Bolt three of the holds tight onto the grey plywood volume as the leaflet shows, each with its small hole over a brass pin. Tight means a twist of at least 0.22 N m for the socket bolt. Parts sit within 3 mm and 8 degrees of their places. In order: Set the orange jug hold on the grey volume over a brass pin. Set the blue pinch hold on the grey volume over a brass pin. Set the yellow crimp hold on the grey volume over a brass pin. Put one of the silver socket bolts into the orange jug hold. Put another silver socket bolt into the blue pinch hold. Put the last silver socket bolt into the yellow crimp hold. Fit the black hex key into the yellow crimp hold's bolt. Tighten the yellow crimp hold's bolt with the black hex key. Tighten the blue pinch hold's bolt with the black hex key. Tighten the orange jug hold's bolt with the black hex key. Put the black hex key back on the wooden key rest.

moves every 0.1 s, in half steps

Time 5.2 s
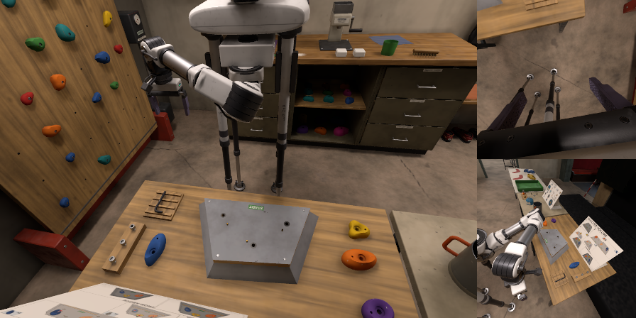C543 R429611437499600500401499516110e497572381

hold
R500494500
R500482500e500482500
R500464500e500464500
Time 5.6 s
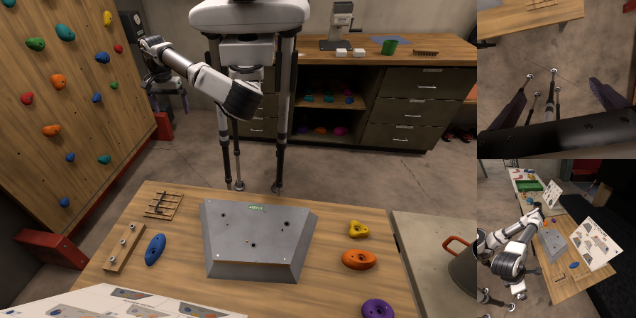C543 R429608437499600500401499516110e497571382

R500450500e500452500
R500446500e500452502
R500454500e500456500
R500456500e500456500
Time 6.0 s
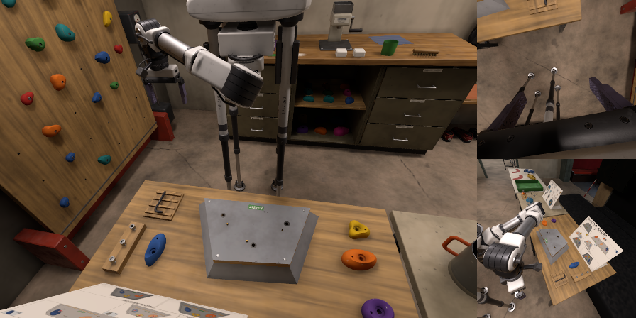C543 R429598437500600500401500516110e497562382

R500458500e500456500
R500464500e500460498
R500482500e500474498
hold
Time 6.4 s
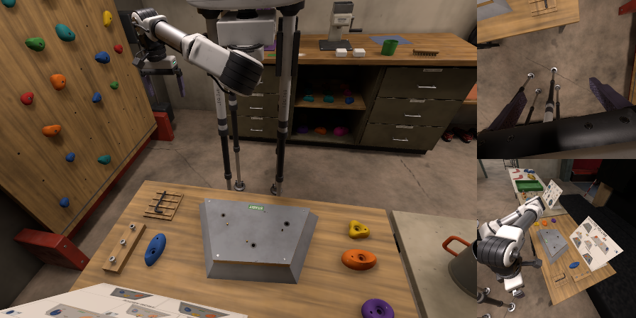C543 R429592437499600500401500516110e497554381

hold
hold
hold
hold
B506499508
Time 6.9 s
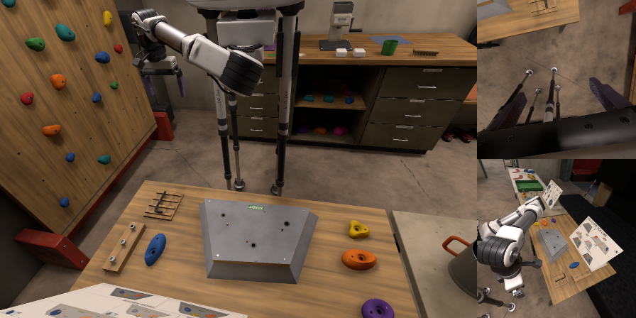C543 R429592437499600500401500516110e497554381

B518496523
B532493541
B543490554
B549490561
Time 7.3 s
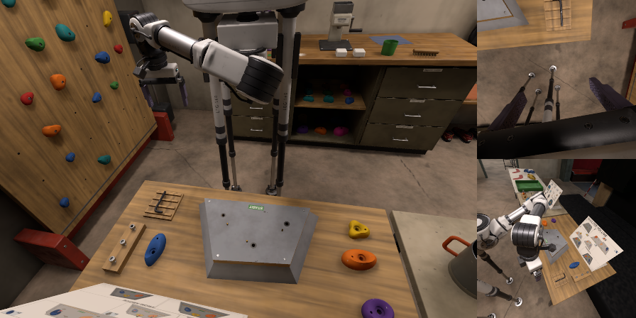C543 R435592415500600500400500504110e507554370

B548490560
B540492551
B528494536
B513497517
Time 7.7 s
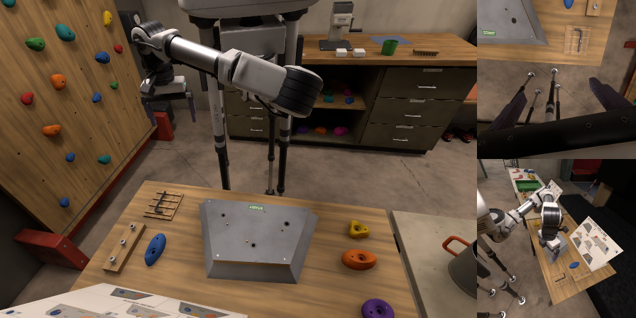C543 R446592391499600500400499491110e524554355

hold
hold
hold
hold
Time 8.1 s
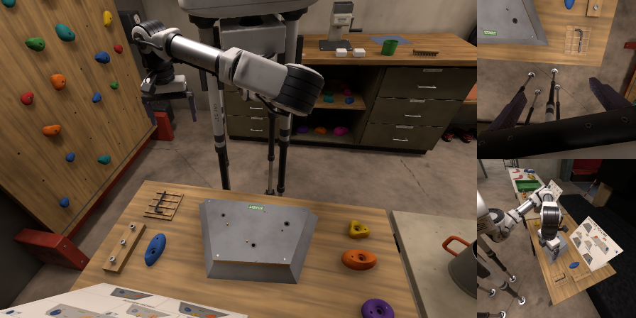C543 R445592392500600500400499491110e525554355

hold
hold
hold
R514506491500496500477
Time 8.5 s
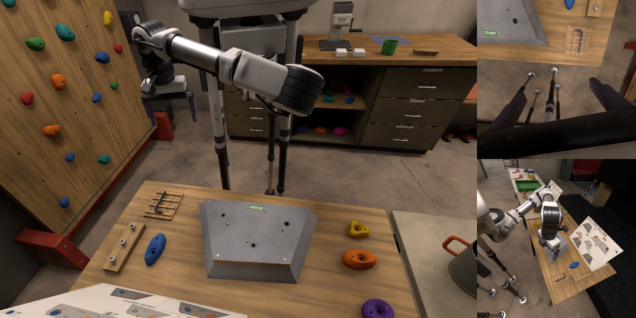C543 R446592391500600500400500491110e525554355

R533514480500490500500
R562524464500480500500
R586532450500472500500e618520534
R600538441500468500500e640514555
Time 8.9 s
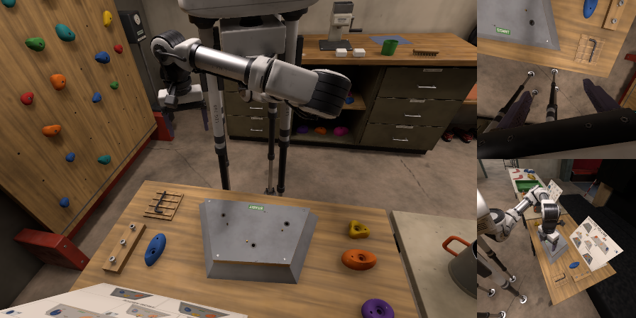C543 R459598383499600500403499475087e541558358

R607540438500468500500e636526564
R608542438500466500500e631522580
R608542438500466498500e619516589
R608542438500466498500e602526588
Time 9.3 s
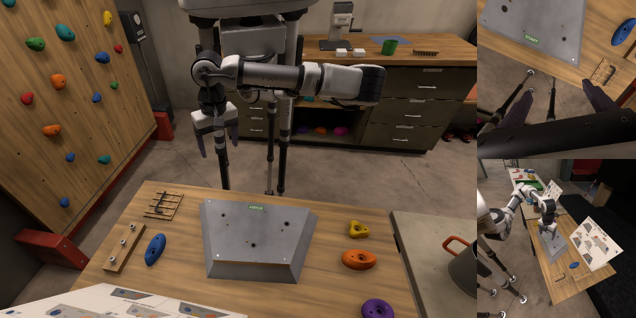C543 R482606371499600500412500453087e568562374

R606542438500466500500e589542583
R607542436498466500500e576530587
R609542436498466498500e563502592
R608542438498466498500e550504584
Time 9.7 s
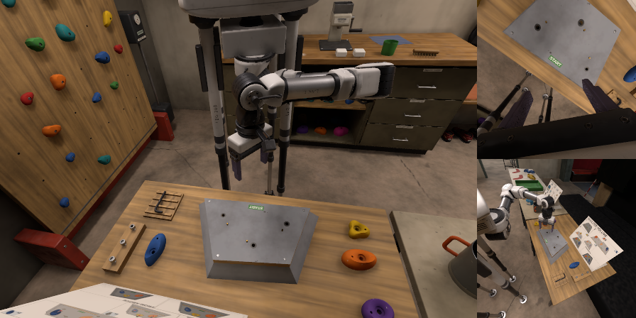C543 R504615358500600500426500433087e584568392

R608542438500466498500
R607542436500466500500
R607542436500466500500
R606542438498466498500
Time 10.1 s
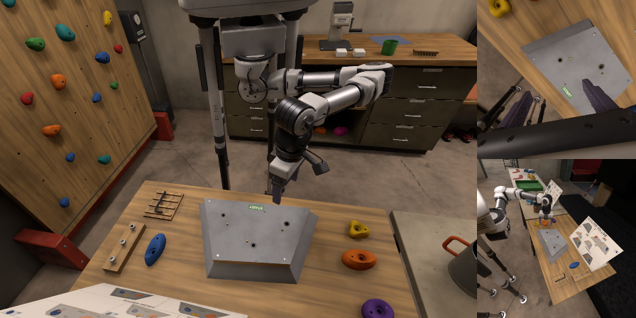C543 R526624346499600500444500417087e591573405

R606542438498466498500
R607542436500466498500
R607542436500466500500
R605542436498466500500
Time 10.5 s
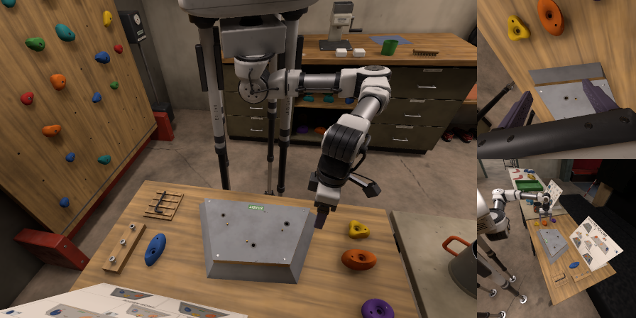C543 R548632333499600500465500406087e594578410

R605544438498466498500
R598554438500466498500
R591566443500464498500
R573584454498466498500
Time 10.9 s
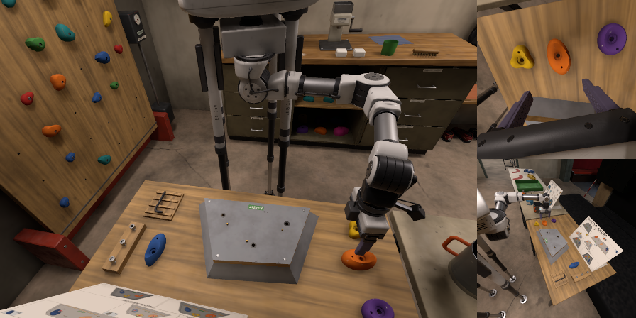C543 R569644322500600501490501401087e593583408

R552594466498468500500
R529580477498476500500
R515554485498484498500
R506526491
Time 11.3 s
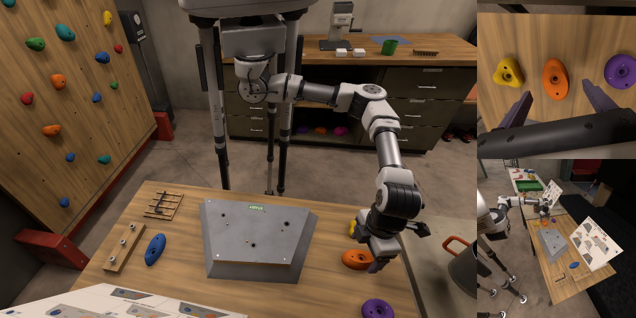C543 R575659318500600500505500400087e592591406

R501508496
hold
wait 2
R500502500500506500488
R500508502500512500500
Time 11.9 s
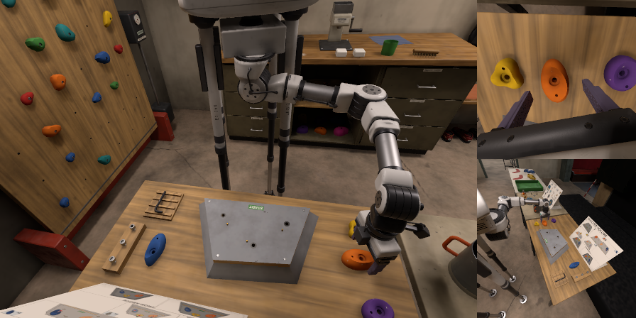C543 R575659318500600500504500400087e592591405

R499526504500514502500
R499544504500512502500
R502550502
R500542500
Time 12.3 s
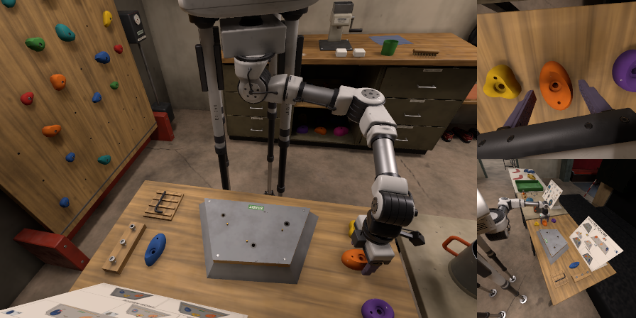C543 R575666319499600500496500400075e592595406

R500524500
hold
R500500500
R500500500500500500460
R500500500500500500460
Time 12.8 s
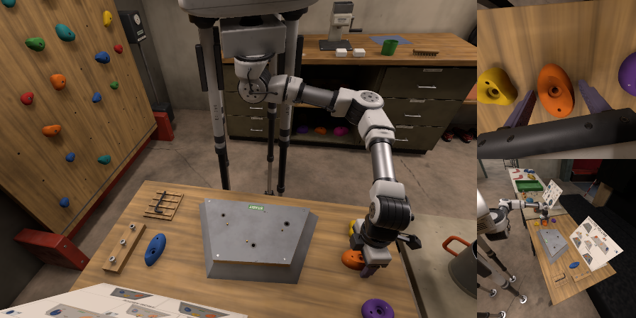C543 R575670319500600500496500400075e592596406

R500500500500500500460
hold
R500500500500500500460
R500500500500500500460
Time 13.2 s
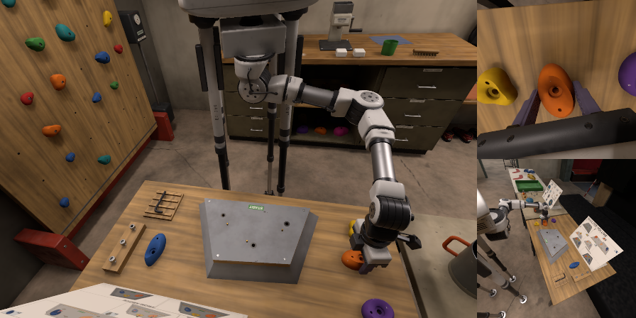C543 R575670319500600500496500400056e592596406

R500500500500500500490
R500500500500500500490
R500500500500500500490
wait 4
R500482500
R498462500500498500500e502488500
R489428504500490500500
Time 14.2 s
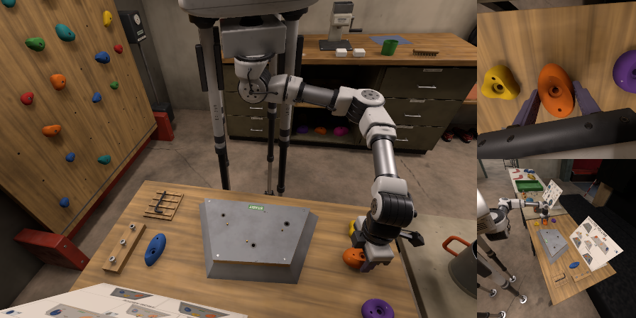C543 R575665319500600500497500400056e592595406

R475406511500478500500
R451402523500456498500
R425418536500436498500
R403452544500426500500
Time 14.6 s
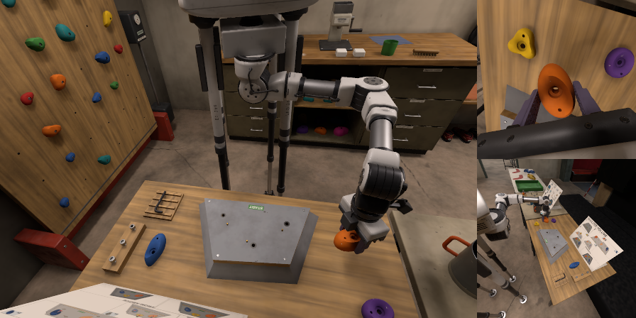C543 R563647324501600499531499405056e593586408

R394480550500424500500
R392498551500428500500e499506496
R396504548500434500500e496508489
R421508537500448502500
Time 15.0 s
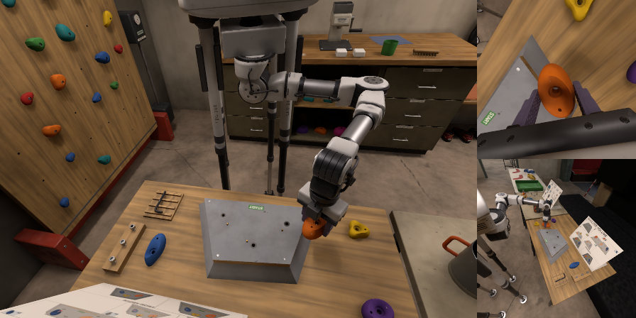C543 R541646334501600499572499431056e593585408

R448508524502466502500
R475504511502482502500
R491502504500494500500
hold
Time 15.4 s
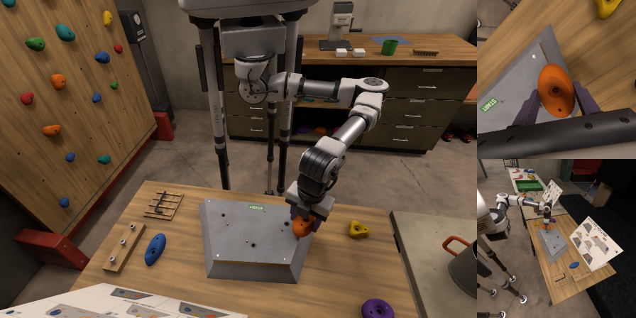C543 R537647336500600500580500440056e593586406

hold
R489500502
R473502505
R449502512500502502500
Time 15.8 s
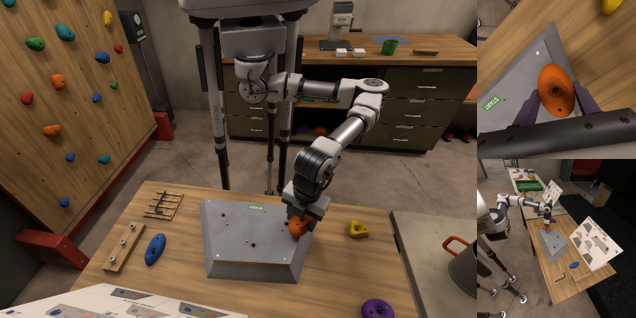C543 R533647337500600500580500440056e592586405

R435506517
R450514514500500502500
R476524505
R494524501
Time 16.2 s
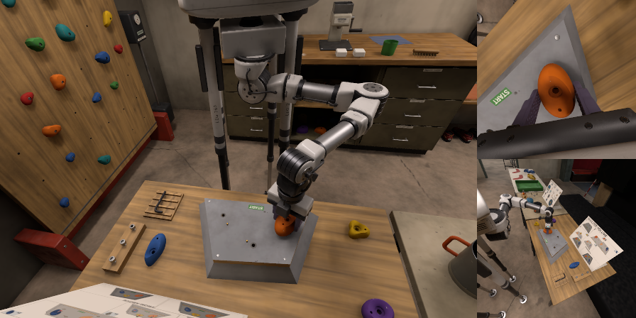C543 R525651339499600500580501439056e591588401

R500518500
hold
hold
R500502500500500500518
hold
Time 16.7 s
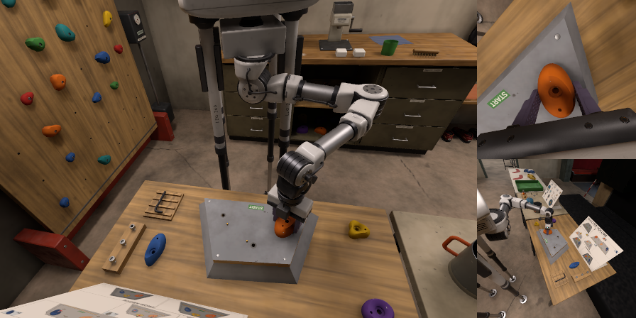C543 R525652339498600500580501439056e591589401

hold
hold
hold
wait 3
R500484500
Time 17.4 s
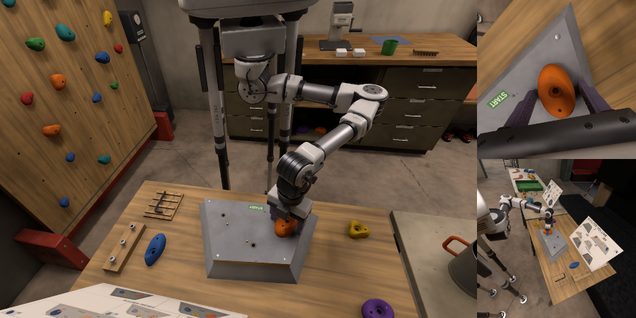C543 R525652339498600500580501439074e591589401

R496464499500500500503
R478442498500498500500
R452432496500496500500
R416452493500492500500e466480436
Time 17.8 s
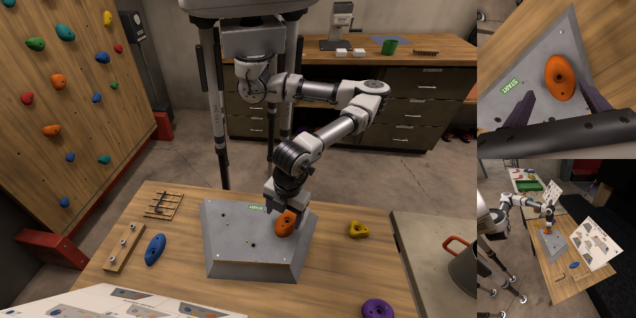C543 R520642339498600500580501441077e589583398

R388480489500488500500e449494412
R374498489500486498500
R372500488500486498500
R373502491500486500500
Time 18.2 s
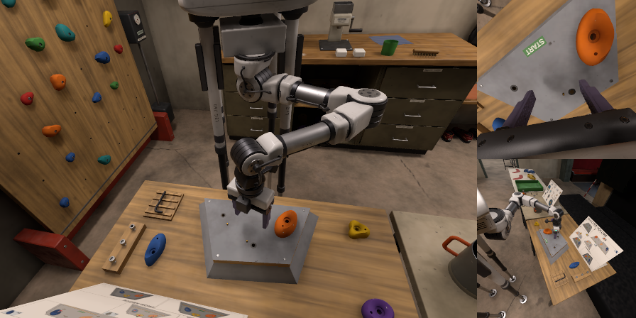C543 R496640337500600500586500448077e576582378

R373498491500488502500
R373498491500488500500
R373498491498486500500
R373500491498486500500e393504435
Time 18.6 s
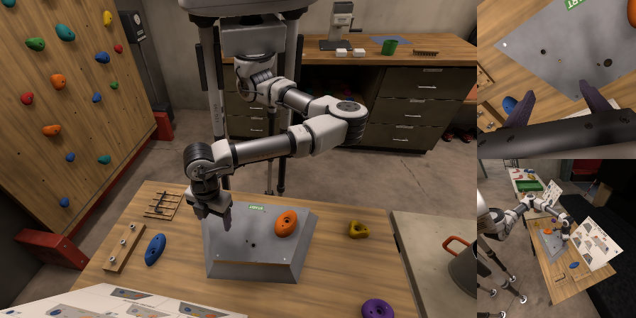C543 R470639334500600500590500457077e556580361

R376500489500486500500
R375498491500488500500
R375500491498488500500
R377514491498486502500
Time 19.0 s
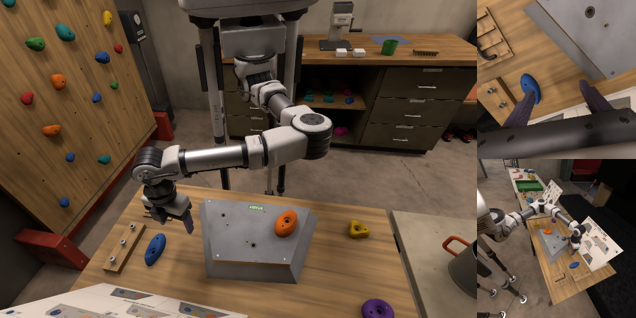C543 R444639332500600500594500465077e532580350

R385534491500486502500
R412566492500486500500
R440586494500488500500
R464578495498490502500
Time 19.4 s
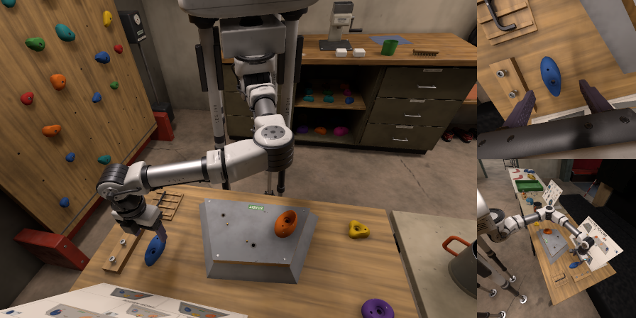C543 R425651330501600501597499475077e513586347

R480554498498494502500
R492526500
R498508500
hold
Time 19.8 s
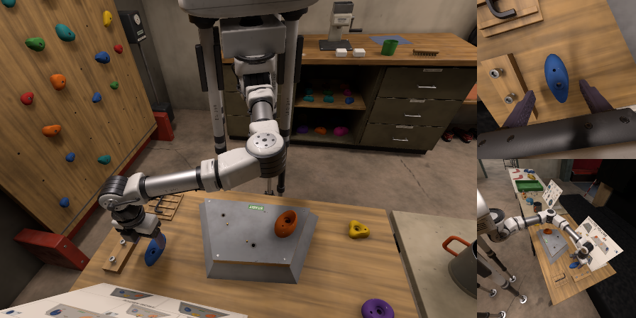C543 R422658330500600500597500477077e510589347

hold
R504528503500498500491
R507556506500496500500
R507562504
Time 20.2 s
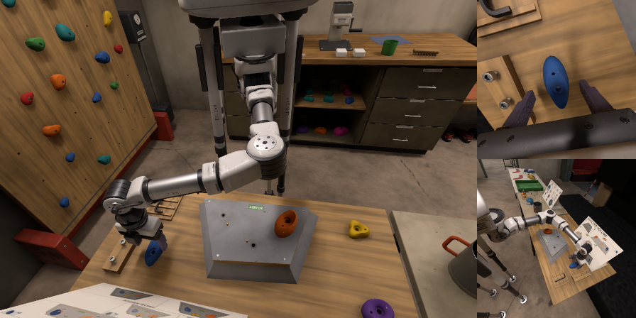C543 R423663331500600500598500479077e510592347

R502546500
R500526500
hold
hold
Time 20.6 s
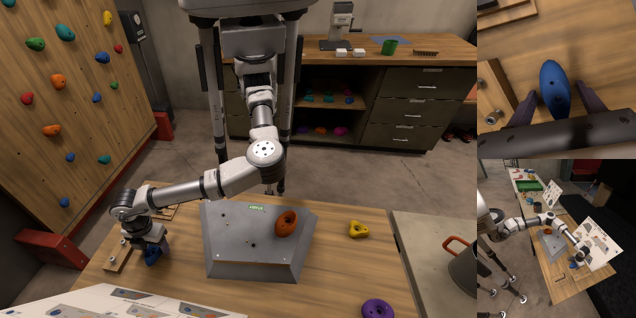C543 R423670331500600500598500479068e510595347

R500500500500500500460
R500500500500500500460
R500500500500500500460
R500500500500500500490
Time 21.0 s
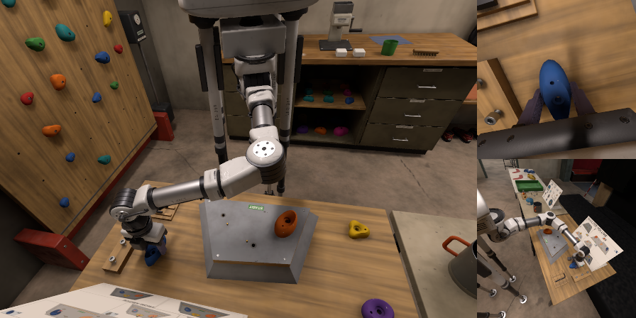C543 R424670331500600500598500479046e510595347

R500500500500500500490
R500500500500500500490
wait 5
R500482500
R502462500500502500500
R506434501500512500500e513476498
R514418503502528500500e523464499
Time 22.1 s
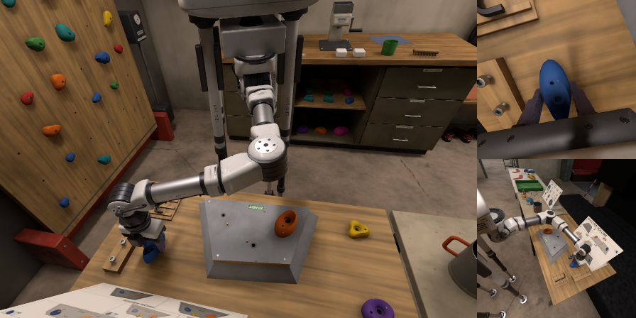C543 R424663331500600500597500476047e511592347

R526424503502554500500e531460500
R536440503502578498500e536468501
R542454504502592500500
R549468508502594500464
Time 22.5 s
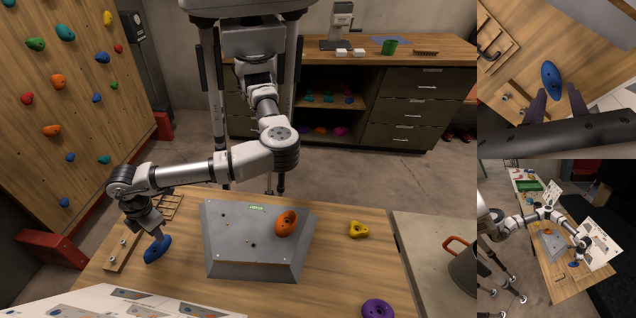C543 R431649332500600500574500433036e519585348

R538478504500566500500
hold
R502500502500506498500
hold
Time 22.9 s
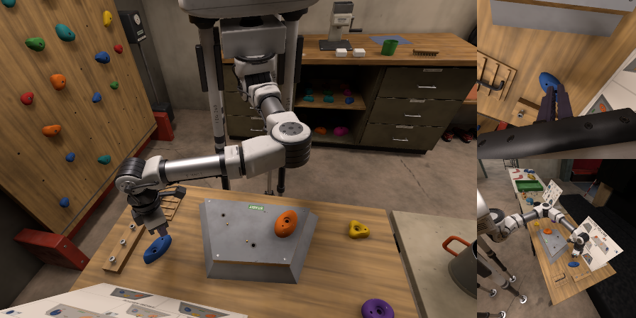C543 R436647332500600500551500414000e524584348

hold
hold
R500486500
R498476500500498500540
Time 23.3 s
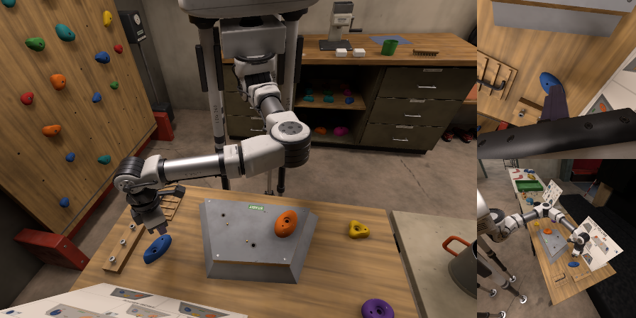C543 R436645332500600500551500414000e523583348

R484490497500482500540
R470518496500464500540
R458552494500450500540
R456570493498446500540
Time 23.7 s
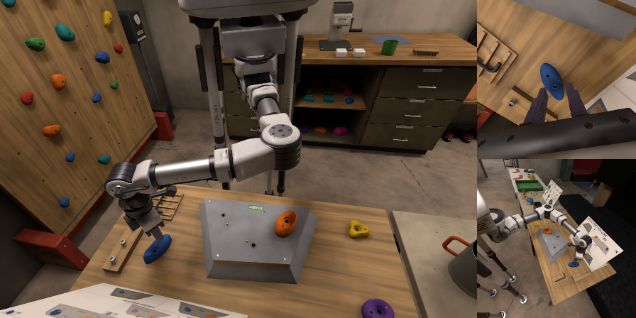C543 R429651331501600500572500430039e518584348

R464562495498456500540
R478540498500472502529
R490518498500486502500
hold
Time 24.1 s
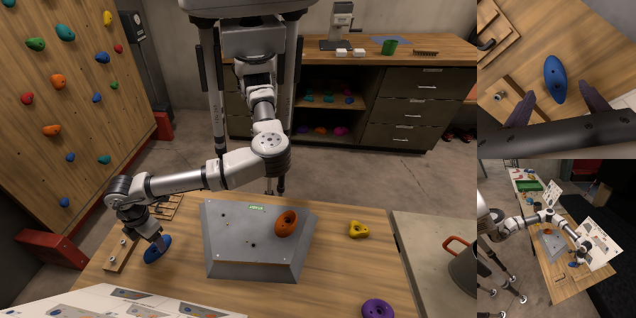C543 R425658331500600500583500445076e513589347

hold
R500500500
R500506500500500500492
R502528502500502500500
R504552503
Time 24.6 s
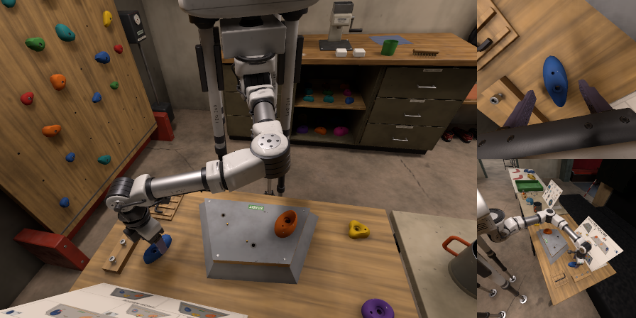C543 R425661331500600500583500444076e512590347

R504558503500502500500
R502548500
R500526500
hold
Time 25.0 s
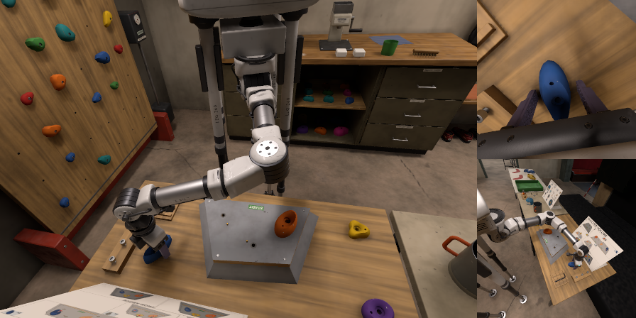C543 R426670331500600500583500444068e512595347

hold
R500500500500500500460
R500500500500500500460
R500500500500500500460
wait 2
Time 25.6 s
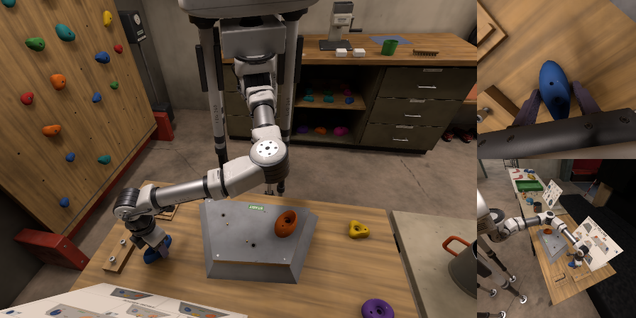C543 R426670331500600500583500444049e512595347

R500500500500500500460
R500500500500500500460
R500500500500500500490
R500500500500500500490
R500500500500500500490
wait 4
R500484500
R500462500500502500500
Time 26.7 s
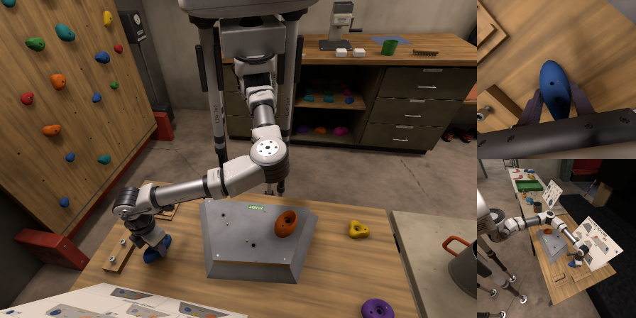C543 R426668331500600500583500444046e512594347

R506434501500512500500
R516418503500526500500
R530420502500552500500
R540434504502576500500e542474502
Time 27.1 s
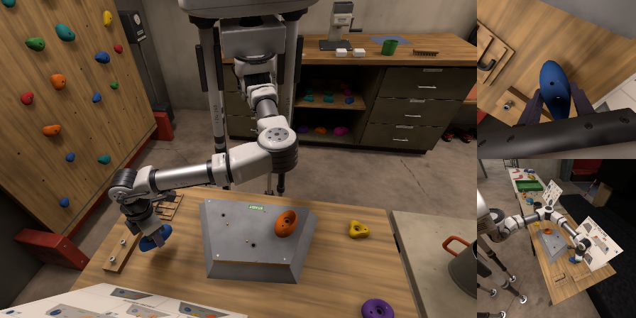C543 R430652332500600499565500424046e517586347

R550452506502588500500
R556464507502592500500
R564478507502592500500
R568488508502592498500
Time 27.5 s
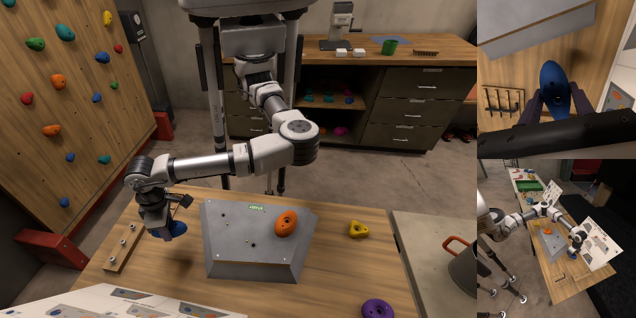C543 R442646333499600500505500400046e528583349

R572496508500592498500
R573498511500592500500
R574500509502590500500
R574502509502590498500
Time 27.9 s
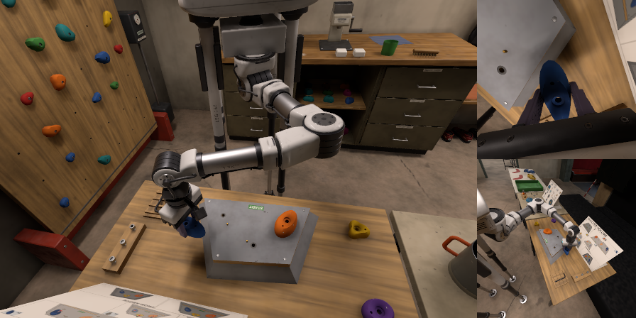C543 R457646335499600500444499417046e543582354

R570504508502588498500
R566506507502582500500e559510530
R550506506502564500500
R532506504500542500500
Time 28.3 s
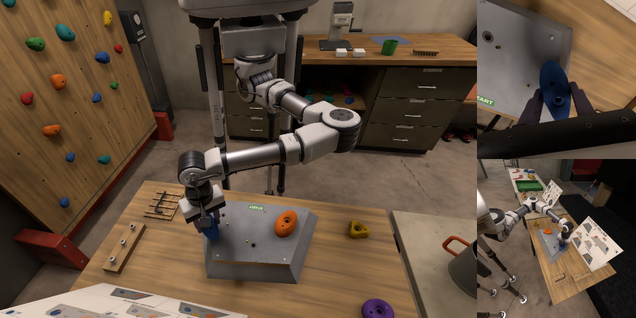C543 R469647337499600500410500456046e555584360

R514502503500520500500
hold
R500500500500502500500
hold
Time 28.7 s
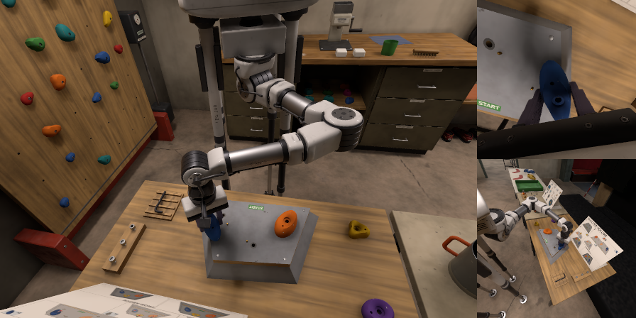C543 R470647337500600500408500462046e556584361

hold
R509500508
R520500520
R537502538498500500500
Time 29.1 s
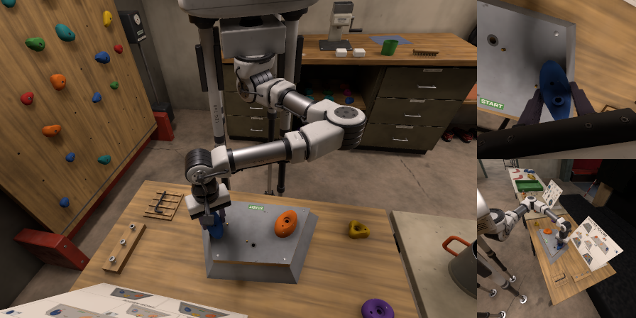C543 R472647340499600500408499462046e558584362

R547504550498500502500
R537514540
R520522520
R507524506
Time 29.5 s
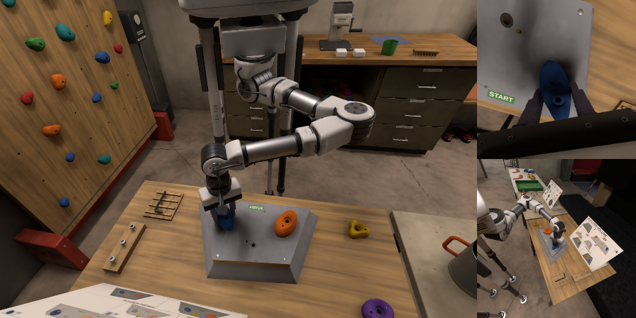C543 R479651347499600499408498462046e566585368

R502518502
R500516500
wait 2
R500510500
R500506500
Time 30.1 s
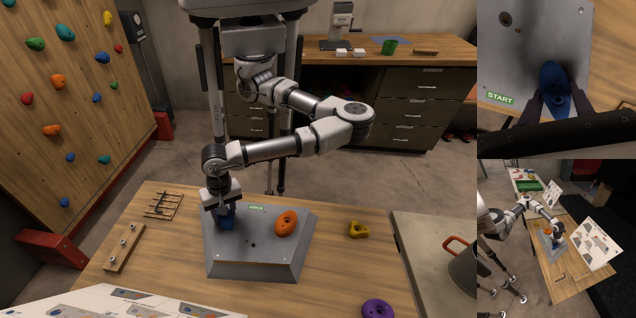C543 R479651347499600498408498462046e566585368

R500504500
R500504502
R499504504500500500500
R499504504
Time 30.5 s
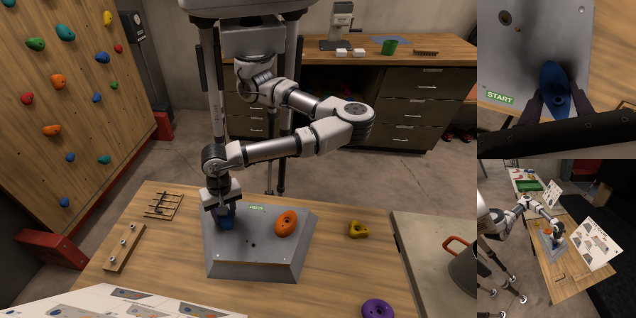C543 R479651347499600499408498462046e566585368

hold
hold
R500506500
R500510500
hold
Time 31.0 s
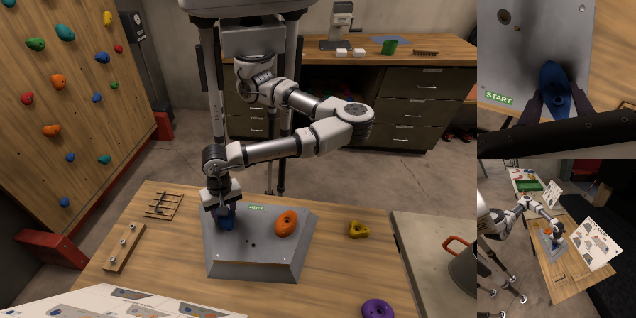C543 R479652347499600499408498461046e566585368

hold
hold
R500504500500500500518
hold
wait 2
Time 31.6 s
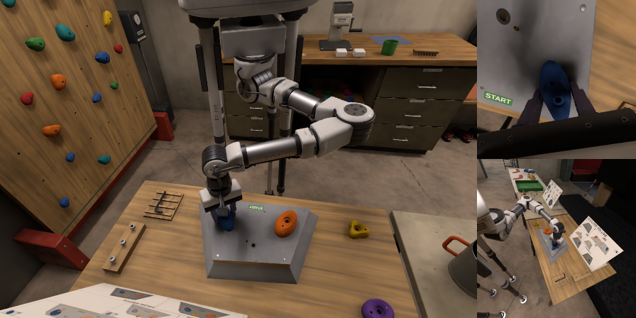C543 R479652348499600499408498461054e566586368

hold
hold
hold
hold
R500482500
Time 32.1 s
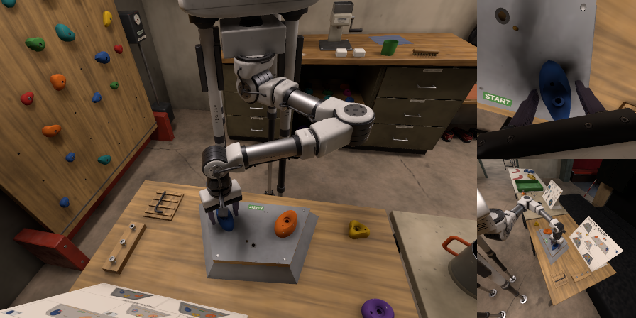C543 R479653347499600499408498461064e566586368

R504462501500498500525
R523440499500486500500
R550434496500472500500
R587454493500452500500e561484563
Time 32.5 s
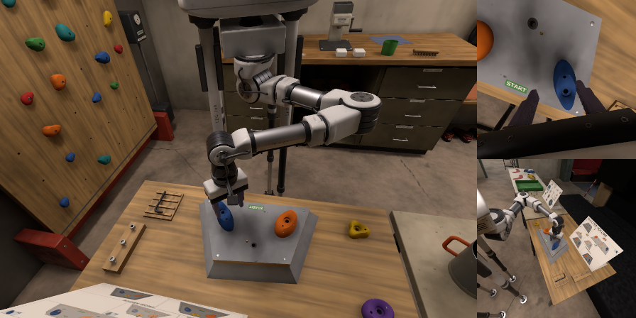C543 R485641347499600498414498449072e570580372

R614482493500436500500
R628498491502428500500
R631500490502426500500
R631500490500426498500
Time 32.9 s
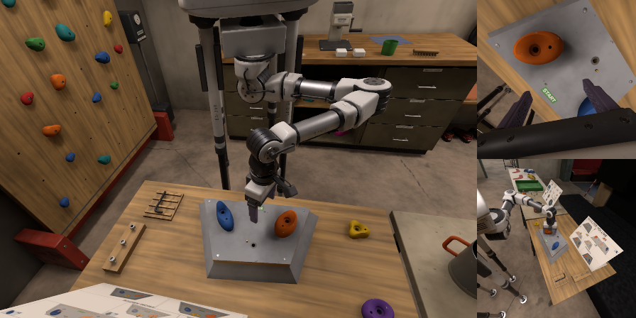C543 R511640345499600499450498414089e586579392

R630500492500426498500
R628500491500428500500
R628500491500428500500
R628500491500428498500
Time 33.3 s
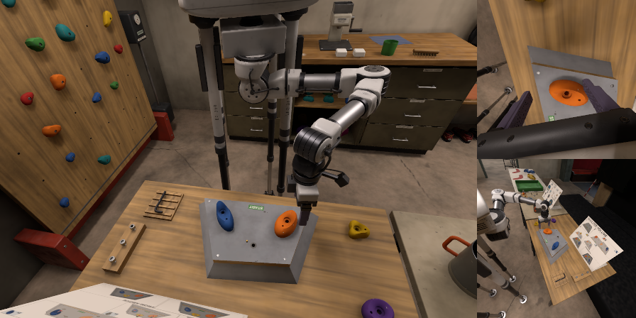C543 R538640344500600499500499400089e594579412

R630500492502426498500e517504567
R630500492502426500500
R628502491500426500500
R622514490500424498500
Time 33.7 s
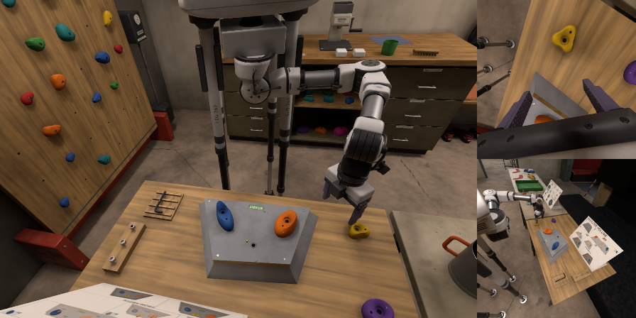C543 R564640342500600500551500414089e597579425

R614532491500422498500
R591564494500424498500
R566586497500432498500
R539580498500450500500
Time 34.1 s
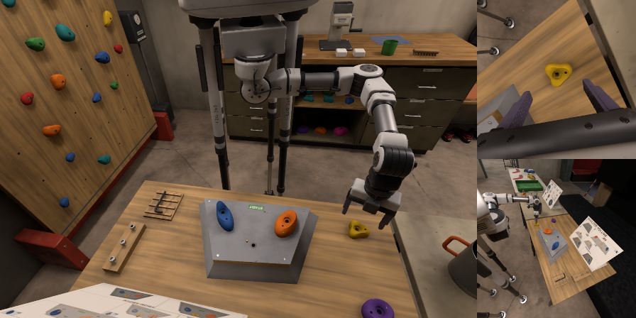C543 R582654341500600501587501450089e598584428

R521554498498468500500
R508526500498484498500
hold
hold
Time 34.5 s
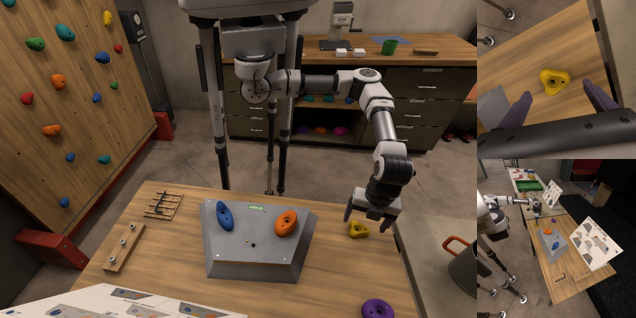C543 R583658341500600500591500459089e598588428

hold
R502528502500498500492
R502554502500494500500
R502560502
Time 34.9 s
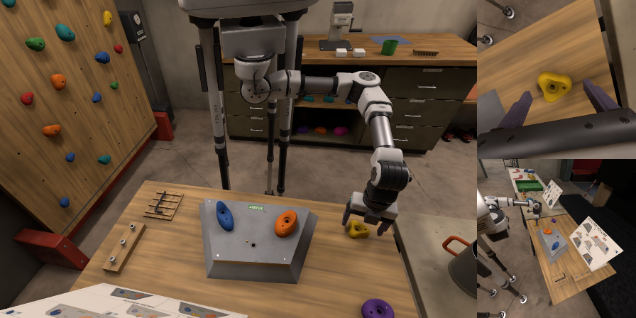C543 R584665341500600500592500462082e598590428

R500544500
R500524500
R500508500500500500500
hold
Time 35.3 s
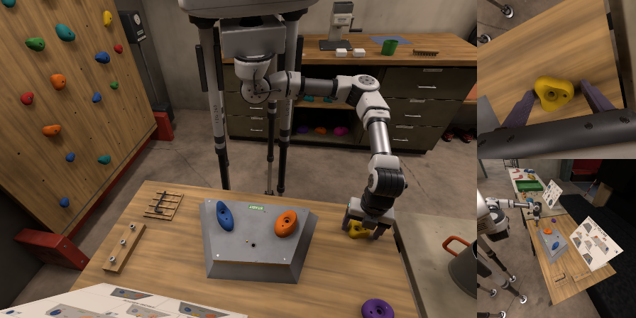C543 R584670341500600500592500462081e597593428

R500500500500500500460
R500500500500500500460
R500500500500500500460
R500500500500500500490
R500500500500500500490
R500500500500500500490
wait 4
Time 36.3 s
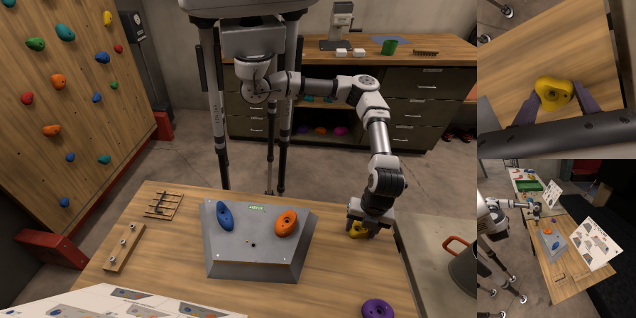C543 R584670341500600500592500462058e597593428

R500482500
R498458500500502500500e501488504
R492426498500514500500e502472502
R484404497500530500500e502454498
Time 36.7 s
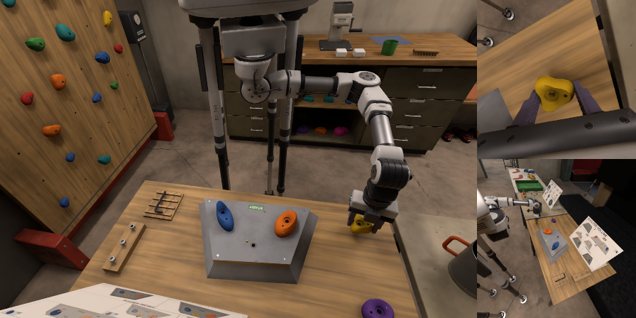C543 R583659341500600500590500456058e598590428

R471396492500558502500
R456402487502582502500
R440418482502594500500
R429438479500596500500
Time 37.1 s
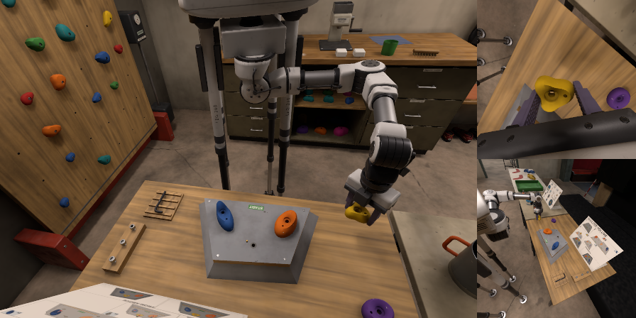C543 R573641338501600500551500414058e597580425

R415464477500596502500
R404484472502596502500
R396496469502596500500
R394500470500596500500
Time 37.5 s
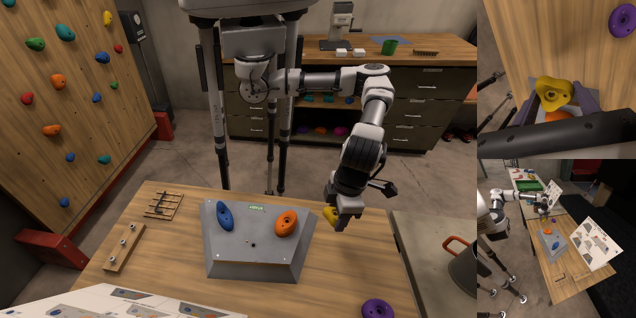C543 R553637332500600500485500401058e595578413

R394500470500596502500
R392500470500596502500
R392500470500596502500
R394500470500596500500e458510418
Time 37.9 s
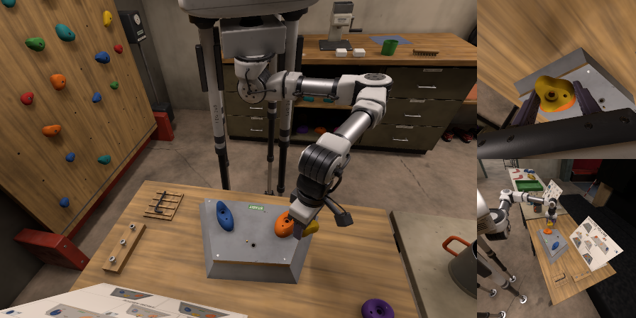C543 R531637326500600500426500433058e589579398

R394500470500596500500
R394500470500596502500
R394502470500596502500
R398508471500596502500
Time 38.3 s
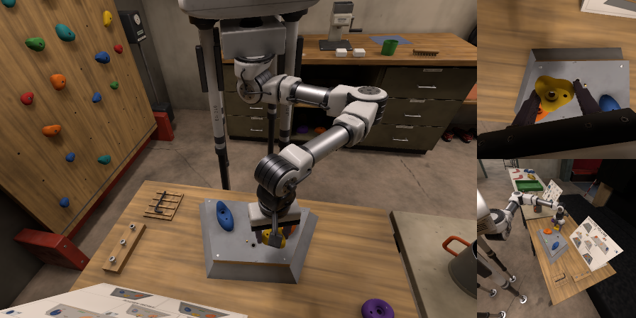C543 R509638320500600500400500496058e578580381

R411530476500592500500
R428548481500586500500
R452550486500566500500
R471534492500544502500
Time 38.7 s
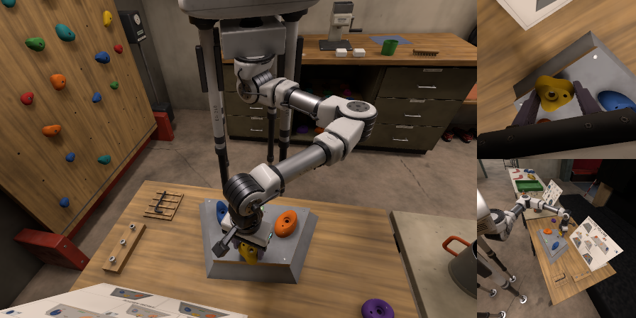C543 R496646316500600500412500548058e568584370

R486518497500522500500
hold
hold
hold
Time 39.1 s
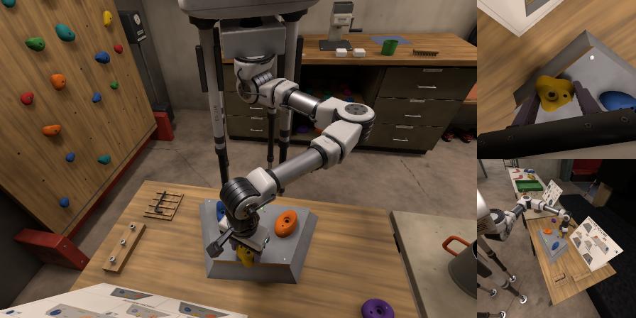C543 R495648316500600500416500554058e567586369

R506500509
R510500522498500502500
R516502540497500504500
R518506551497500504500
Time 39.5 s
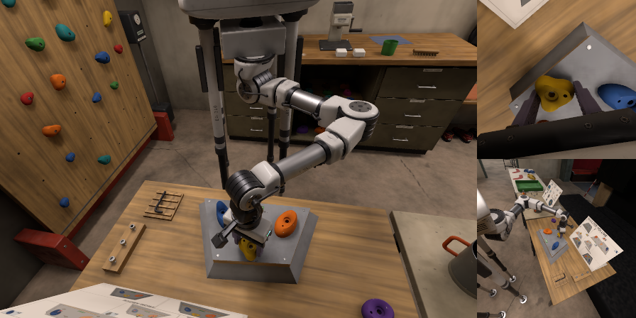C543 R497648321499600499416500554058e570586372

R515514538
R507520518
R501522504
R500516500
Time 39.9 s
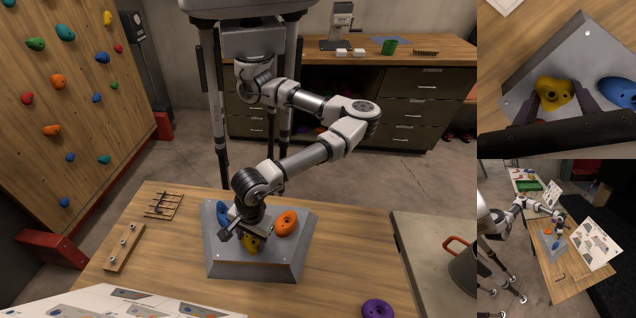C543 R498652325498600498415499553058e574588376

R500510498
hold
hold
R500502500500500500518
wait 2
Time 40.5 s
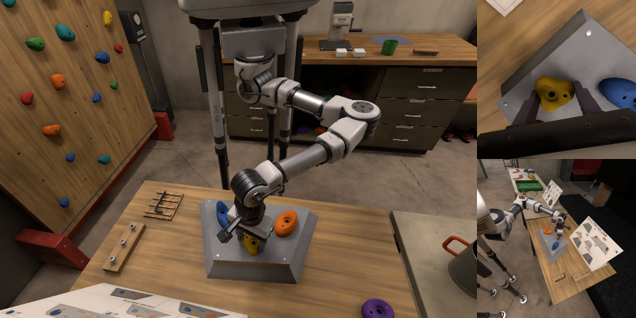C543 R498652325499600498415500553058e574588375

hold
hold
hold
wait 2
R500482500
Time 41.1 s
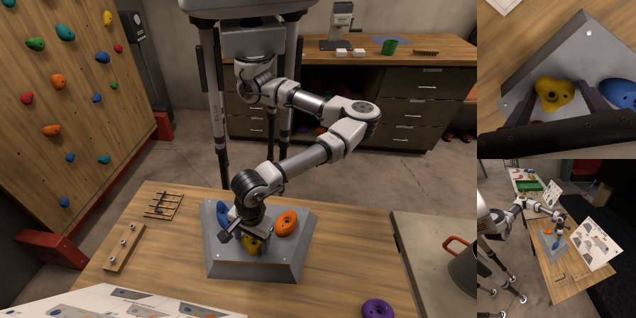C543 R498653325498600498415500553076e574588375

R496462501500500500461e498486498
R477442503500494500500
R449436510500488500500
R413454515500478500500
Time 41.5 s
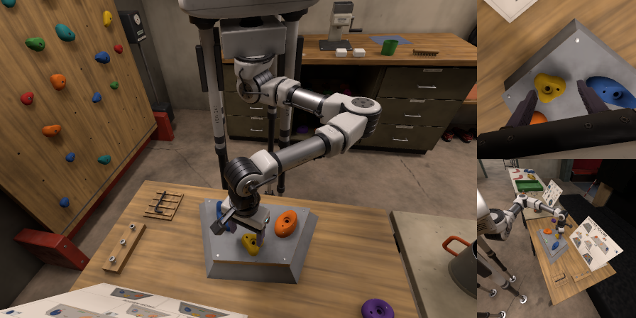C543 R494642326499600498413500550063e571583373

R386480520500472500500
R373496523500470498500
R371500523500468498500
R372500525500468500500e399502443
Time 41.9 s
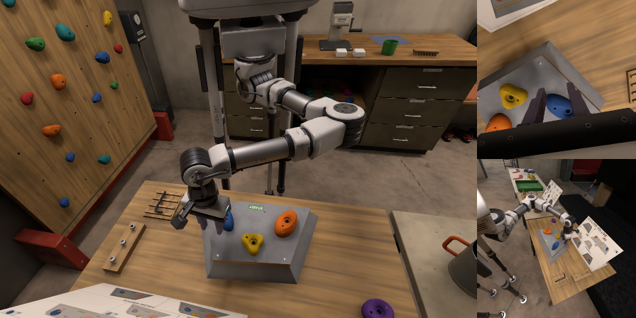C543 R469640330500600498405500531037e554580360

R372500525500468502500e396506448
R372498525502468502500
R371498523500468500500
R373502523500468500500
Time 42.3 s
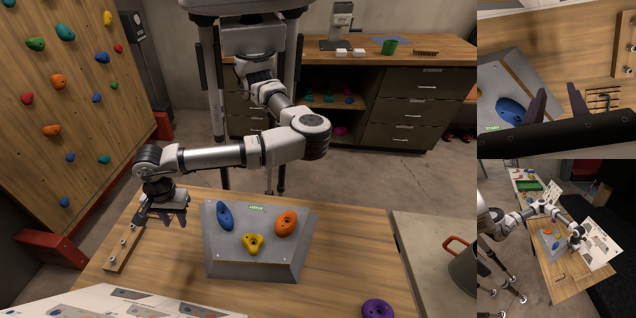C543 R443640335500600499400500508037e531581350

R373500523500470500500
R372502525500468502500
R377510524500468502500
R396540520500468500500
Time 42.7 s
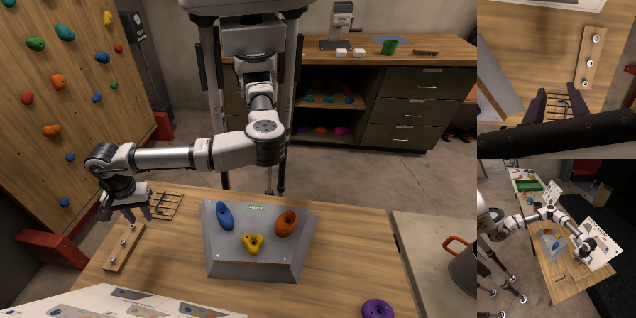C543 R417640339500600500401500485037e506581347

R420568514500470500500
R447570510500478502500
R471550504500486502500
R489524502
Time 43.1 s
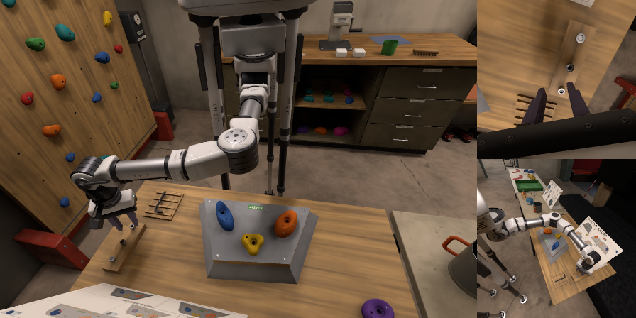C543 R404652342500600500405500469037e493587348

R498508500
hold
hold
R499504506500500500494
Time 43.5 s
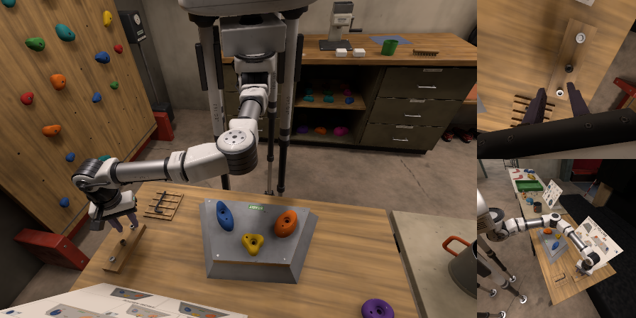C543 R404653342500600500405500469037e493587348

R495510515
R489522524
R488532530
R491536523
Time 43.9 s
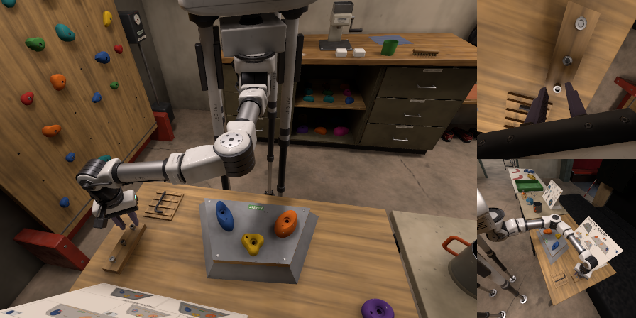C543 R402658347500600500405500468031e491589349

R496532509498500500500
R500520500
hold
hold
R500500500500500500470
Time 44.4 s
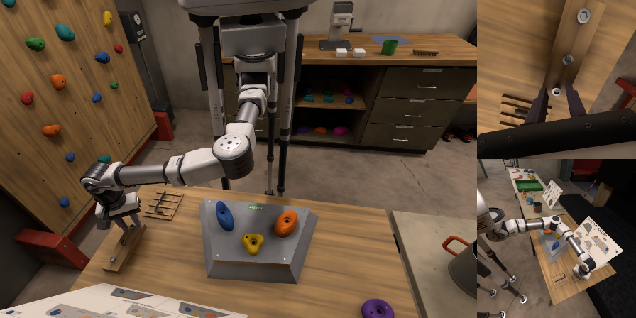C543 R402662347500600500405500468031e490591349

hold
hold
hold
hold
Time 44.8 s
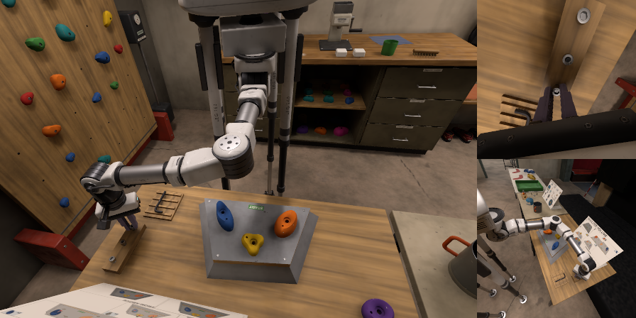C543 R402662347500600500405500468014e490591349

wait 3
R500490500
R500474500
R502444498
R506418499502498500500
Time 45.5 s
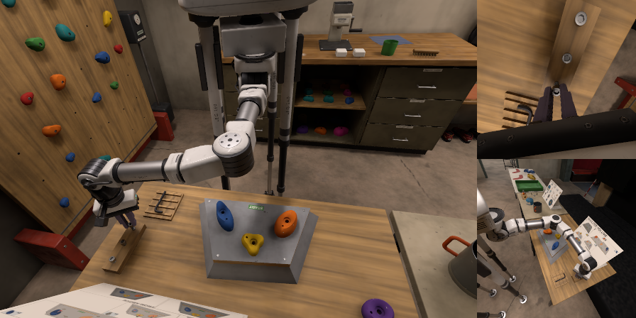C543 R402657347500600500405500468014e491588349

R529400498502492500500
R556396495500488500500
R586414491500484500500
R606442489500484500500
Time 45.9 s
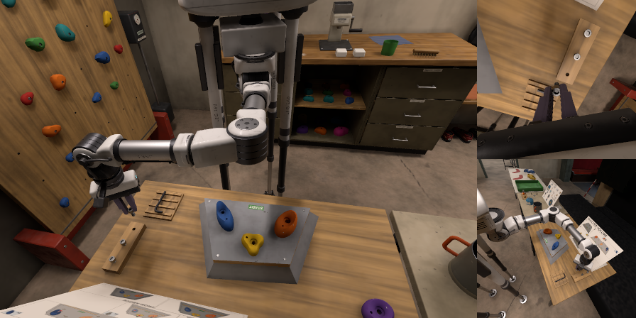C543 R412637346499600499408499461014e502578347

R621472488500484498500
R627490487500484498500e627502509
R631500488502482498500e629508518
R631502488502482500500
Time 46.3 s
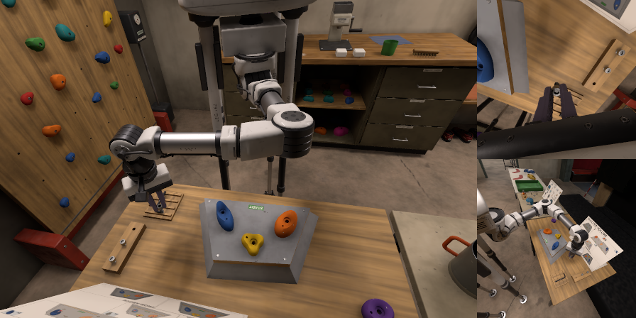C543 R437633344500600499413499451014e527577349

R631502488500484498500
R631502488500484498500
R631500486500484498500
R631500486502484500500
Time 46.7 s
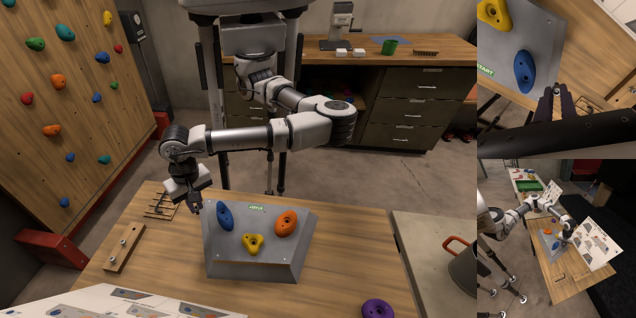C543 R464633342500600499419500441014e552576359

R631500488500484500500
R629500489500484500500
R629500489500484498500e588510581
R629500487502484498500
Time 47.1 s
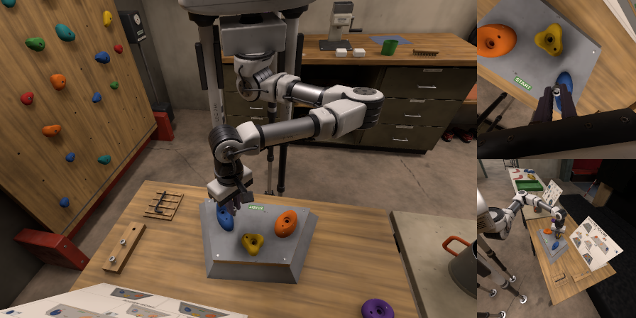C543 R491633340500600499427499432014e573577375

R631500488500484498500
R629500487500484500500
R624504491500484500500
R616508491500486500500
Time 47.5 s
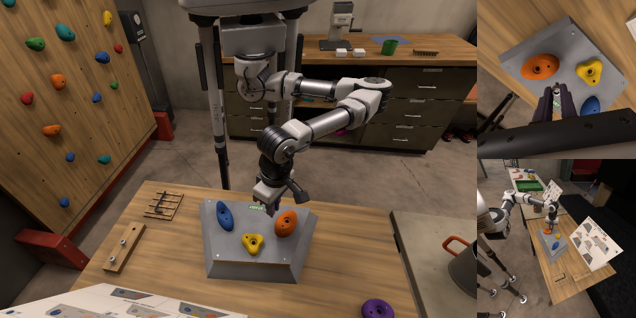C543 R517633338499600500435499424014e587579394

R587510491500490498500
R556510495500492498500
R527506497
hold
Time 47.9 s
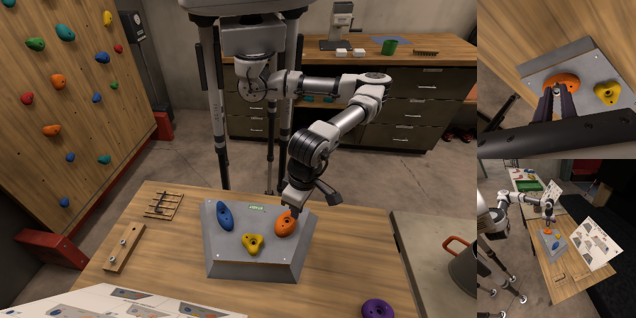C543 R531635337500600500439500420014e591580403

hold
R498500500
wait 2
R493504505
R486510509
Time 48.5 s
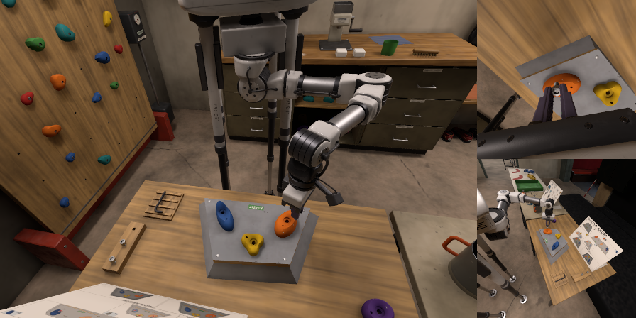C543 R530635337500600500439500420014e591580402

R476520516
R474530519
R481536514
R493536507
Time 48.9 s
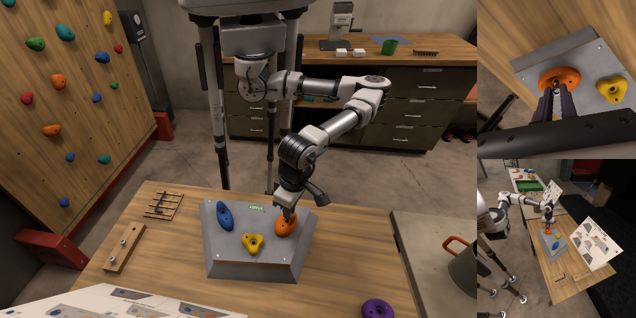C543 R526641340500600500439500420014e591582402

R500530500
R500520500
R500510500
hold
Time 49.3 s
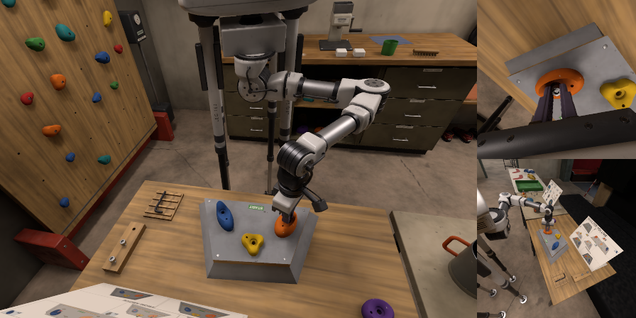C543 R525646340500600500439500420014e591585401

hold
R500500500
R500500500500500500510
R500500500500500500507
hold
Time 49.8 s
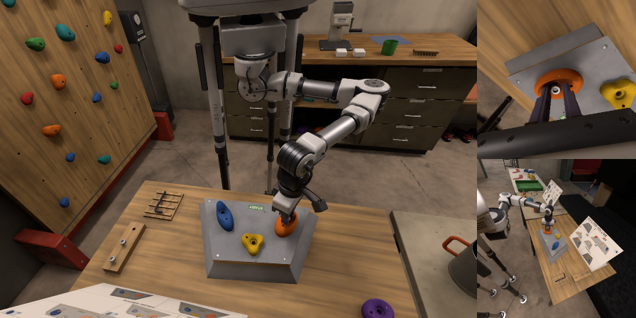C543 R525646340500600500439500421022e591585401

hold
hold
hold
R500484500
R492468498500502500516
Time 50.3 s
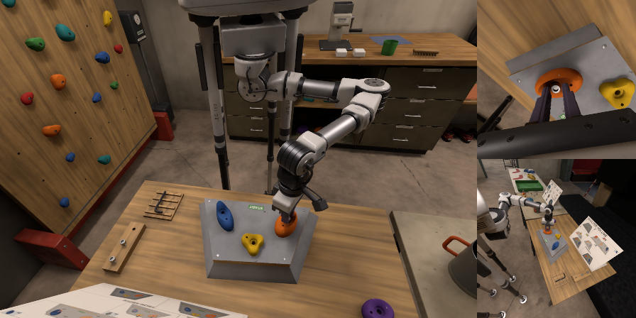C543 R525644340500600500439500421021e591584401

R456466495500506500500
R414476493500512500500e465494432
R386490489500514500500
R376498489500516500500
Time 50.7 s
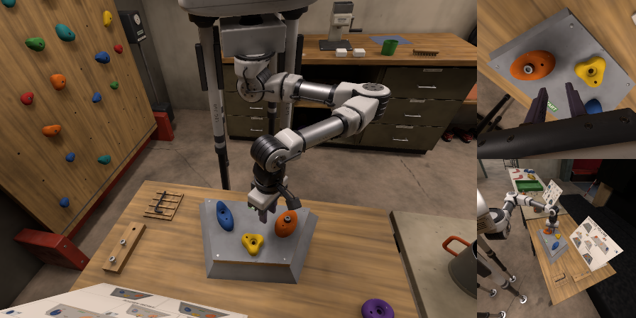C543 R508640338500600500433500426036e585582390

R374500489500516500500
R372500488500516500500
R372500488500518500500
R372500488500518502500
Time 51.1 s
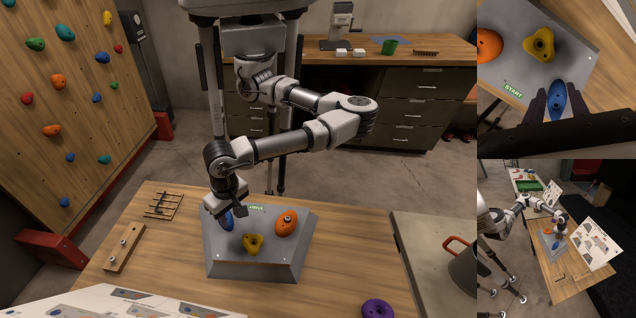C543 R482639336501600500424501435037e567581369

R374500489500516502500e397504426
R374500489500516502500e391510433
R373500491500518500500
R373500491500518500500
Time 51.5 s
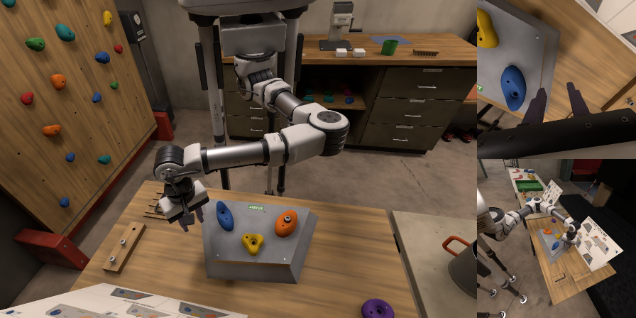C543 R455639333501600501417501444037e545582355

R374500489498516502500
R374500489498516502500
R374500489500516502500
R374502489500518500500
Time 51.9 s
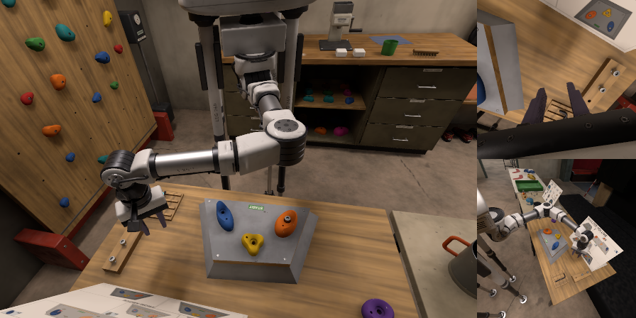C543 R429639331500600501411501454037e520581348

R374506489500518500500
R378514489500518502500
R398542491500516502500
R422568492498516502500
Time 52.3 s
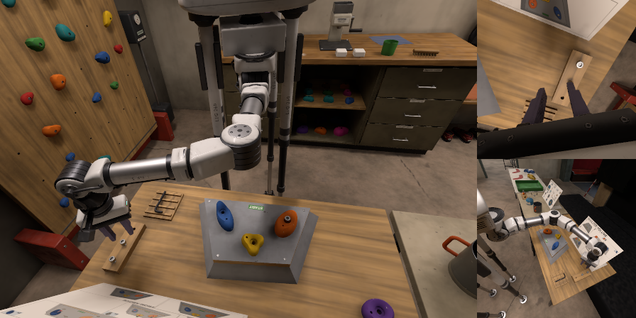C543 R406645329501600501406501465037e495583348

R451568492498512502500
R473548494498508502500
R489524496
hold
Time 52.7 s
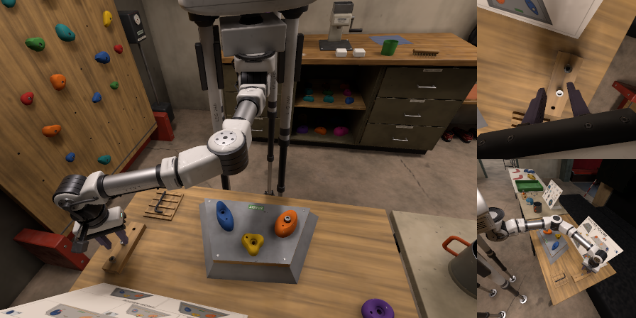C543 R401654328500600500405500470037e487588349

hold
hold
R499504506500500500494
R495510515
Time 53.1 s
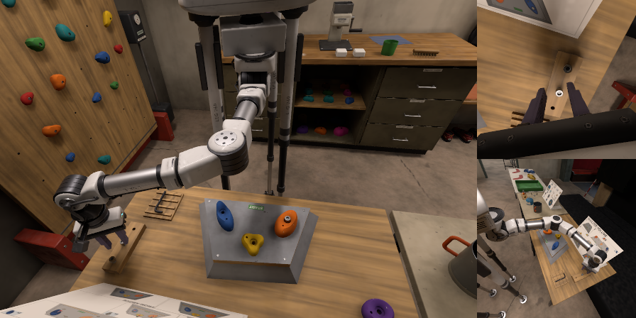C543 R400654328500600500405500470037e487588349

R492522527
R490530531
R493534523
R496532509
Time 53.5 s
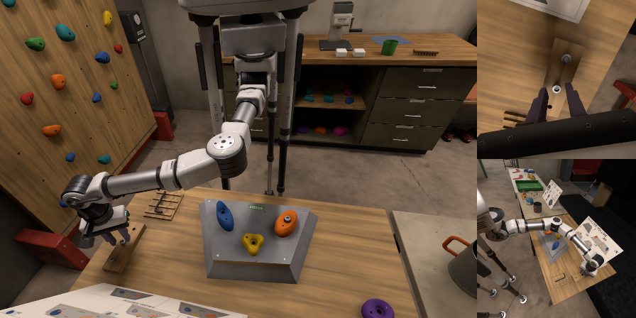C543 R399660334500600500405500470031e486591350

R500522502
hold
hold
R500498498500500500470
hold
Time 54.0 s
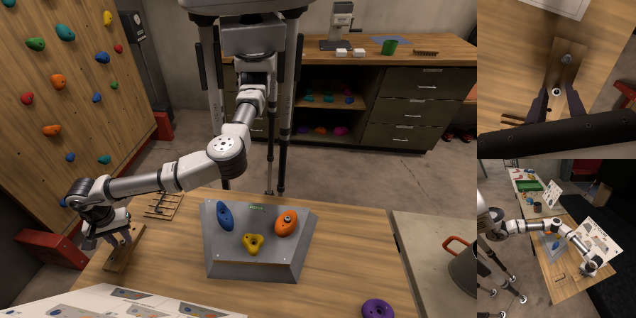C543 R399662334500600500405500470031e486592350

hold
hold
hold
hold
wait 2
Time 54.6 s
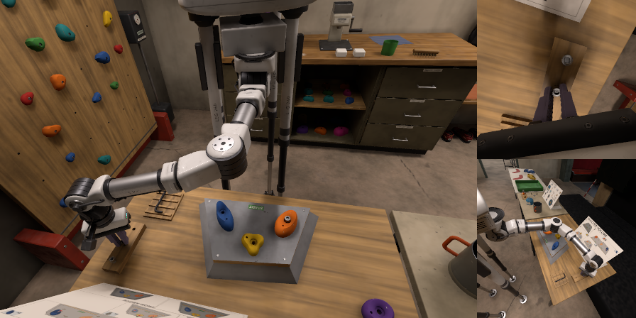C543 R399662333500600500405500470014e486592350

R500490500
R500476502
R500450500
R504426501e511470496
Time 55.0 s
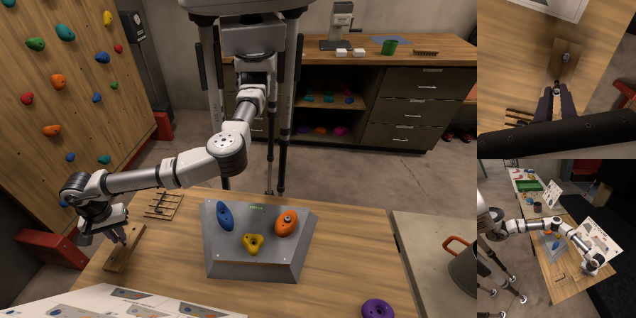C543 R399655333500600500405500470014e486590350

R522406502e528460491
R547400508502498500500
R572408507502496500500
R592432510500496498500
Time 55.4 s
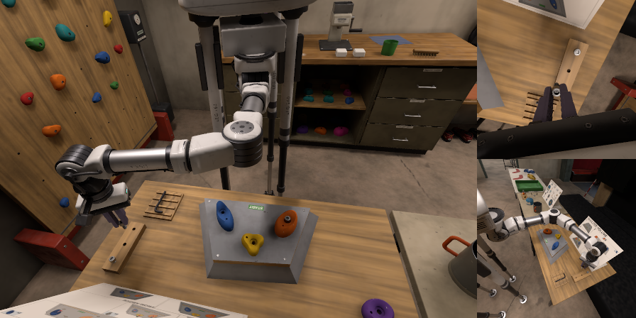C543 R410636335499600500405499469014e496581348

R608462512500496498500
R618486514
R622498515502496500500
R624500515502496500500
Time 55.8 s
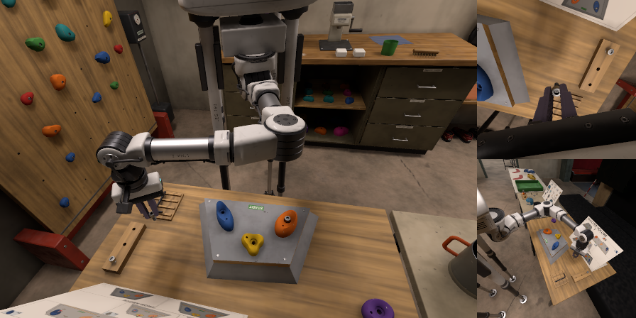C543 R433632338499600499406499466014e519578348

R624502515502496498500e620508524
R623502517500496498500e618512532
R621502516500496498500e618506542
R622502515502496498500e612506549
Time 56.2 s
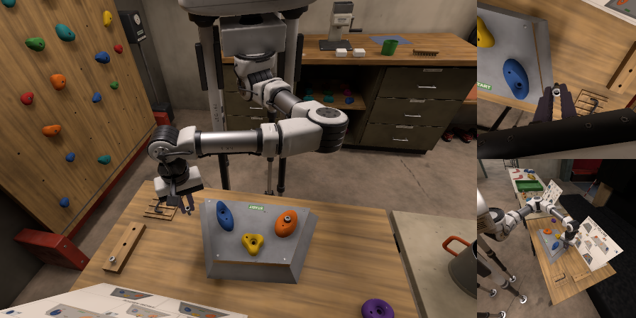C543 R458633342500600499407500464014e544579355

R620506514502496498500e607508556
R609506514
R584512511500498500500
R554510507
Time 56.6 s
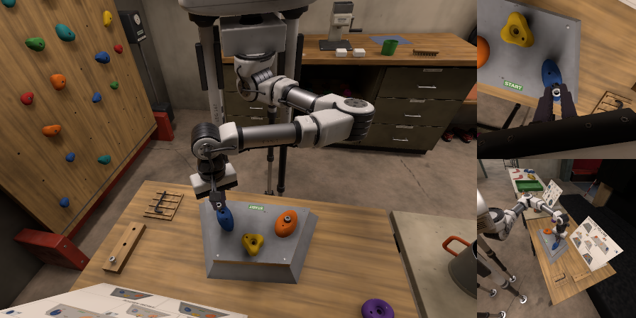C543 R478634345500600500408499462014e564581366

R526506503
hold
R500500500
hold
R500502500
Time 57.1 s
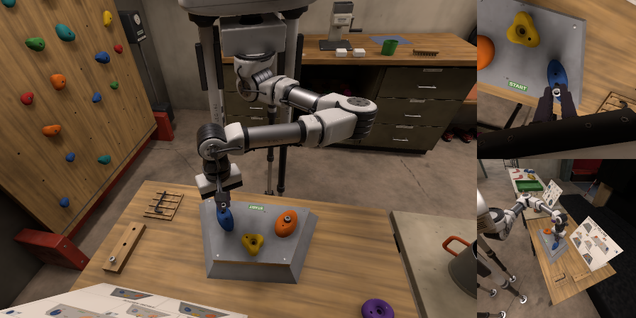C543 R480635345500600500407500462014e566581369

R497506505
R493512515
R487522524
R487532526
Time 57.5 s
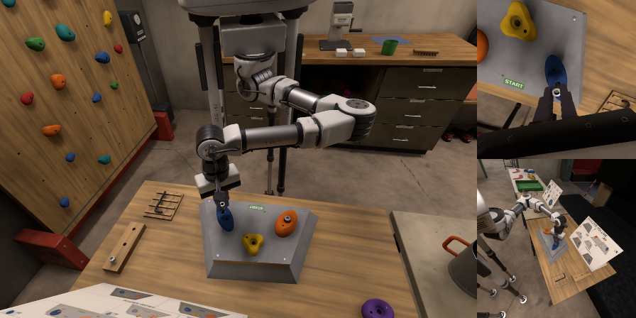C543 R478638348500600500408500462014e566582368

R490536518
R496534507
R500526500
R500520500
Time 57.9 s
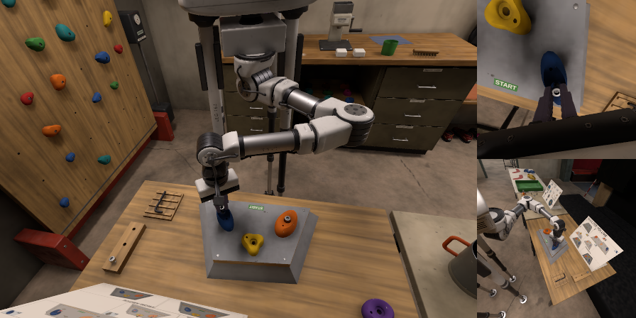C543 R477644350500600500407500462014e565585368

R500512500
hold
hold
R500500500500498500510
R500500500500498500507
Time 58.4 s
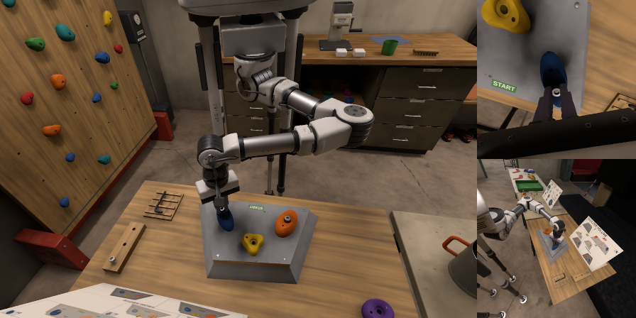C543 R477645350500600500408500461014e565586368

hold
hold
hold
hold
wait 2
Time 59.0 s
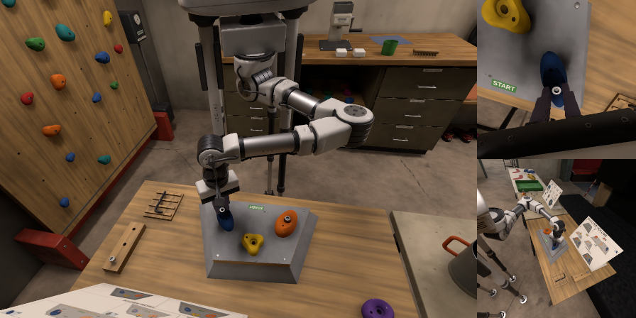C543 R477645350500600500408500461021e565586368

R500482500
R493468496500502500516
R459468481
R419480465500502500500
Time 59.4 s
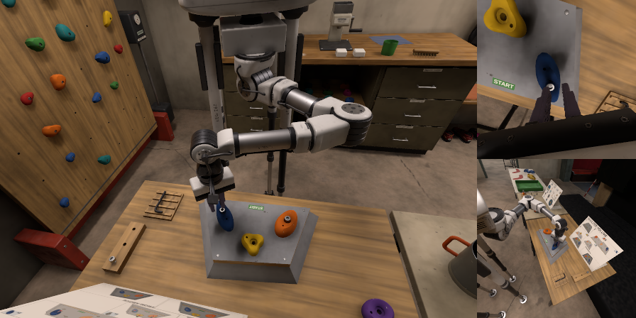C543 R472640347500600500407500462027e563583365

R391490453500504498500
R384496450e384504438
R381500451500504500500e384506450
R382502449e384502458
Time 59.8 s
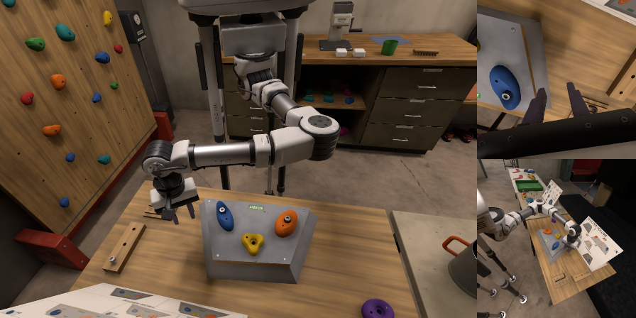C543 R449640337501600501407501465037e540583353

R382502449498504502500e382500468
R382498449498504502500
R382504449
R382500447500504502500
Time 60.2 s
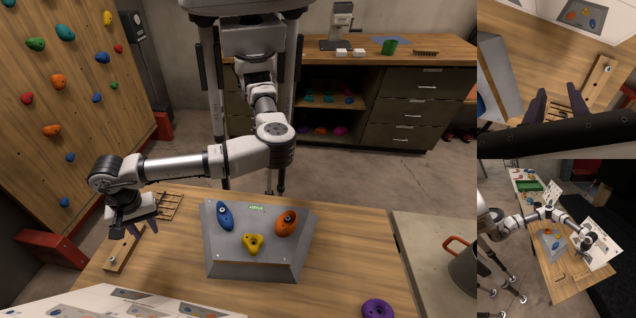C543 R425639326500600501406501466037e515583347

R382506449
R386514450498504502500
R402542458498504500500
R427570467498504500500
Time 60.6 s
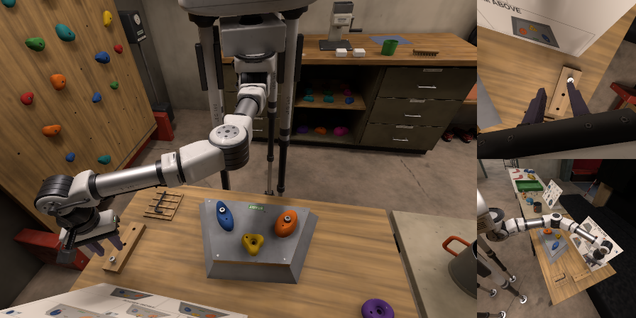C543 R403645317501600501405501469037e488584349

R454570476
R475550485498502502500
R489524492
R496510497
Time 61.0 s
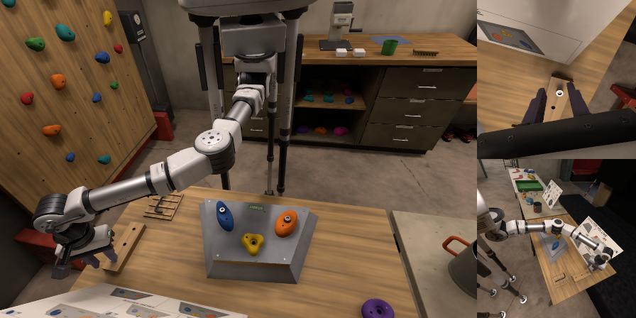C543 R398653314500600500404500471037e479589352

hold
hold
R498504508500500500494
R497510516
R492522527
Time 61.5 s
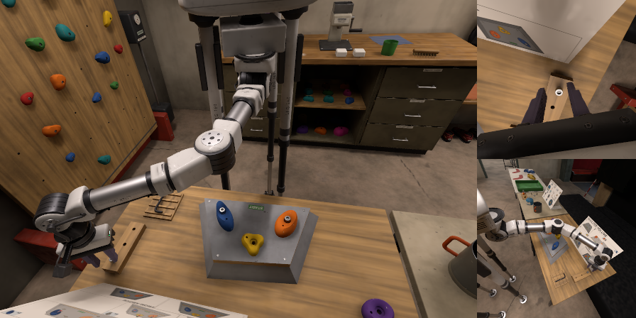C543 R397654316500600500404500471037e479590352

R490532531
R493536523
R498532508
R500520500
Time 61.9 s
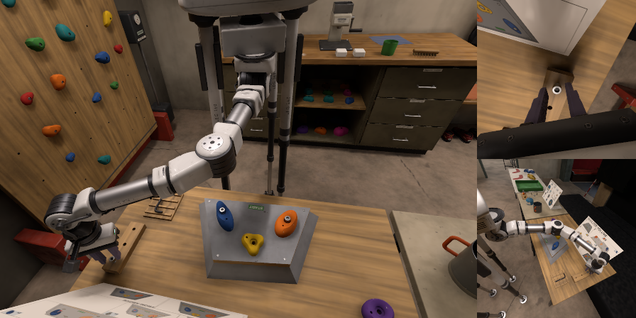C543 R396661320500600500404500471031e479593352

hold
hold
R500500500500500500470
hold
hold
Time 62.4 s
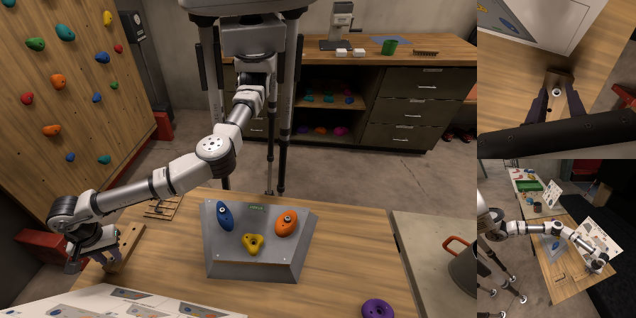C543 R396662320500600500404500471028e479594352

hold
hold
hold
hold
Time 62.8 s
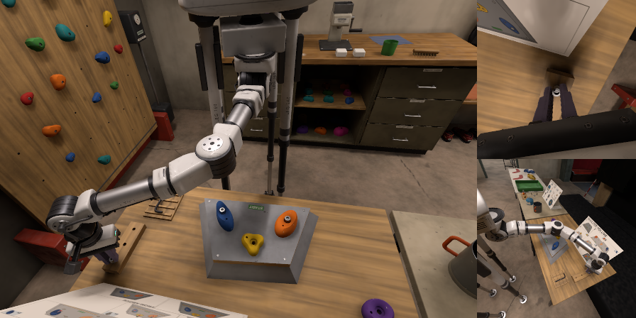C543 R396662320500600500404500471014e479594352

hold
R500490500
R500474500
R502442500
R508414500
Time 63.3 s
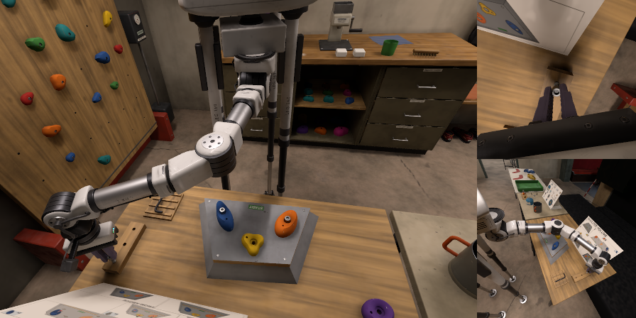C543 R396657320500600500404500471014e480591352

R531396498
R558394497
R589416496e594462480
R611444496e612482482
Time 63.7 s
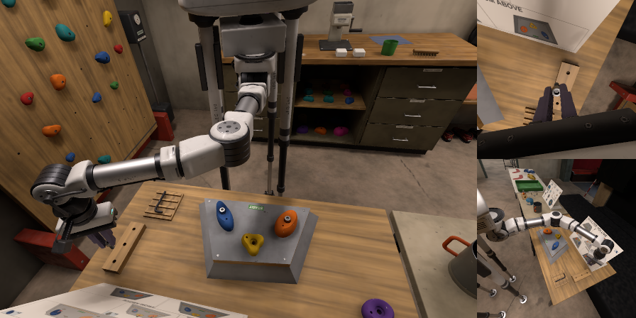C543 R407636320500600499404500471014e492581348

R627474497e627492489
R633490497e631498496
R635500497
R635500497
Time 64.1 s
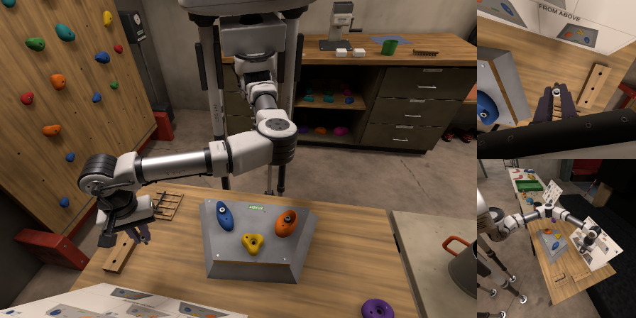C543 R433632319500600499404500471014e518580348

R635504497
R636502495
R635500497
R635500497
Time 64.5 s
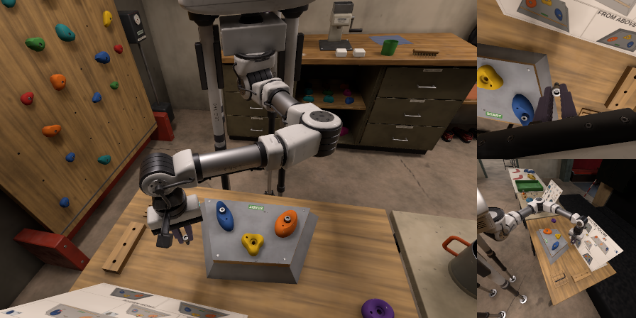C543 R461633319500600499404500471014e543580354

R633500497
R633502497
R629504498e588512561
R619506498
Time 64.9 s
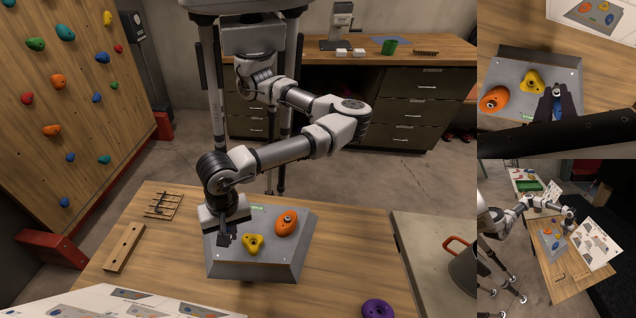C543 R488633319500600499404500471014e564581366

R590510500502500500500
R560508498
R527508499
hold
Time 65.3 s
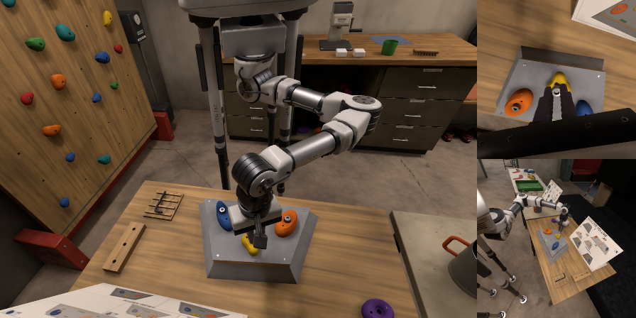C543 R502635319500600500404500471014e572583374

R500500500
hold
R500500502
R496506507
R495512513
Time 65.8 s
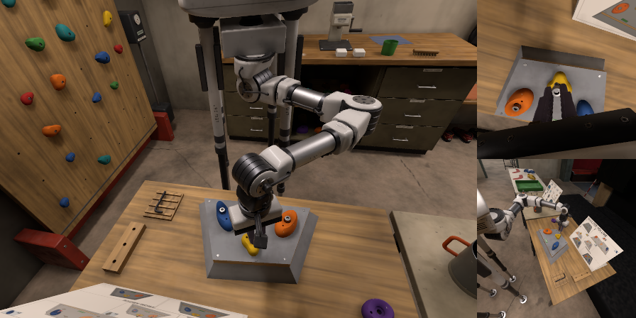C543 R502635319500600500404500471014e572583374

R494524521
R493534525
R494538517
R498536508
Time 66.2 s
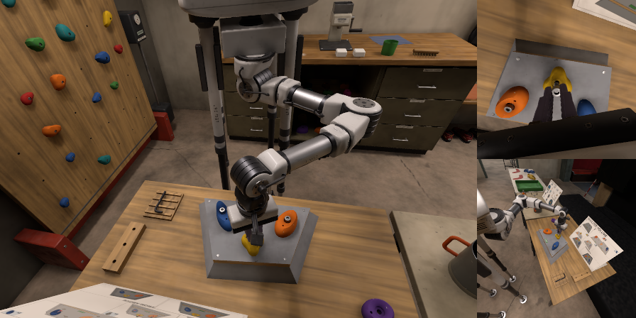C543 R500641323500600500404500471014e573586375

R500528502
R500522500
hold
R500504500
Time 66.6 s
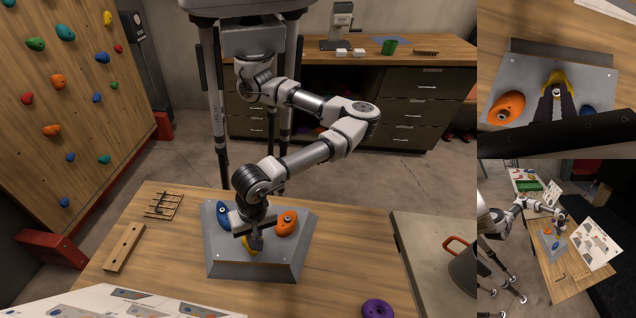C543 R500646324500600500404500471014e573588375

hold
R500500500
R500500500500500500510
R500500500500500500507
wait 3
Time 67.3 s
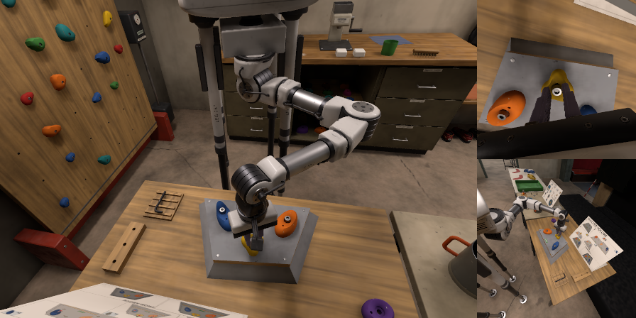C543 R500646324500600500404500471021e573588375

hold
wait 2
R500482500
R493466503500500500530
R465460519504504501500
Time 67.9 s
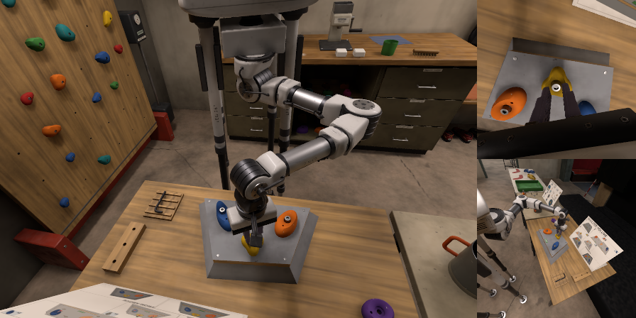C543 R499642324500600500404500471021e573586375

R433466539510510500500
R405478554514514501500
R392492562516516501500
R386500567516518501500
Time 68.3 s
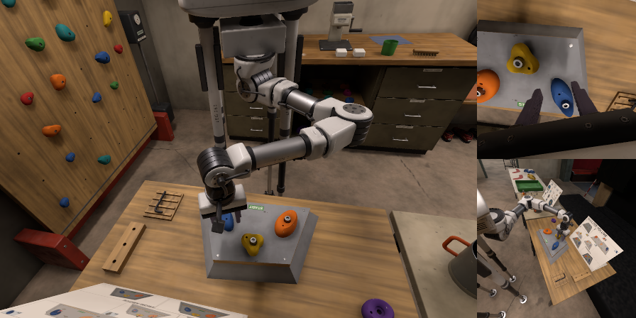C543 R480638335500599510402502481051e564584366

R386500567518518502500e417514444
R388500567518516502500e412518450
R388500567518516502500
R388500567516518503500
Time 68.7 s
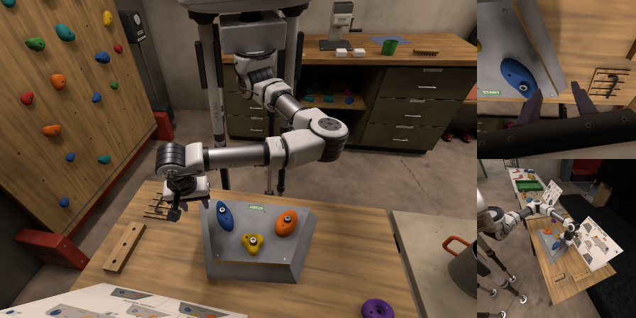C543 R456638349501597522400503493051e546586355

R389502565516518503500
R387498565518516502500
R387500565518516502500
R391508566518518502500
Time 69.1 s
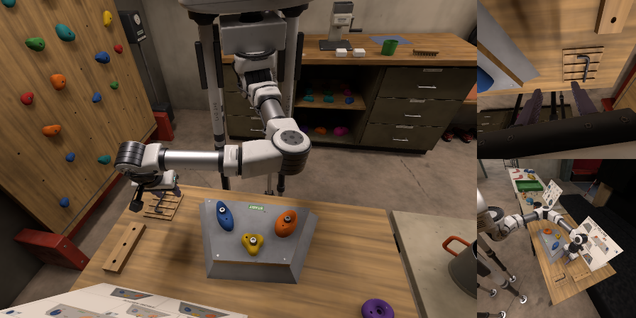C543 R433638362504594534400502506051e523589348

R397520563518518504500
R416550552516516501500
R439576539515516499500
R462574525513512498500
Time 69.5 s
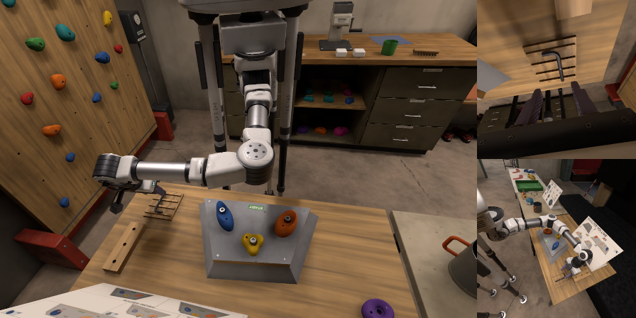C543 R417649372509589544402501518051e503596348

R479550514508508500500
R491524506
hold
hold
hold
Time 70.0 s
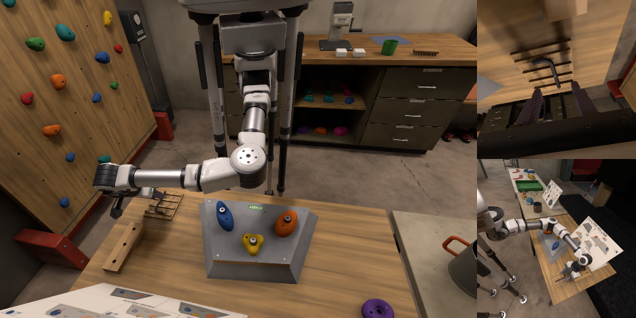C543 R415654373510588546402500520051e499601349

R501508504504500499476
R504520511511500498500
R504538519519500496500
R505550524526500495500
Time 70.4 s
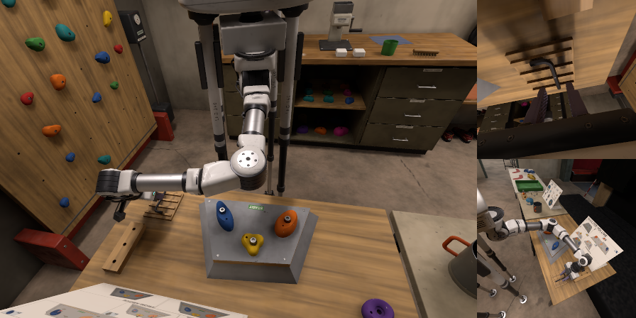C543 R416658375511585552402500520027e499604350

R504550519519502496500
R502540509
R502522502500500500500
R500508500
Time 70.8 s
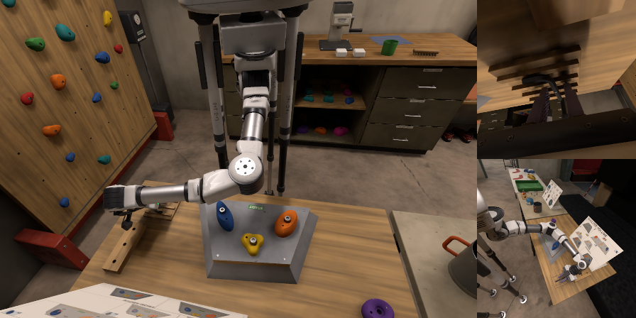C543 R416666378513580559402500521027e498611352

hold
R500500498500500500474
hold
R500500500
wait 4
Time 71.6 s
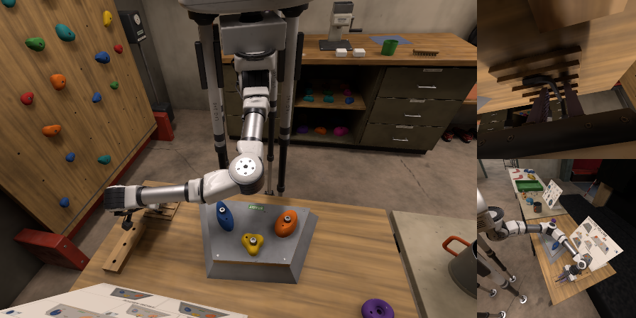C543 R416666377512580559402500521021e498611352

hold
hold
hold
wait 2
R500470500
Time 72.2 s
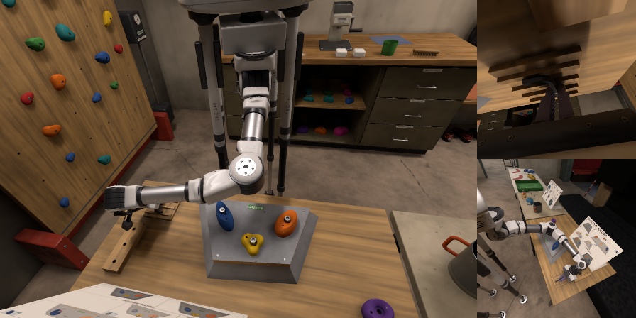C543 R416666377512580559402500521008e498611352

R500436498498500502500
R508406489487500503500
R520392484476500505500
R532384474464500507500
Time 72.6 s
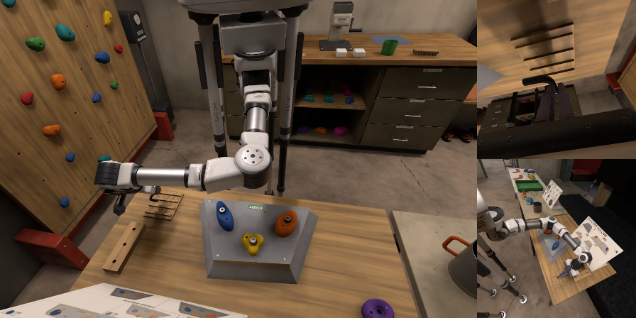C543 R419646375510587549402500520008e502601349

R544390464453500509500
R565412452449500512500
R584438439447502512500
R600468430447502512500
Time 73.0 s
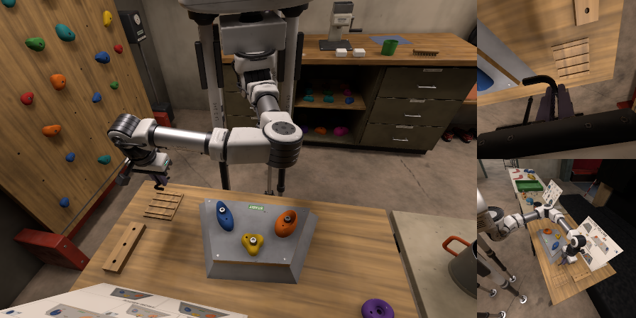C543 R434630365503599514402500521008e518582348

R607486428449500510500
R610498429451500510500
R611498427453500511500e632488551
R611498427453500509500e634500562
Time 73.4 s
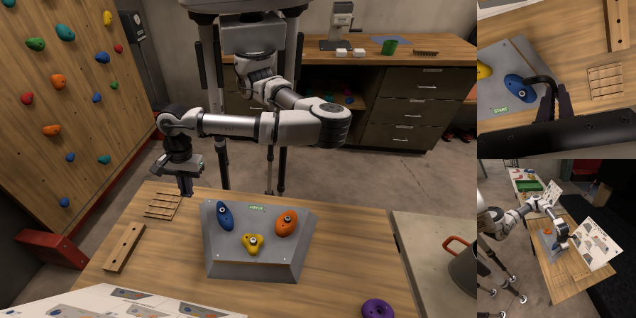C543 R456629350495598479402499521008e545577355

R610496429451500508500
R612496429451500510500
R612494429451500510500
R612494429451500510500
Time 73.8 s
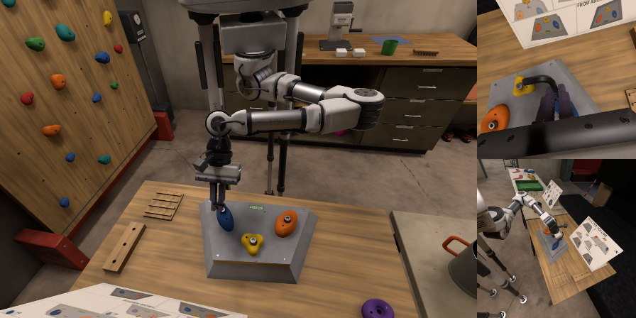C543 R479628336488584447402500522008e572578374

R610496433453500511500e606542632
R598510440457500510500
R579524451462500509500
R551526468473500505500
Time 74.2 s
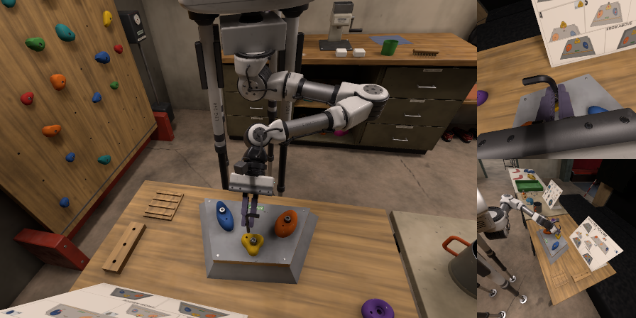C543 R497631325483564425402500522008e590588400

R530520482483500503500
R514512493
R505504497498500502500
hold
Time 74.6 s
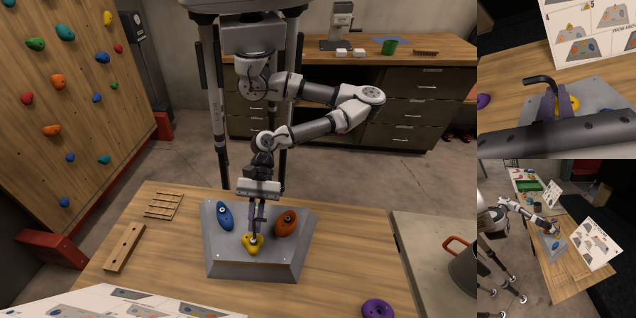C543 R500632323482560422403500522008e592593406

hold
R498508502
R493516503
R494518501
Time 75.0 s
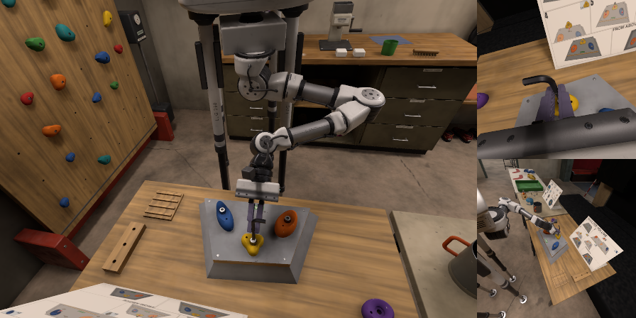C543 R499634324482560422403500522008e592594406

R498514500
R500512500
R500510502
R500510500
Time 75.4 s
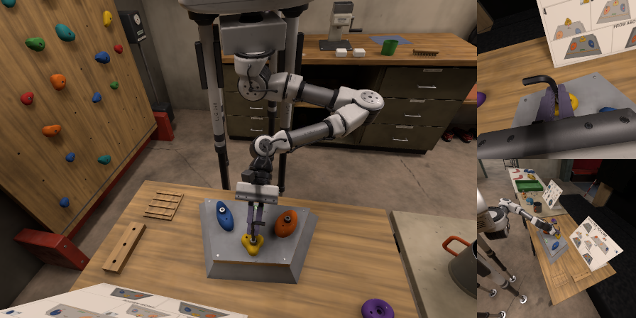C543 R499637324482560422403500522008e591596406

hold
hold
R500502500500500500516
hold
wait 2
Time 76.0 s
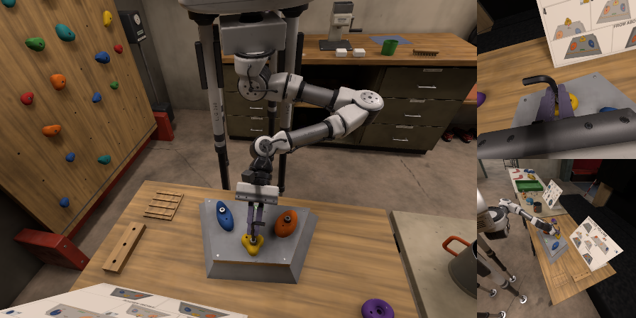C543 R499637324482560422403500522014e592596406

hold
hold
R501498504504500499476
R506490522522500494500
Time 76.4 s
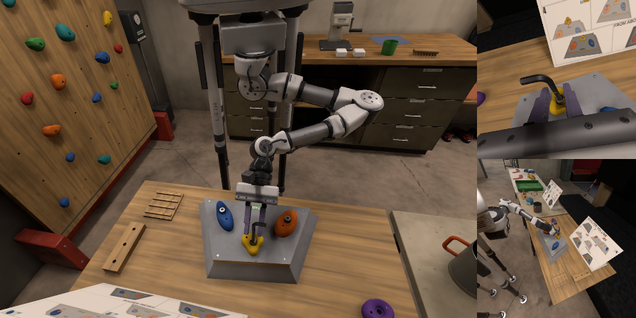C543 R499637324482561423403500522024e592596405

R510480539543500490500e495412474
R509474535558500487500
R506474522564500485500
R502470513571500484500e455454421
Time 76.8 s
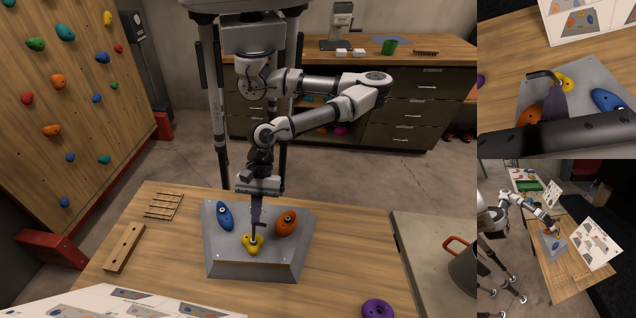C543 R501633330489585449402500522000e589576398

R501464515577500483500e448474416
R501466515572500486500
R500470510553500488500
R507484497534496493500
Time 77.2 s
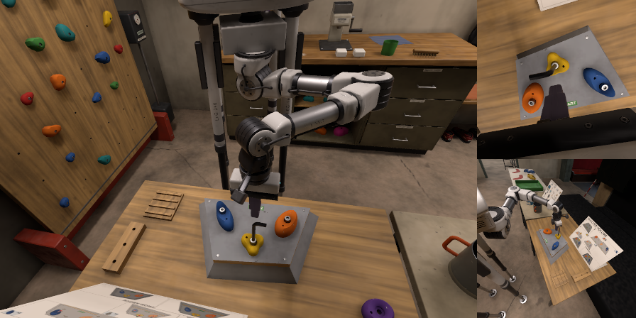C543 R502627332498600493402500522000e579570383

R521498476515486497500
R528506461504476499500
R517506455500470500500
R499502453500470500500
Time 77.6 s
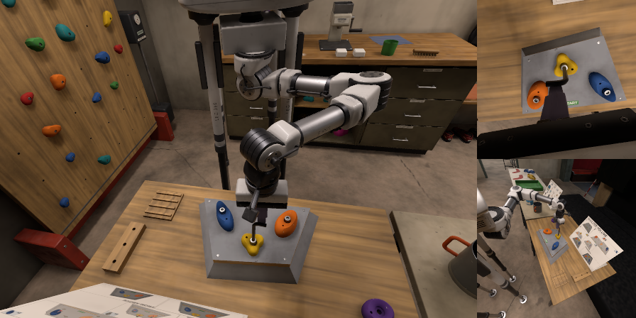C543 R506627325500600500400500507000e577570380

R484500458500472500500
R472502466498472500500
R463502480498470500500
R458500498498472500500
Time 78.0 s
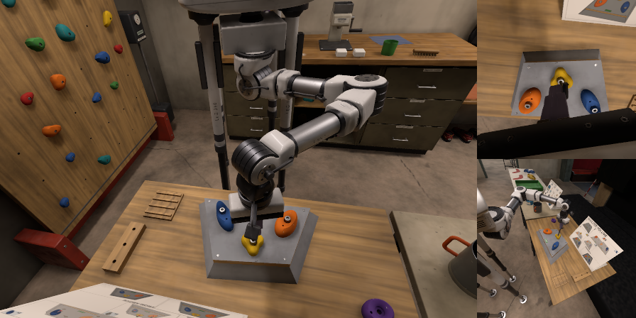C543 R501627319500600500401500487000e571569374

R459500512500472500500
R468500526500472500500
R482500537500470500500
R498500542500472500500
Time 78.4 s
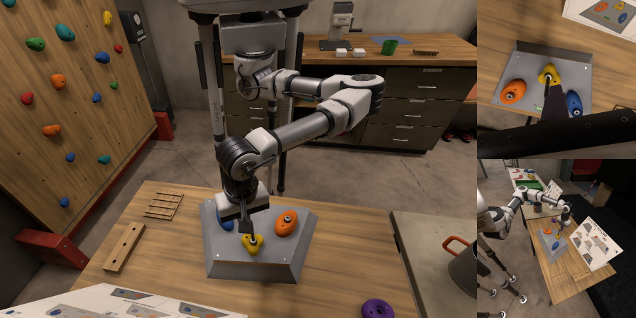C543 R495627323500600500406500467000e569568373

R512500541500472500500
R526500532500472500500
R539500518500472500500
R544500503500472500500
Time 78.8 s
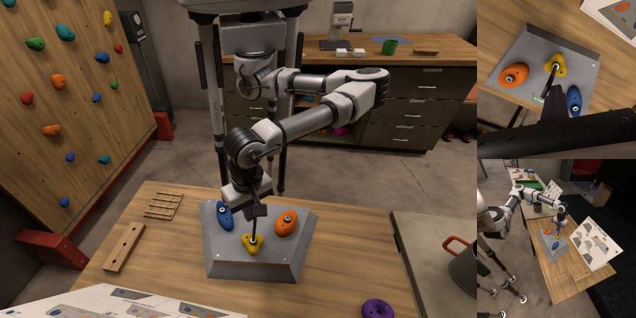C543 R499627330500600500414500449000e574566378

R542500486500470500500
R530502471500470500500
R518502461500472500500
R501500457500472500500
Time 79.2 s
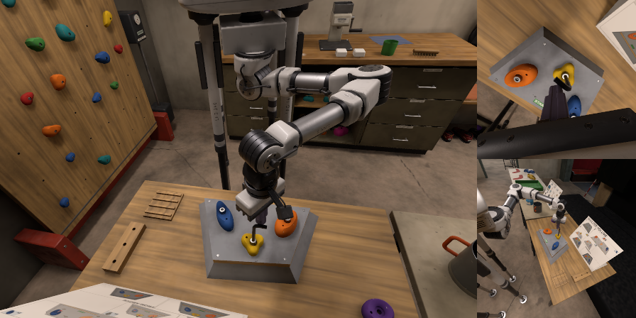C543 R506627325500600500427500432000e576566380

R484500460500472500500
R470500469500472500500
R461502482498472500500
R457500499498472500500
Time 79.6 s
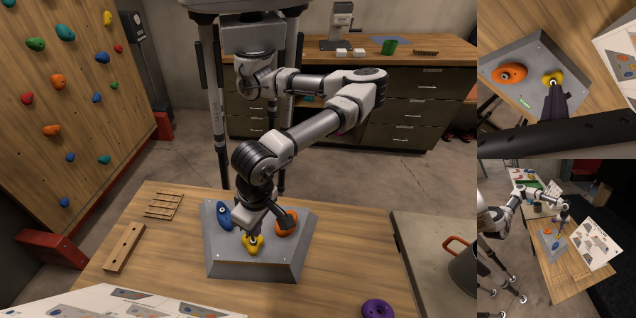C543 R501628318500600500442500418000e570565375

R462500517500470500500
R471500531500470500500
R484500540500472500500
R500500541500472500500
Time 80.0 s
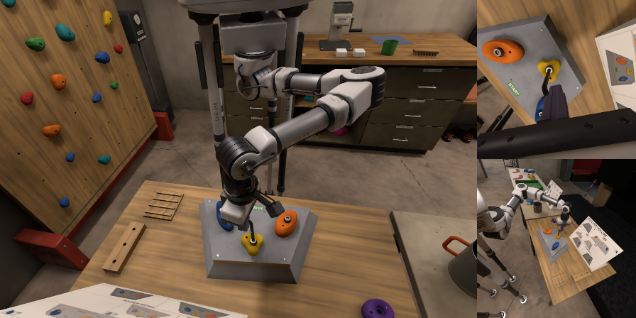C543 R495628324500600500460500408000e569563374

R517500538500472500500
R522500531500476500500
hold
hold
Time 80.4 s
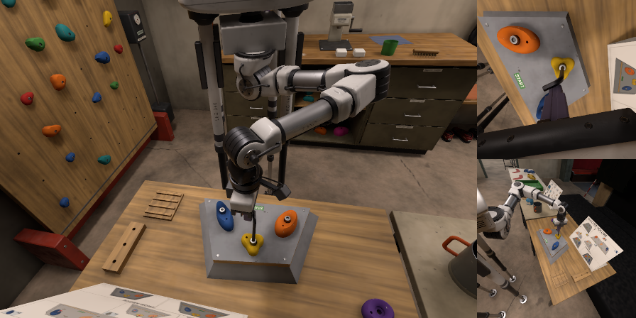C543 R498628330500600500475500403000e573562378

hold
hold
R518500500500488500500
R537500497500478500500
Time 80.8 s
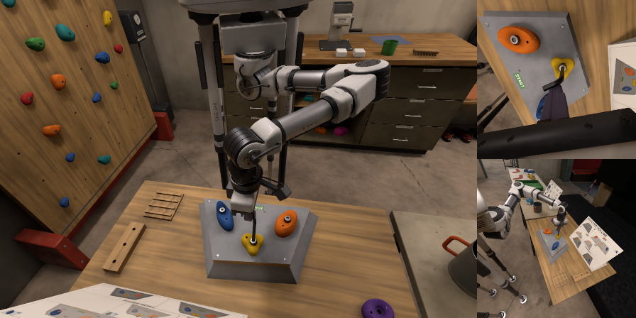C543 R498628329500600500478500403000e573562379

R543500488500472500500
R536500475500470500500
R520500463500470500500
R504502458500472500500
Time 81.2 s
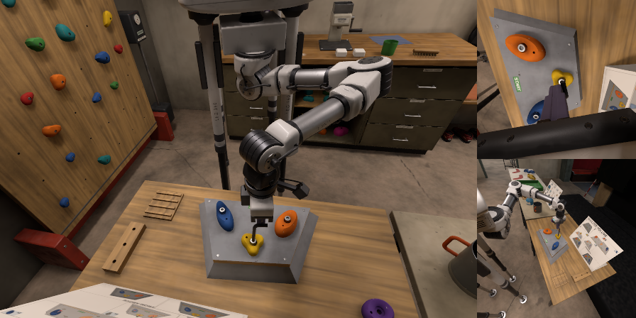C543 R505628325499600500498500400000e575561381

R488502461500472498500
R474502468500472498500
R461500482498472500500
R456500495498472500500
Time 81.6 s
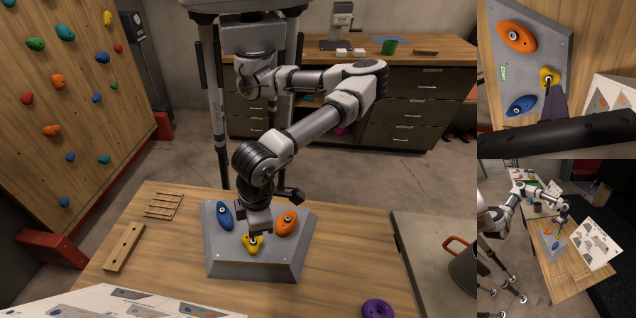C543 R501628319500600500518500402000e570561375

R459500512498470500500
R468500526500470500500
R482500539500472502500
R495500544500472502500
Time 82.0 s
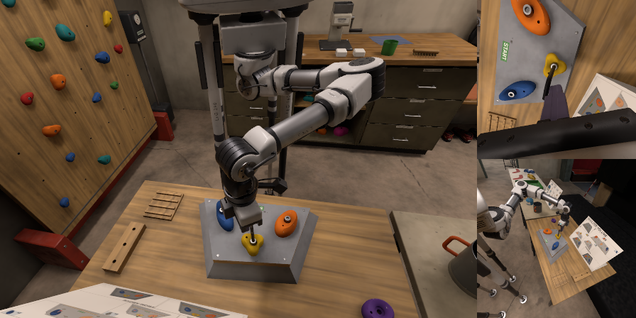C543 R495628323500600500538500408000e567559374

R514500540500472500500
R529500530500472500500
R540500516500472500500
R544500503500472500500
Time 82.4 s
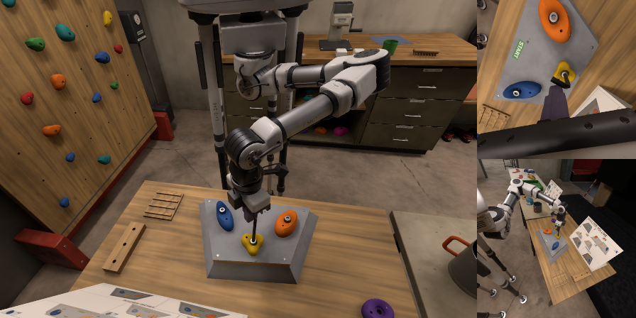C543 R499628329500600500556500417000e572556380

R540500486500476500500
R530500471502480500500
R518502461
R502502458
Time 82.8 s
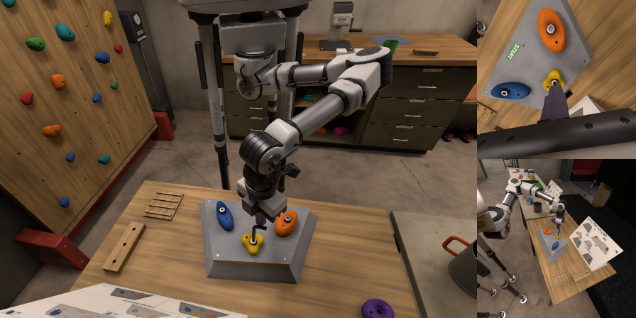C543 R506628325500600500567501426000e574557381

R483500462
R470500469
R460500484498500500500
R457500499
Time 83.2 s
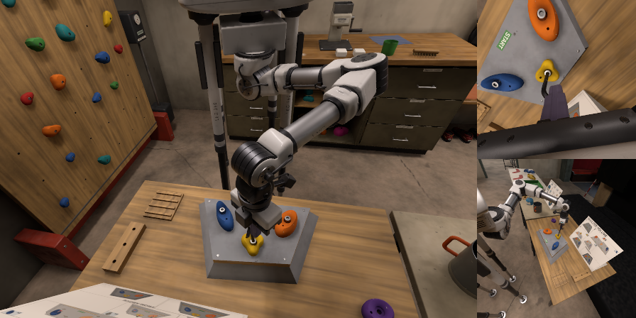C543 R501628318500600500567500426000e569558376

R460500516
R469500530
R484500540
R501500543
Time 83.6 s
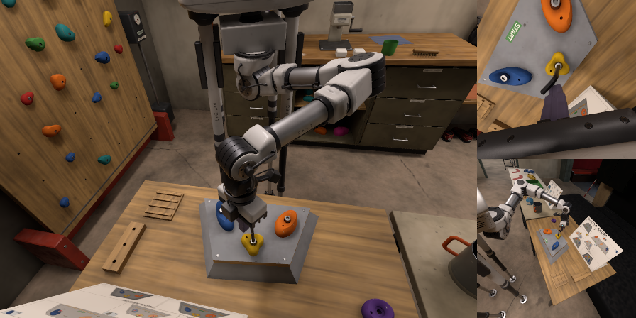C543 R495628324500600500567500426000e567556375

R519500539
R531500529
R538502514
R540498502
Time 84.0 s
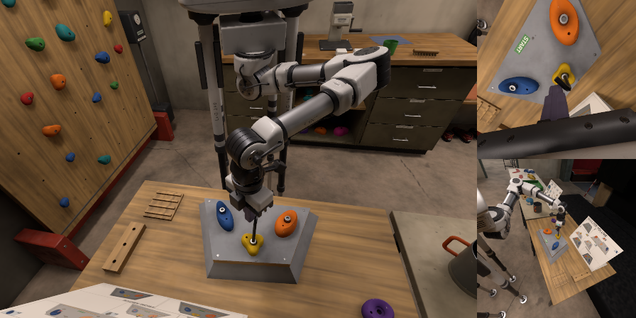C543 R500628330500600500567500426000e572555380

R525484499
R504468499500500500530
R486462481
R481466461
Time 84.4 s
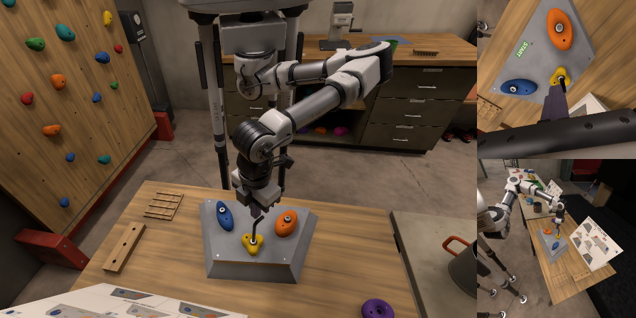C543 R502623328500600499567500426000e573553382

R486480469
hold
hold
R500500500
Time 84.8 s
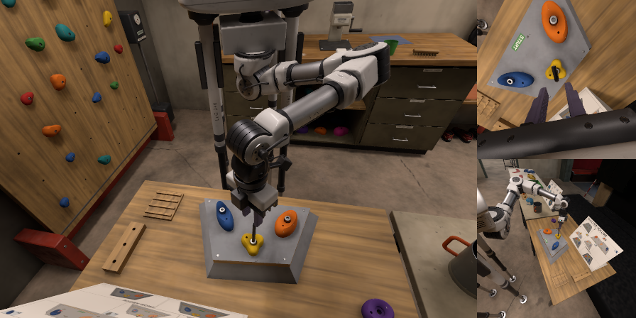C543 R500621324500600500567500426030e570553379

hold
hold
hold
R509524504499502506492
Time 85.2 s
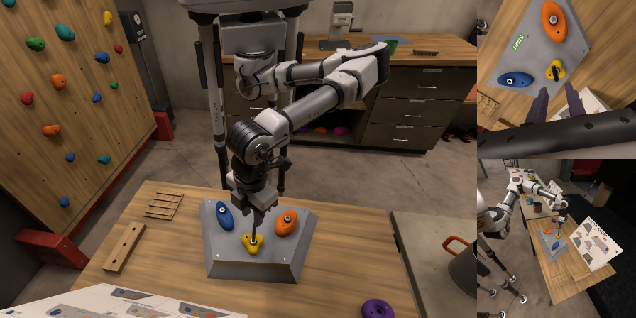C543 R500621324500600500567500426030e570553379

R515548507496504509500
R513560507496504507500
R504552503
R500532500
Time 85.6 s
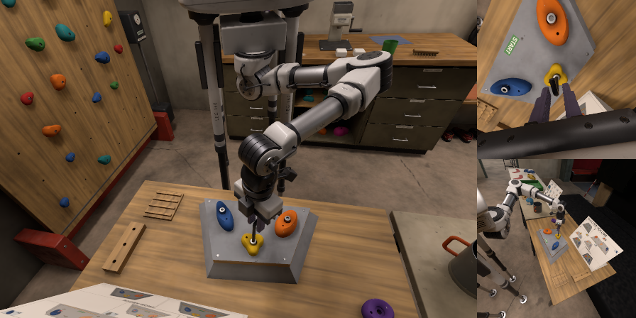C543 R502631325495600498565502424022e575559381

R498512500
hold
R500500500500500500478
hold
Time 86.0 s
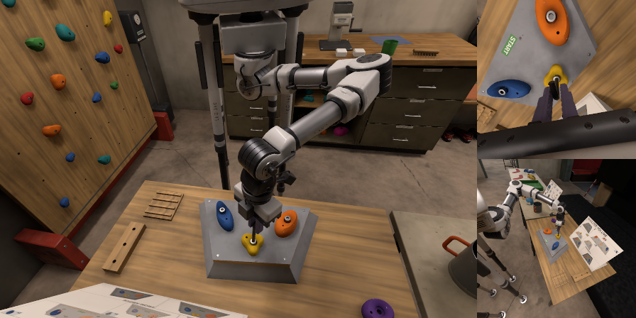C543 R502632325495600498565502424008e574560381

hold
hold
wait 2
R498500498501522494500
R495498495502548490500
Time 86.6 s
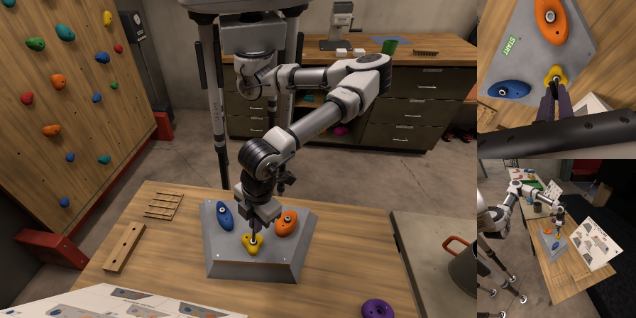C543 R502632325496600499561501421008e574560380

R497500495502574490500
R499500496501590496500
R501500496500594500500
R501500496500590500500
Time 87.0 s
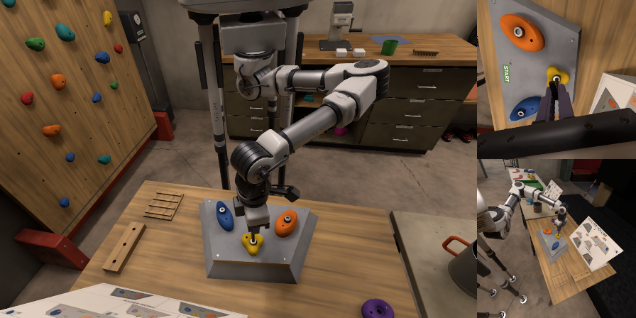C543 R501632324500600500507500400008e572562377

R501500496500576500500
R500500498500560500500
R500500498500550500500
R500500498500548500500
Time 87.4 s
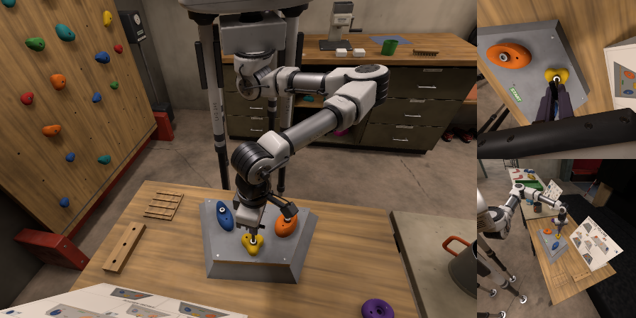C543 R501632324500600500462499407008e573565377

R500500498502548500500
R500500498502546500500
R500500498502530498500
R500500500502514498500
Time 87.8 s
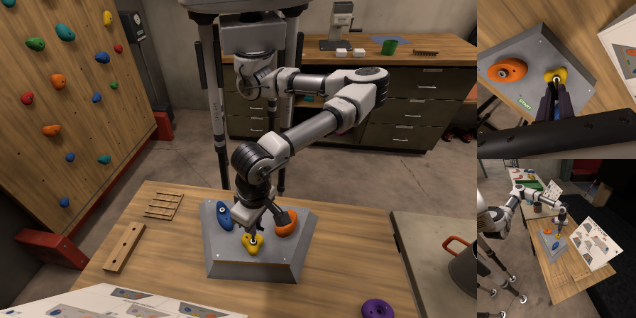C543 R501632323500600499439499421009e573566377

hold
hold
R502498500500482500500
R502494502500464500500
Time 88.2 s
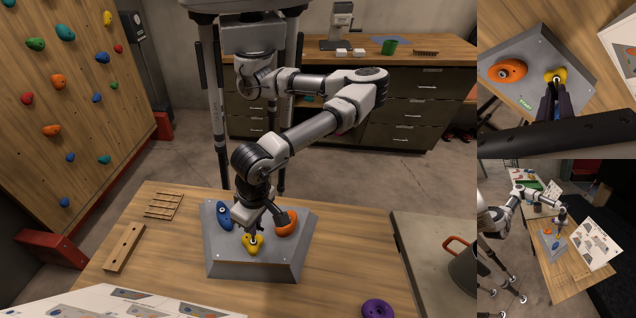C543 R501632323500600499441499419008e573566377

R502472502502468498500
R497452505500484498500
R475450532500484500500
R452462564500474500500
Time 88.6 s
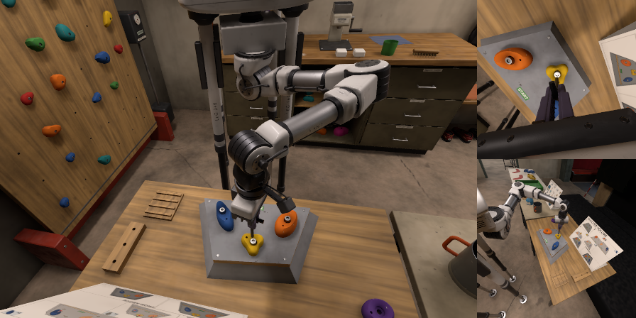C543 R499625326500600500456500410008e572561378

R436478585500466500500
R431494590500464500500
R433508586500464500500
R444516572500470500500
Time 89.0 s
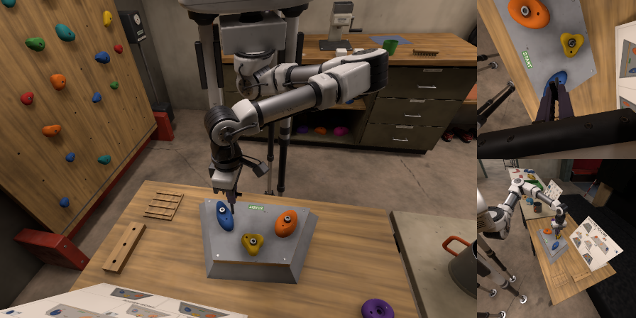C543 R486623343501600499479500402008e568555377

R467522544502482502500
R488522518
R500516502
R500506500500500500500
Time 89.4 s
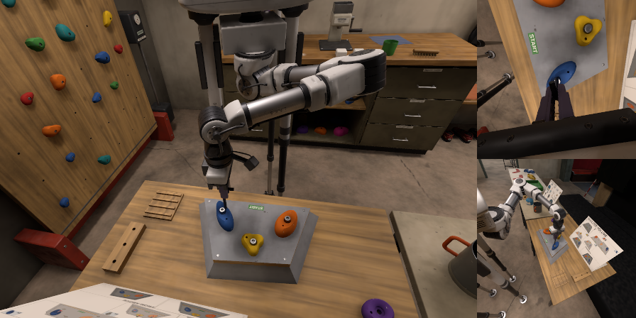C543 R482627349500600500487500401008e567555375

hold
hold
R491504502
R482508507
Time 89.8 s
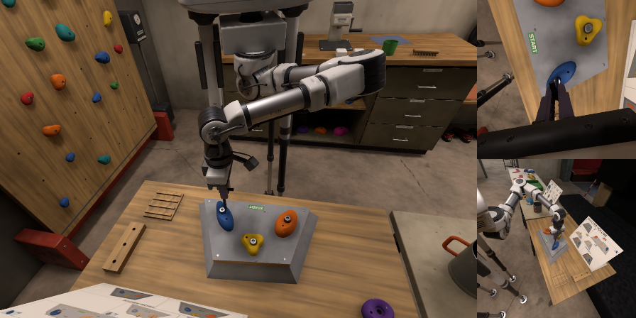C543 R481627349500600500488500401008e566555374

R482510507
R489510502
R496512501
R500514500
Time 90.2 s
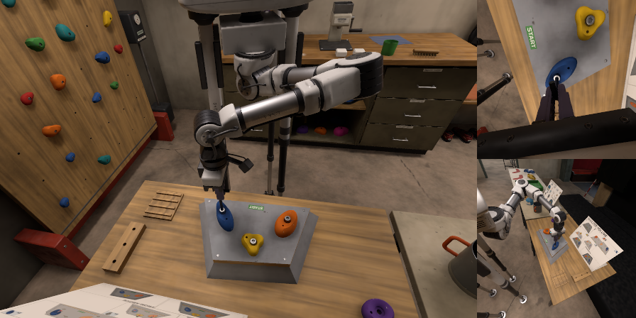C543 R479630350500600500488500401008e564556372

R500510500
hold
R500500500
hold
R500500500500500500510
hold
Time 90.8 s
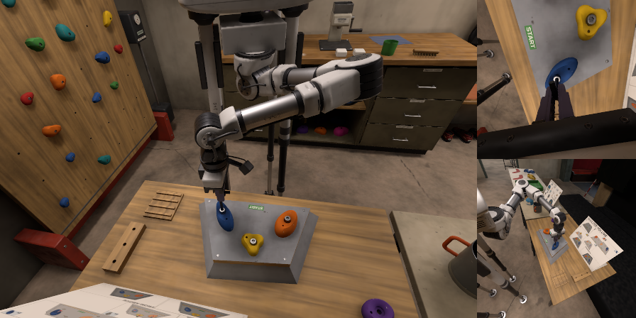C543 R479631350500600500487500401008e564556372

hold
hold
hold
hold
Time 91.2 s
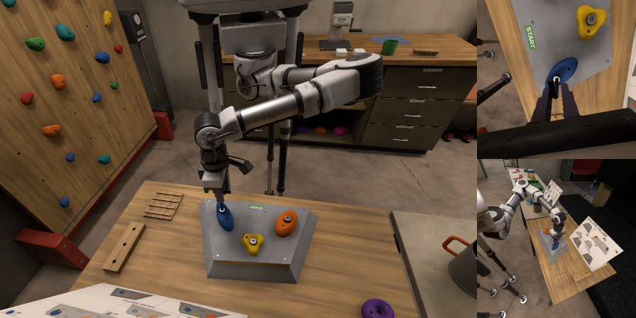C543 R479631350500600500487500401018e564556372

R498500502
R483492503
R466486505
R456482505
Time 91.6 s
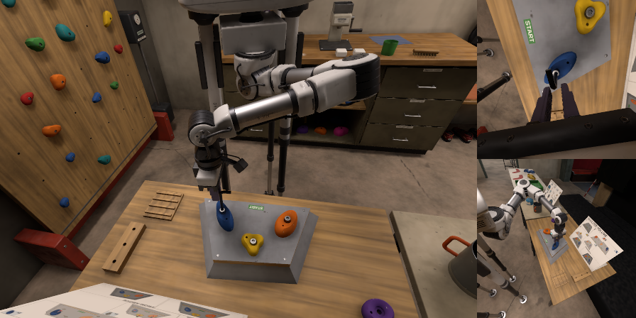C543 R474629351500600500487500401018e561555370

R460482508500498500482e469494480
R485488522500496500500e493496496
R518494534500492500500e521496517
R541500529498490500500
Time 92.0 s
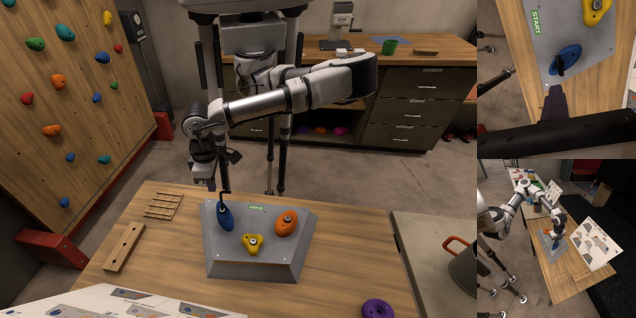C543 R473627355500600500491500400000e559554369

R548500514500490502500
R546500493500490500500
R539500477500490500500
R528500465500490500500
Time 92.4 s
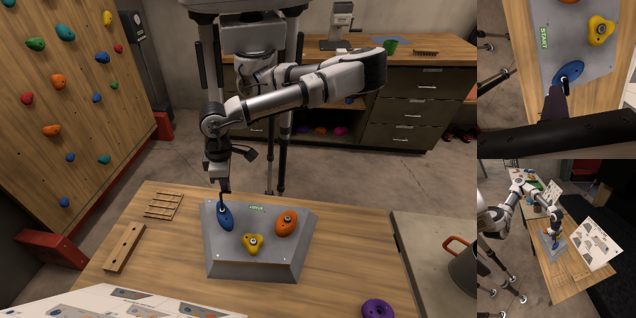C543 R482627354500600500499500400000e567554376

R514502460500490500500
R498500459500490500500
R481500462500490500500
R469500473500488500500
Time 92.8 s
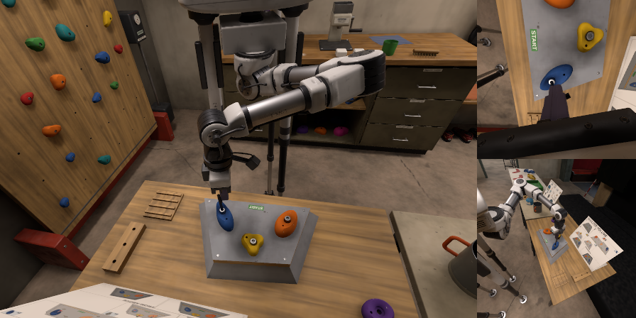C543 R481627346500600500506500400000e566555374

R460502488500490500500
R458500504500490500500
R460500518500490500500
R471500531498490500500
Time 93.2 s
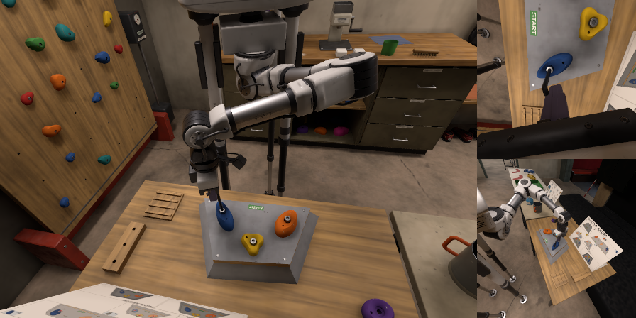C543 R473627347500600500513500401000e559554369

R486500540498490500500e499508496
R504500542500490500500e518528502
R521502539502490500500e528524512
R534502525500490500500e536508524
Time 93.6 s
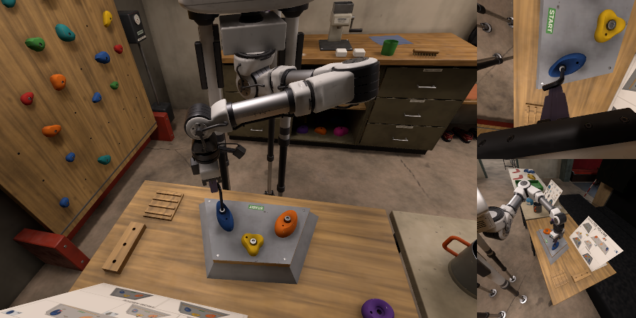C543 R475627355500600500520500402000e561557369

R540500512500490500500
R542500496500490500500
R538500481502490500500
R527500467500488500500
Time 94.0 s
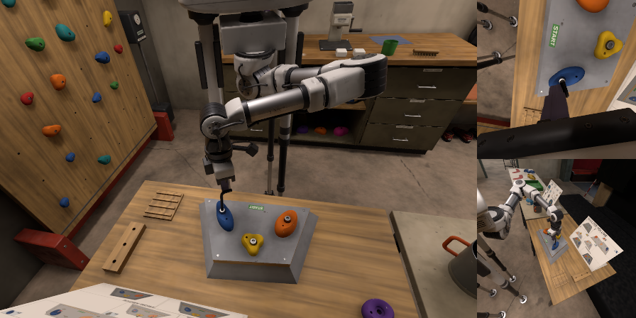C543 R482627353499600500527500404000e568557375

R512502460500488500500
R494502458500490498500
R479500463500490498500
R466500475500490500500
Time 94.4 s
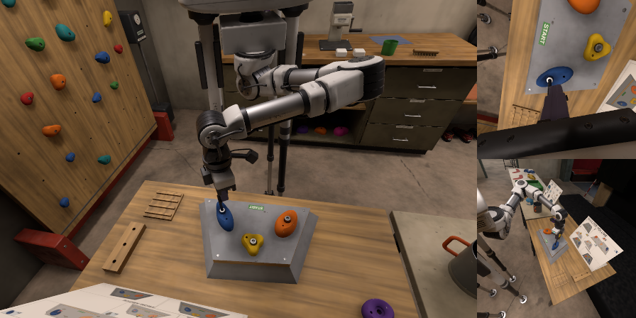C543 R480627345500600500535500406000e566557373

R460500488498490500500
R458500506498490500500
R463500521500490500500
R475500534500490502500
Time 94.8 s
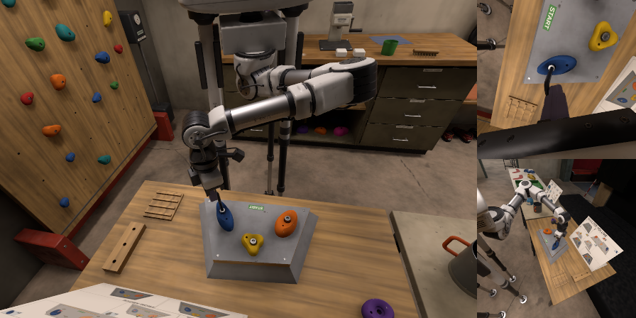C543 R473628347500600500542500409000e559556368

R490500541500490502500
R506500542500490500500
R519500537500490500500
R518500522
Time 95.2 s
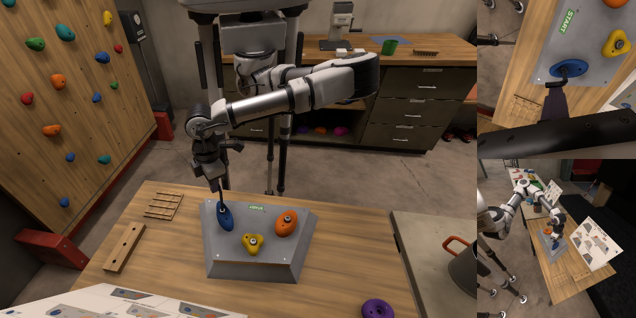C543 R474628355500600500548500412000e561555370

R508500510
hold
hold
R518500502500496500500
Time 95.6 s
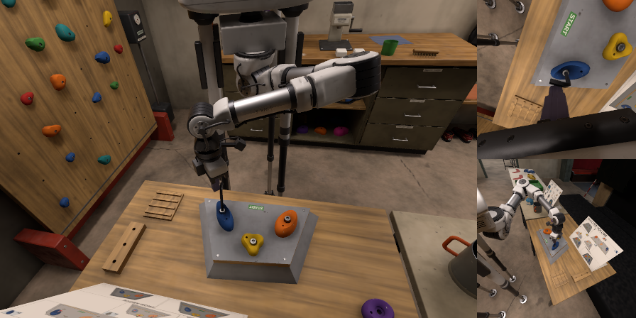C543 R475628356500600500548500412000e562554371

R535500501500492500500
R543500490500490500500
R537500477500488500500
R524502464500488498500
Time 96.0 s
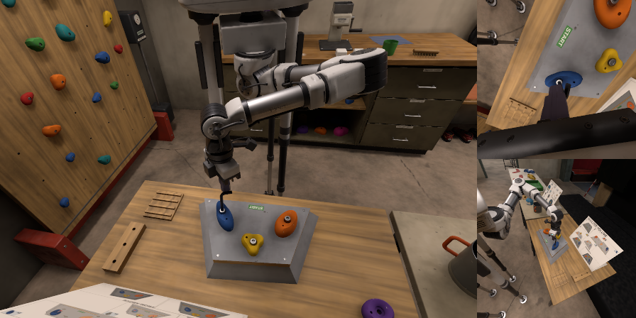C543 R482628353500600500555500416000e568555376

R510502459500490498500
R492502460500490500500
R477500465500490500500
R464500478500490500500
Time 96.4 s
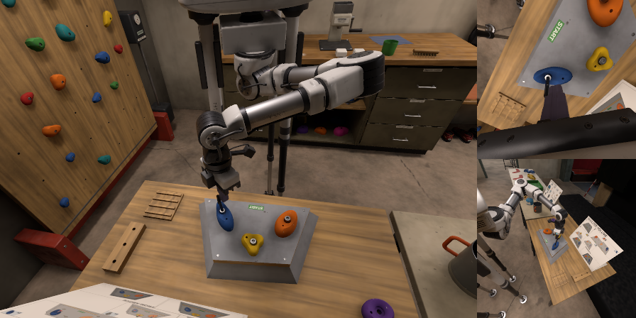C543 R480628345500600500560500420000e565555373

R457500491500490500500
R459500510498490500500
R465500523498490500500
R478500536500490500500
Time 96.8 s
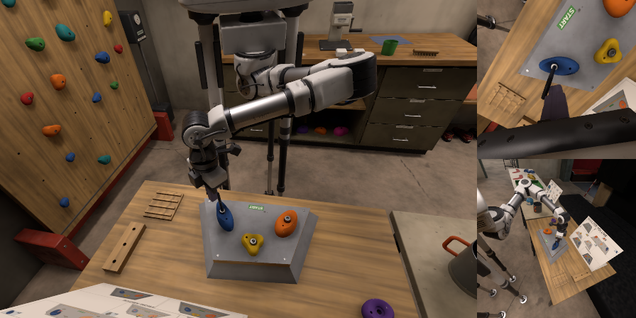C543 R473628348501600500566500425000e559554369

R491500543500490502500e504500503
R510500541500490502500e520516510
R526502534500490500500e534532513
R539502520502488500500e538526522
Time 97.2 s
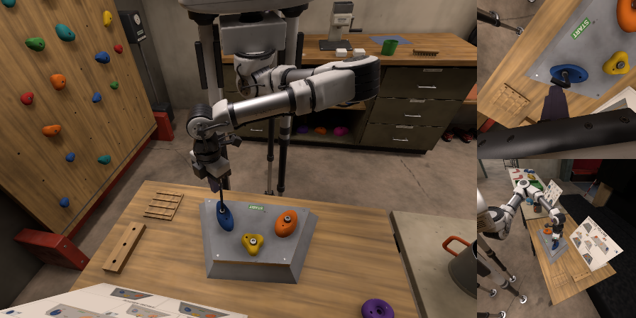C543 R475628355500600500571500430000e562556370

R542500506500490500500e539512528
R541500490500494500500
R534500474
R522502462502498498500
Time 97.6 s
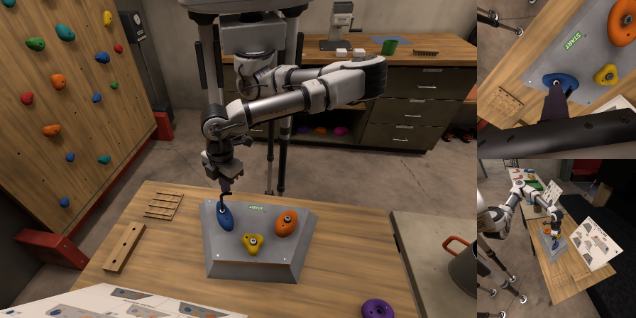C543 R483628352500600500574500433000e569558375

R506502458
R488502461
R474500466
R461500480
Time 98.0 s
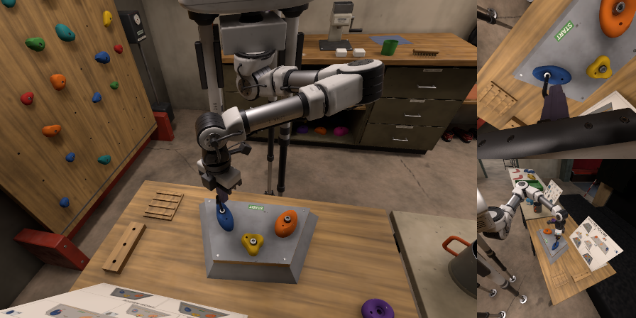C543 R480628345500600501574500433000e565559372

R456500495
R458500514
R468500528
R482500537
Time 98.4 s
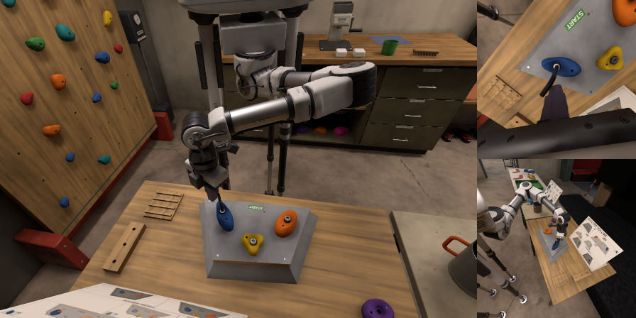C543 R472628348500600500574500433000e559558367

R496500542
R512500539
R528500532
R539500518
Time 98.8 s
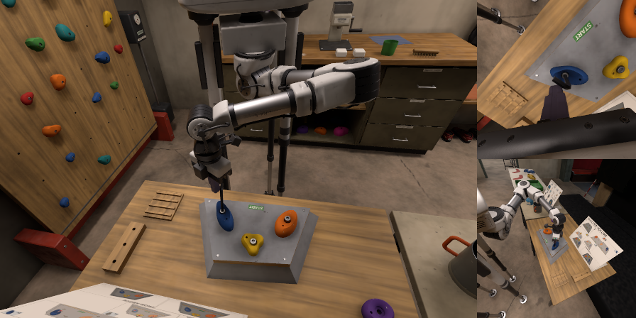C543 R476628356500600500574500433000e562557370

R540498506
R522484502500500500500
R502468500500500500530
R490462480
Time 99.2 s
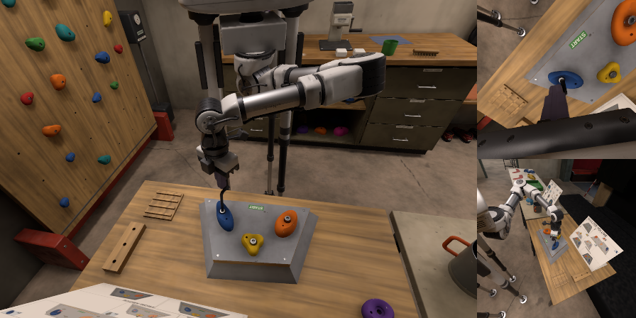C543 R479624356500600500574500433000e567556374

R488466461
R491480465
hold
hold
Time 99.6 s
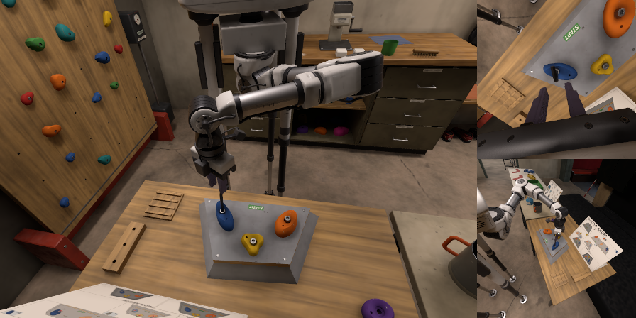C543 R478621350500600500574500433030e564555373

hold
hold
hold
R507524506495502505492
R512548511492502511500
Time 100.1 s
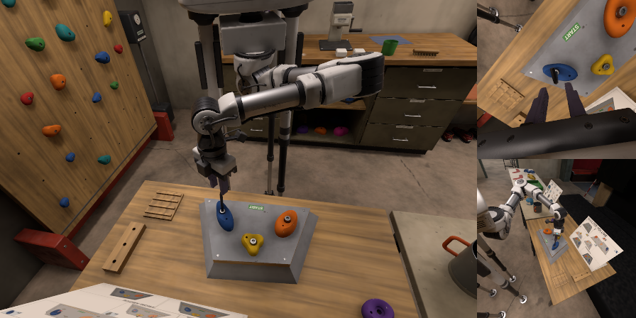C543 R478624351498600498574500432030e565555373

R511558508
R504552501497500504500
R498534500
hold
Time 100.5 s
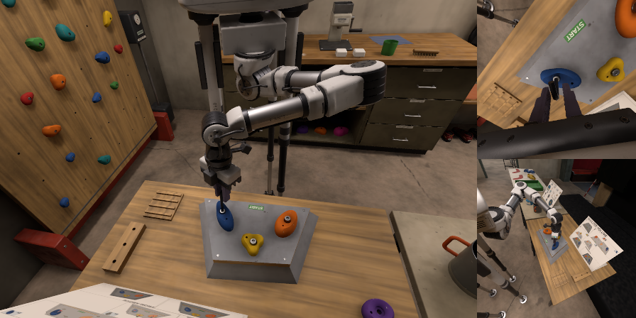C543 R479633352495600496574501432022e568561374

hold
R500500500500500500478
hold
hold
hold
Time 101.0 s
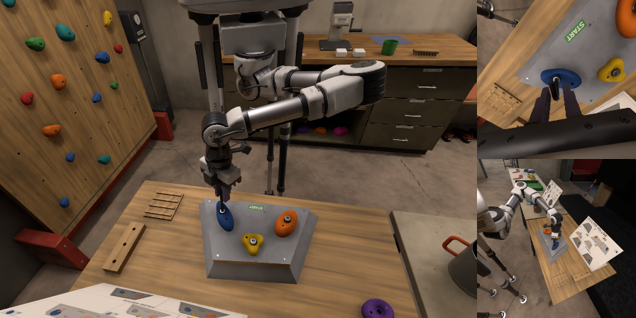C543 R479633352495600496574501432022e568561374

hold
hold
hold
hold
R497500495503520495500
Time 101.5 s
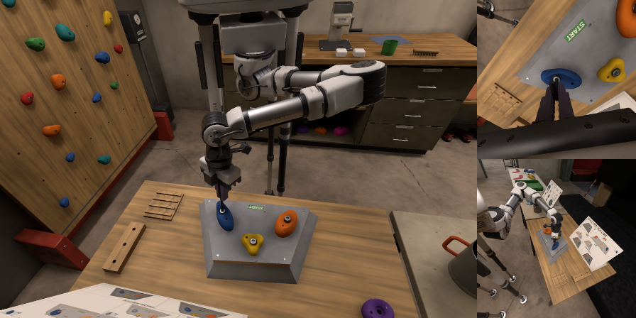C543 R479633352495600496574501432008e568561374

R495498493506542489500
R497500493504566491500e482514480
R499500496501580496500
R501500496500586502500
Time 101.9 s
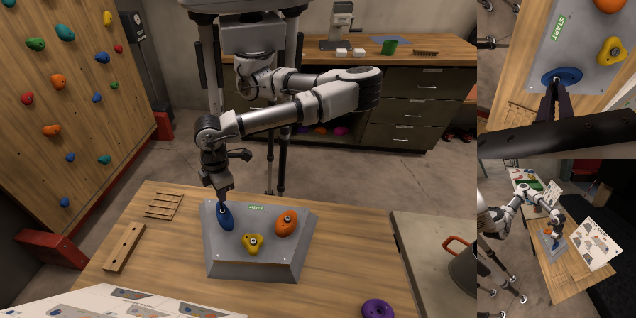C543 R479633351501600500540500408008e565563370

R501500496502582502500
R501500496502568500500
R500500498500554500500
R500500498500544500500
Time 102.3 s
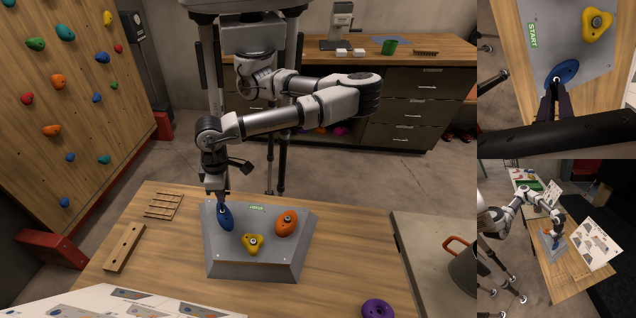C543 R479633350500600500491500400008e566566370

R500500498500542500500
R500500498500542500500
R500500498500544500500
R500500498500544500500
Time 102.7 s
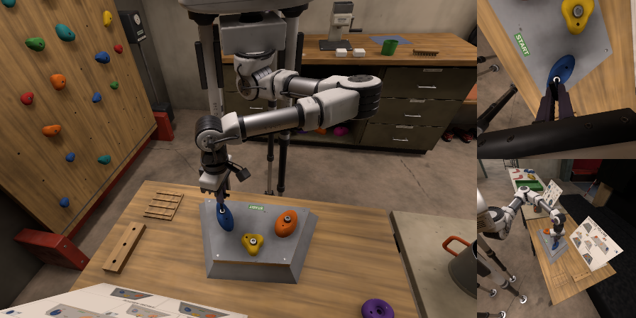C543 R479633350500600500463500407008e566568370

R500500498500542500500
R500500500502530500500
R500500500
hold
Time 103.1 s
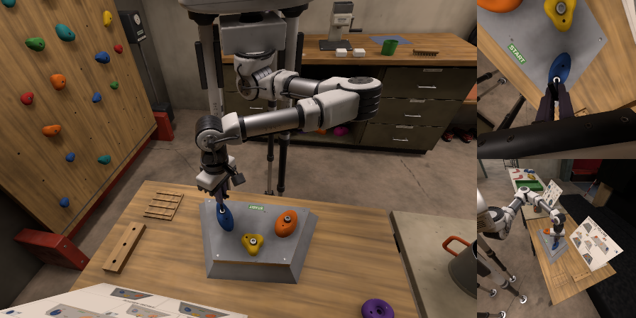C543 R479633349500600499446499416009e566568370

hold
R500500500502482498500
R502496502500464498500
R502482502500470500500
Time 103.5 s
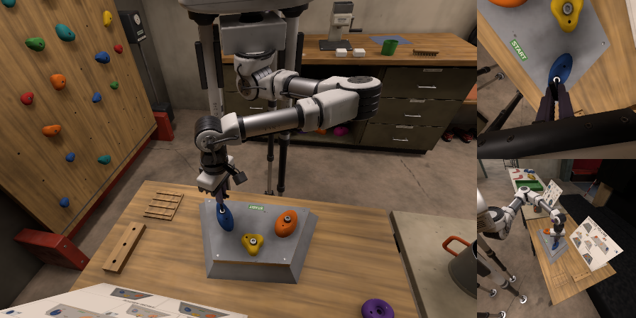C543 R479632349500600500457500410008e566567370

R504466501500484500500
R521454498500476500500
R542452496500456500500
R565466493500430500500
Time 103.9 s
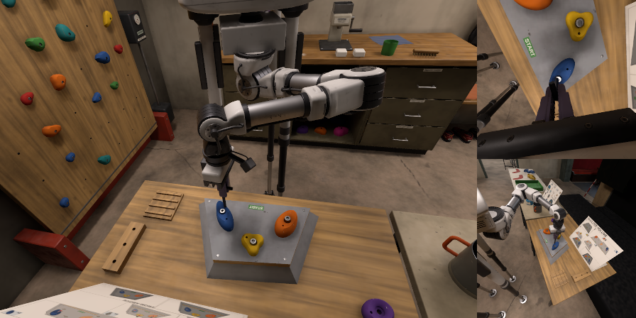C543 R483624349500600500476500403008e569563374

R579486492500412500500
R590498490500404500500
R590500490500404500500e553492572
R592500490500404500500e546490573
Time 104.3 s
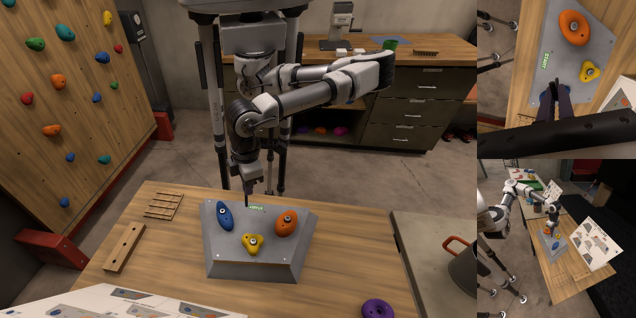C543 R500622347500600500540500408008e580559388

R590502490500404498500
R590500490498404498500
R587500491498406498500
R579508492500416500500
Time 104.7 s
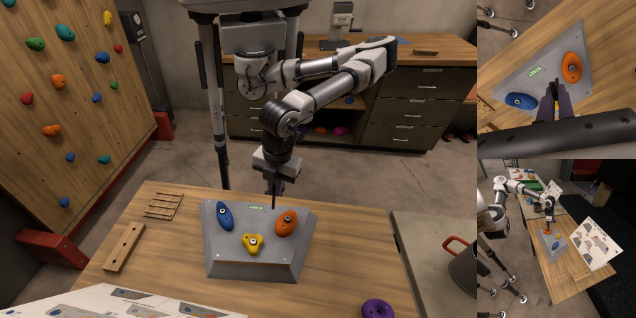C543 R518623346500600500589500454008e587555403

R565516493500432500500
R538522495500460500500
R513522498
R500514500
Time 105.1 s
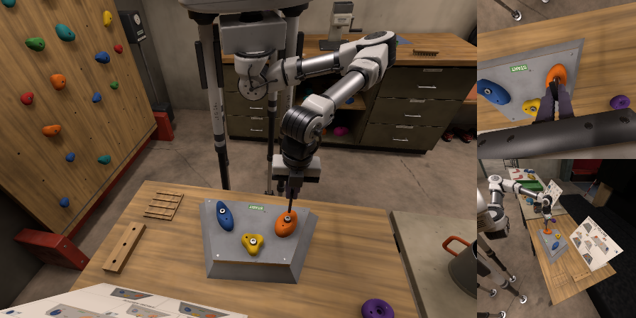C543 R527627345500600500599500485008e589555408

hold
hold
hold
R496504491
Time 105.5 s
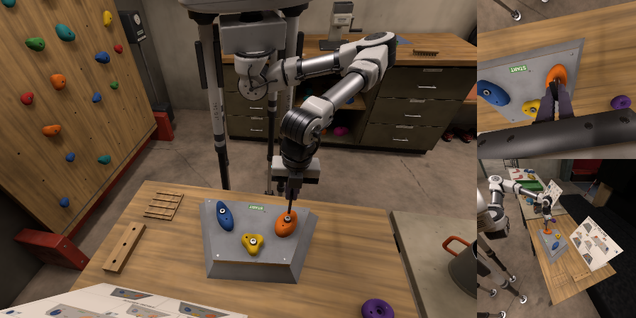C543 R527627345500600500599500485008e589556408

R491508482
R493510484
R498510491
R500512498
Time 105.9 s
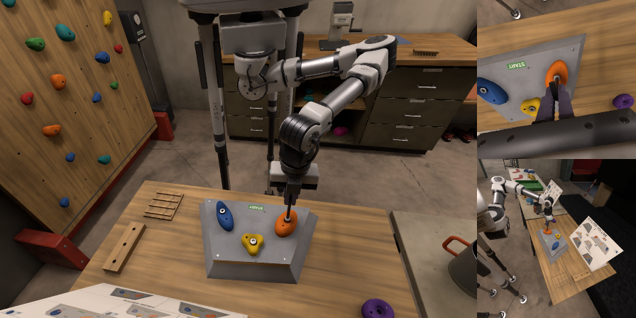C543 R526629342500600500599500485008e588557405

R500514498
R500510500
hold
hold
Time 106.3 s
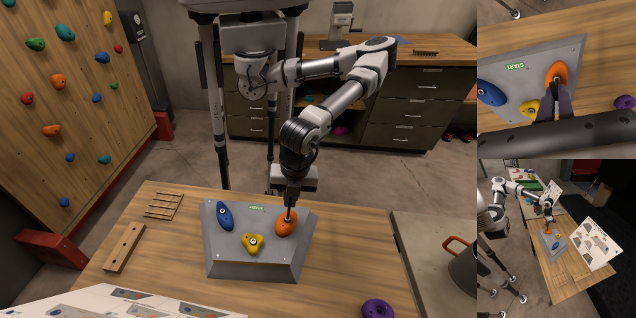C543 R526631342500600500599500485008e588558405

R500500500498500500510
hold
hold
hold
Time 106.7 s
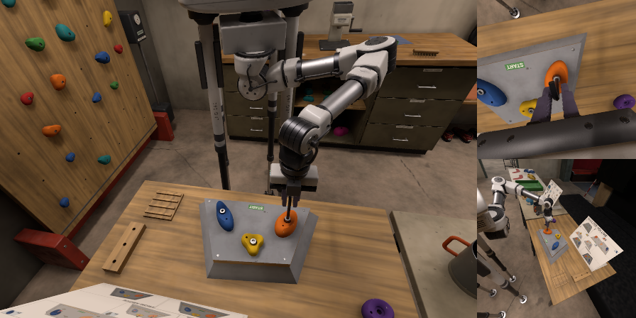C543 R526631342500600500599500485018e588557405

R499498496
R497492483
R495484466
R492482458
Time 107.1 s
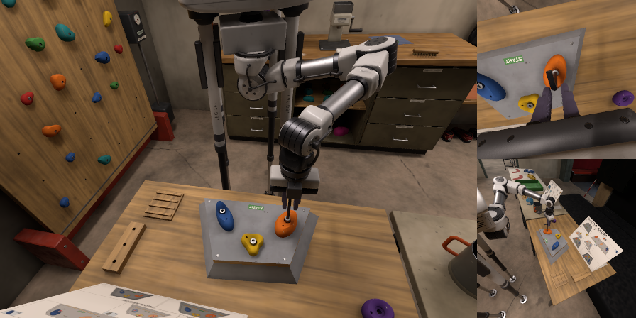C543 R525629337500600499599500485018e587557403

R490482461502500500482
R478488489500496500500
R468496518500492500500
R471500541500490500500
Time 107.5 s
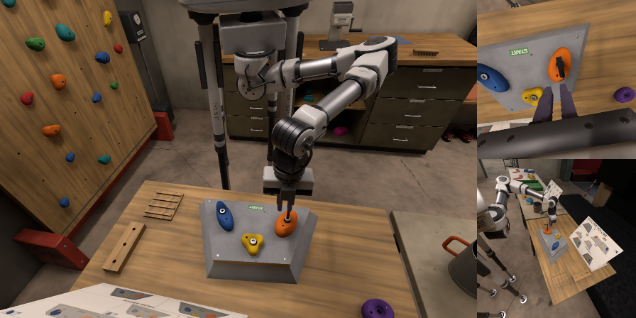C543 R520627337500600500599500488007e585556398

R488500549500490500500
R509500547500490500500
R523500537500490500500
R534500525500490500500
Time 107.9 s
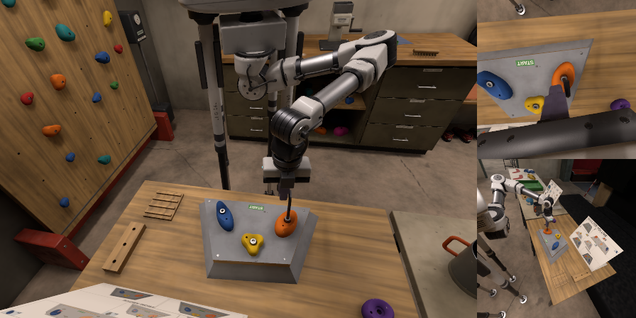C543 R522627345500600500600500495000e587554405

R540500512500490500500
R542500496502490500500
R540500482502490500500
R529502469500490500500
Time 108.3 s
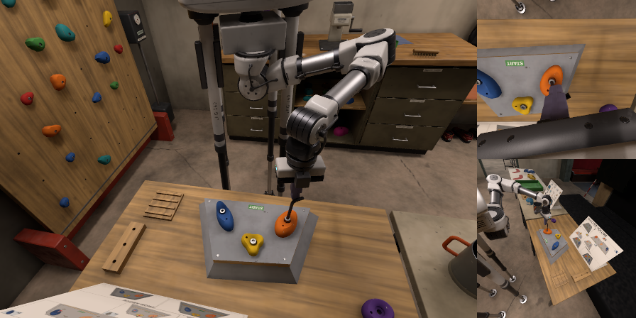C543 R531627344500600500600500503000e589554410

R512502460500490500500
R494500458500490498500
R479500461500490498500
R467500473498490500500
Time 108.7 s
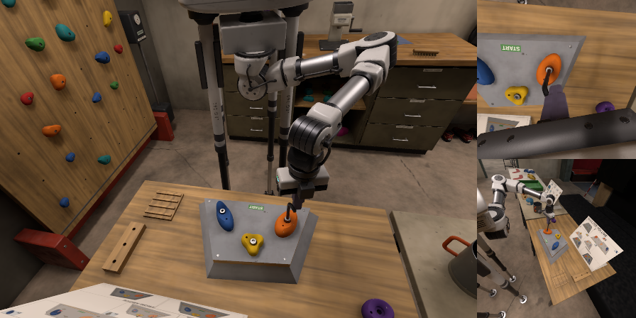C543 R529627336500600501600500510000e587554404

R460500488498490500500
R458500506498490500500
R461500521500490500500
R475500532500488500500e505502507
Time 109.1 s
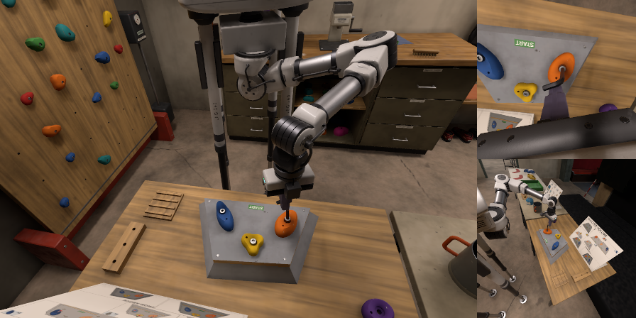C543 R521627338500600500599500517000e584553399

R490500541500490500500e515518517
R508502542500490500500e525532529
R521500537500490500500e525524538
R534500525500490500500
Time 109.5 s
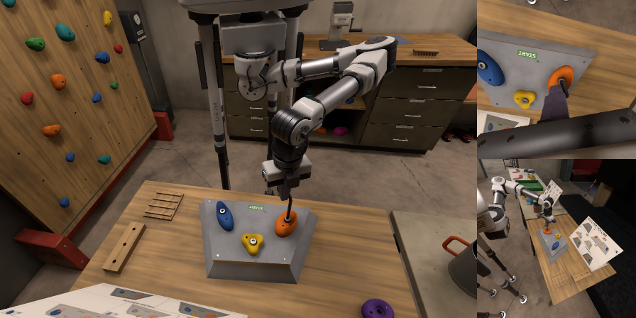C543 R523627346500600499597500524000e588557405

R541500510500490500500
R542502494502490500500
R537502479502490500500
R523502466500488500500
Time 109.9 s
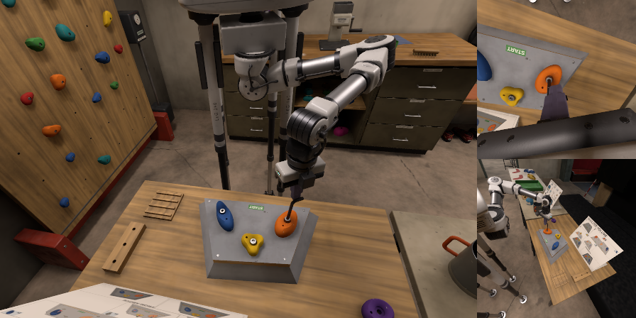C543 R531628344500600500595500531000e590558410

R510500459500490500500
R492500458500490500500
R477500463500490500500
R464500476498490500500
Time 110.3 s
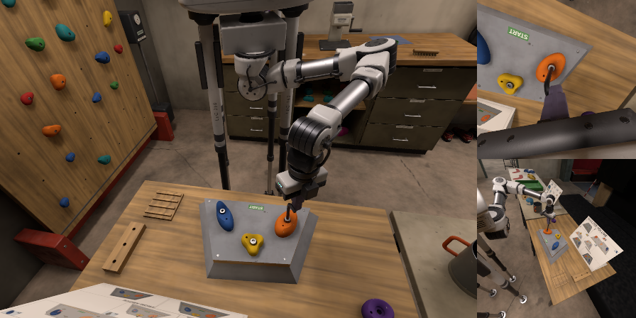C543 R529628336500600501592500538000e588558403

R459500492498490500500
R460500508500490500500
R463500519500490500500
R478500518
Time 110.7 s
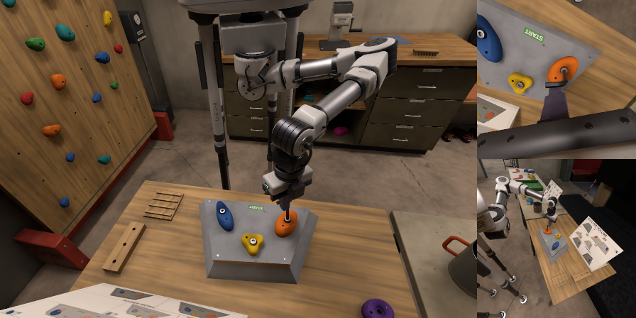C543 R521628338500600500589500545000e585556399

hold
hold
hold
R498500518500494500500
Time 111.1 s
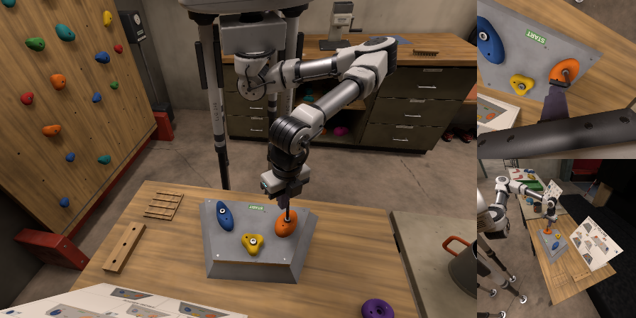C543 R520628338500600500589500545000e585556399

R499500535500490500500
R510500541500490500500
R523500535500490500500
R536502522500490500500
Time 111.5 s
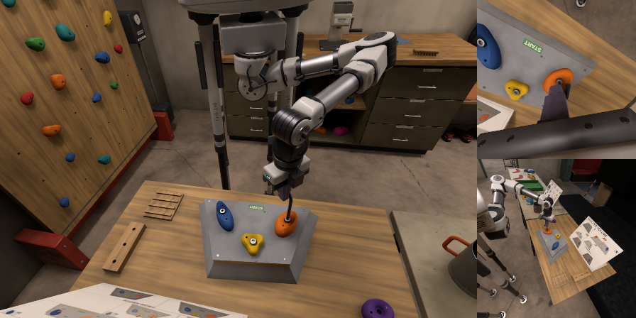C543 R523628346500600500586500552000e587555405

R543502509502490500500
R543500490502490500500
R535500477500490500500
R520500463500490500500
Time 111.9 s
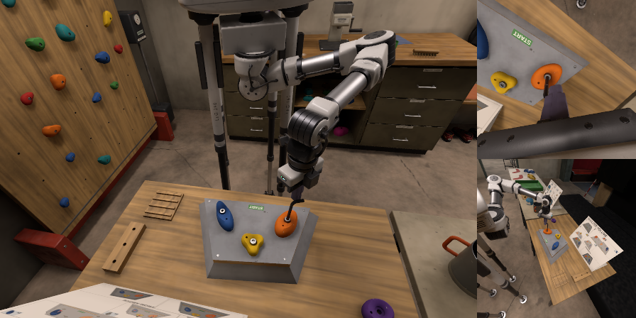C543 R531628343500600500582500558000e589555410

R506500458500490500500
R488500459500490500500
R474502466500490498500
R463502480498490498500
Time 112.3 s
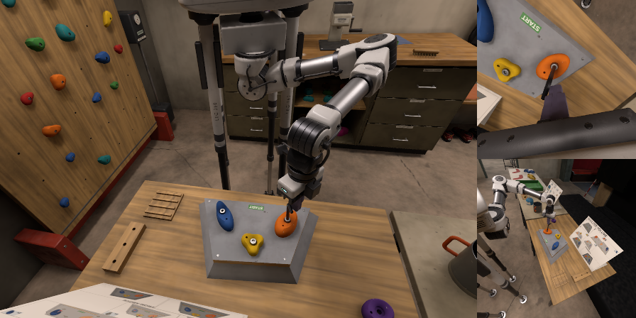C543 R528628336500600501577499563000e587555403

R458500494498490500500
R459500512498490500500
R466500526500490500500e497498495
R480500537500490500500
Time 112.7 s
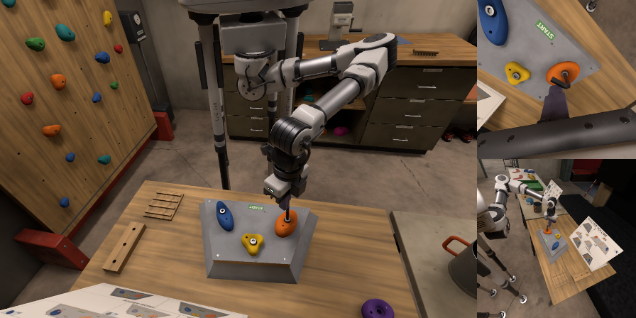C543 R521628339500600500573500569000e584554399

R496500542500490502500
R512500539500492500500
R526500534
R537500520
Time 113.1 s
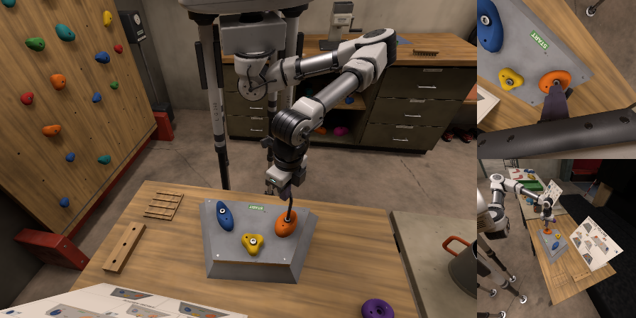C543 R524628346500600500569500572000e587553406

R544500505
R542502486
R532502474
R518500463
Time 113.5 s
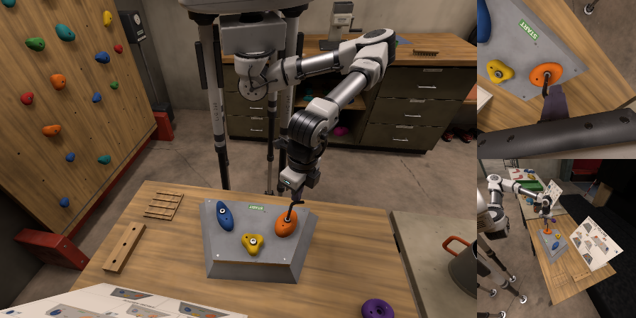C543 R531628343500600500570500572000e589554410

R504500458
R486500460
R472502468
R461500480
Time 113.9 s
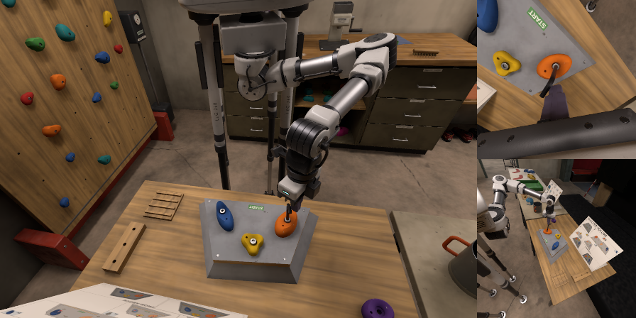C543 R528629336500600500569499572000e586555403

R458500496
R460500514
R468500528
R482500539
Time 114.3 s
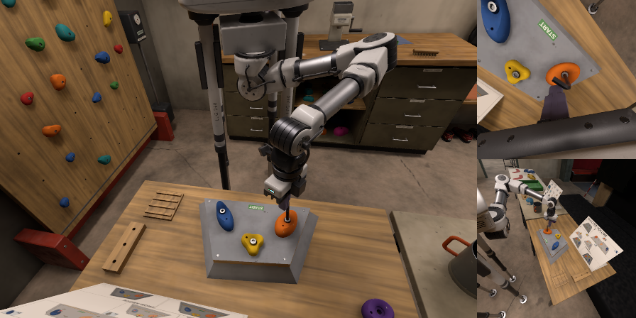C543 R521629339501600500569500572000e584554399

R496498540
R499484524e509498518
R499468504500500502530e507508507
R518462489e508510512
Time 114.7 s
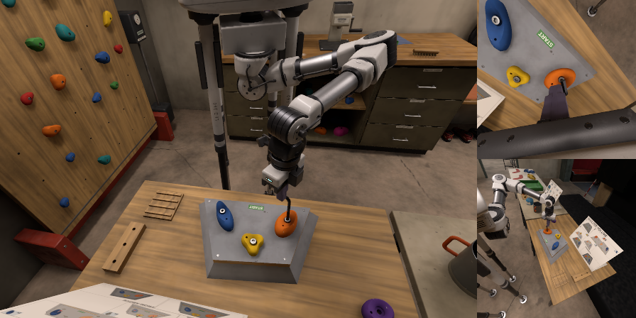C543 R520624343500600499570501572000e586553403

R540468486
R535480489
hold
hold
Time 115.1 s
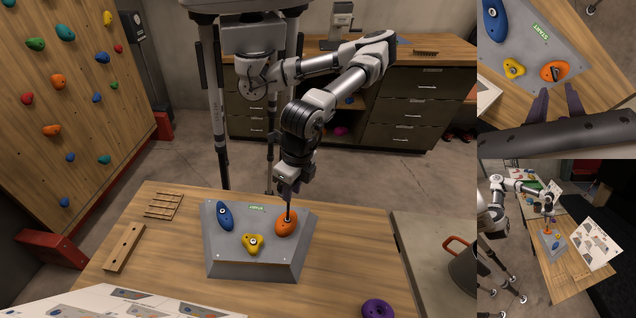C543 R526621341500600500569501572030e587554406

hold
hold
hold
R494522507495500495492
R489546512491502492500
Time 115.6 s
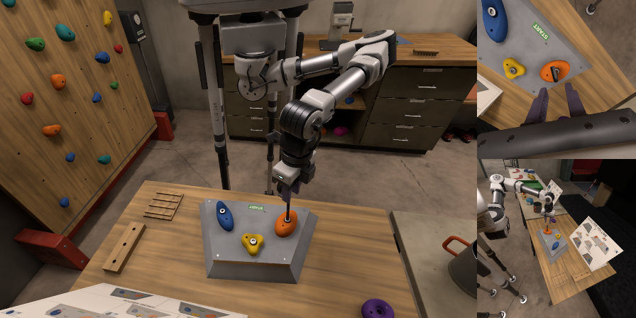C543 R525622341501600498570501572030e587554406

R492558511493502494500
R498554502
R500534498
hold
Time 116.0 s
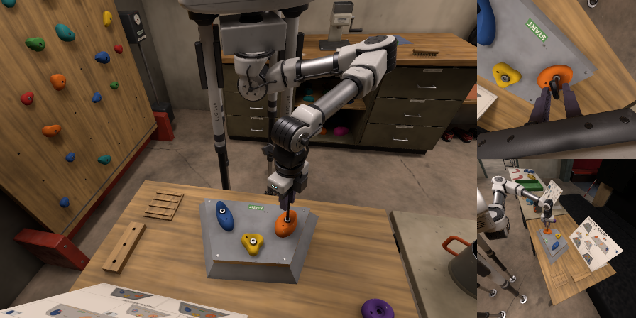C543 R524633342503600495570501571022e588557404

hold
R500500500498500500478
hold
R502500500
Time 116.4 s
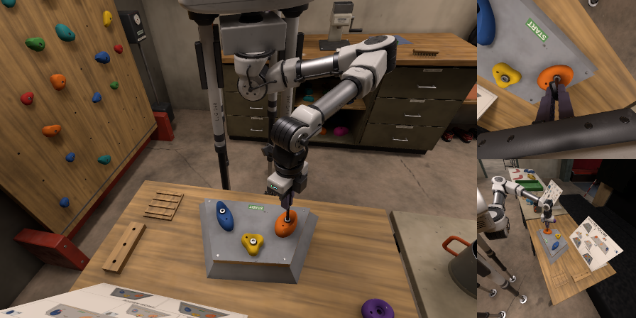C543 R524633342503600495570501571008e588557404

hold
hold
hold
R503500496507520504500
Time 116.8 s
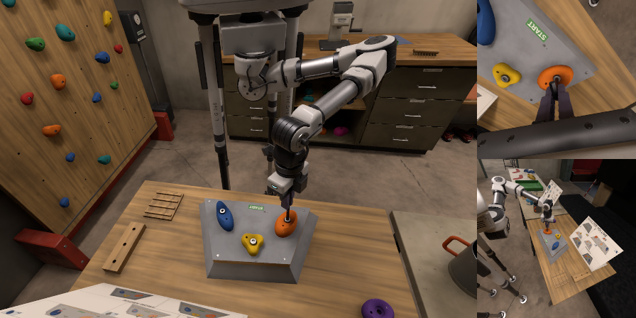C543 R524633342503600494570502571008e588557405

R505500495513544505500
R507500497509566504500
R504500501502580500500
R504500501500586500500
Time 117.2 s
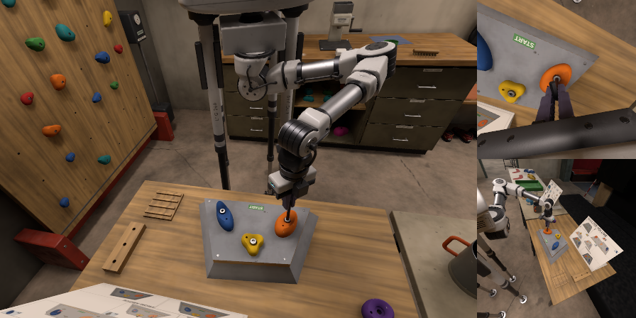C543 R525632342500600500593501536008e589561404

R504500501502582500500
R504500501502568500500
R504500501500552500500
R504500501500544500500
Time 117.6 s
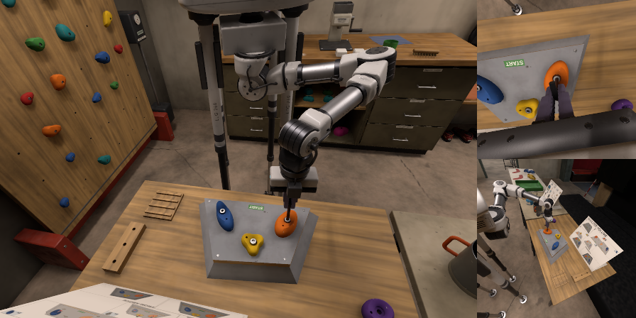C543 R526632342500600500599500488008e590564404

R502500500500542498500
R502500500500542498500
R502500500500542498500
R504500501502542500500
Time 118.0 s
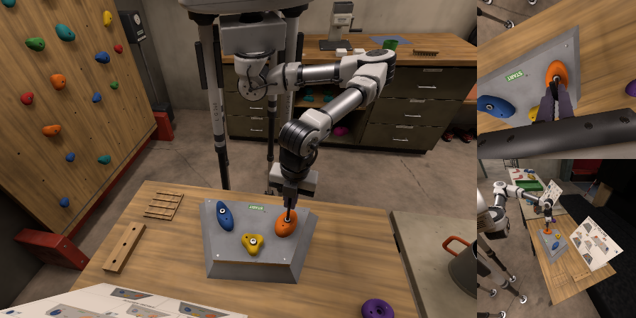C543 R526632342500600499591500458008e590565404

R504500501502540500500e502514498
R502500500500528500500
R500500500
hold
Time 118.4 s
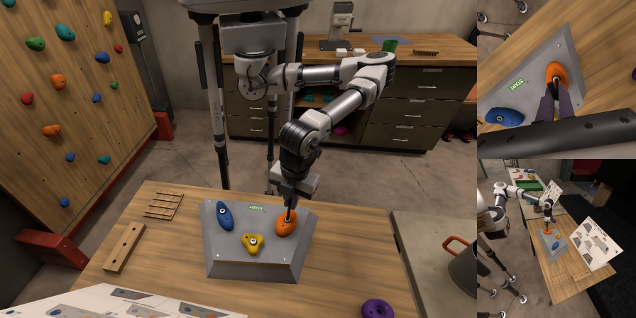C543 R527632342501600499582499443009e590566404

R500500500502504502500
hold
hold
R498500502500480502500
R498500502500462502521
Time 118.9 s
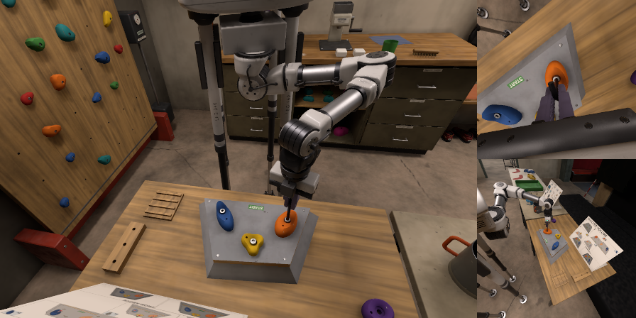C543 R526632342500600500588499452008e590566404

R498500502500468502500
R500500500
hold
hold
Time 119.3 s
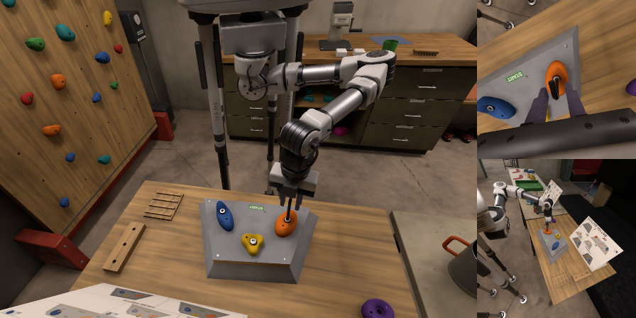C543 R526632342500600499592500460030e590566405

hold
R500498500
R498490500
R498478498
R496460497
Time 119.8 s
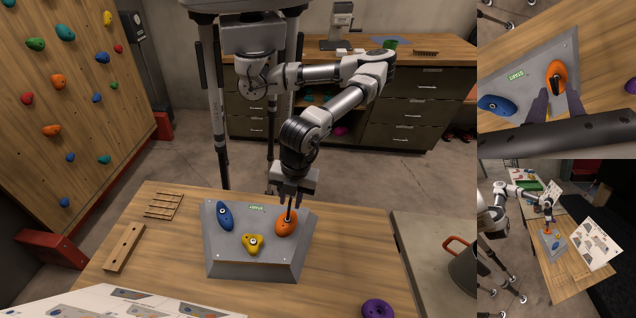C543 R526630342500600500592500460030e590565405

R493446496500504498500
R483454503500528488500
R476470509499556475500
R469486512497576465500
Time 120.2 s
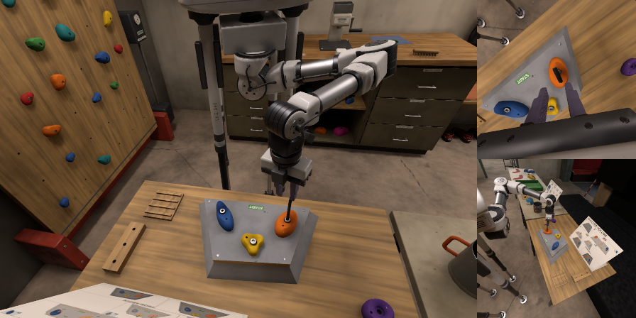C543 R523621342511599497578490438030e587558401

R469494512498582461500
R473504513505580456500
R480512510510576451500
R484518507515572444500
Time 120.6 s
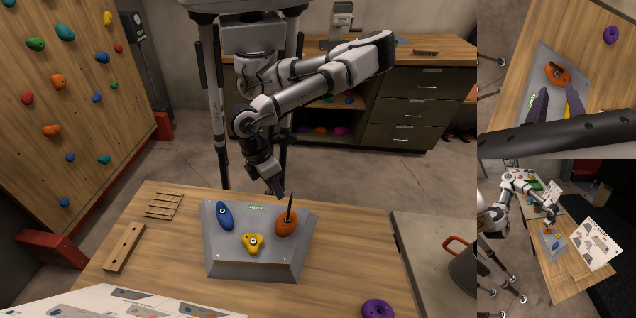C543 R518623345539591487526476406030e577550389

R489522506519568438500
R491524502519564435500e403482415
R494526499519562435500
R503530495515552444500
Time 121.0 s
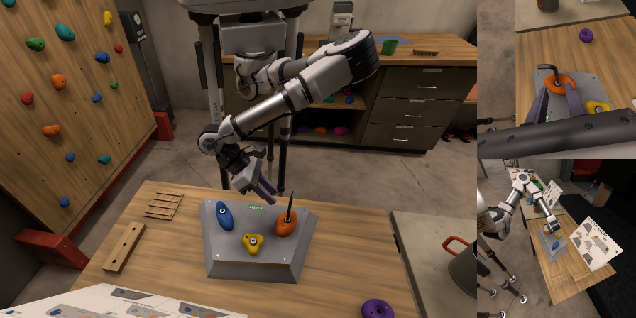C543 R516628345568569474473491404030e558545372

R512530492513540458500
R518526491507522477500
R518520491
R513512495500502500500
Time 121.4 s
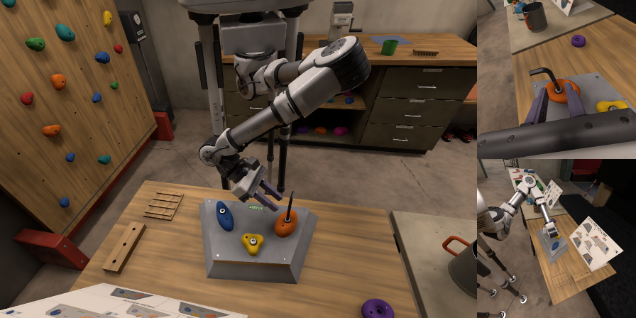C543 R520633343573560467459500409030e551547367

hold
hold
hold
R517510497500500500494
R532522492
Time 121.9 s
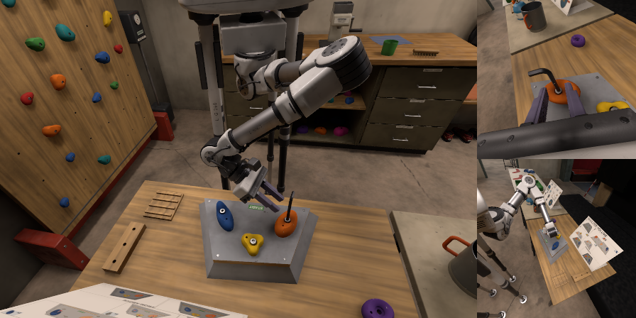C543 R521634343573560466458500409030e552547367

R537526489
R531524488
R520514492
hold
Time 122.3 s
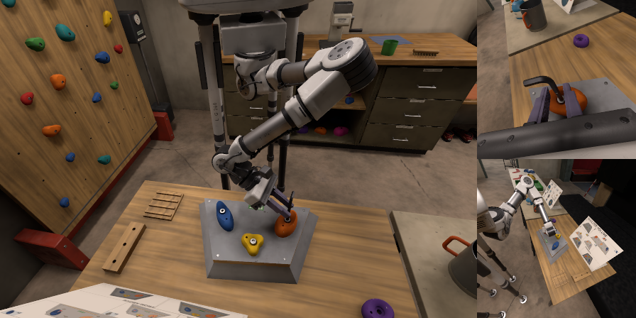C543 R528639341573560467458500409024e556548369

hold
R498500500500500500476
hold
hold
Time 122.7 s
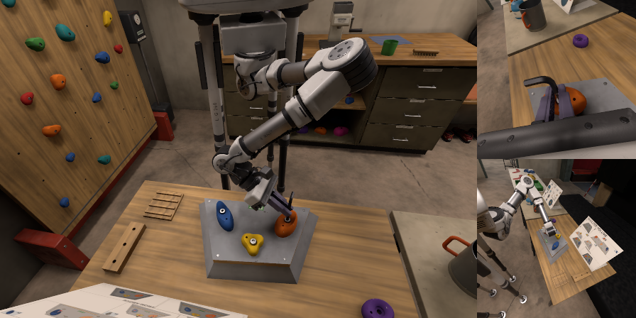C543 R527639341572560466458499409008e556548369

hold
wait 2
R502488502
R499472504
R491446506504500501500
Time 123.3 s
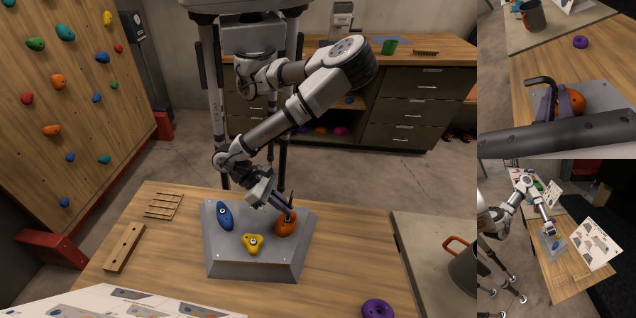C543 R527636341572560466458500409008e556546370

R476432509507506504500e517474526
R433452517518516512500e515506505
R390486529529528520500e492526478
R365506534534534523500e467528461
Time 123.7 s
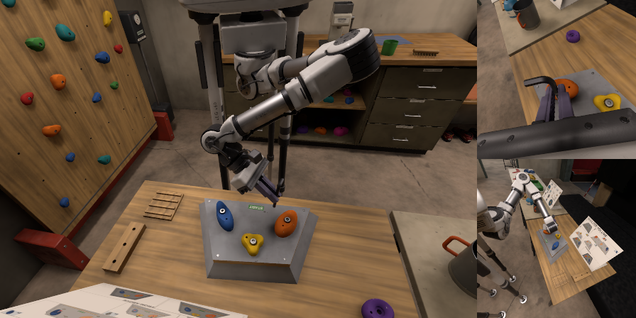C543 R515627344564570467448506415008e557545371

R359508539536536524500e458528457
R359508541536536526500e454534456
R359508541536536526500e448538455
R359508541536534526500
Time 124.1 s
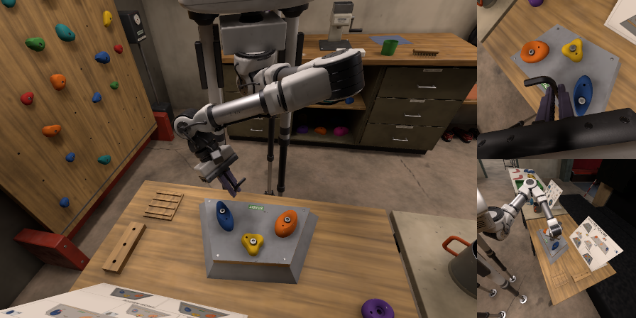C543 R486628352542586472427514433008e547552362

R359506543536534526500e437532459
R359506543538536526500e432530462
R360504545538536526500
R360504545535536528500
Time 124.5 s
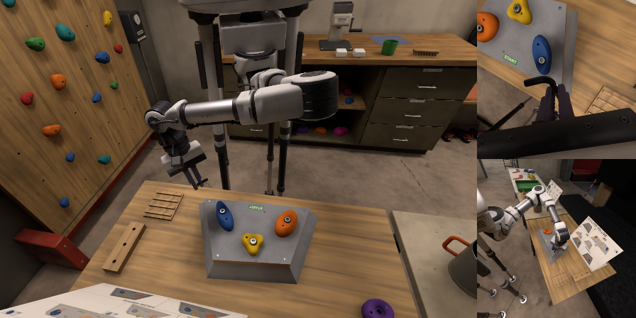C543 R458629360521597488411514457008e533558354

R360506545535536528500
R362512545538536526500
R368524547540538524500
R390556541543540519500
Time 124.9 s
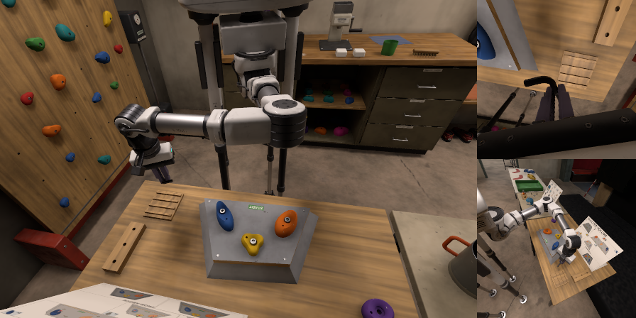C543 R430631369503599510401505484008e517571348

R419590535545542509500
R448614526544540503500
R467616522539536500500
R481590514529526500500
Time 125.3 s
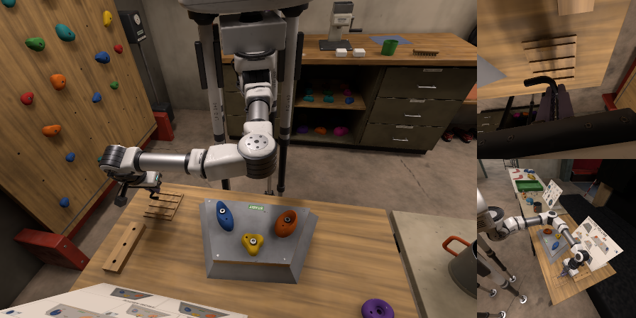C543 R418651375506592539401501513008e503592348

R488558510518516500500
R495528503508508500500
hold
R500502500
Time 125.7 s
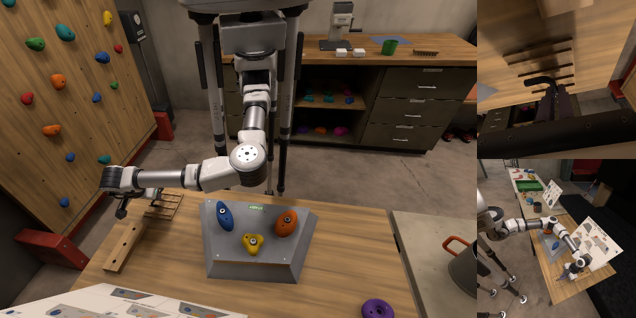C543 R416659376510588546402500521008e500599349

hold
R500504500502500498500
R501520504517500495500
R502538509530500494500
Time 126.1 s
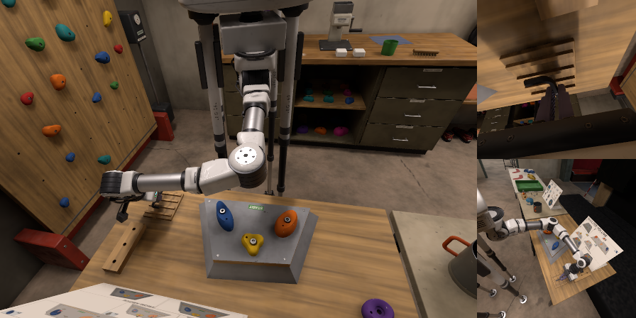C543 R416661376511584552402500521008e499600349

R501538506526500495500
R502526502
R500512500
hold
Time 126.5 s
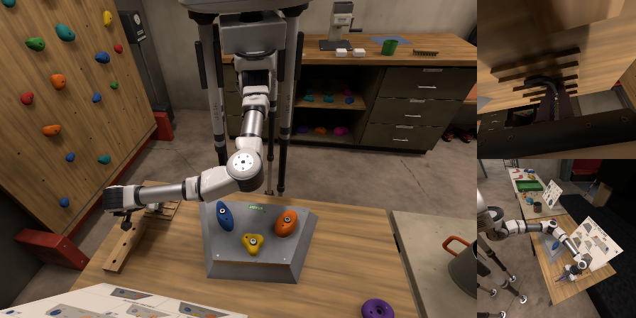C543 R416666377513580559402500521008e497606351

hold
R500502500500500500520
hold
hold
hold
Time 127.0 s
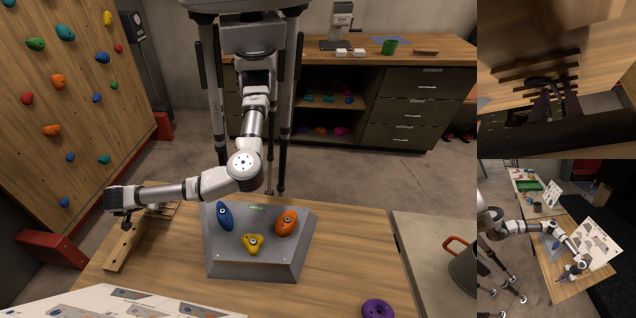C543 R416666377513580558402500521028e497606351

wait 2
R500496500
R500488500498500502500
R500474498494500501500
R498458498489500502500
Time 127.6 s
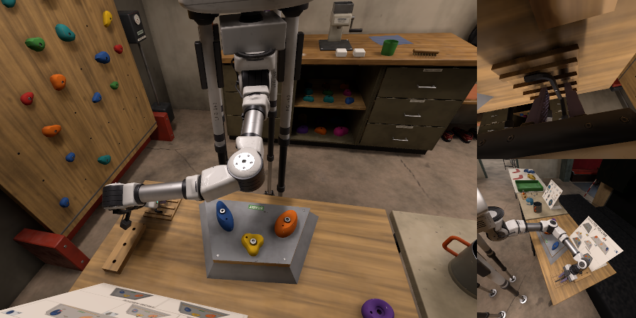C543 R416664377512581557402500521028e498605350

R497440493481500504532
R497426487470500506500
R496418481462500509500
R494414478459500510500
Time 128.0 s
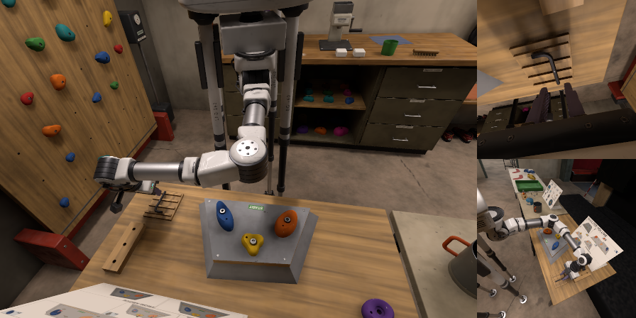C543 R416650374509591540402500521028e500592348

R494424478463500509500
R497446485473500505500
R498470491485500503500
R499488496494500501500
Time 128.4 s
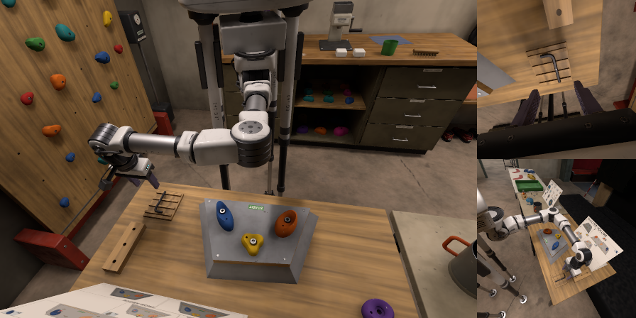C543 R415638371505598521402500521060e501580347

hold
R500500500500500500500
hold
hold
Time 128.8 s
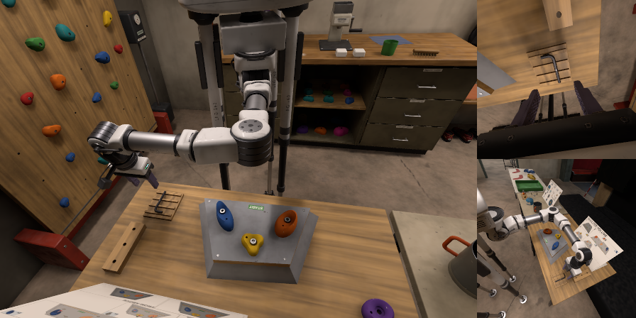C543 R415637371504598520402500521060e501580347

hold
hold
hold
hold
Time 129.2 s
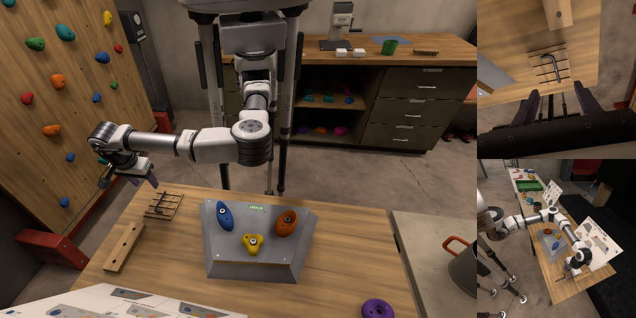C543 R415637371504598520402500521060e501580347

done
